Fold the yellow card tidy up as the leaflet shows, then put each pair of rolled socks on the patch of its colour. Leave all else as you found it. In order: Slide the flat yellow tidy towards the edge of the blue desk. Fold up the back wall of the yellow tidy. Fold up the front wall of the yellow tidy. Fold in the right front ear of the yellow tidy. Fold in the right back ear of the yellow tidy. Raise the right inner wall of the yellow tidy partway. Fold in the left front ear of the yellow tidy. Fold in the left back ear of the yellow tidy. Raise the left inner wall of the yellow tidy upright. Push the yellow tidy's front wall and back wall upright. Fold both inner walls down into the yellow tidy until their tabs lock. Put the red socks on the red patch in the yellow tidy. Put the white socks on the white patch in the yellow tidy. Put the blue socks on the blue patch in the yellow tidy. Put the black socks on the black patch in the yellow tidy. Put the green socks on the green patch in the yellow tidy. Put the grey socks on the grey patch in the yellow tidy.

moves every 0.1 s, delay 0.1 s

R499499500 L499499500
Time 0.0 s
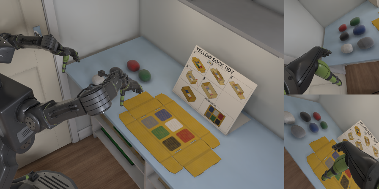C542 R485774546500600499554501584096t515488623i521606624m504606625r487607622l472604602e461695456 L405772608499600500446500416096t515512623i521394624m504394625r487393622l472396602e323741616

B500497498
B501491494
B501482488
R501500498 B502472482
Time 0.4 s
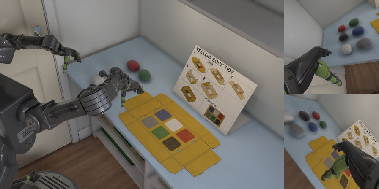C542 R488773542500600499555501583096t515488623i521606624m504606625r487607622l472604602e463695453 L410772606499600500444499417096t515512623i521394624m504394625r487393622l472396602e328741614

B502463477
B502456472
B502450468
B503446465
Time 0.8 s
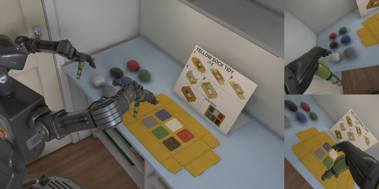C542 R505774524499600499561501579096t515488623i521606624m504606625r487607622l472604602e472695439 L432772593499600500439499421096t515512623i521394624m504394625r487393622l472396602e346741609

B502443464
B502441462
B502441462
B503443463
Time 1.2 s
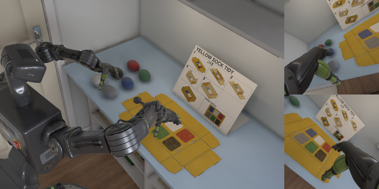C542 R529774492499600500570501572096t515488623i521606624m504606625r487607622l472604602e485695412 L464772569499600500430499428096t515512623i521394624m504394625r487393622l472396602e380741595

B502445464
B502449467
B502455471
B502462475
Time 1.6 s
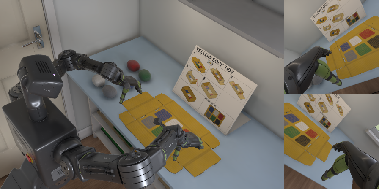C542 R548774460499600500577501564096t515488623i521606624m504606625r487607622l472604602e496695385 L491772543499600501423499436096t515512623i521394624m504394625r487393622l472396602e411741578

B502469480
B502478486
B501487492
hold
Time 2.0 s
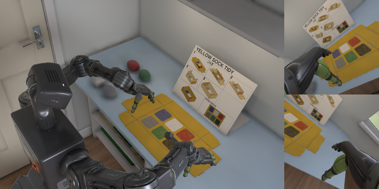C542 R556774442499600500580501559096t515488623i521606624m504606625r487607622l472604602e501694368 L504772528499600501419499441096t515512623i521394624m504394625r487393622l472396602e429741566

L497499501
hold
hold
hold
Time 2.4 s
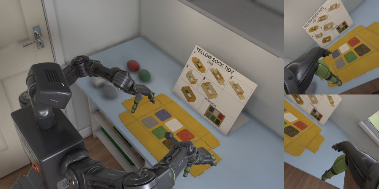C542 R555774443499600499580501559096t515488623i521606624m504606625r487607622l472604602e501695368 L503772529499600500419499441096t515512623i521394624m504394625r487393622l472396602e429741566

hold
hold
hold
L498499501
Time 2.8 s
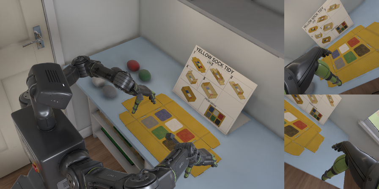C542 R556774442499600500581501559096t515488623i521606624m504606625r487607622l472604602e501695367 L504772529499600501419499441096t515512623i521394624m504394625r487393622l472396602e429741566

R499499500
R501499497501500499500
R503499493501501499500e499509490
R505498490502501498500e498514485
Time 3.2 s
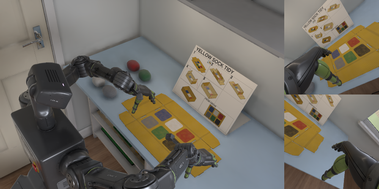C542 R557774441500600501581500559096t515488623i521606624m504606625r487607622l472604602e501697365 L504772529499600501419499441096t515512623i521394624m504394625r487393622l472396602e429741566

R507498488503501497500e497519481
R507500486504501496500e497525478
R508503487504501496500e498531477
R508506489504501496500e499537478
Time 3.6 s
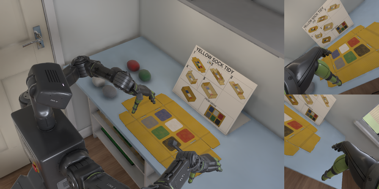C542 R560774436505600506581493558096t515488623i521606624m504606625r487607622l472604602e500704358 L504772529499600501419499441096t515512623i521394624m504394625r487393622l472396602e429741566

R507508493505500496500e500543480
R506510499505499495500e502548484
R505511506505498495500e504553489
R504511515506497495500e507552497
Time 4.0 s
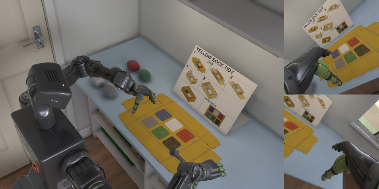C542 R565779435512598515580482558096t515488623i521606624m504606625r487607622l472604602e500728349 L504772529499600501419499441096t515512623i521394624m504394625r487393622l472396602e429741566

R502510523506496494500e510553504
R500508530505495494500e511552510
R499504537505494494500e514547518
R497500541505493493500e515540523
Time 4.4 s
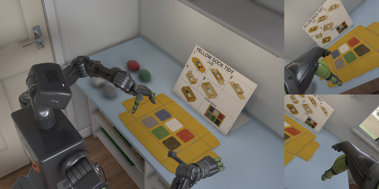C542 R566783446518596523574472561096t515488623i521606624m504606625r487607622l472604602e504746351 L504772529499600501419499441096t515512623i521394624m504394625r487393622l472396602e429741566

R495497543504493493500e515535526
R493493543504493493500
R492490540504494493500
R491489535503495494500
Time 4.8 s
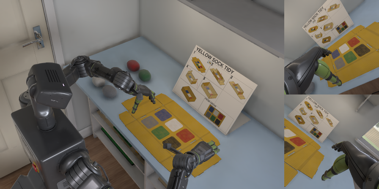C542 R564781467525591532563459566096t515488623i521606624m504606625r487607622l472604602e512765366 L504772529499600501419499441096t515512623i521394624m504394625r487393622l472396602e429741566

R492490529502495494500
R493491522502496495500e507507516
R495494514
R497496506501499499500
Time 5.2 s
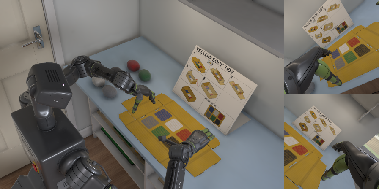C542 R562777477529589536556454568096t515488623i521606624m504606625r487607622l472604602e514769372 L504772529499600501419499441096t515512623i521394624m504394625r487393622l472396602e429741566

R498498501
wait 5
R498498500
hold
hold
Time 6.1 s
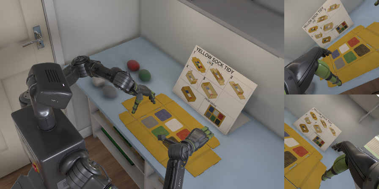C542 R561777478529588537556453568096t515488623i521606624m504606625r487607622l472604602e515769373 L504772529499600501419499441096t515512623i521394624m504394625r487393622l472396602e430741566

hold
R511502508t500511501i500489501m500488500r500488500l500491504 L503504521502502496500t500489501i500511501m500512500r500512500l500509504
R523506515 L508508542504504493500
R527508519t500513501i500487501m500488500r500489500l500493504 L509511552504505492500t500487501i500513501m500512500r500511500l500507504
R527508518t500512500i500489500m500488500r500489500l501493503 L509511551504505491500t500488500i500511500m500512500r500512500l501507503
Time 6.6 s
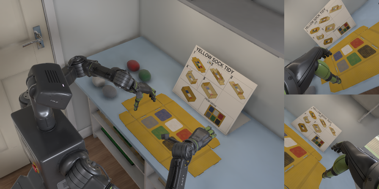C542 R566779481529588536556453568086t515496624i521596626m504597625r488597622l472597606e516771378 L506774537504600503418505443086t515504624i521404626m504403625r488402622l472403606e424743569

R527508516t500512500i500489500m500488500r500488500l501486503 L509510549504505491500t500488500i500512500m500512500r500512500l501514503
R527508515t500512500i500490500m500488500r500489500l501489502 L509509549505505491500t500488500i500510500m500512500r500512500l501511502e473509509
R527508516t500504500i500499500m500499500r500495500l500494501 L509509549505505491500t500495500i500501500m500501500r500505500l500506501e476508507
R527508517t501517498i500493499m500496499r500496500l500498500 L509510549504505491500t501483498i500507499m500504499r500504500l500502500e480508505
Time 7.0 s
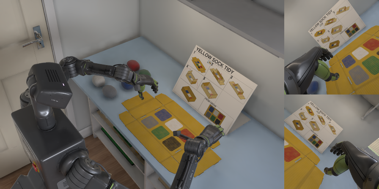C542 R579783489529588536556453569059t515510624i521584626m504583625r488584622l473584609e520773389 L511779560517598509415519451058t515490624i521417626m504417625r488416622l473416609e411748574

R527509516t500502500i500498500m500498500 L510511550504505491500t500498500i500502500m500502500
R526510515t501516498i500490499m500492499l500498500 L509511550505504491500t501485498i500511499m500507499l500502500
R523512513t499494500i500500501m500498500 L509510549505504491500t499506500i500499500m500502500
R519515511t500495500i500501500 L510511548504505491500t499505500i500499500
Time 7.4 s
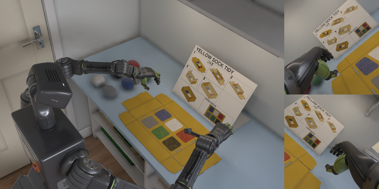C542 R593788497529588536556453569040t516522624i521576625m504578625r488580622l473582609e523773403 L516785585531594514415534460040t516478624i521424625m504422625r488420622l473418609e404753575

R514519508t499491501 L509515544504504492500
R510520506 L509521538503503493500
R506521504 L508527526502502495500
R503522502 L506531516501501497500
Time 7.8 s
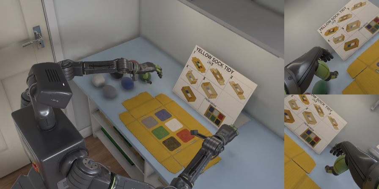C542 R599796500529588536556453569050t515514624i521579625m504579625r488580622l473582609e523774409 L521791602541590516417544467049t515485624i521421625m504421625r488420622l473418609e405755574

R502522501 L506533507
R502519501 L504531503e514509493
R500512501 L502518500
L500505500
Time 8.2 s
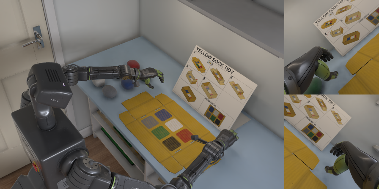C542 R600806502529588537556453569050t515514624i521579625m504579625r488580622l473582609e522776412 L523806607544589516417546468049t515485624i521421625m504421625r488420622l473418609e410760572

hold
hold
hold
hold
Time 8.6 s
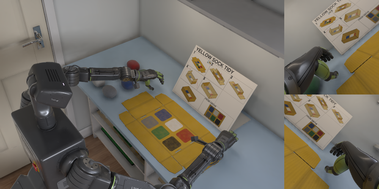C542 R600807502530588536556453568050t515514624i521579625m504579625r488580622l473582609e521776412 L524807608544588516418547468049t515485624i521421625m504421625r488420622l473418609e411761571

L499498498
L499497498
hold
hold
R499500499 L499500499
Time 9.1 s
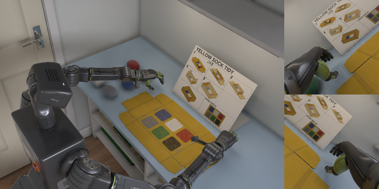C542 R600807502530588536556453568050t515514624i521579625m504579625r488580622l473582609e521776412 L524807607544588516418547468049t515485624i521421625m504421625r488420622l473418609e411761571

R499502499 L499502499
R499504500 L499504498
R499505500 L499505498
R499504499 L499504499
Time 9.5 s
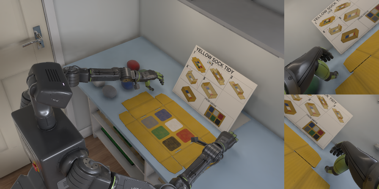C542 R600809502530588536556453568050t515514624i521579625m504579625r488580622l473582609e521777412 L524809607544589516417547468049t515485624i521421625m504421625r488420622l473418609e411761571

R499504499 L499504499
R499504500 L499504498
R499499499 L499499499
R499498499
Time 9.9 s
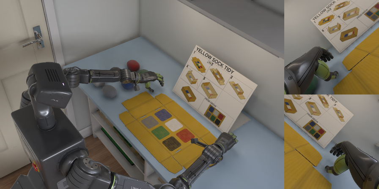C542 R600810501530588537556453568050t514515624i521579625m504579625r488580622l473582609e521777413 L524811607544588516418547468049t515485624i521421625m504421625r488420622l473418609e412762570

Rt501499500
hold
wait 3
L499500498
L499502498
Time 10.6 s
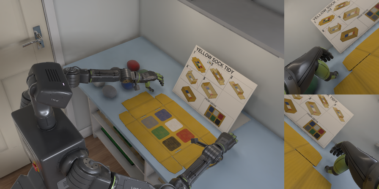C542 R601810501530588536556453568050t515514624i521579625m504579625r488580622l473582609e521777413 L524810607544588516418547468049t515485624i521421625m504421625r488420622l473418609e412762571

L499504498
L499504499
L499498499
Lt500502501
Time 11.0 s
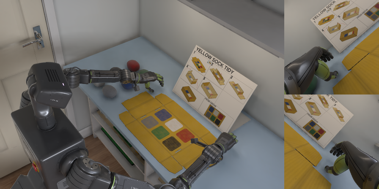C542 R600810501530588537556453568050t515514624i521579625m504579625r488580622l473582609e521777413 L523811607544588516418547468048t515484624i521421625m504421625r488420622l473418609e412763570

hold
L499499499
hold
hold
R493499495 L493500495t501501500
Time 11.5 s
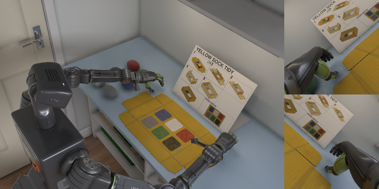C542 R601810501530588536556453568050t515514624i521579625m504579625r488580622l473582609e521777413 L524811607544588516417547468049t515485625i521421625m504421625r488420622l473418609e412763570

R482500487 L482500486
R474500480 L472500479501500500500
R470500478 L469499477
R470501478t499499500 L470500478t500503500
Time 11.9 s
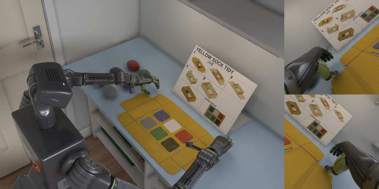C542 R591810494530588536556453568049t515515624i521579625m504579625r488580622l473582609e517782400 L514811600543588517417547468048t515484624i521421625m504421625r488420622l473418609e398769571

R472501479 L471500479t500503500
R472501479t499498500 L471501479t500503500
R472501479 L471501478t500504500
R472501479t500497500 L471501478500500500500
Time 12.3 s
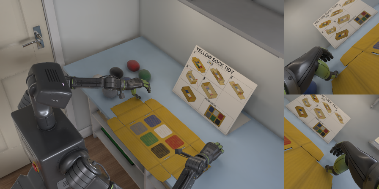C542 R578810485530588537556453568048t515516624i521579625m504579625r488580622l473582609e511785386 L501811590544588517418547468048t515484624i521421625m504421625r488420622l473418609e384773571

R474501481500499500500t500496500 L473501480t500505500
R478501484 L477501483
R483501487 L482502486t499505500
R489502491t500496501 L487502491500500500500
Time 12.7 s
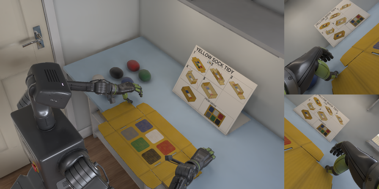C542 R569810478530588537555452569049t515516624i521579625m504579625r488580622l473582609e507786378 L492811583544588518418547468049t516485624i521421625m504421625r488420622l473418609e376774570

R495502496
Rt500495501 L498501499t499506500
hold
Rt500493500
R500500500t500493500 L499500500
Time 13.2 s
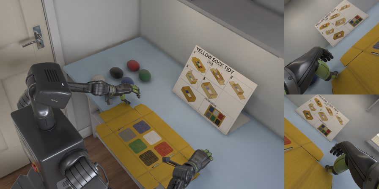C542 R567810476530588537555452569048t515517625i521579625m504579625r488580622l473582609e505785375 L490811582544588518418547468048t515485624i521421625m504421625r488420622l473418609e373774569

R500494500t500492500e501493501 L499494500t499507500e500492500
R500485500e500484501 L500485500e500484500
R501476500t500498500e501478501 L500476500t500501500e501478500
R500473500t500503500e501477500 L500473499t500496500e500477501
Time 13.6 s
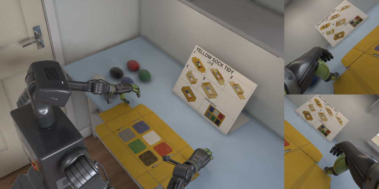C542 R568806477529588537555453569055t515509625i521579625m504579625r488580622l473582609e505779375 L490806582544588518418547468055t514491624i521421625m504421625r488420622l473418609e373768569

R499475499t500505500e501478500 L499474499e500477501
R499477499e500479500 L499477500e500479500
R499479499e500480501 L499479500e500480500
R499483500e499481501 L500483499e501482499
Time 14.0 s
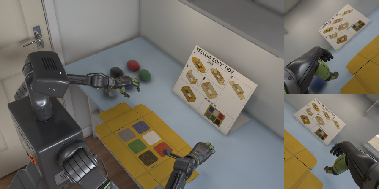C542 R568795476530588537555453569051t515514625i521579625m504579625r488580622l473582609e505770375 L490796582544588518418547468051t515487624i521421625m504421625r488420622l473418609e372758569

R499491500e499487502 L500490499e501488499
Re499496501
hold
hold
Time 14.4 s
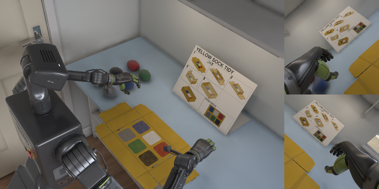C542 R567792477529588537555453569050t515514625i521579625m504579625r488580622l473582609e505766375 L490793582544588517418547468051t515487624i521421625m504421625r488420622l473418609e373755569

L499498500
Rt500498500i500502500m500503501r500502500l500503500
R486500504499500501500t500486500i500514500m500515501r500514500l500513498 L507502493498500502500
R466504509498499503500t500485500i500515500m500515500r500514500 L517506484495501505500
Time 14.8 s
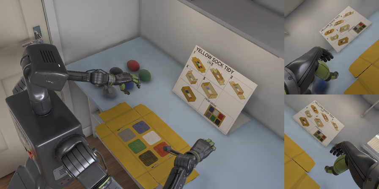C542 R567792477529588537555453569053t515513625i521581625m504581625r488581622l472584609e505767375 L490793582543588517418547468051t515487624i521421625m504421625r488420622l473418609e373755569

R455506512498499504500i500511500 L523508479494502506500
R454506512498500504500l500503499 L524508479494502506500
R454506512498499504500 L524509479494501507500
R453506513497499504500 L524509478493501507500
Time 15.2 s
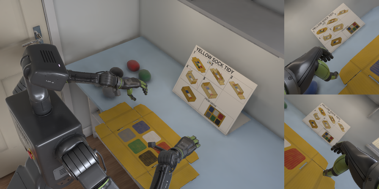C542 R545796482523591534557459571080t515499625i521594626m504594625r488594622l472596607e498775377 L502798571534594507412534466051t515487624i521421625m504421625r488420622l473418609e388758569

R453507513497499504500 L524509478493501506500
R454506512498499504500 L524509479494501506500
R453506512498499504500 L524509479494501506500
R454506512498499504500 L524508479493501506500
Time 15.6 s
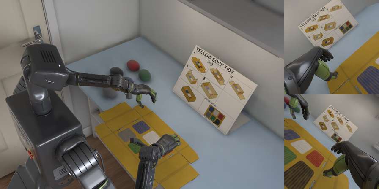C542 R525799488517594531559465573081t515499625i521594626m504594625r488594622l472596607e491783382 L512803562525597496409522464051t515487624i521421625m504421625r488420622l473418609e402760566

R453507513498499504500 L524509479493502506500
R454507513497499504500 L524509479494502506500e534497489
R462510511498499503500 L524509479494501507500e534496487
R473514507499499502500 L524509479494501506500e533497485
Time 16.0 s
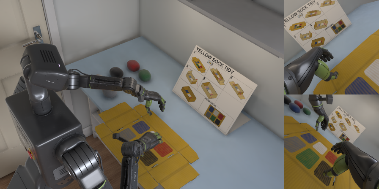C542 R507802493512595528560470575081t515499625i521594626m504594625r488594622l472596607e484789388 L522807553516598487407510465051t515487624i521421625m504421625r488420622l473418609e414760562

R484512503 L516506485495501504500e523499488
L506501493
hold
hold
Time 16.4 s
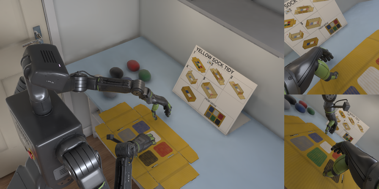C542 R501806494511596527560472575081t515499625i521594626m504594625r488594622l472596607e479792390 L528809548510598481406503466051t515487624i521421625m504421625r488420622l473418609e423759557

hold
hold
L499499500
R501500499 L499499501
hold
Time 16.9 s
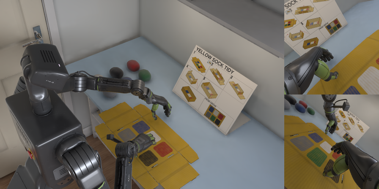C542 R502806494511596527560472575081t515499625i521594626m504594625r488594622l472596607e479792390 L527809548510598481406503466051t515487624i521421625m504421625r488420622l473418609e423759557

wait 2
Lt509495501i500493500m500498501
Lt536477497i501480498m500484503r499493501l499499500
Lt552455483i504456488m500457498r498473499l496489497
Lt545436465i505450479m500440486r496452489l492477491
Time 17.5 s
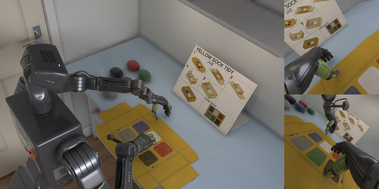C542 R502806494511596527560472575081t515499625i521594626m504594625r488594622l472596607e479792390 L527809548510598481406503466051t526481625i521414625m504417626r487419622l473418609e423759558

Lt511431454i504461478m500445476r496451481l490468484
Lt488448463i502481486r497466481l492474483
Lt489477482i501493493
Lt493493496i500502501m500498498
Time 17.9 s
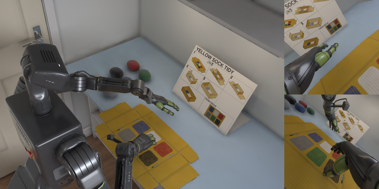C542 R502806494511596527560472575081t515499625i521594626m504594625r488594622l472596607e479792390 L527809548510598481406503466033t566405580i526363603m504352607r483365607l462386595e423759558

Lt500501501i499521511m501513509r501505503l500500499
Lt502503502i497543510m501538516r502525512l502512507
Lt503504503i497546503m501555508r503547510l505530510
Lt501502502i498535494m500548499r503549500l505537504
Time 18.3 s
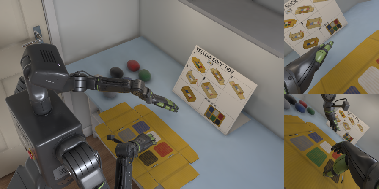C542 R502806494511596527560472575081t515499625i521594626m504594625r488594622l472596607e479792390 L527809548510598481406503466011t561400576i525383613m505364615r484368608l462385592e423759558

Lt501503503m500528494r502536492l505535495
Lt502502501i500507497l503521492
Li500503498m500506497
Lm500503497r500502499
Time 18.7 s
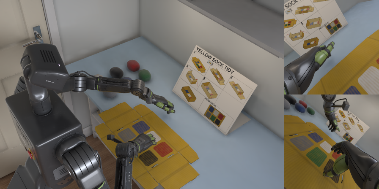C542 R502806494511596527560472575081t515499625i521594626m504594625r488594622l472596607e479792390 L527809548510598481406503466000t563403580i523418607m505413614r487420607l468428593e423759558

R499503500 L499500499l500501499
R498508500 L498502499
R498511500499501500500 L498503499
R498512500 L498502499
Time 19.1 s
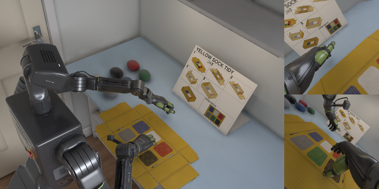C542 R502808494511596527560472575081t515499625i521594626m504594625r488594622l472596607e478792389 L527810548510598481406503466000t565404579i523419605m505416611r487422606l468431591e423759557

R498512500500500500500 L498502499
R498512500 L498503498
R499508499 L493502495
R499508499t501501500 L486500490
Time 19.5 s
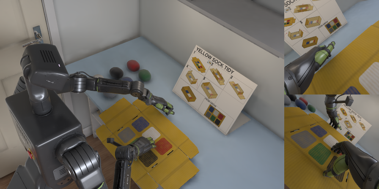C542 R501812494511596527560472575081t514498625i521594626m504594625r488594622l472596607e476792389 L527811548510598481406504466000t565404579i523419605m505416611r487422606l468431591e423760557

L482500488
Rt501497500i500503500m500503501r500504500l500502499 L481499486
R501508501495500504500t501496500i500504500m500504502l500503499 L486500490
R502510502489500509500t501495500m500505502r500504500
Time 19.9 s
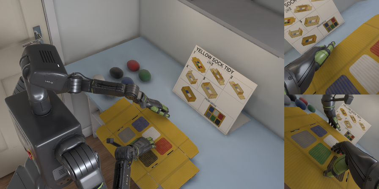C542 R501813494511596527560472575081t514499624i521595626m504595624r488595622l472596607e476792389 L519812543511598482406504466000t565404579i523419605m505416611r487422606l468431591e416763559

R501511502486500512500t502494499
R498512500485500513500m500507501
R495513498484500513500m501507502 Li501502499
R493514497483500514500t499501500m501507502e514497524 Li501502498
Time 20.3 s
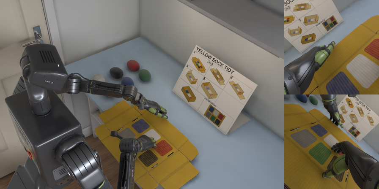C542 R501813495498599510563493577089t516493624i521598626m503597624r487599622l472599605e483792400 L518813542510598481406502465000t565404579i523419606m505416611r487422606l468431591e415763559

R493515496486499512500 Li501502498
R494514497 L501495500
R494515496494499507500m503501504 Ll501501500
Rm503500505 Li500502498
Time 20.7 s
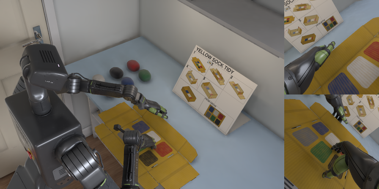C542 R500813494491600500563505577091t515494624i521598626m502602623r487599622l472599605e486791404 L518812542510598481406503466000t565404579i523419606m505416611r487422606l468431591e416763559

Rm504499505
Rm504498505 L495494497502501499500i500502497
Rt500501500m504497504 L484488490504504497500l499500500
R494517497 L475486484505507496500i500503497
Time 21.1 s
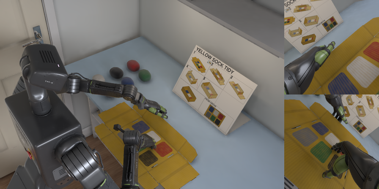C542 R501812494491600501564505577091t515495624i521598626m503602625r487599622l472599605e486791404 L517811541510598482406504466000t565404579i523419605m505416611r487422606l469432591e415763559

Rm504497503 L470489482506509496500e474497512
Rm504497503 L469497481506511497500
Rm504496503 L470505482506511497500i500505499
L473512484506511498500i501506499
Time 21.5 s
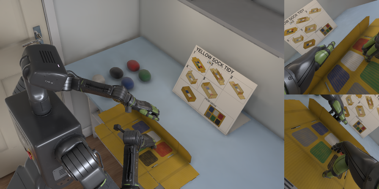C542 R501812494492600501564505577089t515496624i521598626m503601625r487599622l472599605e486791404 L506807534514598489403512479000t565404579i523417604m505416611r487422606l468432591e405762564

Rm504495503 L477517487505509500500
L484516491503506501500i501507499
Rm504494503 L491511495
L498505500499504502500i500507500
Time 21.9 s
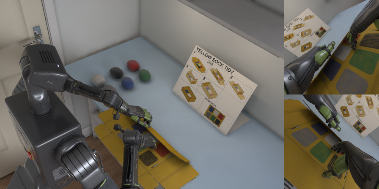C542 R501812494492600501564505577089t515496624i521598626m504600625r487599622l472599605e486791404 L498811530517598495402516491000t565404579i523418604m505416611r487422606l468432591e398764564

L507497507497509503500
Rm503495503 L516491515496512503500i500506501
Rm503494503 L522491521496512503500
L524495523496512504500
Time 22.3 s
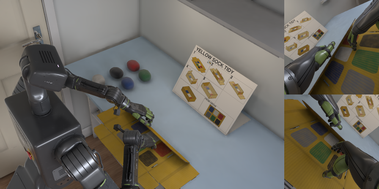C542 R501812494492600501564505577089t515496624i521598626m504600625r487599622l472599605e486791404 L503808534513598488401513504000t565404579i523424604m505416611r487422606l468432591e403756568

L526500523496512505500i500500501
R495512498 L522496519498512505500i500499501
R498501500m503493503 L511484510503512504500i500497500
R496494498497497505500t500506500i500496500m501488501r500496500l500493503 L501475503507512502500i500496500
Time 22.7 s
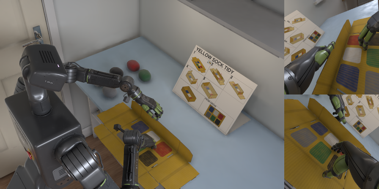C542 R501812494491600500564506577088t515496624i521598626m504599625r487599622l472599605e487791405 L512807542504598483402507520000t565404579i523424605m505416611r487422606l468432591e413751567

R489493492504495499500m499490499 L496473499508512502500
R484493486511493494500t500506500i500496500m498499498r500496500l500497501 L491477494507513503500i500498500
R482493484513492493500t500504500i500496500m499500499r500496500l500498501 L486484489506513503500
R484494484513492493500i500496500r500496500 L482490487506514502500
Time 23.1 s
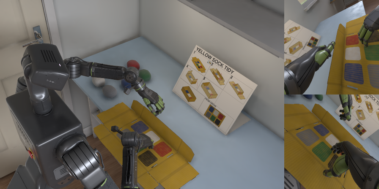C542 R497810492493600506559499581075t515501624i521594626m505589626r488595622l472592608e485791398 L511797543498600493408501538000t565404579i523420605m505416611r487422606l468432591e416745568

R485495485513493492500i500496500r500496500 L479494486505514502500e496493504
R484495486514493492500t500506500i500499500r500497500 L478496485504514502500e495493504
R483495486514493492500t500501500i500499500 L478497484504514502500
R484496485514493491500 L477498484504513503500
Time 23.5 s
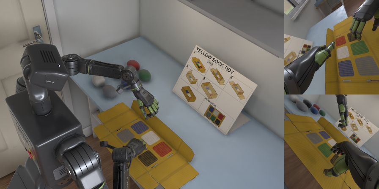C542 R490807485504596529546473584069t515506624i521590626m504589625r488590622l472592608e477786375 L501793536494600502420493559000t565404579i523420605m505416611r487422606l468432591e413741570

R485496485514493491500 L477499484504513503500
R484495486513493492500 L481506486503512502500
R484496486513493492500t500499500 L487517490502509502500
R484496486514493491500 L492525495501505501500
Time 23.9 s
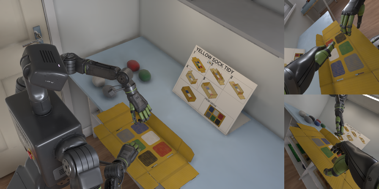C542 R483805480512587548532450581070t515505624i521590626m504589625r488590622l472592608e467779359 L492795530491599509432487573000t565404579i523420605m505416611r487422606l468432591e412742571

R484496486514493491500 L496527498
R486496489511494493500 L498522500
R492498494506496497500 L499510500
L500502500
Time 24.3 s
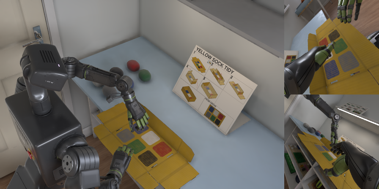C542 R478803475516576563519435573070t515505624i521590626m504589625r488590622l472592608e457774352 L490805529491599510435487574000t565404579i523420605m505416611r487422606l468432591e411746570

hold
hold
hold
hold
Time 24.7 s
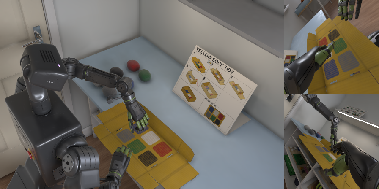C542 R477803475516575565518433572070t515505624i521590626m504589625r488590622l472592608e457774352 L491806529491599510435487574000t565404579i523420605m505416611r487422606l468432591e411747569

R499499501
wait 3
Lt501502501i500499501
Lt511519513i499495510m500498503r500499502
Lt507550532i498486518m500493507r500493508l501495506
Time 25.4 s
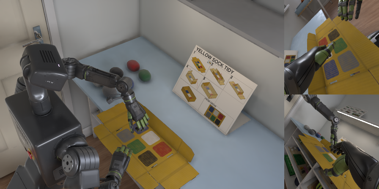C542 R477803475516575565518433572070t515505624i521590626m504589625r488590622l472592608e457774352 L491806529491599510435487574000t565405580i523419606m505416611r487422606l468432591e411747569

Lt482579543i498475516m499487511r501483513l503484513
Lt447588532m499482511r501476513l503471512
Lt445564515i499491502r501480507l503469503
Lt466535500m500492503l502482499
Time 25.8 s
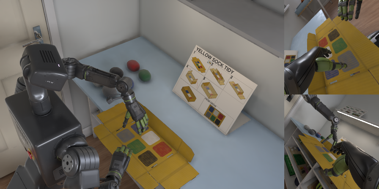C542 R477803475516575565518433572070t515505624i521590626m504589625r488590622l472592608e457774352 L491806529491599510435487574089t531499626i521393624m504396625r487397621l471403604e411747569

Lt487514497l502495499
L499499499t494505498r500499500
Ll501499500
R501505502 L498503500
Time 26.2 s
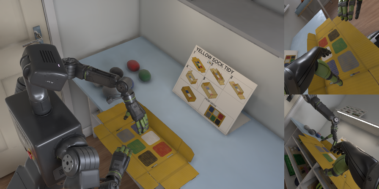C542 R477803475516575565518433572070t515505624i521590626m504589625r488590622l472592608e457774352 L490806529491599510435487574096t517513623i521395624m504394625r488394621l472398603e411747569

R505516507 L495513500501499500500
R508525511500499500500 L493519500501498500500e495505500
R508528512 L494517502
R509522513500499500500 L496514504
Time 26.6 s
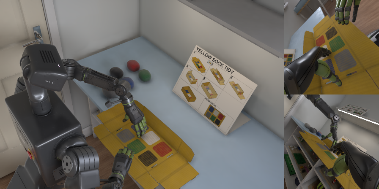C542 R480811479515574565517433573070t515505624i521590626m504589625r488590622l472592608e458778356 L488812529491599511433486573096t516512623i521395624m504394625r488393621l472396602e410748569

R510508515 L494516505
R509499513 L494518506m499500501
R505498507
L495516503502499505500m498503503
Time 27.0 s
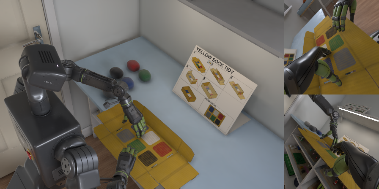C542 R483815484515574565516433573072t516503624i521589626m504589625r488590622l472592608e462782362 L488813530495600508433491574096t516512623i521394624m505391623r488393621l472396602e407750569

L496515503
Rt499502501 Lm498504504
R502498501t499503501
R502489502 L497517503m497505505
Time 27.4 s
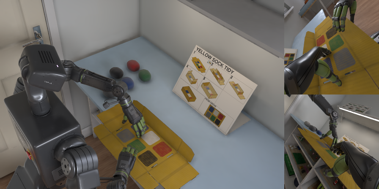C542 R483815484515574565517433573073t516502624i521589626m504589625r488590622l472592608e462782362 L488813530496600507432492573096t516512623i521394624m505391623r488393621l472396602e406750570

R502478502t499504500 L497520503
R504473503t498505500 L496520503m497505504
R507472506500501500500t498506500 Lm496505504
R512471509500503500500
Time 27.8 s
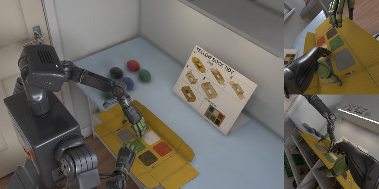C542 R484806484515575565517433573074t516500624i521589626m504589625r488590622l472592608e466781361 L488813530498600506432494573096t516512623i521394624m505392624r488393621l472396602e406751569

R515472511500504500500t497509501 Lm497505504
R519477514500503500500 Lm497505504
R522482517500503500500t498510501 Lm497506504
R525488518500503499500e524503518 Lm497506504
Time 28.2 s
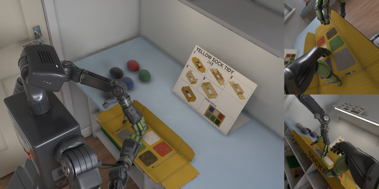C542 R491796490518575564522434572076t516499624i521589626m504589625r488590622l472592608e475782367 L488813530498600506432494574096t516512623i521394624m504393625r488393621l472396602e406751569

R526493519500503499500t497513500e522503518 Lm497506504
R526499518t497514500e515504518 Lm497506504
R524504518500502500500e509506517 Lm496506504
R521508515500503499500t496513500e505506515 Lm496506504
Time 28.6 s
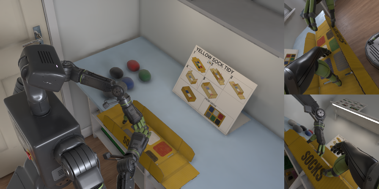C542 R499795496520575563524434571072t517502624i521589626m504589625r488590622l472592608e482783373 L488813529498600506432495574096t515512623i521394624m504393625r488393621l472396602e406751569

R518510513t495512500 Lm496506504
R512508508501501499500 Lm497506504
R506504502501500500500t496506500
R498497494500497500500 Lm499507504
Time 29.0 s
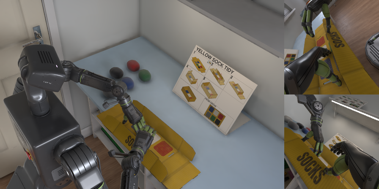C542 R504797500522575562525434570066t515509624i521589626m504589625r488590622l472592608e484785378 L488813530498600506432495574096t515512623i521394624m502393625r488393621l472396602e406751569

R491491486500493499500t496503500
R486492480501490499500t497500500
R484497476501488500500t498497500
R487501473500488500500t499495500
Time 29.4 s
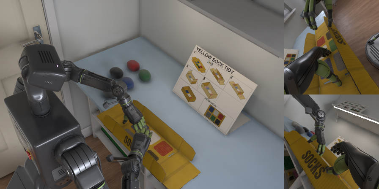C542 R499794493515575565517433573062t513512625i521589626m504589625r488590622l472592608e487779370 L489813530498600506432495573096t515512623i521394624m503393625r488393621l472396602e406751570

R491505471500489500500t499495500
R501509465500488501500t500495499 Lm499507504
R511512459500487501500t501496500
R520511458500488500500t502497500
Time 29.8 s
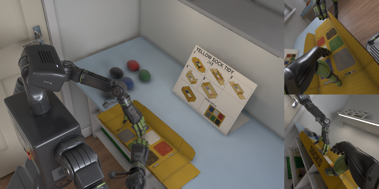C542 R496797478503574567504433574068t512507624i521589626m504589625r488590622l472592608e491764357 L489813530498600506432495573096t515512623i521394624m503393626r488393621l472396602e406751570

R526511460500490500500t502498500
R529510462499491500500 Lm499507503
R528509465499492501500
R517505480500495501500
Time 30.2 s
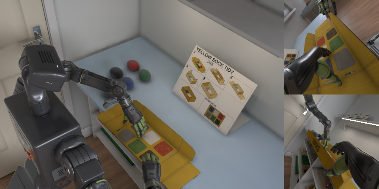C542 R507801460494575566492433574070t514504624i521589626m504589625r488590622l472592608e496746350 L489813530498600506432495573096t515512623i521394624m504393626r488393621l472396602e406751570

R506502495
R501500502
R501500503499500500500
R501500502
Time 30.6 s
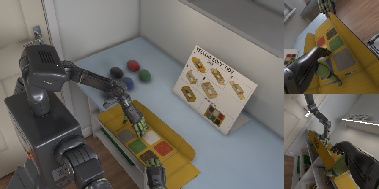C542 R509802456491574566490433574071t514504624i521589626m504589625r488590622l472592608e497742350 L489813530498600506432495573096t515512623i521394624m504394625r488393621l472396602e406751570

hold
R501500502 Lm500507503
R511499509500497500500e502510505 L494519504
R527497519500492500500e510522517 L494516504
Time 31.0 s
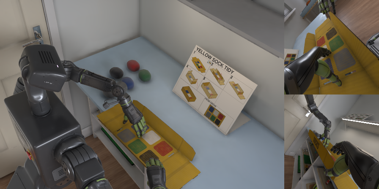C542 R510802456491575566490433574071t515504624i521589626m504589625r488590622l472592608e497742349 L489813530498600506432495573096t515512623i521394624m504393625r488393621l472396602e406751570

R532495526500488500500 L494515503
R526492529500484500500 L494515503
R516490531499482500500
R508490533499481500500
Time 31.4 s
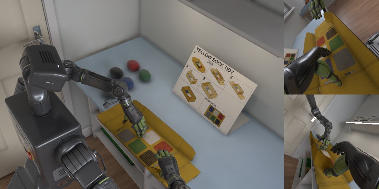C542 R521799469475575562472433569071t516504624i521589626m504589625r488590622l472592608e507754365 L489813530497600507432493573096t515512623i521394624m504393625r488393621l472396602e406750570

R499492534500481500500t499501500
R492494534500482500500
R483497533500486500500
R474500532500492500500t499502500
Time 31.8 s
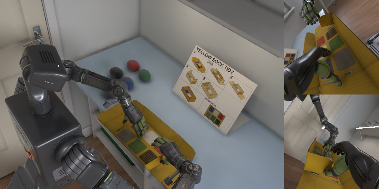C542 R519797481461575554457433561071t515503624i521589626m504589625r488590622l472592608e513759380 L489813530497600507432493573096t515512623i521394624m504393625r488393621l472396602e406750570

R468502525500497500500 Lm500509503
R467504516
R469506507
R472506501
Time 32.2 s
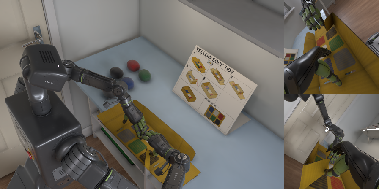C542 R505799490458575552454433558071t514504624i521589626m504589625r488590622l472592608e514763386 L489813530497600506432493573096t515512623i521394624m504392625r488393621l472396602e406750570

R491502499
R518496499 Lm500510502
R535492495500502500500t501501501
R537493488500504500500t501500501 Lm500511503
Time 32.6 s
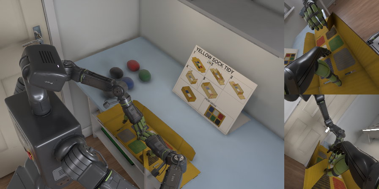C542 R506798489458575552454433559069t514505624i521589626m504589625r488590622l472592608e513763385 L488813530497600507432493573096t515512623i521394624m504392625r488393621l472396602e406750570

R536496480500507500500t501499500
R533499475500511500500
R536501479500513500500
R544503490500512500500 Lm500511504
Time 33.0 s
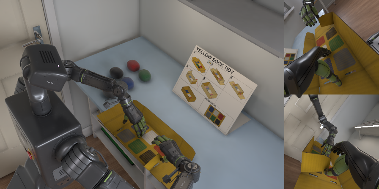C542 R522797480466574557462433564070t515505624i521589626m504589625r488590622l472592608e513759380 L489813530497600507432493573096t515512623i521394624m504393624r488393621l472396602e406750570

R548504498500512500500
R550504501500512500500 Lm501512504
R550504502499512499500
R549504502499512499500
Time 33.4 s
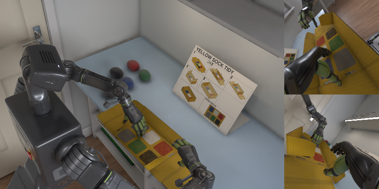C542 R544799479476574563475433570070t515504624i521589626m504589625r488590622l472592608e514760382 L489813530497600507432493573096t515512623i521394624m504393625r488393621l472396602e406750570

R546504507500511500500
R543504516500511500500
R533503527499509499500
R523503534499507499500
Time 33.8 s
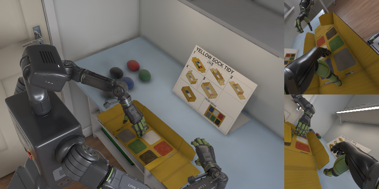C542 R564801484487574566487433573070t515504624i521589626m504589625r488590622l472592608e518760394 L489813530497600507432493573096t515512623i521394624m504393625r488393621l472396602e406750570

R503502530
R480501521500499499500
R467498506500496499500
R463495490500494500500
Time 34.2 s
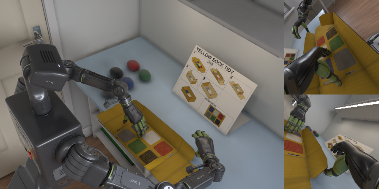C542 R562802495489575566487434574070t515504624i521589626m504589625r488590622l472592608e519761404 L489813530497600506432493573096t515512623i521394624m505393625r488393621l472396602e406750570

R461492486500494500500 Lm499512503
R459491491500495500500
R459491502
R460492513500501501500
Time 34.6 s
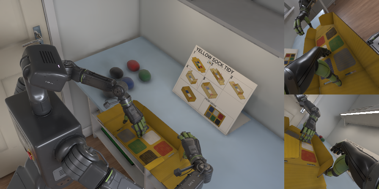C542 R545799490484575564482434573071t514504624i521589626m504589625r488590622l472592608e516761388 L489813530497600506432493573096t515512623i521394624m504394625r488393621l472396602e406750570

R464495523500503501500 Lm500512504
R472499531500504500500
R481502536501503500500
R491504536501503500500
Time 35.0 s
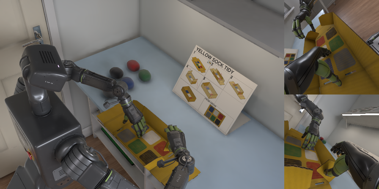C542 R531798503487575565486433573071t514504624i521589626m504589625r488590622l472592608e514763388 L489813530497600507432493573096t515512623i521394624m504393625r488393621l472396602e406750570

R499505532500503500500
R504505528500503500500
R503502509
R499496482
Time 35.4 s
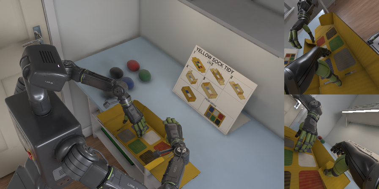C542 R531800514489574566488433574071t515504624i521589626m504589625r488590622l472592608e515765396 L489813530497600506432493573096t515512623i521394624m504393625r488393621l472396602e406750570

R501493465 Lm500513503
R507493461
R514497462500500500500
R519500464500501500500
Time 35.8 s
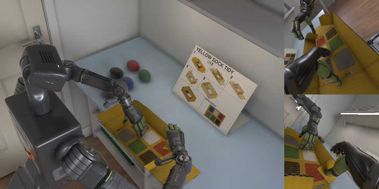C542 R534797497490574566489433574071t515504624i521589626m504589625r488590622l472592608e513762383 L489813530497600506432493573096t515512623i521394624m504394625r488393621l472396602e406750570

R515501461500503500500
R505502455501506500500
R498503451502507500500
R496503450501507500500e474491460
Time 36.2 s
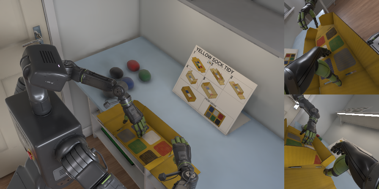C542 R538798480494574567493432573071t515504624i521589626m504589625r488590622l472592608e509759372 L489813530497600506432493573096t515512623i521394624m504394625r488393621l472396602e406750570

R496503451501507500500e474488463
R495504451502507500500
R496505452502507501500
R496505452501507501500
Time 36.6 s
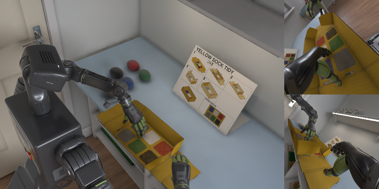C542 R537799457502572570501430572071t515504624i521589626m504589625r488590622l472592608e497754355 L489813529497600507432493573096t515512623i521394624m504394625r488393621l472396602e406750570

R497509457500506500500
R497514464500504500500
R498512477
Lm501512502
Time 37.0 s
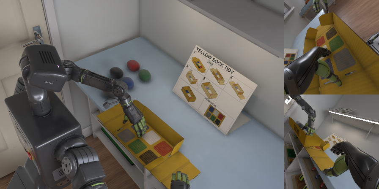C542 R535804438507571570507429570071t515504624i521589626m504589625r488590622l472592608e488747345 L489813529497600507432493573096t515512623i521394624m503394625r488393621l472396602e406750570

R501501500
hold
Lm501513503
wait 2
R500500503 Lm501513504
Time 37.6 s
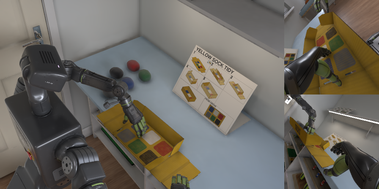C542 R536804438507571570507430571071t515504624i521589626m504589625r488590622l472592608e488747345 L489813530497600507432493573096t515512623i521394624m504393624r488393621l472396602e406750570

hold
hold
hold
hold
R501513504500501500500 Lm501514504
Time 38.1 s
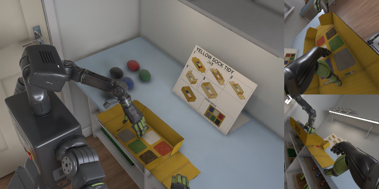C542 R535804439507571570507430571071t515504624i521589626m504589625r488590622l472592608e488747345 L489813530497600507432493573096t515512623i521394624m504393625r488393621l472396602e406750570

R501526509
R500526514
R500519517
R500507520
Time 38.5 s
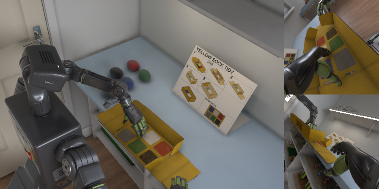C542 R536814443508571570508429570071t515504624i521589626m504589625r488590622l472592608e488756349 L489813530497600507432493573096t515512623i521394624m504393625r488393621l472396602e406750570

R500494521
R500480517499499500500
R501470513499496500500
R502464514498493500500
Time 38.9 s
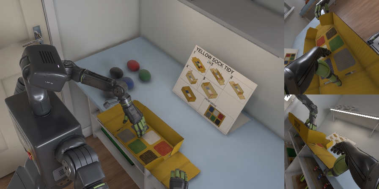C542 R536809450507571570507430571072t516503624i521589626m504589625r488590622l472592608e490757352 L489813530497600507432493573096t515512623i521394624m504393625r488393621l472396602e406750570

R502462518496490500500t499502500
R499461521495489500500
R496462524496489500500t499503501
R492466527496490500500
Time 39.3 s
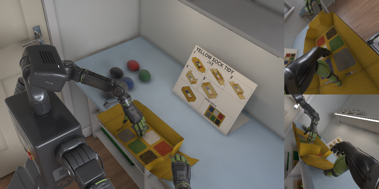C542 R535793458497575566496434575072t515503624i521589626m504589625r488590622l472592608e499746353 L489813530497600507432493573096t515512623i521394624m504394625r488393621l472396602e406750570

R489470530496490500500
R487473533496490500500t501504500
R486477535497491500500
R484484536497491499500
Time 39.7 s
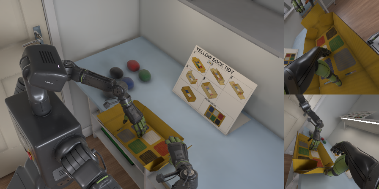C542 R530781470487579560484439578071t515504625i521589626m504589625r488590622l472592608e507744359 L489813530497600507432493573096t515512623i521394624m504393625r488393621l472396602e406750570

R483490536497491499500
R484495533497492499500
R486500529497493499500 Lm500514502
R487503527498493499500
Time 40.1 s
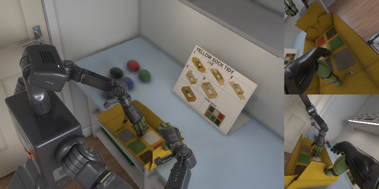C542 R522778484481582554472443578070t515505624i521589626m504589625r488590622l472592608e514747370 L489813530497600507432493573096t515512623i521394624m504393625r488393621l472396602e406750570

R487505526498493500500
R488507526498494499500
R489505523498494499500
R497491509498495499500 Lm501513503
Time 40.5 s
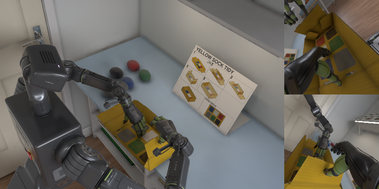C542 R517780495477584548464446576070t516504624i521589626m504589625r488590622l472592608e519751382 L489813529497600507432493573096t515512623i521394624m504394624r488393621l472396602e406750570

R506476496498497499500t499503500 Lm501513504
R510468489498498499500
R508470490497498499500t500501500i500495500m500494500r500494500l500495501
R500486502493497496500t500499500i500489500m500488500r500488500l500488501 Lm500513504
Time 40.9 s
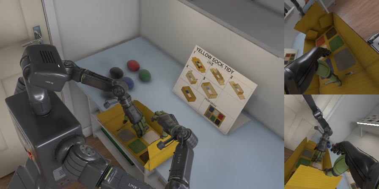C542 R520770493476586544459450576069t515505624i521589626m504589625r488590622l472592608e521747384 L489813530497600507432493573096t515512623i521394624m504394625r488393621l472396602e406750570

R492505514488496493500i500489500m500488500r500488500l500488500 L493513503
R489517518486496492500i500490500m500494500r500494500l500491500 L496503502
R490523516486497491500t501513500i500498500m500500499r500497500l500498500 L498491501503499506500t500498501i500502501m500516503r500502500l500501501
R492528511486498491500t500505500i500496500m499497500r500497500l500498500 L494482503500497501500
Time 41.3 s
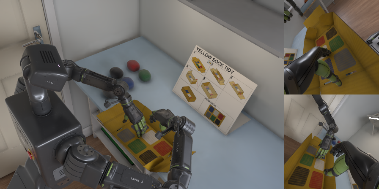C542 R517776498485596524450472582056t515506624i521576626m505578625r488578622l472578609e526742395 L488812530493599508432490572096t515512623i521395624m504403628r488394621l472396602e407749570

R492532506486499491500t500512500 L489477507496495494500t500495502i500505502m500503499r500505500l500503502
R492535505486499490500t500509499i500492499m500496500 L482484512492495491500t500493502i500506502m500491498
R493537505486499490500t502525496i500486497m500492498 L479492515490495489500t500494500i500506500m500495497r500505500l500504502
R495538506486499491500t500502500i500499500m500499500 L478496517490495488500t500490502i500504501m500500498r500504500
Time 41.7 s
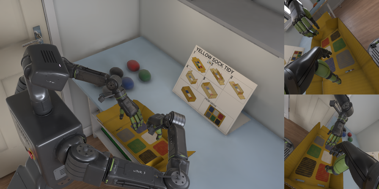C542 R515792500499600502446497584034t515522624i521569625m504573625r488575622l472576609e527742405 L482805534506600497426506567088t516505625i521401626m504402626r488399621l472399604e392748573

R496539505487499492500t500497501i500506501 L479497518490495487500t499499499i500499499m500502499r500506500
R497537503492499494500t499491502 L479498518489494487500t499498499i500502499m500502500l500501501e458500497
R498533500496499497500i500504500m500502500 L478498517489494487500t500500499i500507499m500504500r500506500l500505502e460499495
R500526498 L478497516490494488500t500497500i500503500l500502501
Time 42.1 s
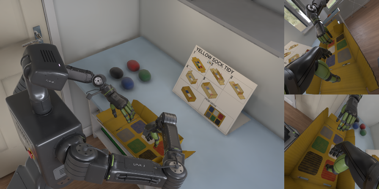C542 R514808501507599488445514582040t515520625i521574626m504574625r488575622l472576609e526746414 L474804542526595482425532558080t515501625i521405625m504406625r488405621l472403606e372748572

R501520496 L477498515490495488500t500496500i500505500m500505500r500505500l500505502
R502516495 L473499511491494487500t500496500
R503514494 L470499507492492487500t500497500
R504514493 L473499503494493490500t500495500m500502500e470496488
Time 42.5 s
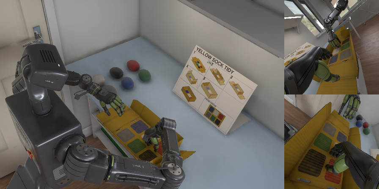C542 R514813501507599490445512582039t515519625i521572624m504573624r488575622l472576609e525749414 L462803547546584473428553544072t515497625i520410625m504410625r488410621l472408608e355749566

Ri500503502 L479499499496495494500t500488500i500505500m500504499e478492492
Rm500502501 L483499496497495495500t500498500i500502500m500501500e480495491
L483500495497495495500t500503500i501500500m500499500e478502486
Ri499504502m500502502 L482501490497495495500e475508480
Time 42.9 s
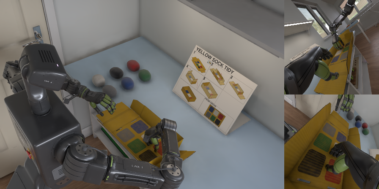C542 R514813501506599491445511583039t515519625i522572625m504574625r488575622l472576609e525749413 L455802546555579473430561536063t515490625i520413625m504413625r488410621l472408608e348746563

Ri499504502 L482502482498494496500e474511475
L483503477498494497500i500499500e474511473
Ri499505502m500502501 L497503473499496498500e486516478
Ri499505501 L515503471e501522487
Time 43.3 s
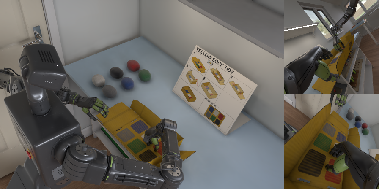C542 R514813501506599491445510583039t515519625i521573625m504574626r488575622l472576609e525749413 L447803538562574476431567528069t515495625i521411625m504411625r488410621l472408608e337750553

Ri499505501 L518501480e506517495
Ri499505501 Le503507499
Ri499506501 L502500499
L501500500499500500500
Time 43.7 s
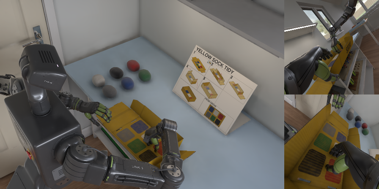C542 R514813501506599491445510583039t515519625i521573625m504574626r488575622l472576609e525749413 L452803531563574476431567528069t515495625i521411625m504411625r488410621l472408608e337757549

hold
L503499501
Ri499507501m501502500 L513498509500504501500
L526496520500509501500e528508518
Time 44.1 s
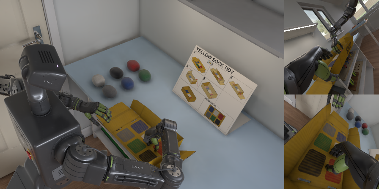C542 R514813501506599491445510583040t515519625i521573625m504574626r488575622l472576609e525749413 L453803532563574475431567527069t515495625i521411625m504411625r488410621l472408608e338757549

L533493521500513501500e537515517
L533491513500516501500
L532491503500518500500
Ri499507501 L532492496500518500500
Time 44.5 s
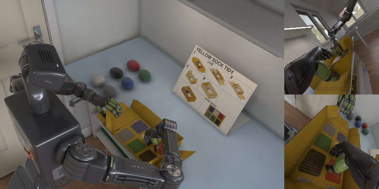C542 R514813501506599491444510583040t515519625i521573625m505575625r488575622l472576609e525749413 L467800538554574460440567544070t516496625i521411625m504411625r488410621l472408608e358764558

Ri499508501 L532493488500518500500t499500499
L531495482500517500500
Rm499501501 L527498473500512500500t498499499
L523500466500506500500e524509497
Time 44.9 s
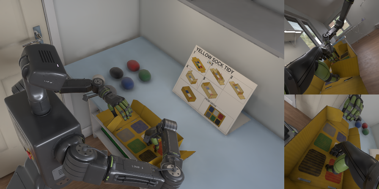C542 R514813501506599491444510582040t515519625i521574625m505575625r488575622l472576609e525749413 L478798532543574449451567556071t516497624i521411625m504411625r488410621l472408608e374769560

L514503465e512507496
Ri500508502 L506504467t500499501e502507495
R503514495m499500501 L499505471e496506494
Ri500509502 L495506476e494505495
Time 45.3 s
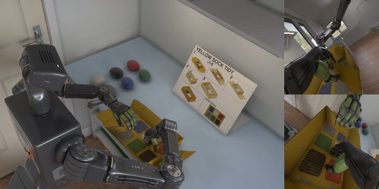C542 R514813501506599491444510582040t515519625i521573625m504575625r488575622l472576609e525749413 L482800515542575448453567558071t514496624i521411625m504411625r488410621l472408608e380773558

L498501497
L504495523t502498500
L503493537500498500500
L496494540500495500500t501500500
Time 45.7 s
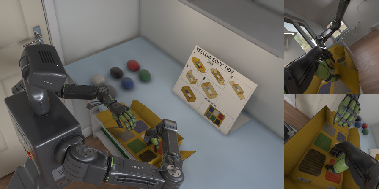C542 R514813501506599491444510583040t515519625i521574625m504575625r488575622l472576609e525749413 L482799519542574448453567557069t514495625i521411625m504411625r488410621l472408608e380773558

Ri500510501 L487497540500492500500
L482500538500489500500t500501500e472488503
L490502541500488500500t500501500e480490503
Ri499510501 L502504546500488500500
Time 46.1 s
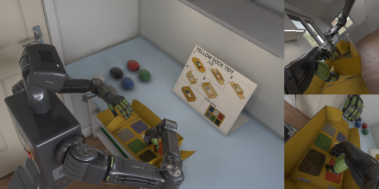C542 R514813501506599491444510582040t515519625i521574625m504575625r488575622l472576609e525749413 L476798537549574454445567551069t515495625i521411625m504411625r488410621l472408608e372768560

L510505548500489501500
Rm500501501 L513504549500490501500
L513505548500490500500
L512505547500489500500
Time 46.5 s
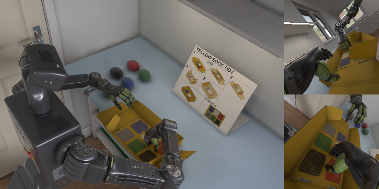C542 R514813501506599491444510582040t515519625i521574625m504574625r488575622l472576609e525749413 L480800559556574463438567541070t515496625i521411625m504411625r488410621l472408608e373768561

Rm501501501 L519504543500489500500e521499504
L527503537501490500500
Ri499511502 L534503525501491501500
Ri499511501 L537503512500493501500
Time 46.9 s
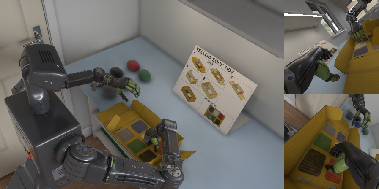C542 R514813501506599491444510582040t515519625i521574625m504574625r488575622l472576609e525749413 L490802577561574472432567530070t515496625i521411625m504411625r488410621l472408608e383768562

Rm500501500 L529502493500498500500
L515501474501503500500
Ri499511501 L496498466501504500500e482503499
L481495466500505500500e469499501
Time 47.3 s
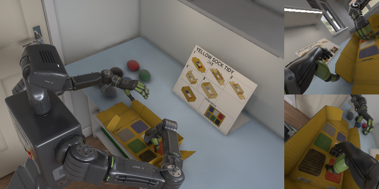C542 R514813501505599491444510582040t515519625i521574625m504575625r488575622l472576609e525749413 L499803572561575472432567530070t515496624i521411625m504411625r488410621l472408608e392770561

L478492465
Ri498511502 L484491462
Rm500500501 L496491460500500500500
L506493459500498500500
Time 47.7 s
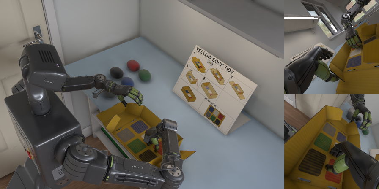C542 R514813500506599491444510582040t515519625i521574625m504575625r488575622l472576609e525749413 L491799556560575471433567532070t514496624i521411625m504411625r488410621l472408608e378770561

L518496463500497500500t502499500
Ri499512501 L527500468500496500500e517502501
L532503477499496500500e525502501
L533505486499497500500
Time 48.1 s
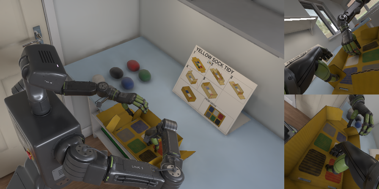C542 R514813500506599491444510582040t515519625i521574626m504575626r488575622l472576609e525749413 L501799540561575474431567529070t515496624i521411625m504411625r488410621l472408608e383770560

Rm500499500 L531505494500498500500
L526505499500498500500
L504501502500498500500
L478496503
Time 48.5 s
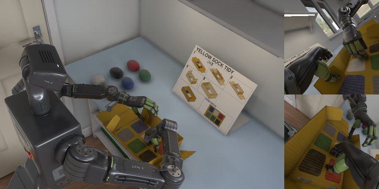C542 R514813500505599491444510582040t515519625i521574626m504575626r488575622l472576609e525749413 L510800538562575475430567526070t516496624i521411625m504411625r488410621l472408608e390772559

L465494510t499499500
L465495518
L467498524500500500500t499500500e468495500
L468500527500499500500e470495498
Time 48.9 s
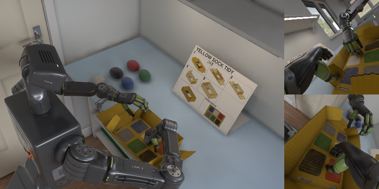C542 R514813500505599491444510582040t515519625i521574626m504574626r488575622l472576609e525749413 L494798545562575476430567526069t515495624i521411625m504411625r488410621l472408608e375769560

Ri499512501 L464502522500497499500e464495494
Ri499512500m500500499 L456504513500494499500
L452504508500493499500
L451504507499493499500
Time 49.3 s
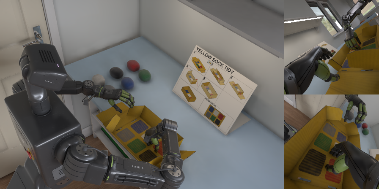C542 R514813500505599491444510582040t515519625i521574625m504574625r488575622l472576609e525749413 L478799552565574480430568522070t515495624i521411625m504411625r488410621l472408608e362767558

Rm500501500 L451504507499492498500
L452504507500492498500e456500465
Ri500511502 L452505507500493499500e462504458
L453507508499493500500e467504456
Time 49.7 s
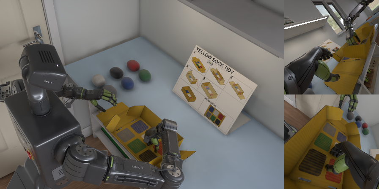C542 R514813500506599491444510583040t515519625i521575624m504574625r488575622l472576609e525749413 L456800555569571488430570513070t515495624i521411625m504411625r488410621l472408608e341766545

Rm500501501 L458511507499494500500e475502462
Rm500500501 L466514505500496500500
L481511503
L495505502
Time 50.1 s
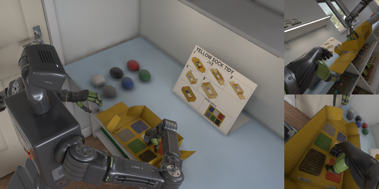C542 R514813500506599491445511583040t515519625i521575625m504574625r488575622l472576609e525749413 L438804558570571493430571508070t515495624i521411625m504411625r488410621l472408608e329767527

Ri500511502 L501502501
hold
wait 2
L503500500
L505501500
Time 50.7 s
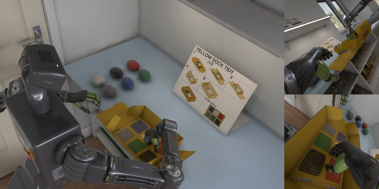C542 R514813500506599491445510583040t515519625i521574625m504574626r488575622l472576609e525749413 L438805558570571493429570508070t515495624i521411625m504411625r488410621l472408608e329767527

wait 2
Rm499501500 L502500501
Ri499512502
L502501500
Ri499512501 L505510500
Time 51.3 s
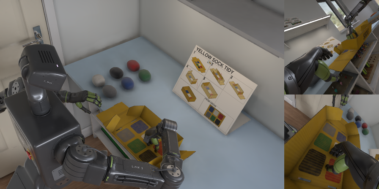C542 R514813500506599491445510583040t515519625i521574626m503575626r488575622l472576609e525749413 L439805558570571493429570507070t515495624i521411625m504411625r488410621l472408608e330768528

Rm501500500 L508522500
L512526500
L516522500e516515501
L521513500500500500500e515511506
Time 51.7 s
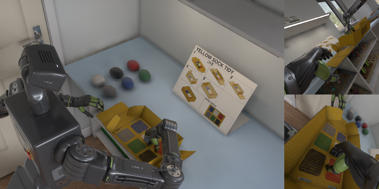C542 R514813500506599491445510583041t515519625i521574626m504575626r488575622l472576609e525749413 L442814558570571492430571507070t515495624i521411625m504411625r488410621l472408608e334773526

Rm500499500 L524504500e514507509
L521491500e507500512
L515479500500501501500e500492515
L513471500500505502500e499482526
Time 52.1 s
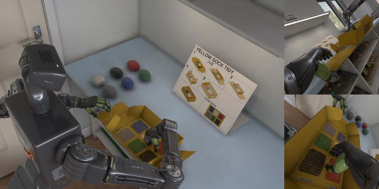C542 R514813500506599491444510583040t515519625i521574626m504574625r488575622l472576609e525749413 L451813558570571492430571508070t515495624i521411625m504411625r488410621l472408608e339776530

L516465500500509503500e503474538
L519462498501512504500
L521463495501513505500
Ri500512501 L523464491501513505500
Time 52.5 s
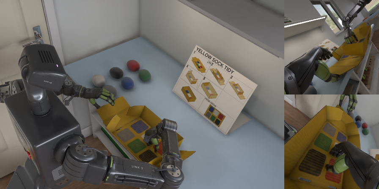C542 R514813500506599491445511583040t515519625i521574626m504574625r488575622l472576609e525749413 L457798557565574483428567519071t515497624i521411625m504411625r488410621l472408608e341766545

L524466487501512505500
L526470484502512504500
L528473482502512504500t500497500
L528478481502511504500
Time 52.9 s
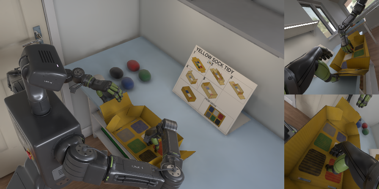C542 R514813500506599491445510583040t515519625i521574625m504574625r488575622l472576609e525749413 L467785550555579474428561534072t515497624i521411625m504411625r488410621l472408608e350756560

L528483481502510503500
Rm500501500 L526487481501509502500
L523491482501508502500t500497501e530503508
L522494483502507502500e530503506
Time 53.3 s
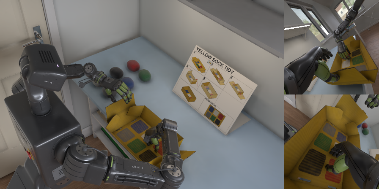C542 R514813500506599491444510583040t515519625i521574625m504574625r488575622l472576609e525749413 L478778541545583468432556548070t515496624i521411625m504411625r488410621l472408608e368757567

Rm499501500 L521495484502507502500i500502500m500502500r500502500l500502501
L504498500500505501500t500493500r500506500l500506501
L482501522499502499500t500491500i500503500
L468502534498500498500t500493500
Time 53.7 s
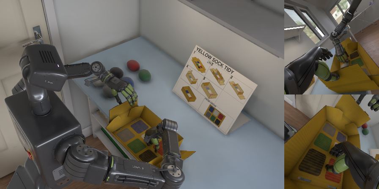C542 R514813500505599491444510583041t515519625i521575625m503575625r488575622l472576609e525749413 L481777540541584466435554553066t515493625i521412625m504413625r488414621l473413609e375759567

L466502535498500498500t500494500i500503500m500502500r500503500l500502500
Rm501500500 L465504533498499498500t500494499i500504500m500503500r500503500l500502500e469488496
L463507531498499498500t500494499i500505500m500504500r500499500l500501500e468486495
Ri499511501m501499500 L460510530498499498500t500504500i500501500m500501500l500497500e469485494
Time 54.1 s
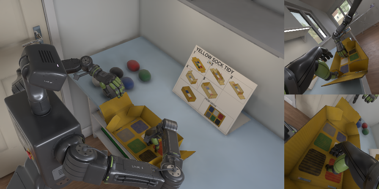C542 R514813500506599491444510583041t515519625i521575625m504575625r488575622l472576609e525749413 L463779556545581464436558550053t515484624i521417625m504415625r488418621l472416609e358753565

L459513527498498498500i500499500
L463520524499498498500i500498500
L470529520499499499500e488510488
Ri499512501 L478537516
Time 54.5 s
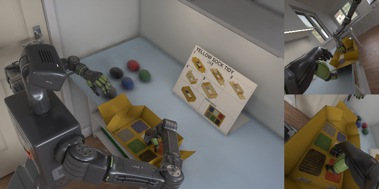C542 R514813500506599491445510583040t515519625i521574625m504574625r488575622l472576609e525749413 L448785566549579463437561548059t515490625i521416625m504415625r488415621l472413609e349750562

L486543511
L495541504
L501536497
Rm499501500 L503522496
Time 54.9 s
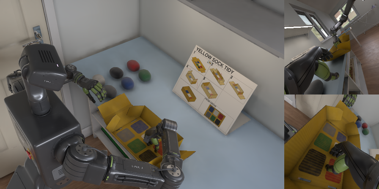C542 R514813500506599491444510583040t515519625i521574625m504574625r488575622l472576609e525749413 L442805569549578462437562547059t515490625i521416625m504415625r488415621l472413609e351761557

L502508498
hold
hold
hold
hold
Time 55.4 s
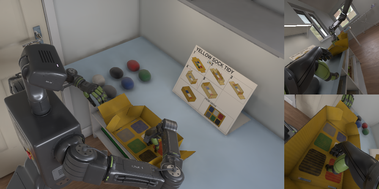C542 R514813500506599491444510583040t515519625i521575625m504574625r488575622l472576609e525749413 L442807568549579463437562547059t515490625i521416625m504415625r488415621l472413609e352762557

hold
L501499500
Rm501501501
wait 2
Ri499511502 L511494488t500503500i500497500m500498500r500497500l500498500
L520487476499499500500t500506500i500494500m500494500r500494500l501497499e495496500
L521480473498498500500t500506500i500494500l500496499
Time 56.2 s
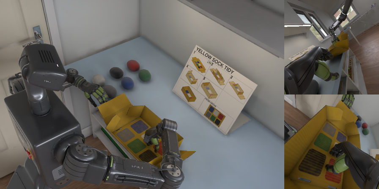C542 R514813500506599491444511583040t515519625i521574625m504574625r488575622l472576609e525749413 L445805565549579462437562547062t515491625i521415626m504415625r488414621l472411609e351762556

Rm500501500 L519477474498497501500t500506500i500495500m500494500r500495500l500495498
Ri499512501 L519478474498497502500t500506500i500495500m500493500r500495500l499494498
L519480473498497504500t500507500i500494500m500491500r500494500l500495498
L519484471498496505500t500506500i500494500m500490500r500494500l500494498
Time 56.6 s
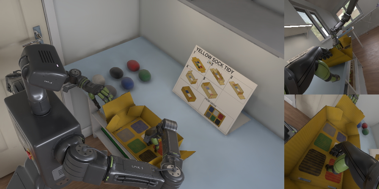C542 R514813500506599491444510583040t515519625i521574626m504575626r488575622l472576609e525749413 L454795552548579462432561542080t515500625i521406626m504406625r488406621l472405607e349758558

L519487469498495505500t500506500i500494500m500489499r500493500l500494497e502490507
L518493468499495507500t500504500i500494500m500495500e505488510
Rm500499500 L517497467499494509500t500506499i500491498m500497500r500494500l499494497
L514501468499493509500i500492498
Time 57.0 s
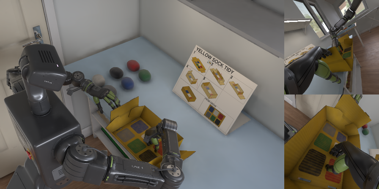C542 R514813500506599491444510583040t515519625i521574626m504575626r488575622l472576609e525749413 L460791539543583464424554536093t515507625i521401626m504396625r488399621l473402606e350754561

L511503470500491510500t500505499i501491497m500498500r500495500l499495497
L509505475500490509500i501492497
L506505479499491507500l500498499
L504507481499491507500i502496498m500499500
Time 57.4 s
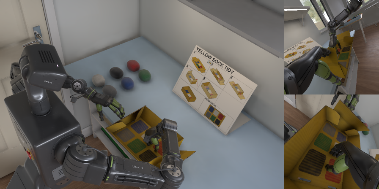C542 R514813500506599491444510582040t515519625i521574626m504574625r488575622l472576609e525749413 L464793528536588469414544525096t515511623i520392623m504395625r488394621l472399604e354749565

L504508483500488506500i502500500
Ri499513500 L504509485500485504500i500503502
L504509489500484501500i499504502
L505510492501483498500i499504502m502501501
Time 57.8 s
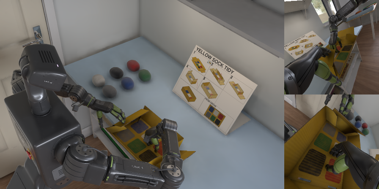C542 R514813500506599491444510582040t515519625i521575625m504574625r488575622l472576609e525749413 L465796520538590477408540505096t515512623i521392623m503393625r488394621l472396602e354762558

L507510497501482495500
Rm499500500 L510510502502482495500t500498501i500503502m501503501r500502500l500501501
L515510508504483497500i500503501m500504500
Ri500512502 L519510513506484499500t501500500i500503501m500504500r500504500l500502501
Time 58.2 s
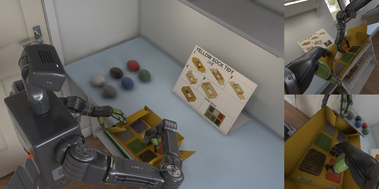C542 R514813500506599491444511583041t515519625i521575625m504574625r488575622l472576609e525749413 L469798519549586488413547486096t515513623i521395624m505395626r488395621l472397603e351776543

L520509517507486500500t500488503i500508502m499501500r500506500l500504502
R502513497 L520509517507488501500
R498500501i501511502 L513507512505492502500
R492483505496500499500 L505507505t499488503
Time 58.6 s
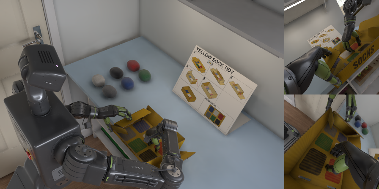C542 R515812500507599491445511583041t515519625i519576626m503574625r488575622l472576609e525749413 L476799525552585505418551474096t515511623i521400626m504397626r488401621l472400605e358788529

R492464507i502506500 Lt500487503i499509501m500504500r500504500l501503502
R497450506500501499500i501493499 Lt500488502
R503455514501505500500i500490499 Lt500493502i500509501
R510467528502510500500i500491499 Lt500497501i500506501r500502500l500502501
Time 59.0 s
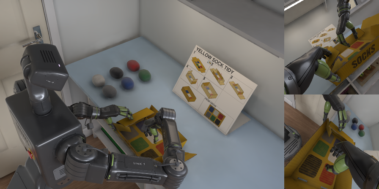C542 R513797504507599489447513584044t515519625i521582626m503574625r488575622l472576609e527743415 L477799526552585507418551474087t515502626i520400625m504400626r488404621l473404607e359790527

R515482540503514501500 Lt499500500m500499500
R517494545504516501500 Lt500501500i501504501
R518499547504517501500i500499500 Lt500501500
R518500547504518501500 Lt500502500
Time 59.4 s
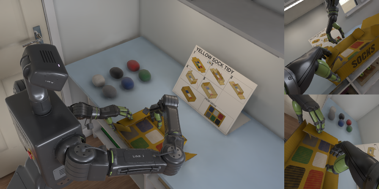C542 R520791521503600492466509594041t515519625i521575626m503574625r488575622l472576609e526739427 L477799526552585507418551474089t515504625i521400625m504400626r488406621l472405607e359790526

R517500547505518501500 Li500503501m500499500
R517501547505517500500 Lt499501500
R516510540504514500500
R514522531504511500500
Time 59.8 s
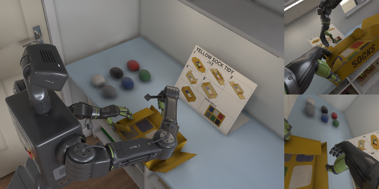C542 R527792543500600497491503600040t515519625i521574626m503574625r488575622l472576609e521739444 L477799526552585507418551474092t515506625i521400625m504399626r488406621l472405607e359790526

R507530517503507500500
R499532502 Li500500501r500493500l500494497
R490520490
R481505484t501499500e509510478 Li500501500r500494500
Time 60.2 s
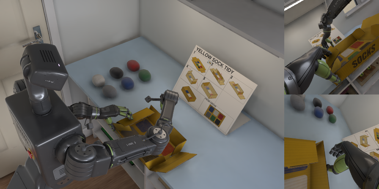C542 R528804548499600500499500600039t513521624i521574626m503574625r488575622l472576609e515745451 L477799526552585507418551474093t515507625i521398626m504399626r488400621l473402606e359790526

R476498484500499500500e501525479 Lt500498500i500506500r500505500l500503501
R480497485t505497500e490540485 Lt500493502i500507501m500501500r500507500
R487496487500501500500t507497500e487536489 Lt500494502
R493497492t507498500e492519494 Lt500496501i501502500
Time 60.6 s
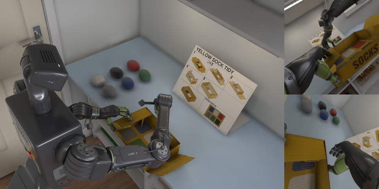C542 R522802543499600500498500600040t511520624i521574626m503574625r488575622l472576609e514754445 L477800526551586507418551474090t515507625i520404626m504399626r488405621l473407608e359790526

Rt508498501 Lt500498501
Lt500499500
Rt506499501 Li501500500m500499500
Rt505500500 Lt500499500
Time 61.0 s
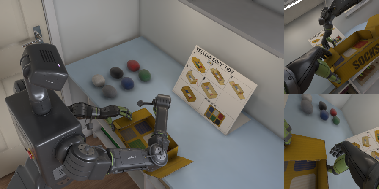C542 R521802542500600500499500600042t515518624i521574626m503574625r488575622l472576609e512759443 L477800526551586507418551474090t515507625i520404625m504400626r488406621l473408608e359789526

R505497494501503500500t505501500e499506495 L500501501500502505500t501500500i501499500r500499500l499496498
R515493487502506500500e498513488 L501498503499506510500t499500500i501498500r500496500l499494497
R522488477504506500500e502513479 L502496505499509514500t499503499i501496500m500497499r500492500
R521482470505502500500t498501500e508508469 L502495505500510515500t499501499i500496500m500500499l499493497
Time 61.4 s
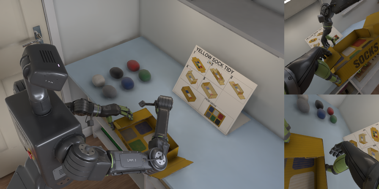C542 R525800538500600502505498600041t519519625i521574626m503574625r488575622l472576609e512761441 L477799527544590503412543478092t515507625i521402625m504399626r488403621l473407608e362788532

R517477464507497500500t496501500 L502495505501510514500t500504499i500494499m500496500r500493500l499489495
R512474459508492500500 L501495505501510513500t500500501i500498500m500501500r500498500l499493497
R509472455509490500500 L500495506501511511500t500503499i500496498m500496500r500496500l499493496
R507474453509489501500t499501500i500499500m501499500r500499500 L499496507501513510500t500499500i500499500m500501500r499500500l500498499
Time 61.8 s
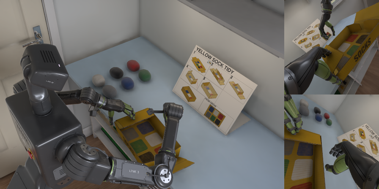C542 R532790522499599513498487599040t516520624i521574626m503574625r488575622l472576609e516764425 L477797529525597499403525493096t515510624i521395625m504396625r488396621l472399604e372781548

R505478451509488501500 L499498508502514508500t500502499i500497498m500497500r500498500l500497499
R502482449508489501500i500498500r500498500l500499500 L500499508502514507500t500500501i500499500m500500501r500501500l500499500
R499487448508489502500t500504499i500498499 L501501508501515504500
R498489448508489503500t500501500i500498500r500498500 L503503509499515500500t500498501i500504502m499503501r500503500l500501501
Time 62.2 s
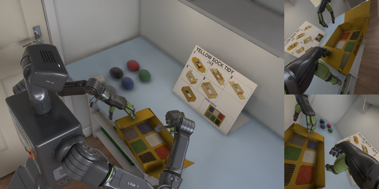C542 R534780498494596527480472594037t515521624i521572625m504573625r488573622l472576609e517763398 L477796533514599497403514518096t515511624i521393624m504395625r487395622l472398603e376771559

R498490447507489503500t500503500i500498500l500498500 L504504509499515497500
R498491448507489502500t500507499i500496500m500498500 L504505508499515497500t500498500i500504501m499501500l500499500
R501495448507491503500t500502500i500499500m500499500r500499500 L504505508499515497500t500498500i500501500r500503500l500501501
R506501448507493503500t500499500 L505506508499515497500t500489502i500503501m500502500r500504500l500502501
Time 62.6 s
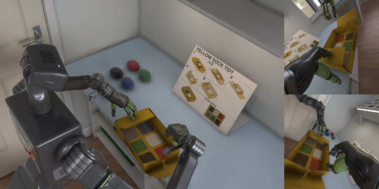C542 R533777476487592536468461586030t515526624i521569625m504572625r488572622l472574609e511761378 L479797537518598492410520540094t515507624i521400626m504397625r487398621l472398604e376767562

R511508449507495503500m500499500 L506506507498516497500t500478503i500508502m500506501r500504500l500504502
R515513451507497504500l500499500e484500478 L507506506498515497500t501465501i499516503m500510501r500503500
R518515452507498504500m500498500 L508507506498515497500r500502500l499501501
R518516453507498503500 L508508507498515497500t502474496i499517501m500509500r500502500
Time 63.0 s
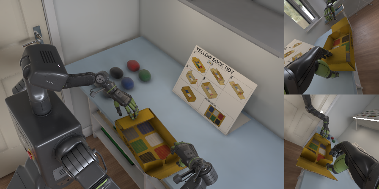C542 R539781454480587546465450580033t515523624i521570625m504571625r488572622l472573609e504760367 L482798539521596483424527559055t516477626i521408628m504405626r487402621l473404606e382767563

R515523459506498503500 L507508506499515498500t499518498i500502497m500507499r500509500l500506502
R510533468504499502500 L506509504500516499500t499522499i500504495m500507499r500511500l500505502
R506541478 L506509502501515501500t499522500i501501495l500507502
R503545486 L506509501502513503500t500504499i500499497m499502500r500501500l500505501
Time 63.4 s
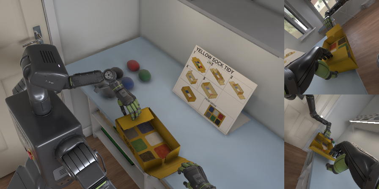C542 R544792440477583551466444576032t515523624i521570625m504570625r488571622l472573609e502761365 L485800541519595477439530573061t515488625i521414625m504411625r488412621l472408608e389768562

R499540495 L505509499505508504500i500505501m499505501r500505500l500508501
R495533504 L504510496509503506500t500496500m499500501r500505500
R494520506 L501509496508501506500t500497500i500506502m500501501r500507500l500505500
R496507503 L500505498504500503500t500495500i500504501m500501500l500502500
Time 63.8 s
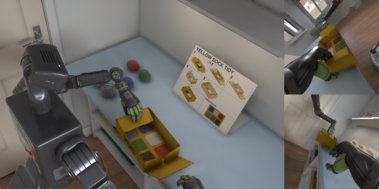C542 R543809439477583551466444575032t515523624i521570625m504570625r488571622l472573609e500767369 L487803540511598483446520581058t515488624i521417625m504413625r488417621l472416609e397767562

hold
Lr500501500
hold
Lr500501500
hold
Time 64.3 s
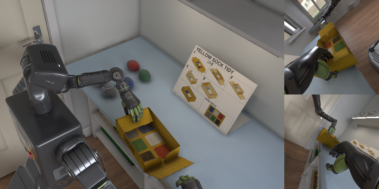C542 R543810439477583551466444576032t515523624i521570625m504570625r488571622l472573609e500768369 L487803540510598485446519582053t516484624i521419625m504414625r488419622l472418609e398767562

R499498500 Lt499503500i500501500m500506500l500499500
hold
hold
L498503500t500501500
L498503500m500504500
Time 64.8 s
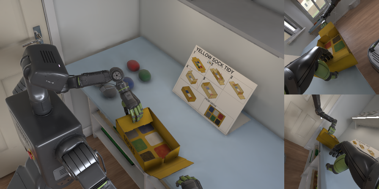C542 R543809439477583551466444576032t515523624i521570625m504570625r488571622l472573609e500768369 L487803540510598485446519582053t515486624i521419625m504417625r488419622l472417609e399767562

R497497501t500498500i500502500m500502500r500502500l501502500e498504501 L499503500t500499500m500501500r500504500l500505500
R492493507501501501500e494504498 L502503501501501501500t501493500i500504500m500502500
R488487514503502501500t500495500i500505500m500506500r500505500l500505500 L505502501501502501500
R489480517504501502500l500504500 L507502502t500493500i500504500m500502500r500501500
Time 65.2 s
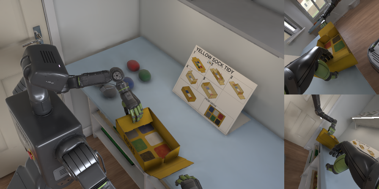C542 R542808440477583551466444576035t515522624i521572625m504571625r488573622l473575609e499769369 L488804540510598485446518582051t515485624i521420625m504417625r488421622l472421609e399767562

R490476519505499502500t500493500i500507500m500507500r500506500l500507500 L506502501500501500500t500494499i500504500m500503500r500501500l500503500
R491475522505499502500r500505500 L504502500500501500500t499504500i500501500m500504500r500499500l500498500
R490477525505499502500t500494500i500506500m500506500r500506500l500506500 L501502500
R489480526504499502500t500495500i500505500m500505500r500505500l500504500 Lt500506500i500499500m500503500
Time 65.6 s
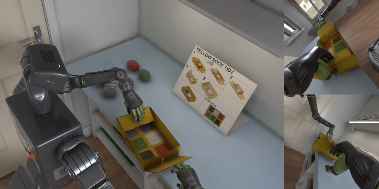C542 R537798451474578557468437571049t515515624i521579625m504579625r488580622l473582609e498769369 L491804541509598484448518584044t515481624i521424625m504421625r488423622l472422609e403766561

R489483528503500501500t500494500i500506500m500506500r500505500l500505500 Lt500502500
R488486529t500494500i500505500m499507500r500505500l500505500 Lm500503500
R486490529t500494500i500505500m499509500r500505500l500504500
R485494529t500495500i500504500m499509500r500505500e500509512 Lm500503500
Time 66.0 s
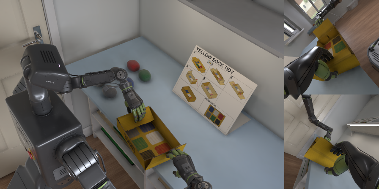C542 R532791463473575560469434569063t515508624i521586625m504586625r488586622l472589609e499771373 L491803541510598484448518584047t515484624i521423625m504422625r488422622l472420609e403766561

R484497528t500495500i500505500m500509500r500505500l500504499
R485501526499500500500m500507500
R486504525498500499500t500496500i500504500m500506500r500504500l500505498 Lm501502500
R486506523496500498500i500505500m500503500
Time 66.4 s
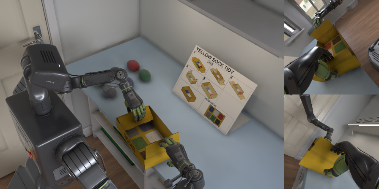C542 R527791474473576559469435569074t515503624i521589626m504594625r488591622l472592608e499774377 L491804541510598484448518584047t515485624i521423625m504423625r488422622l472420609e403766561

R487509520494500497500i500506500 Lt500497500
R491512515491499495500t500499500m501500500
R495514510488499494500t500502500i500500499m501495500r500498500l500498501 Lt500496500m500501500
R500512501486499493500t500508500i500496500m500498500 Lt500495500
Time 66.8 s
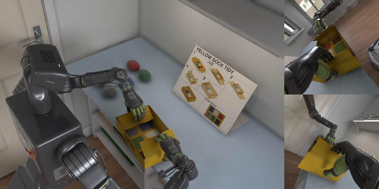C542 R522795482476582552465443575080t515501624i521594626m504597625r488594622l472595607e501774381 L491804541509598485448518584048t515486624i521423625m504423625r488422622l472420609e403766562

R502509495485500493500t501517501i500491501m500495501r500496500l500497501
R501508496484500493500t502530497i499484500m500490500r500496500l500496501 Lt501495500m500501499
R500509499484500493500t502529496i499482500m500489500r500495500l500496501
R499508502486500493500t502530492i500478498m500486499r500492500l500493501 Lt501495500
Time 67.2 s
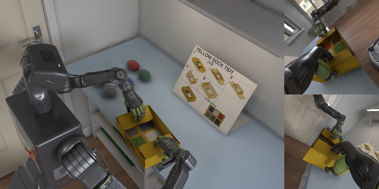C542 R523801481486595529460468586051t516523624i521586626m504590625r488589622l472590609e508768383 L490804541509598485448518584048t515485625i521423625m504422625r488422622l472420609e403766561

R498509502488500494500t501520493i500477497m500485499r500489500l500490500
R498506502493500497500t498478502i500496499m500492500r500495500l500497500
R498502501498500499500t498468504i500503500m500499501l500499500 Lm499503500
Rt498465504i500507501m500503501 Lt500495499
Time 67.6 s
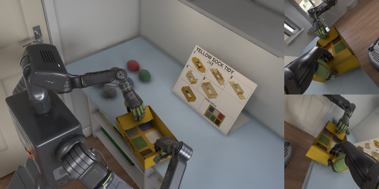C542 R523803482492598516458482589034t516528622i521575625m504577625r488580622l472583609e510767386 L490804541509598485448518584047t515484625i521423625m504422625r488422622l472420609e403766561

Rt500489501i500504501m500502501
Rt500503500i500502500m500501500
Rt500504500i500499500r500499500l500499500
R499501504495500498500t500506500i500498500 L501502500505500503500
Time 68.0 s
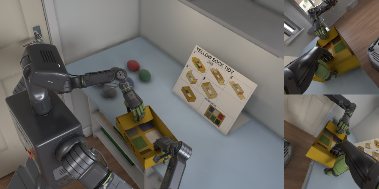C542 R522803482492598516458482589058t515509624i521581626m504581625r488581622l472583609e510767386 L490804541509598485448518584047t515484624i521423625m504422625r488422622l472420609e403766561

R498503510488500495500t500505500i500498500m500498500r500494500l500495500 L502504502511500507500t501496500
R498503513485500493500t501508500i500497500m500497500r500495500 L503505504514500509500m500502500
R498504513485500492500t500507500i500496500m500496500r500495500l500495500 L503506504515499509500t501497500m500503500
R498504510485500492500t500506499i500495499m500496499r500499500l500496500 L502506501515499509500t500501500
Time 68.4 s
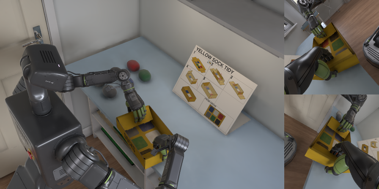C542 R522805485500600499457501590049t515515625i521579626m504580625r488576622l472578609e515766396 L491806543499600500448499585043t515480624i521423625m504422625r488422622l472420609e409763562

R497505506484500493500t500504499r500499500 L501506498515500509500t500501500i500502500m500502500r500502500l501502500
R497506503484500493500t500506499i500496500m500495500r500498500l500496500 L501507497514500509500t500498500i500501500r500506500l501506500
R498508502485500493500t500507499 L500508498514500509500t500493499i500503500
R499507500491500495500t501508499i500498500 L499506500509500505500
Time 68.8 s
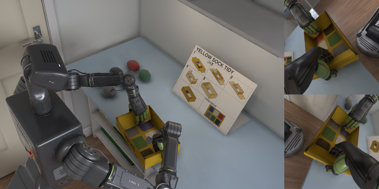C542 R522807487511596475459527587042t515518624i521574625m504576625r488574622l472574609e518764407 L492809543486596522450473582042t516480624i521424625m504423625r488425622l473424609e416760561

R499503499499500499500t501510499i500496499m500498500r500498499l500498500 L498503501501500500500t500493499i500503500m500502500
R500501498504499502500t501511499i500495499m500497500l500498500 L498501501496500498500t500493500i500503500m500503500l500501500
R500501497505499503500t501511499m500496500r500498500l500498500 L498501502495500498500t500492499i500504499m500504499r500502500l500502500
R500501497505500503500t500511498i500494499m500494499r500499500l500498500 L497500502495500497500t501492499i500505499m500505499
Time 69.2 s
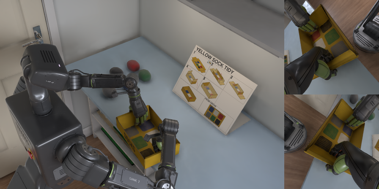C542 R523809486513595473459530586036t516522624i521571625m504574625r488572621l472572609e518764407 L491810544484596525450470581037t515477624i521426625m504424625r488427622l473426609e416760561

R500500497505500502500t500511498i500493499m500493499l500497500 L497500503495500497500t501491498i500506499m501505499r500503500l500503500
R500499497505499502500t500511498i500492499m500493499r500498500 L497500503496500497500t501491498i500506499m501505499r500503499
R500500497505499503500t501512498i500493499m500494499l500497500 L498500502496500497500t501490498i500506499r500504499
R500500497505500503500t501513497i499492499m500495499l500497500 L498499502495501497500t501490498i499506499m500504499r500504499l500502500
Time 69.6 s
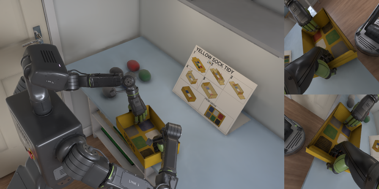C542 R523809485510597480457522588026t515527623i521567624m504569625r488571621l472569609e517765403 L491810545488598518449478583028t516472623i521430625m504428624r488429622l473429609e413761562

R501500496505500502500t501514496i499491498m500494498r500498500l500497500 L497500502495500497500t501489497i499506499m500504499
R501501496505500502500t502515496i499489497m500492498l500497500 L497500503496500497500t501489497i499508499m500505499
R501501496505500502500t502515496i500488497r500498500 L497500503496500497500t501488497i500509498m500506499r500504499l500501500
R501501496505500502500t502515496i500487497m500491498r500498500 L497501503495500497500t501488497i500510498l500501500
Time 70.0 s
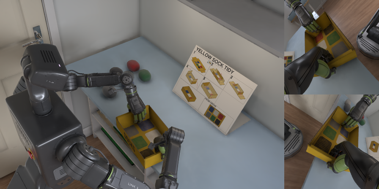C542 R523809484505599489456513589022t515531623i521567625m504568625r488569621l472565609e515765398 L490810546494599510449488585024t515469622i521431625m504429624r487430621l473431609e409763562

R501502496505500502500t502516495i500486496m500490497r500497499l500499500 L497501504495500497500t502487497i500511498m500507499r501505499l500502500
R501502495505500502500t502517495i499485495 L497501504496500498500t502486496i500512497m500507498
R502502494504500502500t502518494i499484495m501489496r500497499l500498500 L497501504496500498500t502486496i500513497m500509498
R502502495503500502500i499483495m501488496 L497501504497500498500t502485495i499515496m500510497l500502500
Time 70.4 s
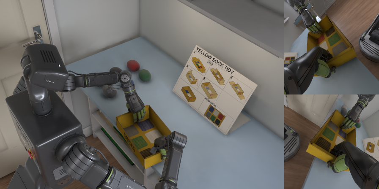C542 R524809484503600496456505590020t515532622i521566625m503568626r488568621l472564609e514766395 L490810546497600504449495586021t516466622i521431625m504430625r488430621l473432609e408764562

Rt503518494i500482494l501497499 Lt502484495r500506499
Rt503519494i500481494m500488496r500496499l501496499 Lt502483494i499516495m500511496
Rt503519493i500481493m500488495
Rt502520493m500488496r500497500l500498500 Lt502481493i500517495m500511496r500507498
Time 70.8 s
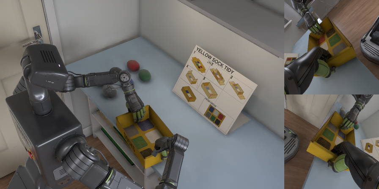C542 R524809483501600499455501589014t515535622i521564625m504565625r488566621l472563609e514766393 L490810546500600501449499586020t516466622i521431625m504430625r488431622l472434609e407764562

Rt502520493i499482494m501489496l500498500
R499501499501500501500t502519493i498484494r500498500l500498500 L497501503499499500500t502479492i500518495m500511496r501507498
R499501499t502519492i498484494m501491497r500498500l500497499 L498502502498499499500t503477491l500501500
R500501498502500501500t503521491i499483493m500490496r500498500l500496499 Lt503477491i499517495m501510497r501506499
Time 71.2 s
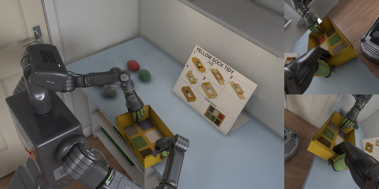C542 R524810483500600499455501589004t516540621i521558624m504560624r488563621l472561609e513766393 L489810547499600500449500586017t516465622i521434625m504433625r487433621l473434609e407764562

Rt503522490i500482493r500498500 L498501500499500499500t503477491i499516494r500506499l500502500
R500502498502501501500t503524489i499481492m500490495r500497499 L499501500498500499500t503477490i499517494m501509497
Rt503526488m501489495 L499501499498500499500t503477490i499517494m500509497r500506498l500502500
Lt502478490m500508497r500506498l500502500
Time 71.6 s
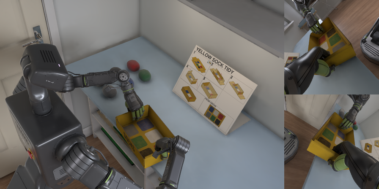C542 R524809483499600502456497590004t515539622i520557624m504559624r487560620l472560609e513767392 L489811548501600498449503586004t516459621i521440624m505439623r488437620l472436609e406765562

Lt503477490i499516494m500508497r500506498l500502500
Lt503476489i499516493m500509497l500503500
Rt505526488i502481492l502496499 Li499517493l501503499
R501503499t504521491i502484493m500491496 L500502497t503480491i500514494m500507497
R500505499498500499500t503516494i500487495m500492497r500499500 L501504497502500501500t502485494i500512496m500506498r501505499
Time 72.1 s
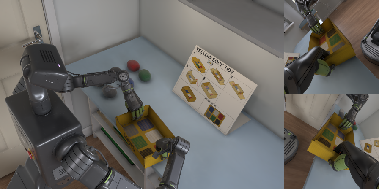C542 R524809483499600502455497589004t515539622i520557624m504558624r487560620l471560609e513767392 L489811548501600497449503586004t516459621i520441624m504440624r487439620l472438610e406765562

R499507499496500498500t501513495i497489495m500493497l500497500 L501506497503499502500t502488496i500510497m501505498r501504499l500501500
R499510499496501498500t501511497m500494498 L500508497504499503500t501490496i500508497m500504498
R500511499496501498500t501510497i500490496 L500510497504500503500t501490497i500506498m500503499
R500512499495500498500i500492497m500496499l501497499 L500511498504500503500t501490497i500505498m500501500r500502500
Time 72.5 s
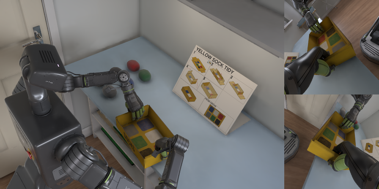C542 R524810483501600499455501589005t515538623i521556624m504557624r487560620l472559609e513767393 L489811547499600501449499586005t516461622i520442624m504441623r488440620l472439609e407764562

R500512498495500499500i499494498m500497499 L500511498504500503500t501490497i500503499l500501500
R500509497497501499500t502511496 Lt501489497i500504499
Rm500498499l499500500 Lm500502500
Rt502510497 Lt501490497
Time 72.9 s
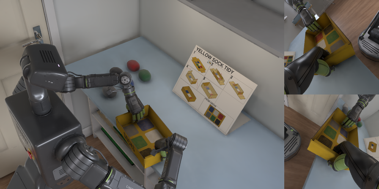C542 R524812483503600494456507589005t515537623i521556624m504557624r487559620l473557609e514767395 L489814547496600506449493586006t515462623i521442624m504441624r488440620l472440609e408764561

Rr500501501 Ll500501500
Rl500499500 Lt502489497r500502499
R503502499 L501500500
R507495502499499500500r500499500 L504495502500499500500
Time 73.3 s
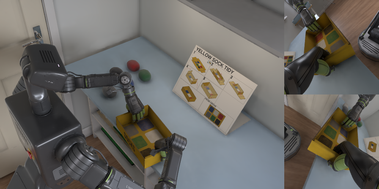C542 R524812483503600494456507589006t515536623i520556624m504557624r487560621l472557609e514767396 L489813547496600506449493586005t515462623i521442624m504441624r488440620l472440609e408764561

R516493508500498500500 L510494507500497500500i500506498m500503499
R525494516500497500500 L517495513500496500500
R529496520500496500500 L521497517500495500500
R531498522500495500500 L522498518500495500500
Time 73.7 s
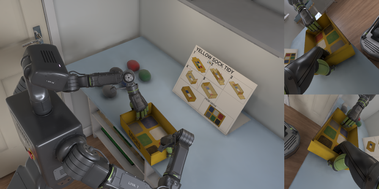C542 R534811490503600494451507587006t515537623i520556624m504558624r487559621l472557609e517765406 L497812552496600505445494583005t516461624i522441624m504440624r488440621l472440609e415762560

R531499522500495500500 L522498517501495500500
R531498522500496499500 L522498517501495499500
R527499519500497499500 L518500514501496499500
R520503513500497499500 L511504509500497500500
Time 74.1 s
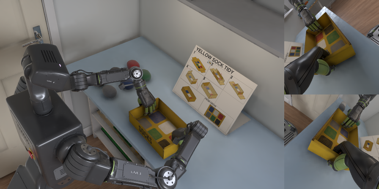C542 R546811499503600494446507584006t515537623i520556624m504558624r487559621l472557609e519760419 L505812559495600505440493580006t515461624i522442624m504440624r488440621l472440609e423759558

R512504507t501505499i500496499m500498500 L505504505500498500500t501494498i500503499m500502499r500501500
Rt500499500i500499500m500499500l500499500 Lt500501500i500501500m500501500r500500501l500499500
Rt500498500i500502500m500502500r500502500l500502500 Lt500502500i500498500m500498500r500498500l500498500
R500500499t500496500i500504500m500504500r500505500 L498501500t500504500i500496500m500496500r500496500l500497500
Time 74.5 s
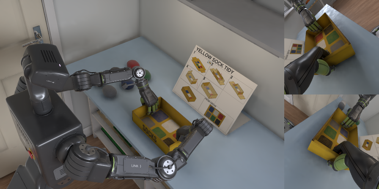C542 R551812502504600494444507583007t515535624i520557624m503558624r487559621l472558609e519757429 L508813561495600505438494578007t515462624i522441624m504440625r488439621l472439609e428757556

Rt500489500i500512500m500510500r500510500l499514500 Lt500513500i500488500m500490500r500489500l500491500
Rt500486500i500518500m500516500r500511500l500517500 Lt500517500i500482500m500484500r500488500l500489500
Rt500488501i500513501m500512501r500511500l500514500 Lt500514501i499480501m500484501l500489500
Rl501509500 Li499482501m501485501r500495500l500492500
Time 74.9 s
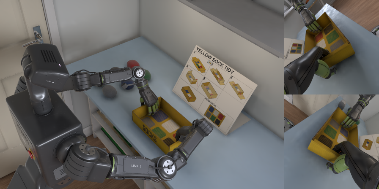C542 R551812502504600494444508583036t515522624i520574625m503573625r487571621l472574609e519757429 L508813561495600505438493578036t515478624i521427624m504426624r488427621l473428609e428757556

Rl501503500 Li499487501l500495500
Lt500501500m501494500
Ri501500500
L499502498501500500500m500499501
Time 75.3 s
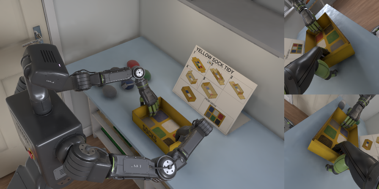C542 R551812502504600494444508583040t515520625i520575625m503574625r487575621l473577609e519757429 L508813561496600505438494578047t515480625i521419625m505418625r488425621l473423609e428757556

Li500496501m499502501
Li500497501m499505501
L499502498i500499501m499505501
Li500500501m500505500
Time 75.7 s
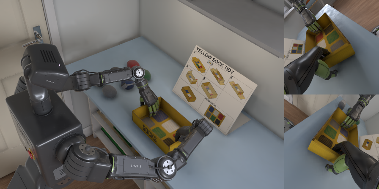C542 R551812502504600494444508583040t515520625i521575625m503574625r487575621l473577609e519757429 L508813561496600505438494578046t515480624i521418626m504420625r488425621l473423609e427757556

Li500501500m500504500
Lm500504500
Li500501500m500503500
R498495500 L498498499i500502500m500501500
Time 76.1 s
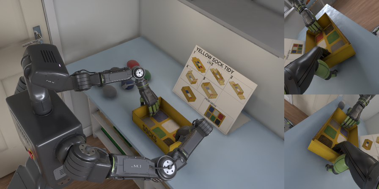C542 R551812502504600494444508583040t515520625i521575625m503574625r487575621l473577609e519757429 L508813561496600505438494578043t515480624i521420626m504425626r488425621l473423609e428757556

R497487500501499500500 L499489499
R497476500 L500475499500499500500i500503500
R497465500501501501500 L499461499499499499500i500504500e496486510
R498459498502502502500 L497456499498497498500t500502500i500503500m500499500r500499500l500499500e494485513
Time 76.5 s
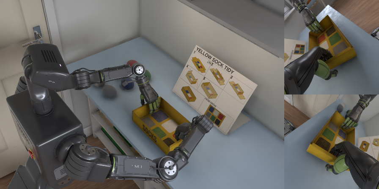C542 R551805502504600495444507582040t515520625i521575625m503574625r487575621l473577609e520756427 L508806561496600505437494578042t515480624i521422626m504425626r488425621l473423609e427756557

R499458496503502502500 L496456502498494498500
R500463488503503502500 L493465504498491498500t500505500i500497500m500496500r500496500l500496500
R499472475503504502500e503501474 L490477506497487497500l500496500
R500480464504505503500 L487488508497484497500t500506500i500494500m500493500r500493500l500494500
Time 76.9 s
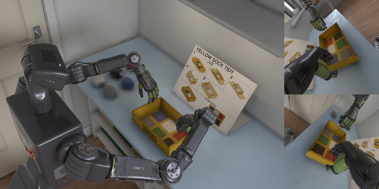C542 R550788499501600499447502585040t515520625i521575625m503574625r487575621l473577609e523751422 L506790562499600502429498570045t515483624i521423626m504423626r488423621l473421609e422751563

R499486458505505503500 L486493509498484497500l500495500
R499489458505504503500 L487495508498484497500t500507500i500493500m500493500r500493500l500493500
R499489458505504503500 L487497508498484497500
R500489458505504503500 L486497509498484497500t500507500i500493500m500494500r500494500l500495499
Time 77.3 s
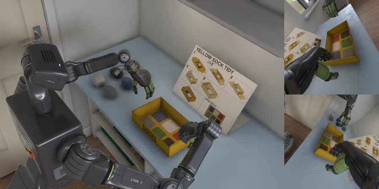C542 R550782479497600507454492589040t515520625i521575625m503574625r487575621l473577609e522754398 L500787567504600498412504548061t515491624i521415626m504415626r487415621l473411609e407754568

R499490458505504503500 L486496509498484497500l500497499
R499492468504504502500 L489497507498488497500
R499495485 L495498503
R499498497500500501500 L499499501500499500500
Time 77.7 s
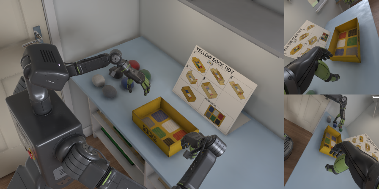C542 R550779466495599513459486590040t515520625i521575625m503574625r487575621l473577609e519753386 L496786569508600497406509532069t515495624i521411626m504411626r487411621l473409609e399756569

hold
hold
R499499500
hold
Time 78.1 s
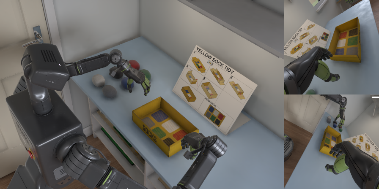C542 R550779466494599513459485590040t515520625i521575625m503574625r487575621l473577609e519753385 L497786570508600497406508532069t515495624i521411626m504411626r487411621l473409608e399756569

L497499499
L496499499
hold
L498499500
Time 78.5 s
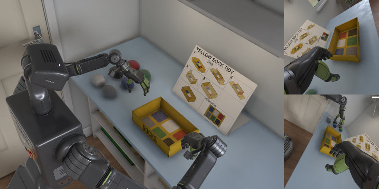C542 R550779466494599513459486590040t515520625i521575625m503574625r487575621l473577609e519753385 L496786569508600497406508532069t515495624i521411626m504411626r487411621l473409608e398756569

hold
hold
B500501497
B500505486
B501511469
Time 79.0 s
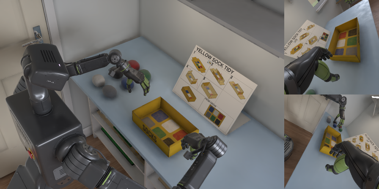C542 R550779464494599513461485591040t515520625i521575625m503574625r487575621l473577609e517753384 L497786568508600497406508533069t515495624i521411626m504411626r487411621l473409608e399756570

B502516453
B503520442
B503521438
R499499500 B503521437
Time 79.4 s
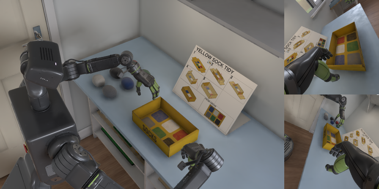C542 R548779451496599514474486595040t515520625i521575625m503574625r487575621l473577609e507753377 L510786561507600496412508546069t515495624i521411626m504411626r487411621l473409608e411756575

B503519444
B502515456
B501509472
hold
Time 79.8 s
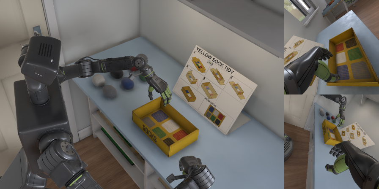C542 R543779436498599514489486598040t515520625i521575625m503574625r487575621l473577609e489753370 L523786552507600495420508560069t515495624i521411626m504411626r487411621l473409608e429756581

hold
hold
hold
hold
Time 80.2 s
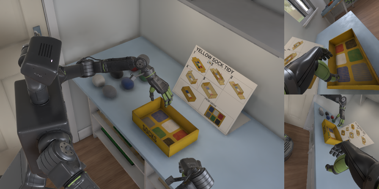C542 R543779435498599514490485598040t515520625i521575625m503574625r487575621l473577609e487753369 L524786550507600495420508560069t515495624i521411626m504411626r487411621l473409608e431756581

L498499504500499500500t500502500i500499500m500498500r500498500l500499500
L492500521500494500500t500509500i500491500m500491500r500490500l500492497
L486500540500488499500t500509500
L483500549500485499500
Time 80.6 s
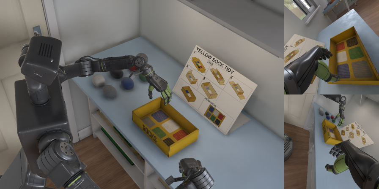C542 R543779435498599514490486598040t515520625i521575625m503574625r487575621l473577609e487753369 L522786557507600495417508555080t515500625i521406626m504406626r487405621l473405607e428755582

L483500549500484499500
L484501549500484499500
L484501548500484499500
L484501548500484499500
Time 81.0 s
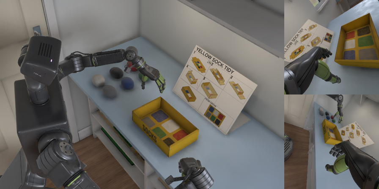C542 R543779435498599514490486598040t515520625i521575625m503574625r487575621l473577609e487753369 L515787579509600497406510533088t515505624i521402626m504402626r487401621l473401605e416753588

L484501548500484499500
L484500548500483500500
L484500548500483500500
L484501548500484499500
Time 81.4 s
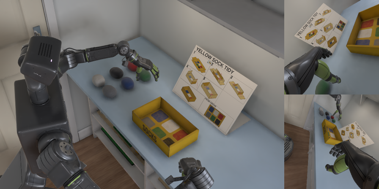C542 R543779435498599514490486598040t515520625i521575625m503574625r487575621l473577609e487753369 L507787603511599500401511505088t515505624i521402626m504402626r487401621l473401605e405749592

L484500547501484499500
L484500547501484499500e492491504
L485500547500484499500
L485500547500484499500
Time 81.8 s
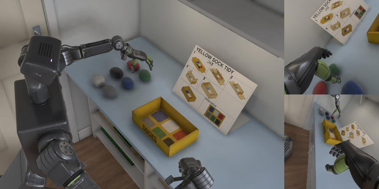C542 R543779435498599514490486598040t515520625i521575625m503574625r487575621l473577609e487753369 L501788622512599502402512483088t515505624i521402626m504402626r487401621l473401605e401747593

L485500547501484499500
L484500548501484500500
L484501547500484500500
L484501547500484499500
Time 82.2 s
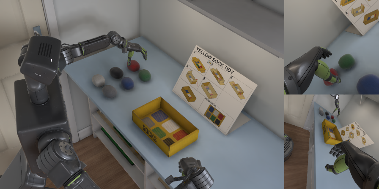C542 R543779435498599514490486598040t515520625i521575625m503574625r487575621l473577609e487753369 L494789647512599505411513457088t515505624i521402626m504402626r487401621l473401605e403745593

L485501544501485499500
L490506531501490500500
L494511517501494500500
L498508506
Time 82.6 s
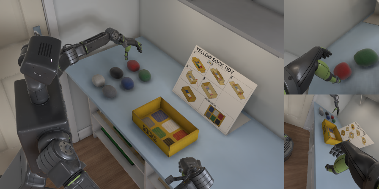C542 R543779436498599514490486598040t515520625i521575625m503574625r487575621l473577609e487753369 L489792661511599507419514443088t515505624i521402626m504402626r487401621l473401605e409746593

hold
L499498498
hold
hold
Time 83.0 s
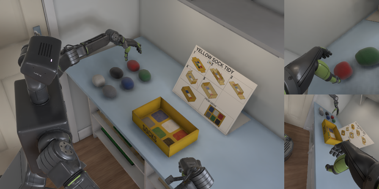C542 R543779435498599514490486598040t515520625i521575625m503574625r487575621l473577609e487753369 L489793662511599508419514443088t515505624i521402626m504402626r487401621l473401605e409746593

hold
hold
L500498498
L501498498
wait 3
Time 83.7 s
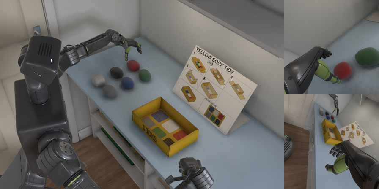C542 R543779435498599514490486598040t515520625i521575625m503574625r487575621l473577609e487753369 L489793662511599508419514443088t515505624i521402626m504402626r487401621l473401605e409746593

L500513497500499500500t500496500i500504500m500503500r500504500l500501501
L501528496500497500500
L502535496500496500500t500498500i500499500m500500499l500503502
L502532496500497500500t500492501i500502500m500502500r500505500l500505502
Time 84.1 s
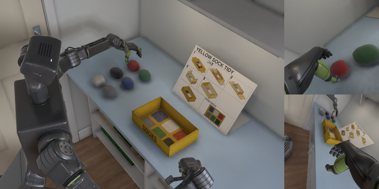C542 R543779435498599514490486598040t515520625i521575625m503574625r487575621l473577609e487753369 L490801661511599508421514440081t515501625i521406626m504405626r487404621l473403606e410749591

L500527497500498500500t500490500i500509500m500510500r500511500l500509503
L500519498t500489499m500512500r500513500
L500509499t500492500i500509500m500512500r500513500l500516501
Lt500490500i500509500m500512500r500512500l500513500
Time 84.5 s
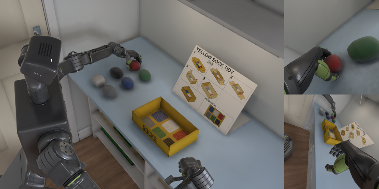C542 R543779435498599514490486598040t515520625i521575625m503574625r487575621l473577609e487753369 L490812660511599508422514438063t515491624i521413626m504413625r487416621l473412609e414753589

Lt500489500i500510500m500512500r500512500l500511500
Li500510500m500512500r500512500
Lt499490500i500512500m500511500r500505500l500505500
Lt499504500i500508500m500506500r500505500l500505500
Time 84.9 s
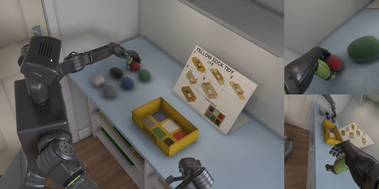C542 R543779435498599514490486598040t515520625i521575625m503574625r487575621l473577609e487753369 L490812660511599508422514438045t516485625i521424626m504427626r487429622l473426609e415753588

Li500508499m500506499
Lt500493499m500504499r500507500l499506500
Lt501480497i500509498m500505498
Lt501471495i500511497m501506498
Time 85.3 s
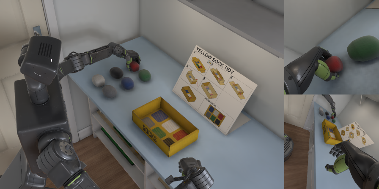C542 R543779435498599514490486598040t515520625i521575625m503574625r487575621l473577609e487753369 L490812660511599508422514438043t515488625i521430626m504430626r487432622l472431609e415753588

Lt501475495i500511497m501506498
Lt501480495i500511497m500507498r500504499l500502500
Lt500484496i500510498m500507499r500505499l500503500
Li500510498r501506499l500503500
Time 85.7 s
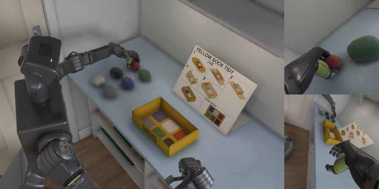C542 R543779435498599514490486598040t515520625i521575625m503574625r487575621l473577609e487753369 L490813660511599508422514438022t517472622i521435624m504434624r487434622l472434609e415753588

Lt500486497m500506499l500503500
L499493499t500488497r501505500l500503500
L499482499t499491498i500507499m500504499r500505500l500503500
L499469499t499495499i500505499r500505500l500503500
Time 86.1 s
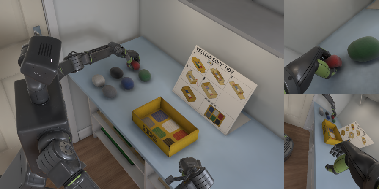C542 R543779435498599514490486598040t515520625i521575625m503574625r487575621l473577609e487753369 L490811660511599508422514438020t517472623i521437624m504437625r488437622l472438609e414753589

L499457498t499497500i500504500m500503500r500505499
L501453493t499497500i500503500e485482510
L506456482500501499500t499497500m500502500
L511465470r500504499l500501500
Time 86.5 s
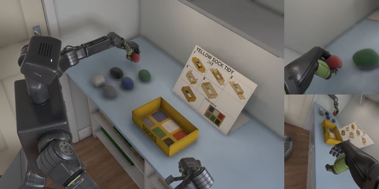C542 R542779435498599514490486598040t515520625i521575625m503574625r487575621l473577609e487753369 L491793658511599509422514438026t517477624i521436626m504437626r487440623l472441609e408747592

L516480459501500499500m500503499
L519492453501500498500t499494499i500503499l500501500
L520497451501501498500t499494499
L520497450t499495499
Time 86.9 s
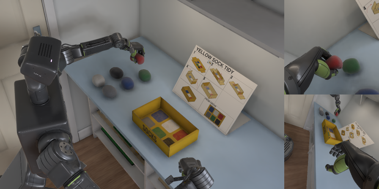C542 R543779435498599514490486598040t515520625i521575625m503574625r487575621l473577609e487753369 L500786638513599511422517439028t516480625i521436626m503437626r487441622l472442609e402746593

L521498449501500499500
L521499450501500498500
L520499450500501498500m501502500
L519499450500501498500
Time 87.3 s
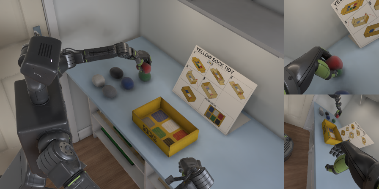C542 R543779435498599514490486598040t515520625i521575625m503574625r487575621l473577609e487753369 L508786618515598512423520440029t516481625i521436626m503437626r487441622l472442609e405750592

L520499451501501499500e520512491
L520499450501501499500m500502499
L520498451501500498500
L520499450
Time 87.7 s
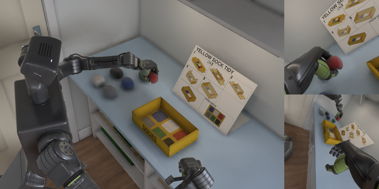C542 R543779435498599514490486598040t515520625i521575625m503574625r487575621l473577609e487753369 L519786594518597513423523441029t516481625i521436626m504437626r487441622l472442609e416758586

L520499450501501499500
L520499451501501499500
L520499451501500498500
L519499451501500498500e530508477
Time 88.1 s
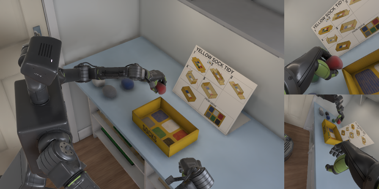C542 R543779435498599514490486598040t515520625i521575625m503574625r487575621l473577609e487753369 L528786572520597515423525442029t516481625i521436626m504437626r487441622l472442609e429764577

L519500451501501499500
L520499451501501499500
L519499451501500498500
L519498451501500498500
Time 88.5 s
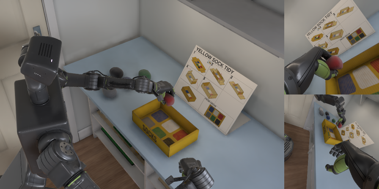C542 R543779435498599514490486598040t515520625i521575625m503574625r487575621l473577609e487753369 L536786553522596516423528443030t516481625i521436626m504437626r487441622l472442609e439766568

L519499451501501499500e529500468
L520499451501501498500e528497467
L519500453501500498500
L517501456501500498500
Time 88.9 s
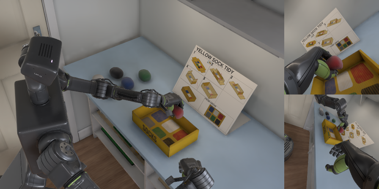C542 R543779435498599514490486598040t515520625i521575625m503574625r487575621l473577609e487753369 L547786528525595518423531444030t516481625i521436626m504437626r487441622l472442609e454767549

L513507467
L508509479500501499500
L502506491
L499501499
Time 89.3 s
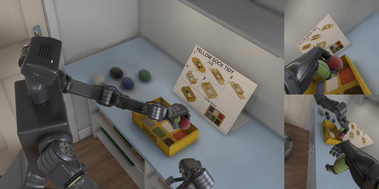C542 R543779435498599514490486598040t515520625i521575625m503574625r487575621l473577609e487753369 L551789518526595519423532444030t516481625i521436626m504437626r487441622l472442609e458767541

hold
hold
hold
hold
L498499502
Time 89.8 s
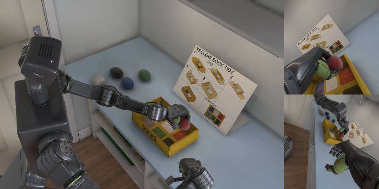C542 R543779435498599514490486598040t515520625i521575625m503574625r487575621l473577609e487753369 L551789518526595519423532444030t516481625i521436626m504437626r487441622l472442609e458767540

L498499503
hold
hold
hold
L499516500
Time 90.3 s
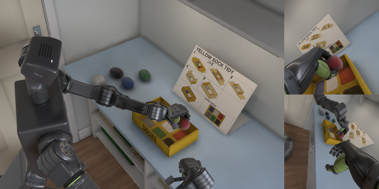C542 R543779435498599514490486598040t515520625i521575625m503574625r487575621l473577609e487753369 L551789519526595519423532444030t516481625i521436626m504437626r487441622l472442609e458767541

L500533500e495508496
L499539501e494509495
L499536501500499500500i500502500e495509493
L499529500t499499500i500495501m500495500r500494501l499492502e496507493
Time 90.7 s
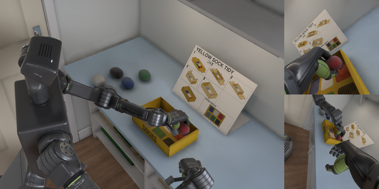C542 R543779435498599514490486598040t515520625i521575625m503574625r487575621l473577609e487753369 L551801519526595519423532444030t516481625i521436626m504437626r487441622l472442609e456770540

L499519500t499509501i500482501m500481501r500479501l499478502
L499509501t499515500i500475500m500476500r501473500l499470499
Lt499514499i500478498r501479499l501478498
Lt499513498i500486498m500484497r501487498l501486497
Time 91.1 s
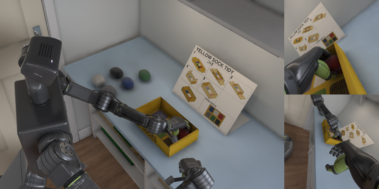C542 R543779435498599514490486598040t515520625i521575625m503574625r487575621l473577609e487753369 L552810519526595519424533444057t516489625i521416627m504417627r487419623l471417610e454772537

Lt499513498i500496499m500487498r500492498l501494498
Lt499513498m500487498r500495499l501496499
Lt500512499m500489499
hold
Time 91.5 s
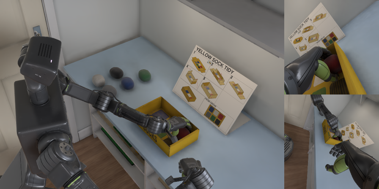C542 R543779435498599514490485598040t515520625i521575625m503574625r487575621l473577609e487753369 L551810518526595519424532444072t515496624i521408625m504410625r488408621l473408608e454772537

Lt500510499m500491499
Lt500510499
hold
Lm501492500
L498494501
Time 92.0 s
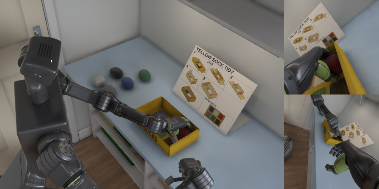C542 R543779435498599514490486598040t515520625i521575625m503574625r487575621l473577609e487753369 L551810518526595519424532444075t515498624i521408625m504408624r488408622l473407608e454772537

L498482501
L499467502t500498500i500501500m500500501r500505500l500504501
L499457501t500485502i500505501m499507501
L492455506t501478502i499508501m499510501l500503501e506488513
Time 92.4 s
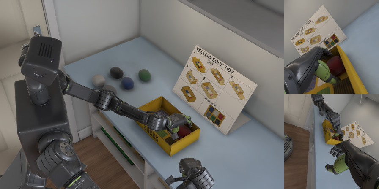C542 R543779435498599514490486598040t515520625i521575625m503574625r487575621l473577609e487753369 L551803519526595519424532444086t515505623i521408625m505401625r488409622l473408608e455771539

L484460515t500497501i500499500m500501500r500496500l500498500
L475474525500501501500m500500499l500496499
L467488532499501502500i500494499m500499500
L462497535499500502500t500505499r500498500l500498499
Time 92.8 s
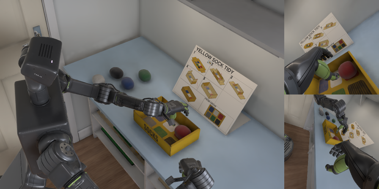C542 R543779435498599514490485598040t515520625i521575625m503574625r487575621l473577609e487753369 L545787524526595519423532444071t515494625i521410626m504407625r488409622l473408608e454768548

L462500536499500501500m500499500r500498500l500498499e468505535
L463501535499500501500i500499500m500499500e467501534
L463500535499500502500t500501500i500499500l499497499e465500532
L462500535499500502500e463498531
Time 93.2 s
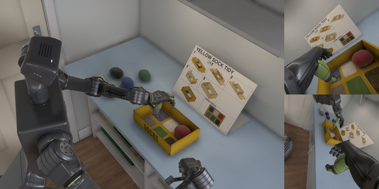C542 R543779435498599514490485598040t515520625i521575625m503574625r487575621l473577609e487753369 L529786540524596517423530444077t515499624i521408625m504407625r487407622l473408608e440771563

L462500536499500502500t500501500i500499500m500499500r500499500l499497499e461495530
L462500536499500502500e458491529
L463500535499500502500t500501500i500499500r500499500e457487528
L463500536i500499500e454482527
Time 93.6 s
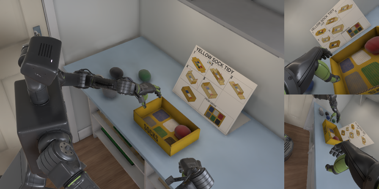C542 R543779435498599514490485598040t515520625i521575625m503574625r487575621l473577609e487753369 L510787557521597515422526444079t515500624i521406625m504406625r487406622l472404607e417767580

L463500536499500501500t500501500i500499500m500499500r500499500l500499500
L462500536498500502500i500499500
L462501535t500501500i500499500m500499500r500499500
L463501535499500501500i500499500m500499500r500499500
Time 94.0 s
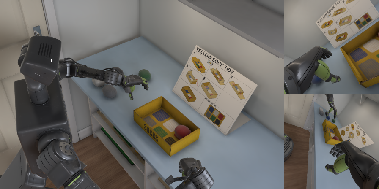C542 R543779435498599514490486598040t515520625i521575625m503574625r487575621l473577609e487753369 L496787571519597513421523443081t515501624i521405625m504405625r487405622l472405607e400758588

L463500535499500502500t500501500i500499500m500499500r500499500l500498499
L462500535i500499500m500499500r500499500
L463499534499500501500t500501500i500499500m500499500r500499500
L464499534499500502500r500499500e486412499
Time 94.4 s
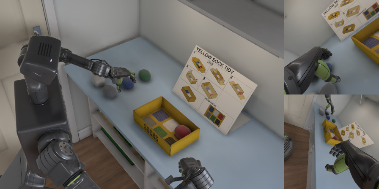C542 R542779435498599514490486598040t515520625i521575625m503574625r487575621l473577609e487753369 L479788587517598512421521443083t515502624i521404625m504404625r487404622l473405607e380733595

L464500534499500502500t500501500i500499500m500499500r500499500l499497499e492426491
L463499535499500501500m500499500r500499500e491443487
L462499535499500502500t500501500i500499500m500499500r500499500
L462499535499500502500m500499500r500499500
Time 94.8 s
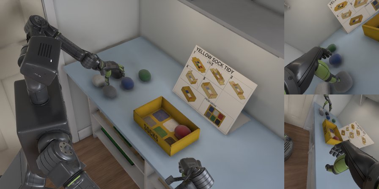C542 R543779435498599514490486598040t515520625i521575625m503574625r487575621l473577609e488753369 L463789602515598510420518443085t514503624i521403625m504403625r487403622l472403606e375700592

L461501535499500502500t501501500i500499500m500499500r500499500l500499499
L462500535m500499500
L463500534499500501500
L471505526499500502500l500501501
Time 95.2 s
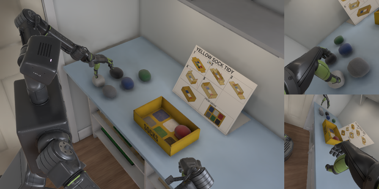C542 R543779435498599514490486598040t515520625i521575625m503574625r487575621l473577609e487753369 L446789618513599509420516443087t515504624i521402625m504402625r487402622l472402605e368692587

L483511515
L493510506
Ll500499500
hold
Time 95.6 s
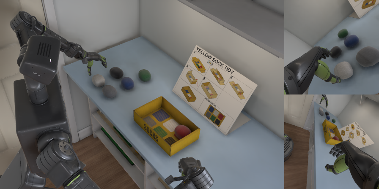C542 R542779435498599514490486598040t515520625i521575625m503574625r487575621l473577609e487753369 L438793626511599508419514442088t515504624i521402625m504402625r487402622l472403606e364694586

hold
hold
hold
hold
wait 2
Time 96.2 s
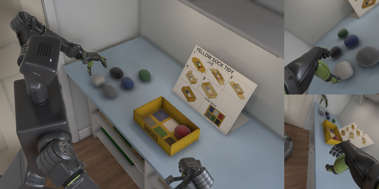C542 R542779435498599514490486598040t515520625i521575625m503574625r487575621l473577609e487753369 L438793626511599508419514442088t515504624i521402625m504402625r487402622l472403606e364694586

L501513496500501500500t500498500i500501500r500503500l500501501
L502529494t500492501i500504501m500502500
L503535495500501500500t500497500i500504500m500504500r500503500
L503532496t500494501m500502500r500504500l500503501
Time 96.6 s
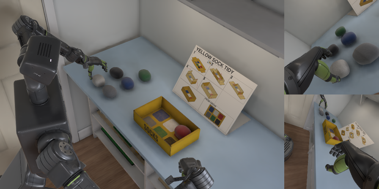C542 R542779435498599514490486598040t515520625i521575625m503574625r487575621l473577609e487753369 L438801624511599508419513443082t515500625i521404626m504403625r487404622l472404607e364700588

L501526497t500497500i500502500m500504500r500504500l500501501
L500519497t500489500i500511500m500512500r500512500l500511502
L500510498r500512500l500517502
Lt500491500i500510500m500512500r500512500l500511501
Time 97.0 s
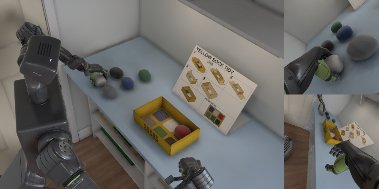C542 R542779435498599514490486598040t515520625i521575625m503574625r487575621l473577609e487753369 L439812623511599507418513444067t515493625i521412626m504412625r487413622l473411609e366711591

Lt500491500i500511500m500512500r500512500l500512500
Lt500490500i500511500m500512500r500512500l500510500
Lt499491500i500511500m500512500r500511500l500505500
Lt499498499i500502499m500502499r500504500l500501500
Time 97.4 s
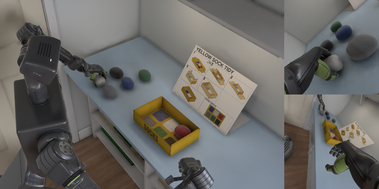C542 R543779435498599514490486598040t515520625i521575625m503574625r487575621l473577609e487753369 L439812623511599508418513444047t516487625i521424626m504426626r487428622l473428609e366711591

Lt500488498i500507498m500504498r500504499l500501500
Lt501479496i500511497m500505498l500503500
Lt501476496i500513498m500507499r500504499
Lt501480496i500511498m500507499r500504500l500503500
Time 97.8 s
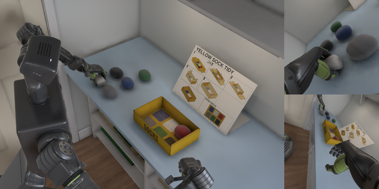C542 R543779435498599514490486598040t515520625i521575625m503574625r487575621l473577609e487753369 L439812623511599508418513444034t516479624i521430624m504429624r487429622l473429609e366711591

Lt500484496i500510498m500507499r501506500l500504500
Lt500486496i499510498m500507499r501507500l500505500
Lt500486496i499510498l500505500
Li500510498m500505499r500506499
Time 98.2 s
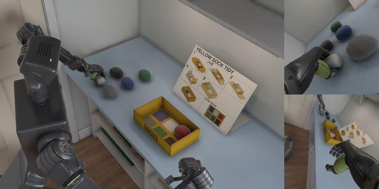C542 R543779435498599514490486598040t515520625i521575625m503574625r487575621l473577609e487753369 L439812623511599508418513444021t517471622i520435624m504435624r488434622l473434609e366711591

Lt500486497i500510498m501505499l500503500
L499490500t500487497r500505499
L499478500t499488497l500502500
L499466499t499492498i500507499r500505500l500503500
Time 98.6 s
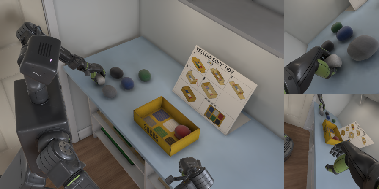C542 R543779436498599514490486598040t515520625i521575625m503574625r487575621l473577609e487753369 L439808624511599508419513444019t517470623i521437624m505437624r487437622l473437609e365708590

L500455498t499495500i500505500m500503500
L507453492500501499500t499497500i500503500m499502500
L517459482t499497500r501504499l500501500
L527471474501500499500t499496499m500503500r501505499l500502500e516476497
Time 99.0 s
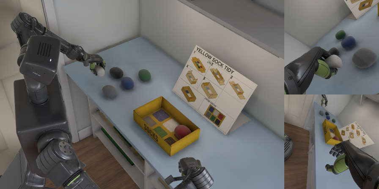C542 R542779435498599514490486598040t515520625i521575625m503574625r487575621l473577609e487753369 L441791621512599508418514444024t517475624i521436626m504437625r487439623l473440609e364696587

L535485468502500498500t499496499e519492504
L539495465m500502500
L540498464501499498500t499495499i500503499
L540499464501499497500
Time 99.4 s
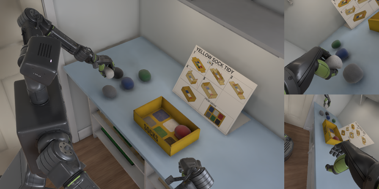C542 R543779435498599514490486598040t515520625i521575625m503574625r487575621l473577609e488753369 L457786608513599510419517444027t517478625i521436626m504438626r488441623l473441609e372691588

L540498464501500497500t499495500i500502500
L537498466502500497500
L532498470
L531498473501499498500e512596498
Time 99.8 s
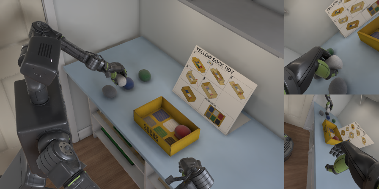C542 R543779435498599514490486598040t515520625i521575625m503574625r487575621l473577609e488753369 L475786592517598512420520444030t516480625i521435626m504437626r488441623l473441609e378712595

L534498470501499498500t499493499e528590490
L539498465502500498500e544581482
L540500462501500498500
L540499462501499498500
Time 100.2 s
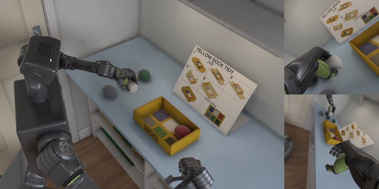C542 R543779435498599514490486598040t515520625i521575625m503574625r487575621l473577609e488753369 L491786579519597513421523444029t516480625i521435626m504437626r488441623l473441609e389751591

L540499463502500498500
L539499463502500497500
L539499463
L539499464501500498500
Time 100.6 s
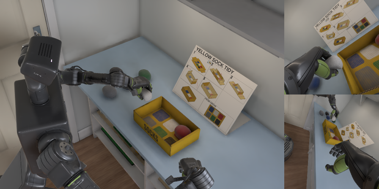C542 R543779435498599514490486598040t515520625i521575625m503574625r487575621l473577609e487753369 L511786560522596516422527444029t516480625i521435626m504437626r488441623l473441609e418770576

L539499464501500497500
L539499464501499497500e543504470
L538499465501499498500
L536500467501500498500
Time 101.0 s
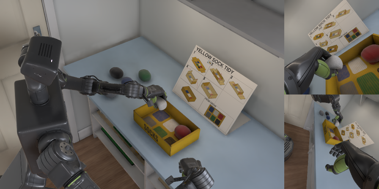C542 R543779435498599514490486598040t515520625i521575625m503574625r487575621l473577609e487753369 L527786546524595518423530444029t516480625i521435626m504437626r488441623l473441609e433773566

L528506473
L518510483
L508507492500500499500
hold
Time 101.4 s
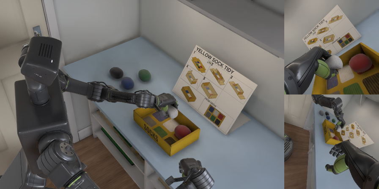C542 R543779435498599514490485598040t515520625i521575625m503574625r487575621l473577609e487753369 L538789536525595519423531444030t516480625i521435626m504437626r488441623l473441609e445773555

L498499501500500499500
hold
L499503501
L500518502
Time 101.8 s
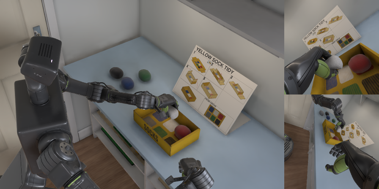C542 R543779435498599514490486598040t515520625i521575625m503574625r487575621l473577609e487753369 L539789536526595519424533444030t516480625i521435626m504437626r488441623l473441609e445773554

L501533503
L502538504e492508498
L501536503500501500500t499494499r500502499e494506498
L500528502t499500500i500495501m500493501r499493501l498491502e495505497
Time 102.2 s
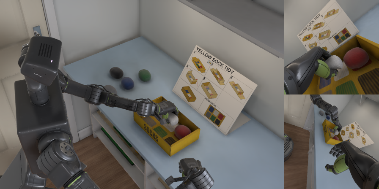C542 R543779435498599514490486598040t515520625i521575625m503574625r487575621l473577609e487753369 L540803537526595519423532444030t516480625i521435626m504437626r488441623l473441609e442776553

L499519501t499510500i500482501m500484501r500482501l499477502
L499508500t499516499i500476499m501473499r500471499l499472500
L499501500t499514499i500479498m501478498r501475498l501480498
Lt499514499i500488498m501482497r501484498l502487496
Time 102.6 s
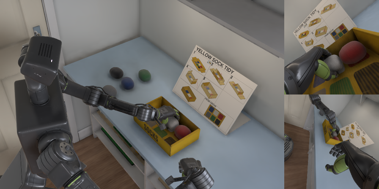C542 R543779435498599514490486598040t515520625i521575625m503574625r487575621l473577609e487753369 L540810537526595519423532445058t515489625i521415627m504416626r487418623l471417611e440778552

Lt499513499i500496500m500491499r500494499l501492497
Lt499514498m500491499
Lt500514498i500501500m500492500l500499500
Lt500513498m500491500
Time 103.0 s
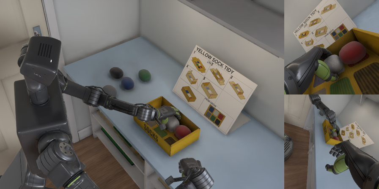C542 R543779435498599514490486598040t515520625i521575625m503574625r487575621l473577609e487753369 L540810537526595519423532445071t515495624i521408626m504412625r487408622l472406608e440778552

Lm500491500l500500501
Lt500511499m500491500
Lm500491500
L499499501m500490499
L499490502
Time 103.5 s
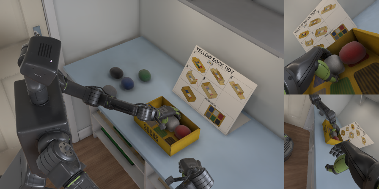C542 R543779435498599514490486598040t515520625i521575625m503574625r487575621l473577609e487753369 L540810537526595518423532445075t515499624i521408625m504410626r487408622l473408608e441778552

L499477502
L499462501t500492501i500503500m500503500r500506500l500503501
L497455503t501482502i500506500m500509500
L491456511t501475502i500509501m500511501e505487515
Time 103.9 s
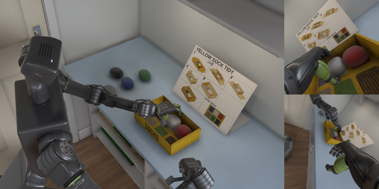C542 R543779435498599514490486598040t515520625i521575625m503574625r487575621l473577609e487753369 L540801537526595519423532445085t515506623i521409625m504402624r487409622l473409609e442776553

L484465521499500501500t501500500i500496500m500501501r500495500l499494498e496488522
L477480532498500502500t500508500e484493526
L472493539498500502500t499512499r500494500e473496529
L469500542499500502500r500497500e467496530
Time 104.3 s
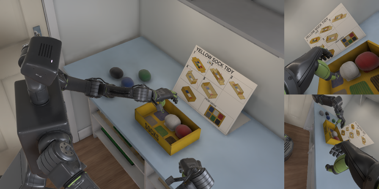C542 R543779435498599514490485598040t515520625i521575625m503574625r487575621l473577609e487753369 L534786546525595518423531444070t516494625i521410626m504408626r487409622l472408608e440772562

L470500543499500502500t500503500i500498500m500498500r500498500l500498499
L470501542498500503500t500502500
L470500541498500503500t500502500i500498500r500498500
L470500541498500502500
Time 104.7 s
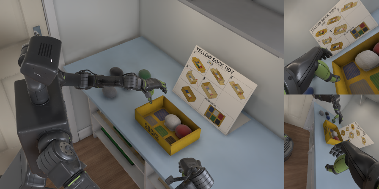C542 R543779435498599514490485598040t515520625i521575625m503574625r487575621l473577609e487753369 L521787564521596515422526444079t515500625i521406625m504406626r487406622l472406607e424769575

L470501541498500502500t500502500i500499500m500499500r500498500l500497499e462482524
L470501542499500502500t500501500i500499500
L470500542499500502500t500502500i500498500m500498500r500499500l500497499
L470500542498500502500t500501500r500499500l500498499
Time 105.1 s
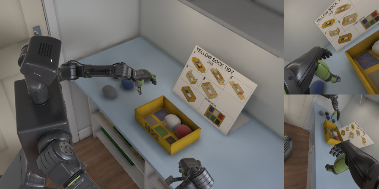C542 R543779435498599514490486598040t515520625i521575625m503574625r487575621l473577609e487753369 L506788585518598513421522443082t515502625i521405625m504405626r487404622l473404606e403759587

L470501541498500502500t500501500m500498500r500498500
L470501541499500503500i500499500
L470500541499500503500t500501500i500499500m500498500l499498499
L470500541498500502500
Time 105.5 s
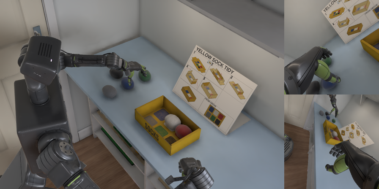C542 R543779435498599514490486598040t515520625i521575625m503574625r487575621l473577609e487753369 L494789601514598510420518443085t515503625i521403625m504403626r487402622l473404606e391750592

L472502538498500502500
L480507526
L489511513
L496507505
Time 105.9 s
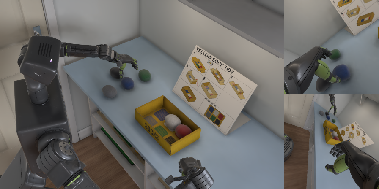C542 R542779435498599514490486598040t515520625i521575625m503574625r487575621l473577609e487753369 L483790616512599508419514443087t515504625i521402625m504402626r487402622l472404607e381736595

hold
hold
hold
L499499499
hold
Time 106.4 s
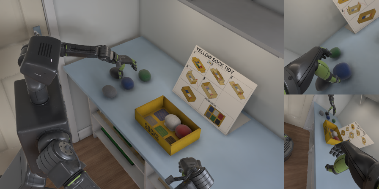C542 R543779435498599514490486598040t515520625i521575625m503574625r487575621l473577609e487753369 L482793618512599508419514443087t515504625i521402625m504402626r487402622l472404607e381735594

L499500499
hold
hold
L499501499i500501500r500501500l499500500
L499513498500501500500t500498500r500503500l499500500e501506499
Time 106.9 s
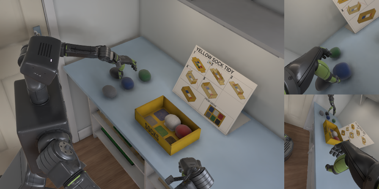C542 R543779435498599514490486598040t515520625i521575625m503574625r487575621l473577609e487753369 L482793618511599508419514442087t515504625i521402625m504402626r487402622l472404607e381736594

L499527497t500490501i500505501m500502500l500499500e504513498
L499533497500501500500t500497500i500501500m500500499e503519496
L499532497t500492501i500505501m500503500r500504500l500501500
L499527498t500494499i500508499m500509499r500510500l500509502
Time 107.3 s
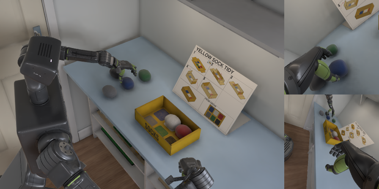C542 R543779435498599514490486598040t515520625i521575625m503574625r487575621l473577609e487753369 L482803617511599508419514444079t515498625i521405626m504403625r487405622l472404607e382741593

L499519499t500491499i500510499m500512500r500511500
L499510499t500493499i500508499m500512500r500512500l500517502
Lt500490500i500512500m500512500r500512500l500514501
Lt500489500i500513500m500512500r500512500l500513500
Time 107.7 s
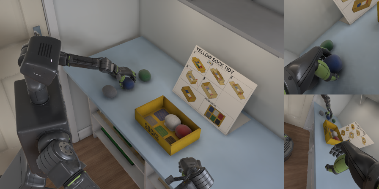C542 R543779435498599514490486598040t515520625i521575625m503574625r487575621l473577609e487753369 L482812617511599508418514444061t515491624i521415625m504415625r487417622l472419609e383747592

Lt500489500i500512500m500512500r500512500l500504500
Lt500495500i500512500m500512500r500506500l500504500
Lt500496500i500503500m500501500l501500500
Lt500486498i500507499m500503499r501504499l500502500
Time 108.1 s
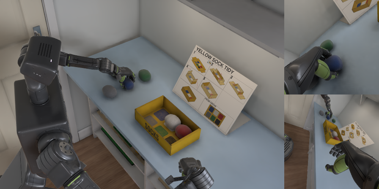C542 R543779435498599514490486598040t515520625i521575625m503574625r487575621l473577609e487753369 L482812617511599508418514444045t515486625i521426626m504426626r487427622l472427609e383747592

Lt501475495i500511497m500505498r501505499l500502500
Lt501476495
Lt501480495i499512497m500507498r500506500l500504500
Lt500484496i499511498m500506499r500506500l500504500
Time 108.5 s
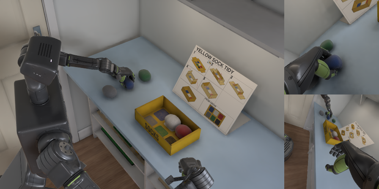C542 R543779435498599514490486598040t515520625i521575625m503574625r487575621l473577609e487753369 L482812617511599508418514444028t516474623i521432625m504430624r488429622l473429609e383747592

Lr500506500l500504500
Lt500486496i500510498m500505499r500506499l500503500
Lt500486496m500505499l500503500
Lr500505499l500503500
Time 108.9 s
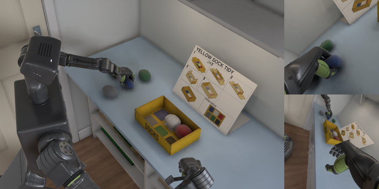C542 R543779435498599514490486598040t515520625i521575625m503574625r487575621l473577609e487753369 L482812617511599508418514444020t517470623i521435625m504434624r487434622l473435609e383747592

Lt500487497i500509498r500505499
Lt500489498i500508499m500503500l500502500
Lt499492498i500507499r501505499
Lt499494499i500506499l500502500
Lt499495499i500505499r501505500
Lt499496500i500504499m500502500
Lt499497499i500503499l500501500
L499498500t499496499m500501500r500504499
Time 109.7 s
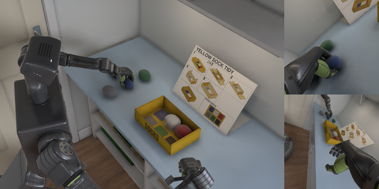C542 R543779435498599514490486598040t515520625i521575625m503574625r487575621l473577609e487753369 L482812617511599508418514444025t516475625i521435626m504435625r487438623l473439609e383747592

L499489500t499496500
L500478499i500503500
L500465499
L500457499t499494499
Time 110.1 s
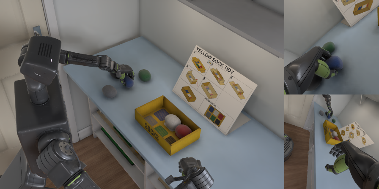C542 R543779435498599514490486598040t515520625i521575625m503574625r487575621l473577609e487753369 L482804617511599508419514444030t516479625i521434626m504435625r487439623l473439609e382741593

L504456492501500500500r500504499l500501500
L510460483t499493499i500504499m500502500
L517471473502500499500
L524484465504499499500
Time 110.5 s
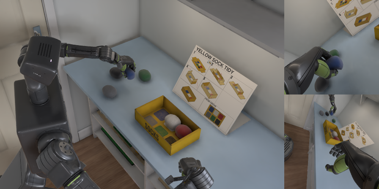C542 R542779435498599514490486598040t515520625i521575625m503574625r487575621l473577609e487753369 L486787610512599510419516444030t516480625i521435626m504435626r487440623l473440609e384739594

L528494460504499499500r501503499
L529498458504499498500
L529499458504499498500
L529498458505499498500
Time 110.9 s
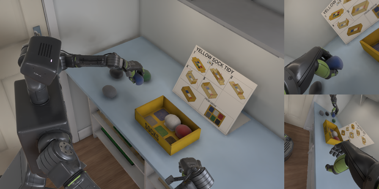C542 R543779435498599514490486598040t515520625i521575625m503574625r487575621l473577609e487753369 L498786595514598515420520444030t516480625i521435626m504435626r487440623l473440609e395752591

L528499458505499498500
L528500458504499499500
L528500459504499499500e543517477
L529499460504499498500e541513476
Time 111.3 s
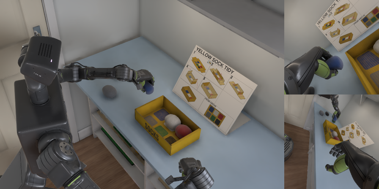C542 R543779435498599514490486598040t515520625i521575625m503574625r487575621l473577609e487753369 L511786577515596522421526444030t516480625i521435626m504435626r487440623l473440609e413765582

L529499459504499498500e541511473
L528500459504499499500
L522505467503499499500
L514510478502500499500
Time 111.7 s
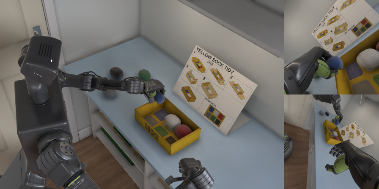C542 R543779435498599514490486598040t515520625i521575625m503574625r487575621l473577609e487753369 L524786559517594529423531444030t516480625i521435626m504435626r487440623l473440609e431770570

L506508489501500499500
L501503497
hold
hold
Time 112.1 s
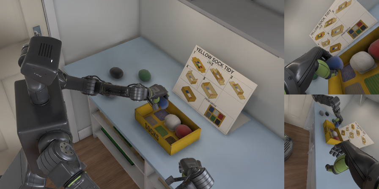C542 R543779435498599514490486598040t515520625i521575625m503574625r487575621l473577609e487753369 L527789555518594530423533445030t516480625i521435626m504435626r487440623l473440609e436772565

hold
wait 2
L498500502
hold
hold
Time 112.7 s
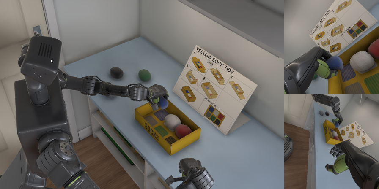C542 R543779435498599514490486598040t515520625i521575625m503574625r487575621l473577609e487753369 L527790555518594530423532445030t516480625i521435626m504435626r487440623l473440609e435772565

hold
L501516502
L503533504500501500500
L504539504e492508497
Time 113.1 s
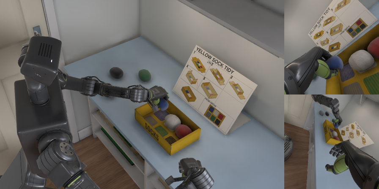C542 R543779435498599514490486598040t515520625i521575625m503574625r487575621l473577609e487753369 L528795556518594530423532445030t516480625i521435626m504435626r487440623l473440609e435773565

L503536503500501499500t500493499i500503499e495506497
L501529502t499499499i500496500m500495500r500495500l499492502
L500520501500501500500t499510500i500483501m500484501r500485501l498481502
L499509500t499516499i500476499m500476499r500474500l498472499
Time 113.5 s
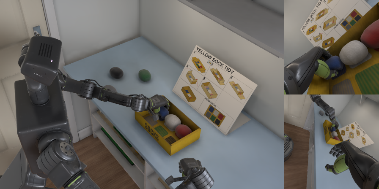C542 R543779435498599514490486598040t515520625i521575625m503574625r487575621l473577609e487753369 L529809557518594530422533446035t516482625i521432626m503432626r487436623l472436611e432776563

Lt500515499i500479499m501479499r501478499l501478497
Lt500515499i500487498m501485498r501483498l501487497
Lt501516499i500496500m501488499r500490498l502495499
Lt501516499m501488499r500496499
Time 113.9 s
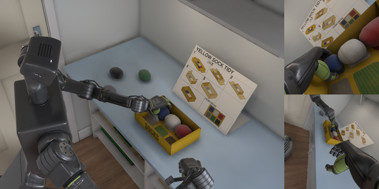C542 R543779435498599514490485598040t515520625i521575625m503574625r487575621l473577609e487753369 L529810556519594530422533446064t514490625i521408625m504414625r488408622l472410609e431777563

Lt501517498i500501500m500488499l501498500
Lt501517498m500487499r500501500l500498499
Lt501517498
Lt502516498m500487499
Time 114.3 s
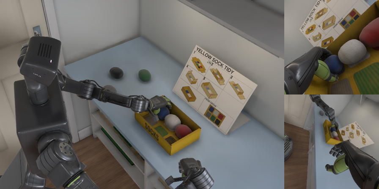C542 R543779435498599514490486598040t515520625i521575625m503574625r487575621l473577609e487753369 L529810556518594530422532446070t514495624i521409625m504412625r488408621l473410609e431777563

Lt502515498m500487499
L499502502m500487499
L499493502m500488499
L499481502t502506499i500502500m500495500r500504500l499500500
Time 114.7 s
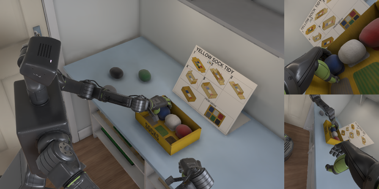C542 R543779435498599514490485598040t515520625i521575625m503574625r487575621l473577609e487753369 L529810556518594529422532446082t514504624i521408625m504405625r488408621l473410609e432777563

L499465502t500488502i500505501m500506501r500506500l499502500
L497456502t500478503i500508501m500511501
L491457509499500500500t500474501i499510500m500511500
L485462518t500501500i500495500m500501500r500494500l499491497e495485519
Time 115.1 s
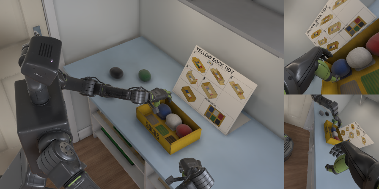C542 R543779435498599514490486598040t515520625i521575625m503574625r487575621l473577609e487753369 L529795557519594530422532446067t516494625i521414626m504409625r488413621l473415610e433774565

L478477529498500501500t499509499e482486525
L472491537497500501500t499511499i500492499m500498500r500496500l499493498e469489527
L469499541497500501500t500506499i500496499m500498500r500498500l500496498
L468500541497501501500t500503500m500498500r500498500l500497499
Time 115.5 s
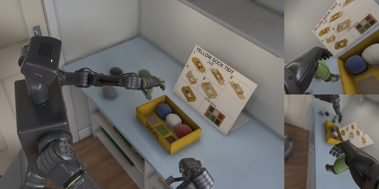C542 R543779435498599514490486598040t515520625i521575625m503574625r487575621l473577609e487753369 L517787573517595526422529445074t515497624i521409625m504409625r488408622l472407608e421767578

L469500540497501501500t500503500
L469500540497500501500t500502500i500498500m500498500r500498500l499496499
L469500540497500501500
L470500540497500501500t500502500i500498500m500498500r500498500e461471519
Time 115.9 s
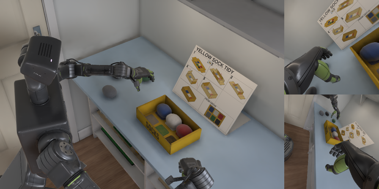C542 R543779435498599514490486598040t515520625i521575625m503574625r487575621l473577609e487753369 L505787588516596522421525444079t515500624i521406625m504406625r488406622l472405607e407761585

L470500540497500501500l500498499
L469500540497500501500m500498500
L469501540498500501500i500499500r500499500
L470501539498500501500t500501500i500498500r500499500l499497499
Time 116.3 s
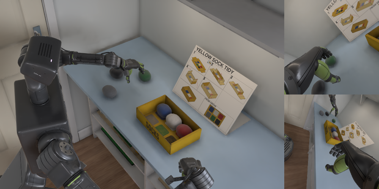C542 R543779435498599514490486598040t515520625i521575625m503574625r487575621l473577609e487753369 L491788606514597517420522443083t515502624i521405625m504404625r488404622l473406607e390747593

L469500539497500501500m500499500
L470499539497501501500t500502500m500499500r500498500l499497499
L470500539497501501500t500501500m500499500l500498499
L469500539497500501500t500501500i500499500m500498500r500498500
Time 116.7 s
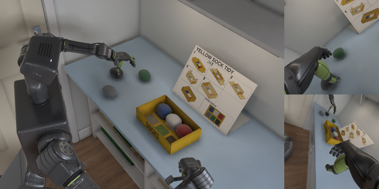C542 R542779435498599514490486598040t515520625i521575625m503574625r487575621l473577609e487753369 L478789624513598513420518443086t515504624i521403625m504403625r488403622l472403606e379728595

L470500539497500501500
L471501538498500501500m500499500
L479506526499500500500l500498499
L488510514499500500500
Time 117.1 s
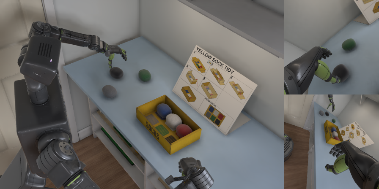C542 R543779435498599514490486598040t515520625i521575625m503574625r487575621l473577609e487753369 L465790641511599509419514443088t515504624i521402625m504402625r487401622l472403606e378712595

L495508505
hold
hold
hold
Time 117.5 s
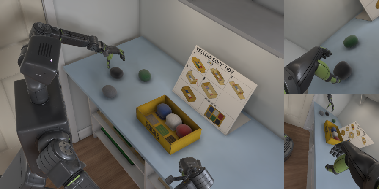C542 R543779436498599514490486598040t515520625i521575625m503574625r487575621l473577609e487753369 L463793643511599508419514443088t515504624i521402625m504402625r487401622l473402606e378714595

hold
hold
L500498498
L500498497
hold
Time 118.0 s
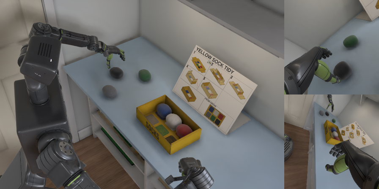C542 R543779435498599514490486598040t515520625i521575625m503574625r487575621l473577609e487753369 L464793643511599508419514443088t515504624i521402625m504402625r487401622l473402606e378714595

hold
L500513498500495500500t500496500i500504500m500504500r500503500l500502501
L501528497500490500500t500494501i500504501m500502500r500504500
L502535496500489500500t500497500i500503500m500503500
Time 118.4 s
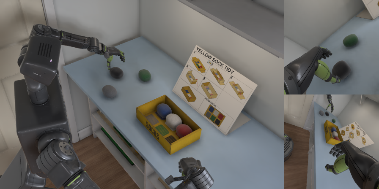C542 R543779435498599514490486598040t515520625i521575625m503574625r487575621l473577609e487753369 L464797642510599508422513439084t515502624i521404625m504404625r488403622l473403606e378716595

L502532497500490499500t500493501i500504501m500502500r500507500l500505502
L501526498500494500500t500497500i500503500m500505500r500504500l500504502
L500519499501497500500t500489500i500511500m500512500r500512500l500511502
L499509499501499500500m500512500r500512500l500511501
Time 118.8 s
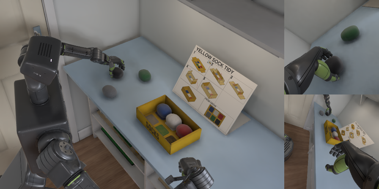C542 R543779435498599514490486598040t515520625i521575625m503574625r487575621l473577609e487753369 L465810641510599509430514430074t515497625i521409626m504408625r488409622l473408608e378732595

Lt500491500i500510500m500512500r500512500l500512500
Lt500491500i500511500m500512500r500512500l499511500
Lt500491500i500511500m500512500r500512500l500511500
Lt500491500i500512500m500512500r500507500l500505500
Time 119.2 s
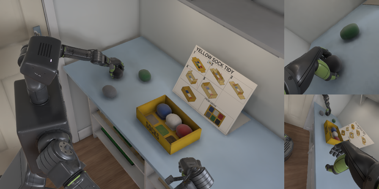C542 R543779435498599514490486598040t515520625i521575625m503574625r487575621l473577609e487753369 L465812641510599510430514430052t515489625i521421626m504422626r487424622l472424609e379735594

Lt500496499i500503499m500502499
Lt500486498i500507499m500504499r500504500l500502500
Lt501477496i500511497m500506498r500505500l500504500
Lt501476495i500513497
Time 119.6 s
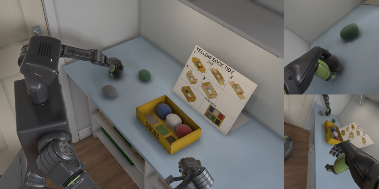C542 R543779435498599514490486598040t515520625i521575625m503574625r487575621l473577609e487753369 L465812641510599510430514430042t516484624i521427625m504427625r487429622l473428609e379735594

Lt501480495i500512497m500508498r500506499l500504500
Lt500484496i500510498m500508498r500506499l500504500
Lr500506499l500504500
Lt500487497i499509499l500503500
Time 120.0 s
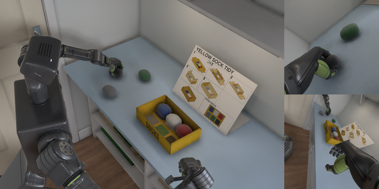C542 R543779435498599514490486598040t515520625i521575625m503574625r487575621l473577609e487753369 L465812641510599510430514430022t517471623i521435624m504434624r487434622l473434609e379735594

Lt500486496i499509498m501506499r500505500l500503500
L499497499
L499486499t499487497i500508498r501505500l500503500
L500474499t499490498i500507499
L500461498t499493499i500505500m500504500r501505499l500502500
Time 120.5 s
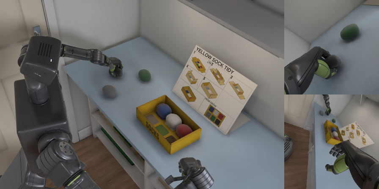C542 R543779436498599514490486598040t515520625i521575625m503574625r487575621l473577609e487753369 L465810641510599510430514430020t517471623i520437624m505436624r487437623l473437609e378733594

L501454496t499495499i500504499
L506455487499501500500t499496499i500504499m500503500l500502500
L512462476499501501500t499496499i500504499r500504499
L518475466499501502500t499496500i500503500
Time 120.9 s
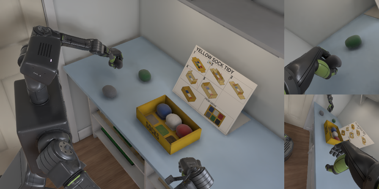C542 R542779435498599514490486598040t515520625i521575625m503574625r487575621l473577609e487753369 L466793639510599510430514430023t517475624i521436625m504437625r488439622l473439609e378717595

L523487459498502502500t499496500i500502500
L524496456498502502500t499496500m500502500
L525498455498502502500r500503499e514555498
L525499455498502502500e522550496
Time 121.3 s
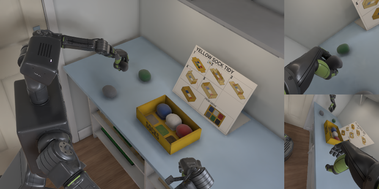C542 R543779435498599514490486598040t515520625i521575625m503574625r487575621l473577609e487753369 L476786622507599507428510431028t516479625i521435626m504437626r487440622l473441609e379727595

L526499455499502502500t499494499l500501500
L525499454499502502500
L525499454498502502500
L525499454498502502500
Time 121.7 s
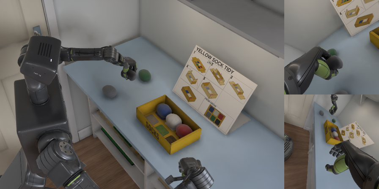C542 R543779435498599514490486598040t515520625i521575625m503574625r487575621l473577609e487753369 L487786602504600505426506433029t516480625i521435626m504437626r487440622l473441609e391747593

L525499454498502502500t499494499
L526499454498502502500
L525499455498501502500
L525499455498502502500
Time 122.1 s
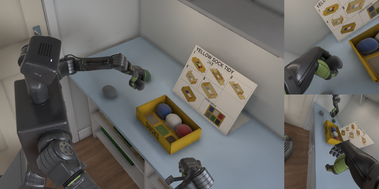C542 R543779435498599514490486598040t515520625i521575625m503574625r487575621l473577609e487753369 L499786582501600502424502435030t516481625i521435626m504437626r487440622l473441609e408758587

L526499455498502502500
L525499455498502502500
L525499454498502501500e540505476
L525499456498502501500e538502475
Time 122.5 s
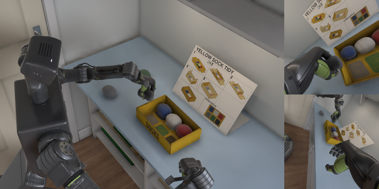C542 R543779435498599514490486598040t515520625i521575625m503574625r487575621l473577609e487753369 L511786562498600499422498437030t516481625i521435626m504437626r487440622l473441609e427764577

L525499455498502502500e538501472
L525499455498502502500e537499469
L525499456498502502500e534497468
L525499456e533495467
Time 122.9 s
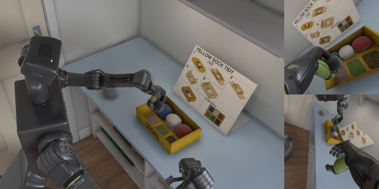C542 R543779435498599514490486598040t515520625i521575625m503574625r487575621l473577609e487753369 L522786541495600496420494440030t516481625i521435626m504437626r487440622l473441609e444765565

L525499456498502501500
L525499455498502502500e530487467
L524499457498502502500e528482470
L518505467e519488476
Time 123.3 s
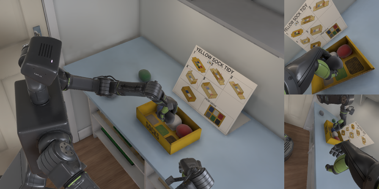C542 R543779435498599514490486598040t515520625i521575625m503574625r487575621l473577609e487753369 L534786521491599494419490442030t516481625i521435626m504437626r487440622l473441609e458761550

L511510478499501500500
L505507489
hold
hold
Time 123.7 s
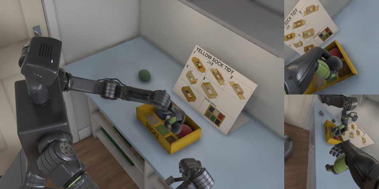C542 R543779435498599514490486598040t515520625i521575625m503574625r487575621l473577609e487753369 L540789510490599493418488443030t516481625i521435626m504437626r487440622l473441609e463758542

hold
hold
hold
L498499502
L498499503
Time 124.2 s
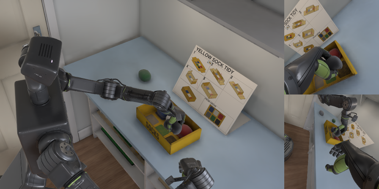C542 R543779435498599514490486598040t515520625i521575625m503574625r487575621l473577609e487753369 L540789510490599493418488443030t516481625i521435626m504437626r487440622l473441609e463758543

hold
hold
hold
L499516501500501500500
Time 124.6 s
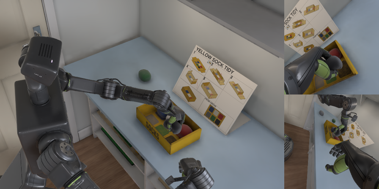C542 R543779435498599514490486598040t515520625i521575625m503574625r487575621l473577609e487753369 L540789511490599493418488443030t516481625i521435626m504437626r487440622l473441609e463758543

L500533502500502500500
L500539504500502500500
L500536503500502500500i500502499m500502499l500499500
L499529502t499499500i501495500m499495500r500494501l499493502
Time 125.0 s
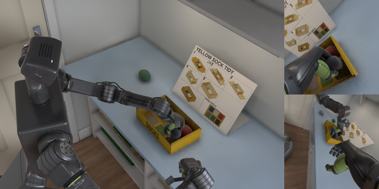C542 R543779435498599514490486598040t515520625i521575625m503574625r487575621l473577609e487753369 L541805512489599494417488446030t516481625i521435626m504437626r487440622l473441609e459764542

L499519501t499509500i501483500m500484500r500485501l497481502
L499509500t499515500i500476500m500479500r501473500l499473500
Lt499514499i500479499m500476499r501477499l501476498
Lt499511499m500480498r501484498
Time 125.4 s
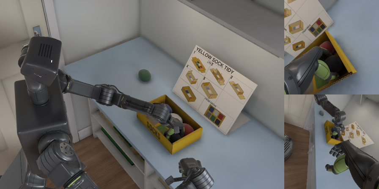C542 R543779435498599514490486598040t515520625i521575625m503574625r487575621l473577609e487753369 L541810512490599494417488446064t515493625i521412626m504417626r488416623l471415610e458766541

Lt500506499i500496500m500485498r500491498l501493498
Lt500505499m500491498r500496499l500496499
L498499500t500504499i500501500l500497499
hold
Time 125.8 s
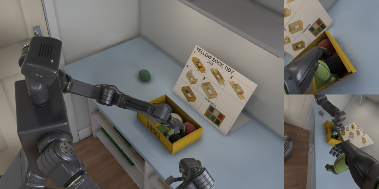C542 R543779435498599514490486598040t515520625i521575625m503574625r487575621l473577609e487753369 L541811512490599494417488446076t515497624i521408626m504404624r488408621l472408608e458766541

Lm501499500
Lt500504500m501501501
Lt501504500m500502501
Lt501504500m500502501
L499490501m500502501
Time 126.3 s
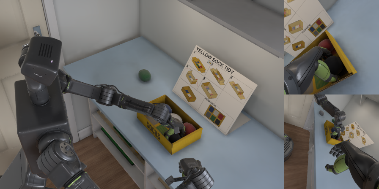C542 R543779435498599514490486598040t515520625i521575625m503574625r487575621l473577609e487753369 L541811512490599494417488446077t514498624i521409625m504405625r488408621l472407608e458766541

L499478500
L499464501m500501500e507486505
L498454502t500501500i500499500e510481507
L496455511500500499500t500499500
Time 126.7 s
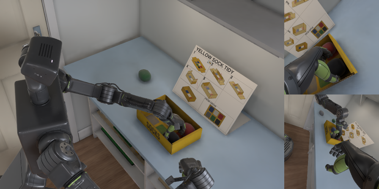C542 R543779435498599514490486598040t515520625i521575625m503574625r487575621l473577609e487753369 L541802512490599494417488446077t515501624i521409625m504407625r488408621l472407608e460763542

L492463525501500499500r500499500l500499500
L488477538501500499500t500498500
L486490547501500498500t500499500i500499500m500499500
L485499551502499497500l500498499
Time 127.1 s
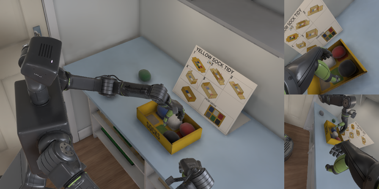C542 R543779435498599514490485598040t515520625i521575625m503574625r487575621l473577609e487753369 L538787522491599495417490446077t515500624i521408625m504408625r488407621l472407608e459758551

L485501552502499497500t500501500i500498500r500499500e474501534
L485500551502500498500m500499500
L485500552502500498500m500499500r500498500l499497499
L485500552501499497500
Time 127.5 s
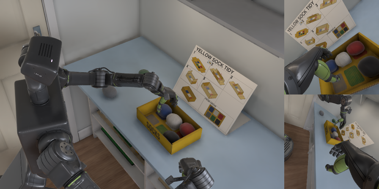C542 R543779435498599514490486598040t515520625i521575625m503574625r487575621l473577609e487753369 L532787544495600497417495445078t515500624i521406625m504407625r488406621l473408608e448759566

L485501551501499497500t500501500i500499500m500498500l499497499
L485500551502499497500r500499500l500498499
L485500551502499497500t500502500i500498500r500499500e472493522
L485501552502499497500e472491521
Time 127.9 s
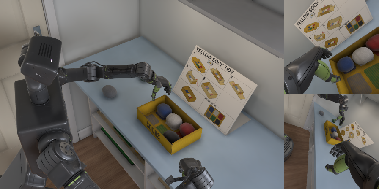C542 R543779435498599514490486598040t515520625i521575625m503574625r487575621l473577609e487753369 L525787570500600500417500444081t515501624i521405625m504405625r488405621l472405607e431758580

L485501552502500498500m500499500r500499500l500498499
L485500551502500498500t500501500r500499500
L485500551502499497500i500499500m500498500r500498500l499497499
L485500550502499497500m500499500
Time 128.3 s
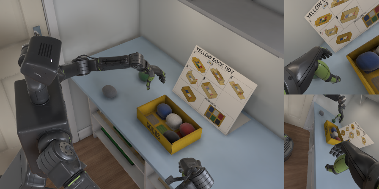C542 R543779435498599514490486598040t515520625i521575625m503574625r487575621l473577609e487753369 L519788593503600503417504444084t515503624i521404625m504404625r488404621l473406607e420754587

L485501550502499497500t500501500i500499500m500499500l499497499
L485500551502499497500l500498499
L485501550502500497500t500502500i500499500m500499500r500499500l500498499
L485500551502499497500t500501500
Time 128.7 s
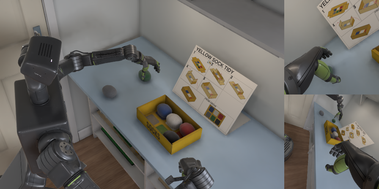C542 R543779435498599514490486598040t515520625i521575625m503574625r487575621l473577609e487753369 L513789616508600505418509443086t515504624i521403625m504403625r488402621l472403606e412751590

L485500550502499497500m500499500
L488504539
L492510524501499499500
L496509510501499499500
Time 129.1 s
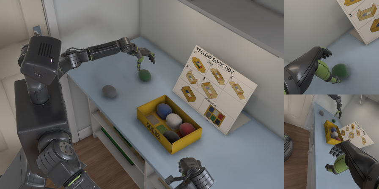C542 R543779435498599514490486598040t515520625i521575625m503574625r487575621l473577609e487753369 L508790634510599507419513443088t515505624i521402625m504402625r488402621l472402606e411749591

L498504503
hold
hold
hold
hold
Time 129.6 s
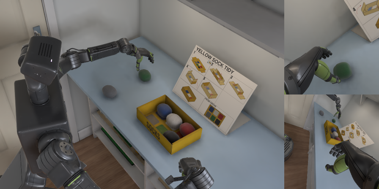C542 R543779435498599514490486598040t515520625i521575625m503574625r487575621l473577609e487753369 L507793637511599508419514442088t515505624i521402625m504402625r488402621l472402606e411750591

hold
L500498497
hold
hold
L500514498500501500500t500497500i500503500m500503500r500503500l500502501
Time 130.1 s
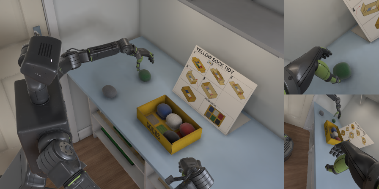C542 R543779435498599514490486598040t515520625i521575625m503574625r487575621l473577609e487753369 L507793636511599508420514442088t515505624i521402625m504402625r488402621l472402606e411750591

L500529497500502500500t500495501i500502500m500501500e503508496
L500534497500503500500t500488501i499506501m500503500r500503500
L500531497t500496500i500502500m500501500r500506500l500504502
L500527497t500491500i500505500m500503500
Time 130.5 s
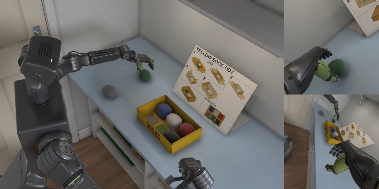C542 R543779435498599514490486598040t515520625i521575625m503574625r487575621l473577609e487753369 L507805635511599507418513445077t515497625i521406626m504404625r488405621l472404607e412753589

L500520498t500495499i500508499m500510500r500510500l500508502
L499510500t500490500i500511500m500512500r500512500l500511501
Lt500490500i500512500m500512500r500512500l500514501
Lt500489500i500512500m500512500r500512500l500512500
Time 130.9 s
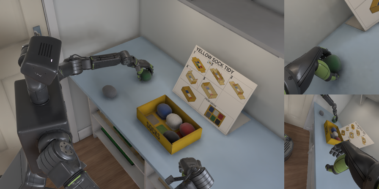C542 R543779435498599514490486598040t515520625i521575625m503574625r487575621l473577609e487753369 L507813635511599507418514445061t515490625i521415625m504414625r488416621l473415609e413757587

Li500512500m500512500r500512500l500512500
Lt499496500i500512500m500512500r500511500l500505500
Lt499498500i500502500m500501500r500504500
Lt500488498i500506499m500502499r500504500l500501500
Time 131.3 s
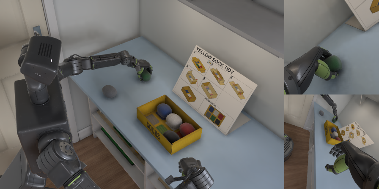C542 R543779435498599514490486598040t515520625i521575625m503574625r487575621l473577609e487753369 L507812635511599507418514445045t516486625i521427626m504427626r487428622l473427609e413757587

Lt501478496i500509497m500504498l500502500
Lt501475495i499512497m500507498
Lt501479496i499512498m500507499r500505499l500503500
Lt500484496i500511498m500506499r500506499l500504500
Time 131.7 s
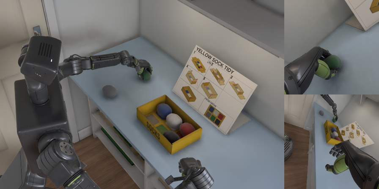C542 R543779435498599514490486598040t515520625i521575625m503574625r487575621l473577609e487753369 L507813635511599507418514445026t517472623i520432624m504430624r487429622l473429609e413757587

Lt500486496m500506499r500507499l500505500
Lt500486496i500511498m500506499r501507500l500505500
Lt500486496
Lr500505500
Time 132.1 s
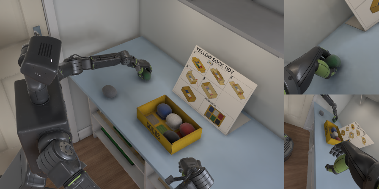C542 R543779435498599514490486598040t515520625i521575625m503574625r487575621l473577609e487753369 L507812635511599507418514445020t517470623i521435625m504435624r487434622l472435609e413757587

L499494499t500487497m500504500r500505499l500502500
L499482499500501500500t499490498i500508498r500505499l500502500
L500469499t499493499i500506499m500502500l500503500
L499457499t499496499i500505499r500505499
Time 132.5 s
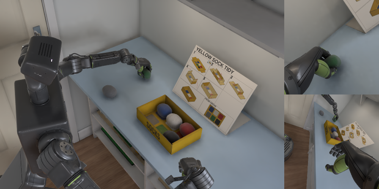C542 R543779435498599514490486598040t515520625i521575625m503574625r487575621l473577609e487753369 L507808635511599507417514446020t517471623i521436625m504436625r487436622l472437609e412756588

L500453494t499496500i500504500l500502500
L503456482499500501500t499497500
L506467468499500502500t499497500i500503500m500501500r501504499
L508480457499500503500l500501500
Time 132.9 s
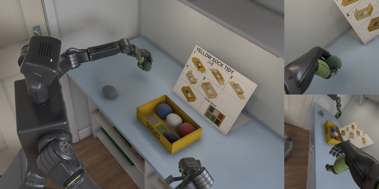C542 R542779435498599514490486598040t515520625i521575625m503574625r487575621l473577609e487753369 L509789630511599507417513445026t516476625i521435626m504436625r487438622l472439609e410750591

L510492449498500503500r501504499e507501498
L511497447497500503500t499495499l500501500
L510498448497501503500
L510499447498501503500
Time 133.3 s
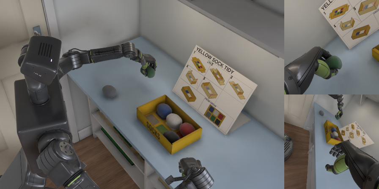C542 R543779435498599514490486598040t515520625i521575625m503574625r487575621l473577609e487753369 L513786608506600504417507445028t516478625i521435626m504435625r487439622l472440609e413750590

L510499448498500503500
L510499447497500504500t499494499
L510498448497500504500
L510499448498501503500
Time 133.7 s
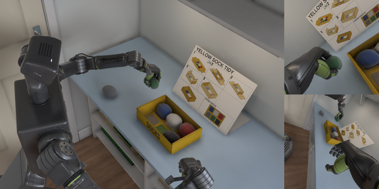C542 R543779435498599514490486598040t515520625i521575625m503574625r487575621l473577609e487753369 L518786585501600501416501445029t516479625i521435626m504435625r487439622l472440609e421754586

L510499448498501503500
L510499447498500503500e530505482
L510499448498500503500i500503499
L510499448497501504500
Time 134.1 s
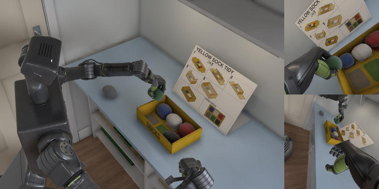C542 R543779435498599514490486598040t515520625i521575625m503574625r487575621l473577609e487753369 L522786561497600498416496445030t516479625i521435626m504435625r487439622l472440609e433758579

L510498448497501504500
L510499448498500503500
L509501454498500502500
L506507465498500502500
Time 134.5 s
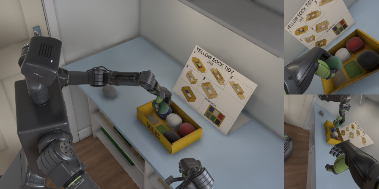C542 R543779435498599514490486598040t515520625i521575625m503574625r487575621l473577609e487753369 L527786538492599495416490446030t516479625i521435626m504435625r487439622l472440609e446760567

L503510478
L500506490
L499501499
hold
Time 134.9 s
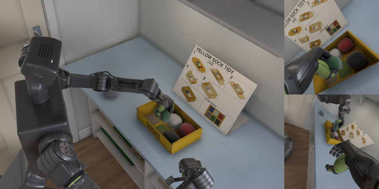C542 R543779435498599514490486598040t515520625i521575625m503574625r487575621l473577609e487753369 L529789530490599493417488446030t516479625i521435626m504435625r487439622l472440609e451762560

hold
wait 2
L498499502
hold
hold
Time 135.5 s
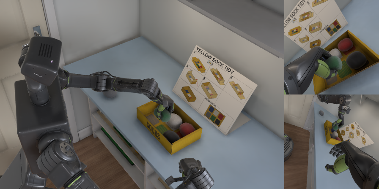C542 R543779435498599514490486598040t515520625i521575625m503574625r487575621l473577609e487753369 L529789530490599493416488446030t516479625i521435626m504435625r487439622l472440609e451762560

hold
L500516501
L501533501500499500500e494509497
L500539501
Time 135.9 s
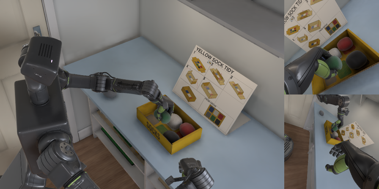C542 R543779435498599514490486598040t515520625i521575625m503574625r487575621l473577609e487753369 L529797530490599493417488446030t516479625i521435626m504435625r487439622l472440609e449764560

L500536501500499500500t499494499m500501500
L500529501t499500500i500496501m500495501r500495501l499493502
L500519500t499510500i500484501m500483501r500481501l498482502
L499510500t499516499i500476499m500481500r500475500l498472500
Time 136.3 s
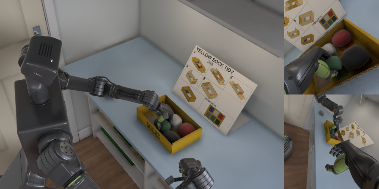C542 R543779435498599514490486598040t515520625i521575625m503574625r487575621l473577609e487753369 L529809530490599493417488445035t516482625i521432627m504433626r487436623l472436611e447768558

Lt499515499i500479498m500478499r501480499l501477497
Lt500512499m500482498r501486498l501487497
Lt500505500i500496500m500485498r500492499l502493498
Lt500501500
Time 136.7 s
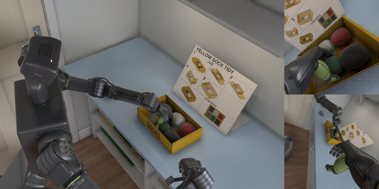C542 R543779435498599514490486598040t515520625i521575625m503574625r487575621l473577609e487753369 L529811530490599493417488445076t515499624i521408625m504408625r488411622l472413610e447769558

L499499501t500499500
Lt500499500
Lt500499500m501499500
Lm501500500
Lm501501500
L499497501m500502501
L499488501m500502501
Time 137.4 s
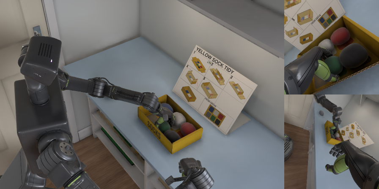C542 R543779435498599514490486598040t515520625i521575625m503574625r487575621l473577609e487753369 L529811530490599493417488445076t515498624i521409626m505405624r488408622l472407608e447768558

L499476501m500502501
L499464501m500502500
L497456502
L489457508500500499500e503484513
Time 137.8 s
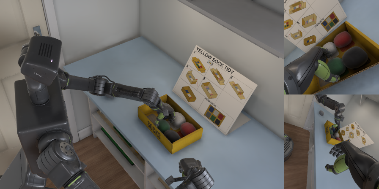C542 R543779435498599514490486598040t515520625i521575625m503574625r487575621l473577609e487753369 L529801531490599493417488445075t515498624i521409626m504407625r488408622l472407608e448766559

L481464517501499499500t500501500i500499500m500499500r500499500l500499500
L471479527502498498500
L464492533502498497500t500502500i500498500r500498500l500499500
L461500535502498497500r500499500
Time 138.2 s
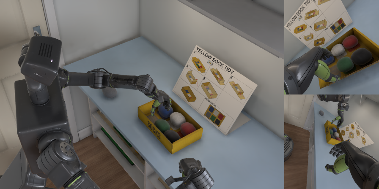C542 R543779435498599514490485598040t515520625i521575625m503574625r487575621l473577609e487753369 L522786537492600495418491444076t515498624i521408626m504407625r488407622l472405607e445761567

L462501535502498497500t500502500m500499500r500498500l500499499
L462501535502498498500r500499500
L462501535503498498500t500502500i500498500m500498500r500498500l500498499e453490528
L462501535503498497500r500499500l500500501
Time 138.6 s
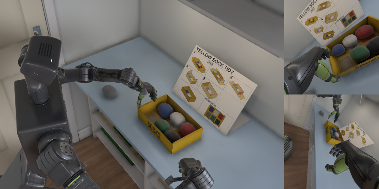C542 R543779435498599514490486598040t515520625i521575625m503574625r487575621l473577609e487753369 L505787553497600498419496441079t515500624i521407626m504407625r487405622l472405607e426762580

L461501535502498497500m500498500r500498500
L461502535502498497500t500501500r500499500l500499500
L462501535502498497500t500501500i500499500m500498500r500499500
L462501535502498497500t500501500r500499500
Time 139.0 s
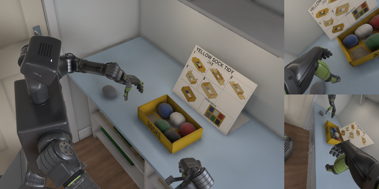C542 R543779435498599514490486598040t515520625i521575625m503574625r487575621l473577609e487753369 L487788571503600502421503438083t515502624i521405626m504405625r487404622l472405607e396749592

L462501535503498498500t500502500i500498500r500498500l500498499
L462501535503498497500t500501500
L463500534502499497500t500502500m500498500l500498499
L463500533502499497500t500501500e479418493
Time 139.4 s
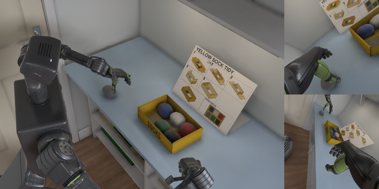C542 R542779435498599514490486598040t515520625i521575625m503574625r487575621l473577609e487753369 L472789585507600506423509436086t515504624i521403626m504403625r487402622l472402606e380728595

L464501532503498497500
L473506524
L485511512
L493508505
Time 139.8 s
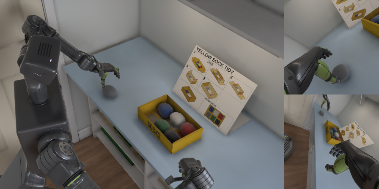C542 R543779435498599514490486598040t515520625i521575625m503574625r487575621l473577609e487753369 L458790598510599509425514435088t515505624i521402626m504402625r487402622l472401605e373702592

hold
hold
L500499499
L500502499t500496500i500503500m500504500r500503500l500502501
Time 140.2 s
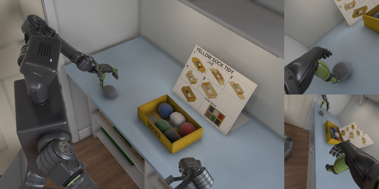C542 R543779435498599514490486598040t515520625i521575625m503574625r487575621l473577609e487753369 L456793599510599509425513435088t515505624i521402626m504402625r487402622l472401605e373702592

L499514500t500494501i500502500m500502500l500503502
L499527501500501500500t500497500i500503499m500503500l500501501
L500533501500502499500t500493501i500502500m500502500l500502501
L500533500500502499500t500497500i500503500m500505500r500504500l500504502
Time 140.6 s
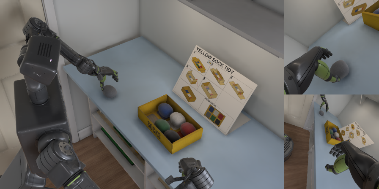C542 R543779435498599514490486598040t515520625i521575625m503574625r487575621l473577609e487753369 L456799599510599509424513436081t515500625i521405626m504404625r487405622l472404606e374707593

L499527500t500490500i500512500m500512500r500511500l500509503
L499519499500501500500i500511500m500512500r500511500l500510502
L499510499t500491500i500511500m500512500r500511500l500513501
Lt500491500i500512500m500512500r500512500l500512500
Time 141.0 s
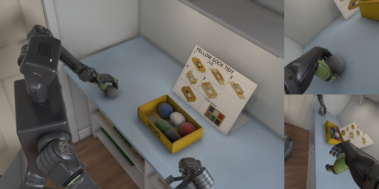C542 R543779435498599514490486598040t515520625i521575625m503574625r487575621l473577609e487753369 L457812600511599508423514438063t515493625i521415626m504414625r487414622l472412609e376717595

Lt500491500i500512500m500512500r500512500l500512500
Lt500492500i500512500m500512500r500512500l500510500
Lt500491500i500506500m500506500r500506500l500505500
Lt500503499i500507499m500506499r500505499l500503500
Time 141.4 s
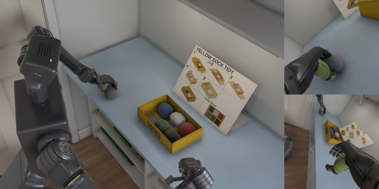C542 R543779435498599514490486598040t515520625i521575625m503574625r487575621l473577609e487753369 L457812600511599508423514438047t515487625i521425626m504426626r487427622l472427609e376718595

Lt500496499m500503499r500506499l500504500
Lt501487498i499510498m500506499r500507499l500505500
Lt501475496i499512497m500507498
Lt501475496i499512497m500507498l500503500
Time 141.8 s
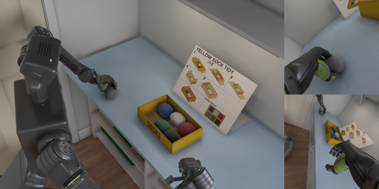C542 R543779435498599514490486598040t515520625i521575625m503574625r487575621l473577609e487753369 L456812600511599508423514438042t515487624i521431625m504430625r487433622l472432609e376718595

Lt501479496i500512497m500507498r500505500l500504500
Lt501483496i500511498m500507499r500506500l500504500
Li500511498m500507499r500506500l500504500
Lt500485496m500507499r501506499l500504500
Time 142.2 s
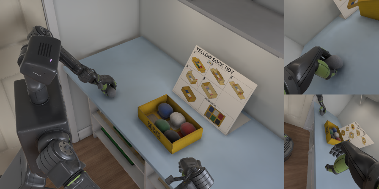C542 R543779435498599514490486598040t515520625i521575625m503574625r487575621l473577609e487753369 L456813600511599508423514438023t517474623i521437624m504435624r487436622l472436609e376718595

Lt500487497r501506499l500504500
Lt499492499i500507499r501506499
L500499499t499494499i500506499m500503499l500503500
L500498498t499496500i500505500m500503500r500505499
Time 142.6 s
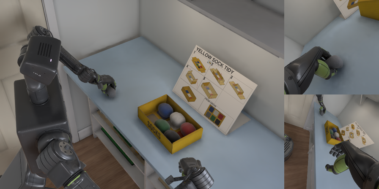C542 R543779435498599514490486598040t515520625i521575625m503574625r487575621l473577609e487753369 L456812600511599508423514438021t517474623i521439625m504439625r487440622l472441609e376718595

Lt499495499l500502500
Lt499495499i500504499r500504499
Li500505499r500505499l500502500
Lt499494500i500504499
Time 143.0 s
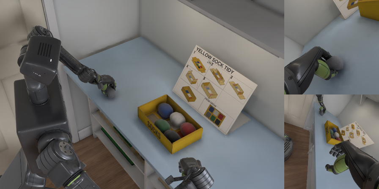C542 R543779435498599514490486598040t515520625i521575625m503574625r487575621l473577609e487753369 L457812599511599508423514438026t516480624i521439626m504439625r487443622l472443609e376718595

L499493500t499494500
L499482499m500502500
L500468499
L500458499
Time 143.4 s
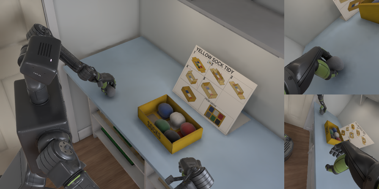C542 R543779435498599514490486598040t515520625i521575625m503574625r487575621l473577609e487753369 L457807599511599508423514438029t515483625i521438626m504439626r487444622l472445609e375715595

L504455495500500501500m500503499
L512458488500501502500
L524468480500501503500
L533482473500501504500
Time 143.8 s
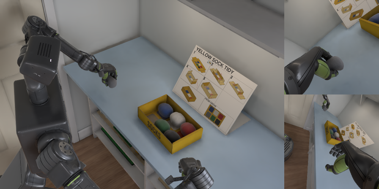C542 R542779435498599514490486598040t515520625i521575625m503574625r487575621l473577609e487753369 L463788595508599509422512438029t515483625i521438626m504439626r487444622l472445609e374705593

L535492470499501505500
L534497471499501505500e529588503
L534499471499502505500t500492499
L537499468499502505500
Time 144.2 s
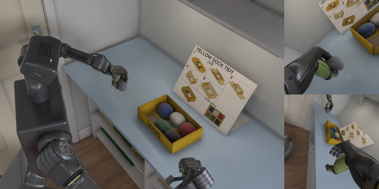C542 R543779436498599514490486598040t515520625i521575625m503574625r487575621l473577609e488753369 L476786583502600507421505439029t515483625i521438626m504439626r487444622l472445609e382732595

L539499466500502505500
L540499465500502505500
L539499465499502506500
L539499466499502506500
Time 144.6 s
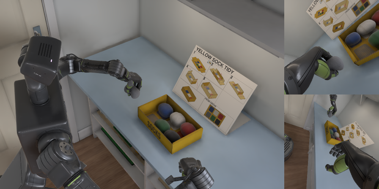C542 R543779435498599514490486598040t515520625i521575625m503574625r487575621l473577609e487753369 L494786569493600506419498442029t516483625i521438626m504439626r487444622l472445609e408756589

L539499467500502505500
L539499467500502504500
L535501469499501504500
L526507476499501503500
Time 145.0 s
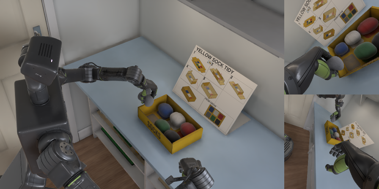C542 R543779435498599514490486598040t515520625i521575625m503574625r487575621l473577609e487753369 L513786552484599505418490444029t516483625i521438626m504439626r487444622l472445609e437761574

L517510485500501502500
L507506494
hold
hold
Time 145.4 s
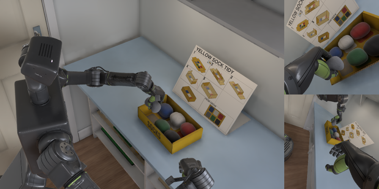C542 R543779435498599514490486598040t515520625i521575625m503574625r487575621l473577609e487753369 L518789548482598505417488445029t516483625i521438626m504439626r487444622l472445609e442762569

hold
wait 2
L499500501
hold
hold
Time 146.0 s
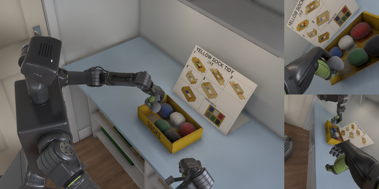C542 R543779435498599514490486598040t515520625i521575625m503574625r487575621l473577609e487753369 L518789548482598505417488445029t516483625i521438626m504439626r487444622l472445609e442762569

L500516502
L501533503e492509499
L501540503500501500500
L502536503m500502499
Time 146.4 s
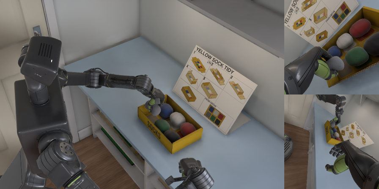C542 R543779435498599514490486598040t515520625i521575625m503574625r487575621l473577609e487753369 L518799549482598505417488445029t516483625i521438626m504439626r487444622l472445609e439765569

L501529502t499498499i500496500m500494500r500493501l499492502
L500519500t499508500i500481501m500484501r500482502l498481503
L499509500t499514500i500476500m500473500r500471500l500467499
L498503500t500513499i500475498m500477499r502476499l501475498
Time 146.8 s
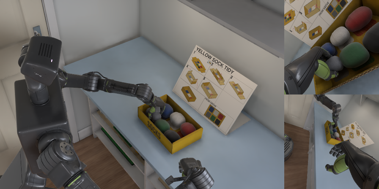C542 R543779435498599514490486598040t515520625i521575625m503574625r487575621l473577609e487753369 L519810550482598506417488446045t515488625i521427627m504429627r487432624l471432612e437768567

Lt500510499i500485498m501479497r502484498l500483497
Lt500503499i500493499m501486497r501490498l501492498
Li500499500m501490498
Lt500499500m500494499l501497499
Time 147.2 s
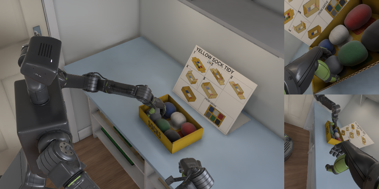C542 R543779435498599514490486598040t515520625i521575625m503574625r487575621l473577609e487753369 L519811550483598506417488446077t515499624i521408625m504407624r488411622l471410609e437768567

Li500501500m500497500
hold
Lm500500501
Lm500501501
L499497501m500502501
L499488501m500502500
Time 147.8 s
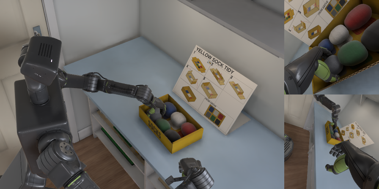C542 R543779435498599514490486598040t515520625i521575625m503574625r487575621l473577609e487753369 L519811550482598506417488446076t515498624i521409625m504405625r488408621l472407608e437768567

L499477500
L499466500m499501500
L498457502t500502500i500499500m499500500r500499500l500499500
L493455507500500499500
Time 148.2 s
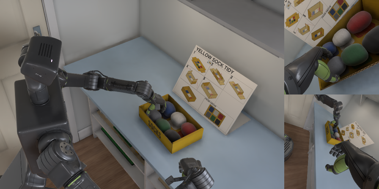C542 R543779435498599514490486598040t515520625i521575625m503574625r487575621l473577609e487753369 L519799550483598505417488446075t515498624i521409625m504407625r488408621l472407608e440764569

L486460514500500497500t500504500i500496500m500497500r500496500l500497499e493485518
L477471525500500494500
L470481533501500492500t500505500i500494500m501495500r500495500l500494497
L466488537501500491500l500496498
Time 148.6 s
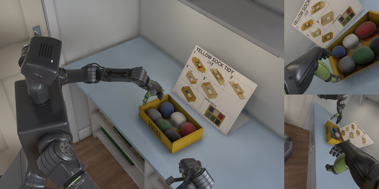C542 R543779435498599514490485598040t515520625i521575625m503574625r487575621l473577609e487753369 L512785558490599506416494446082t515502624i521405625m504405625r488404621l472404607e430759579

L466490537501500490500t500505500i500495500m500495500r500495500l500495498
L466490538501500490500t500504500i500497500
L467490537501500491500t500505499i500496499m500495500r500494500l500497498e440475523
L466490537502500491500i500497499m500496500l500497498
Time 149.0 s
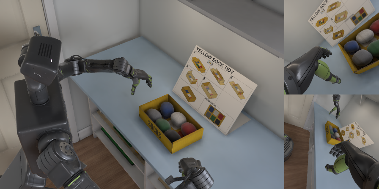C542 R543779435498599514490486598040t515520625i521575625m503574625r487575621l473577609e487753369 L499781572503600508416506446093t515507624i521399625m504400625r488399621l472400604e411756588

L468491534502500491500
L480494520
L494497506500500498500
hold
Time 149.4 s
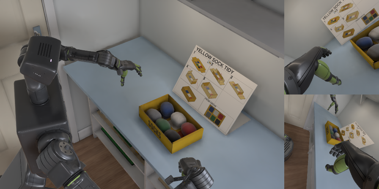C542 R542778435498599514490486598040t515520625i521575625m503574625r487575621l473577609e487753369 L487777586514599510417517446096t515510623i521396624m504396625r488395621l473400605e388740595

hold
hold
hold
L498498499
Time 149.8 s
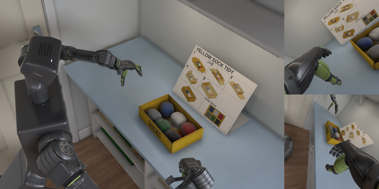C542 R543779435498599514490486598040t515520625i521575625m503574625r487575621l473577609e487753369 L488777586515598509418518446096t515510623i521396624m504396625r488395621l473400605e388740595

L498498499
hold
L499500499
hold
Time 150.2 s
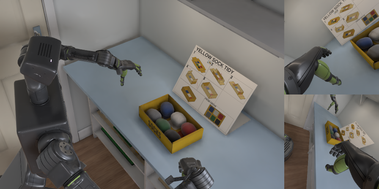C542 R543779435498599514490486598040t515520625i521575625m503574625r487575621l473577609e487753369 L488777586515598509418518446096t515510623i521396624m504396625r488395621l473400605e388740595

hold
hold
hold
hold
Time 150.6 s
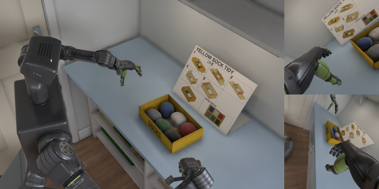C542 R543779435498599514490486598040t515520625i521575625m503574625r487575621l473577609e487753369 L488777586515598509418518446096t515510623i521396624m504396625r488395621l473400605e388740595

hold
hold
hold
hold
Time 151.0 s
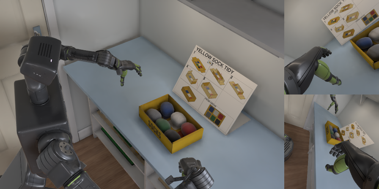C542 R543779435498599514490486598040t515520625i521575625m503574625r487575621l473577609e487753369 L488777586515598509418517446096t515510623i521396624m504396625r488395621l473400605e388740595

hold
hold
hold
hold
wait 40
done
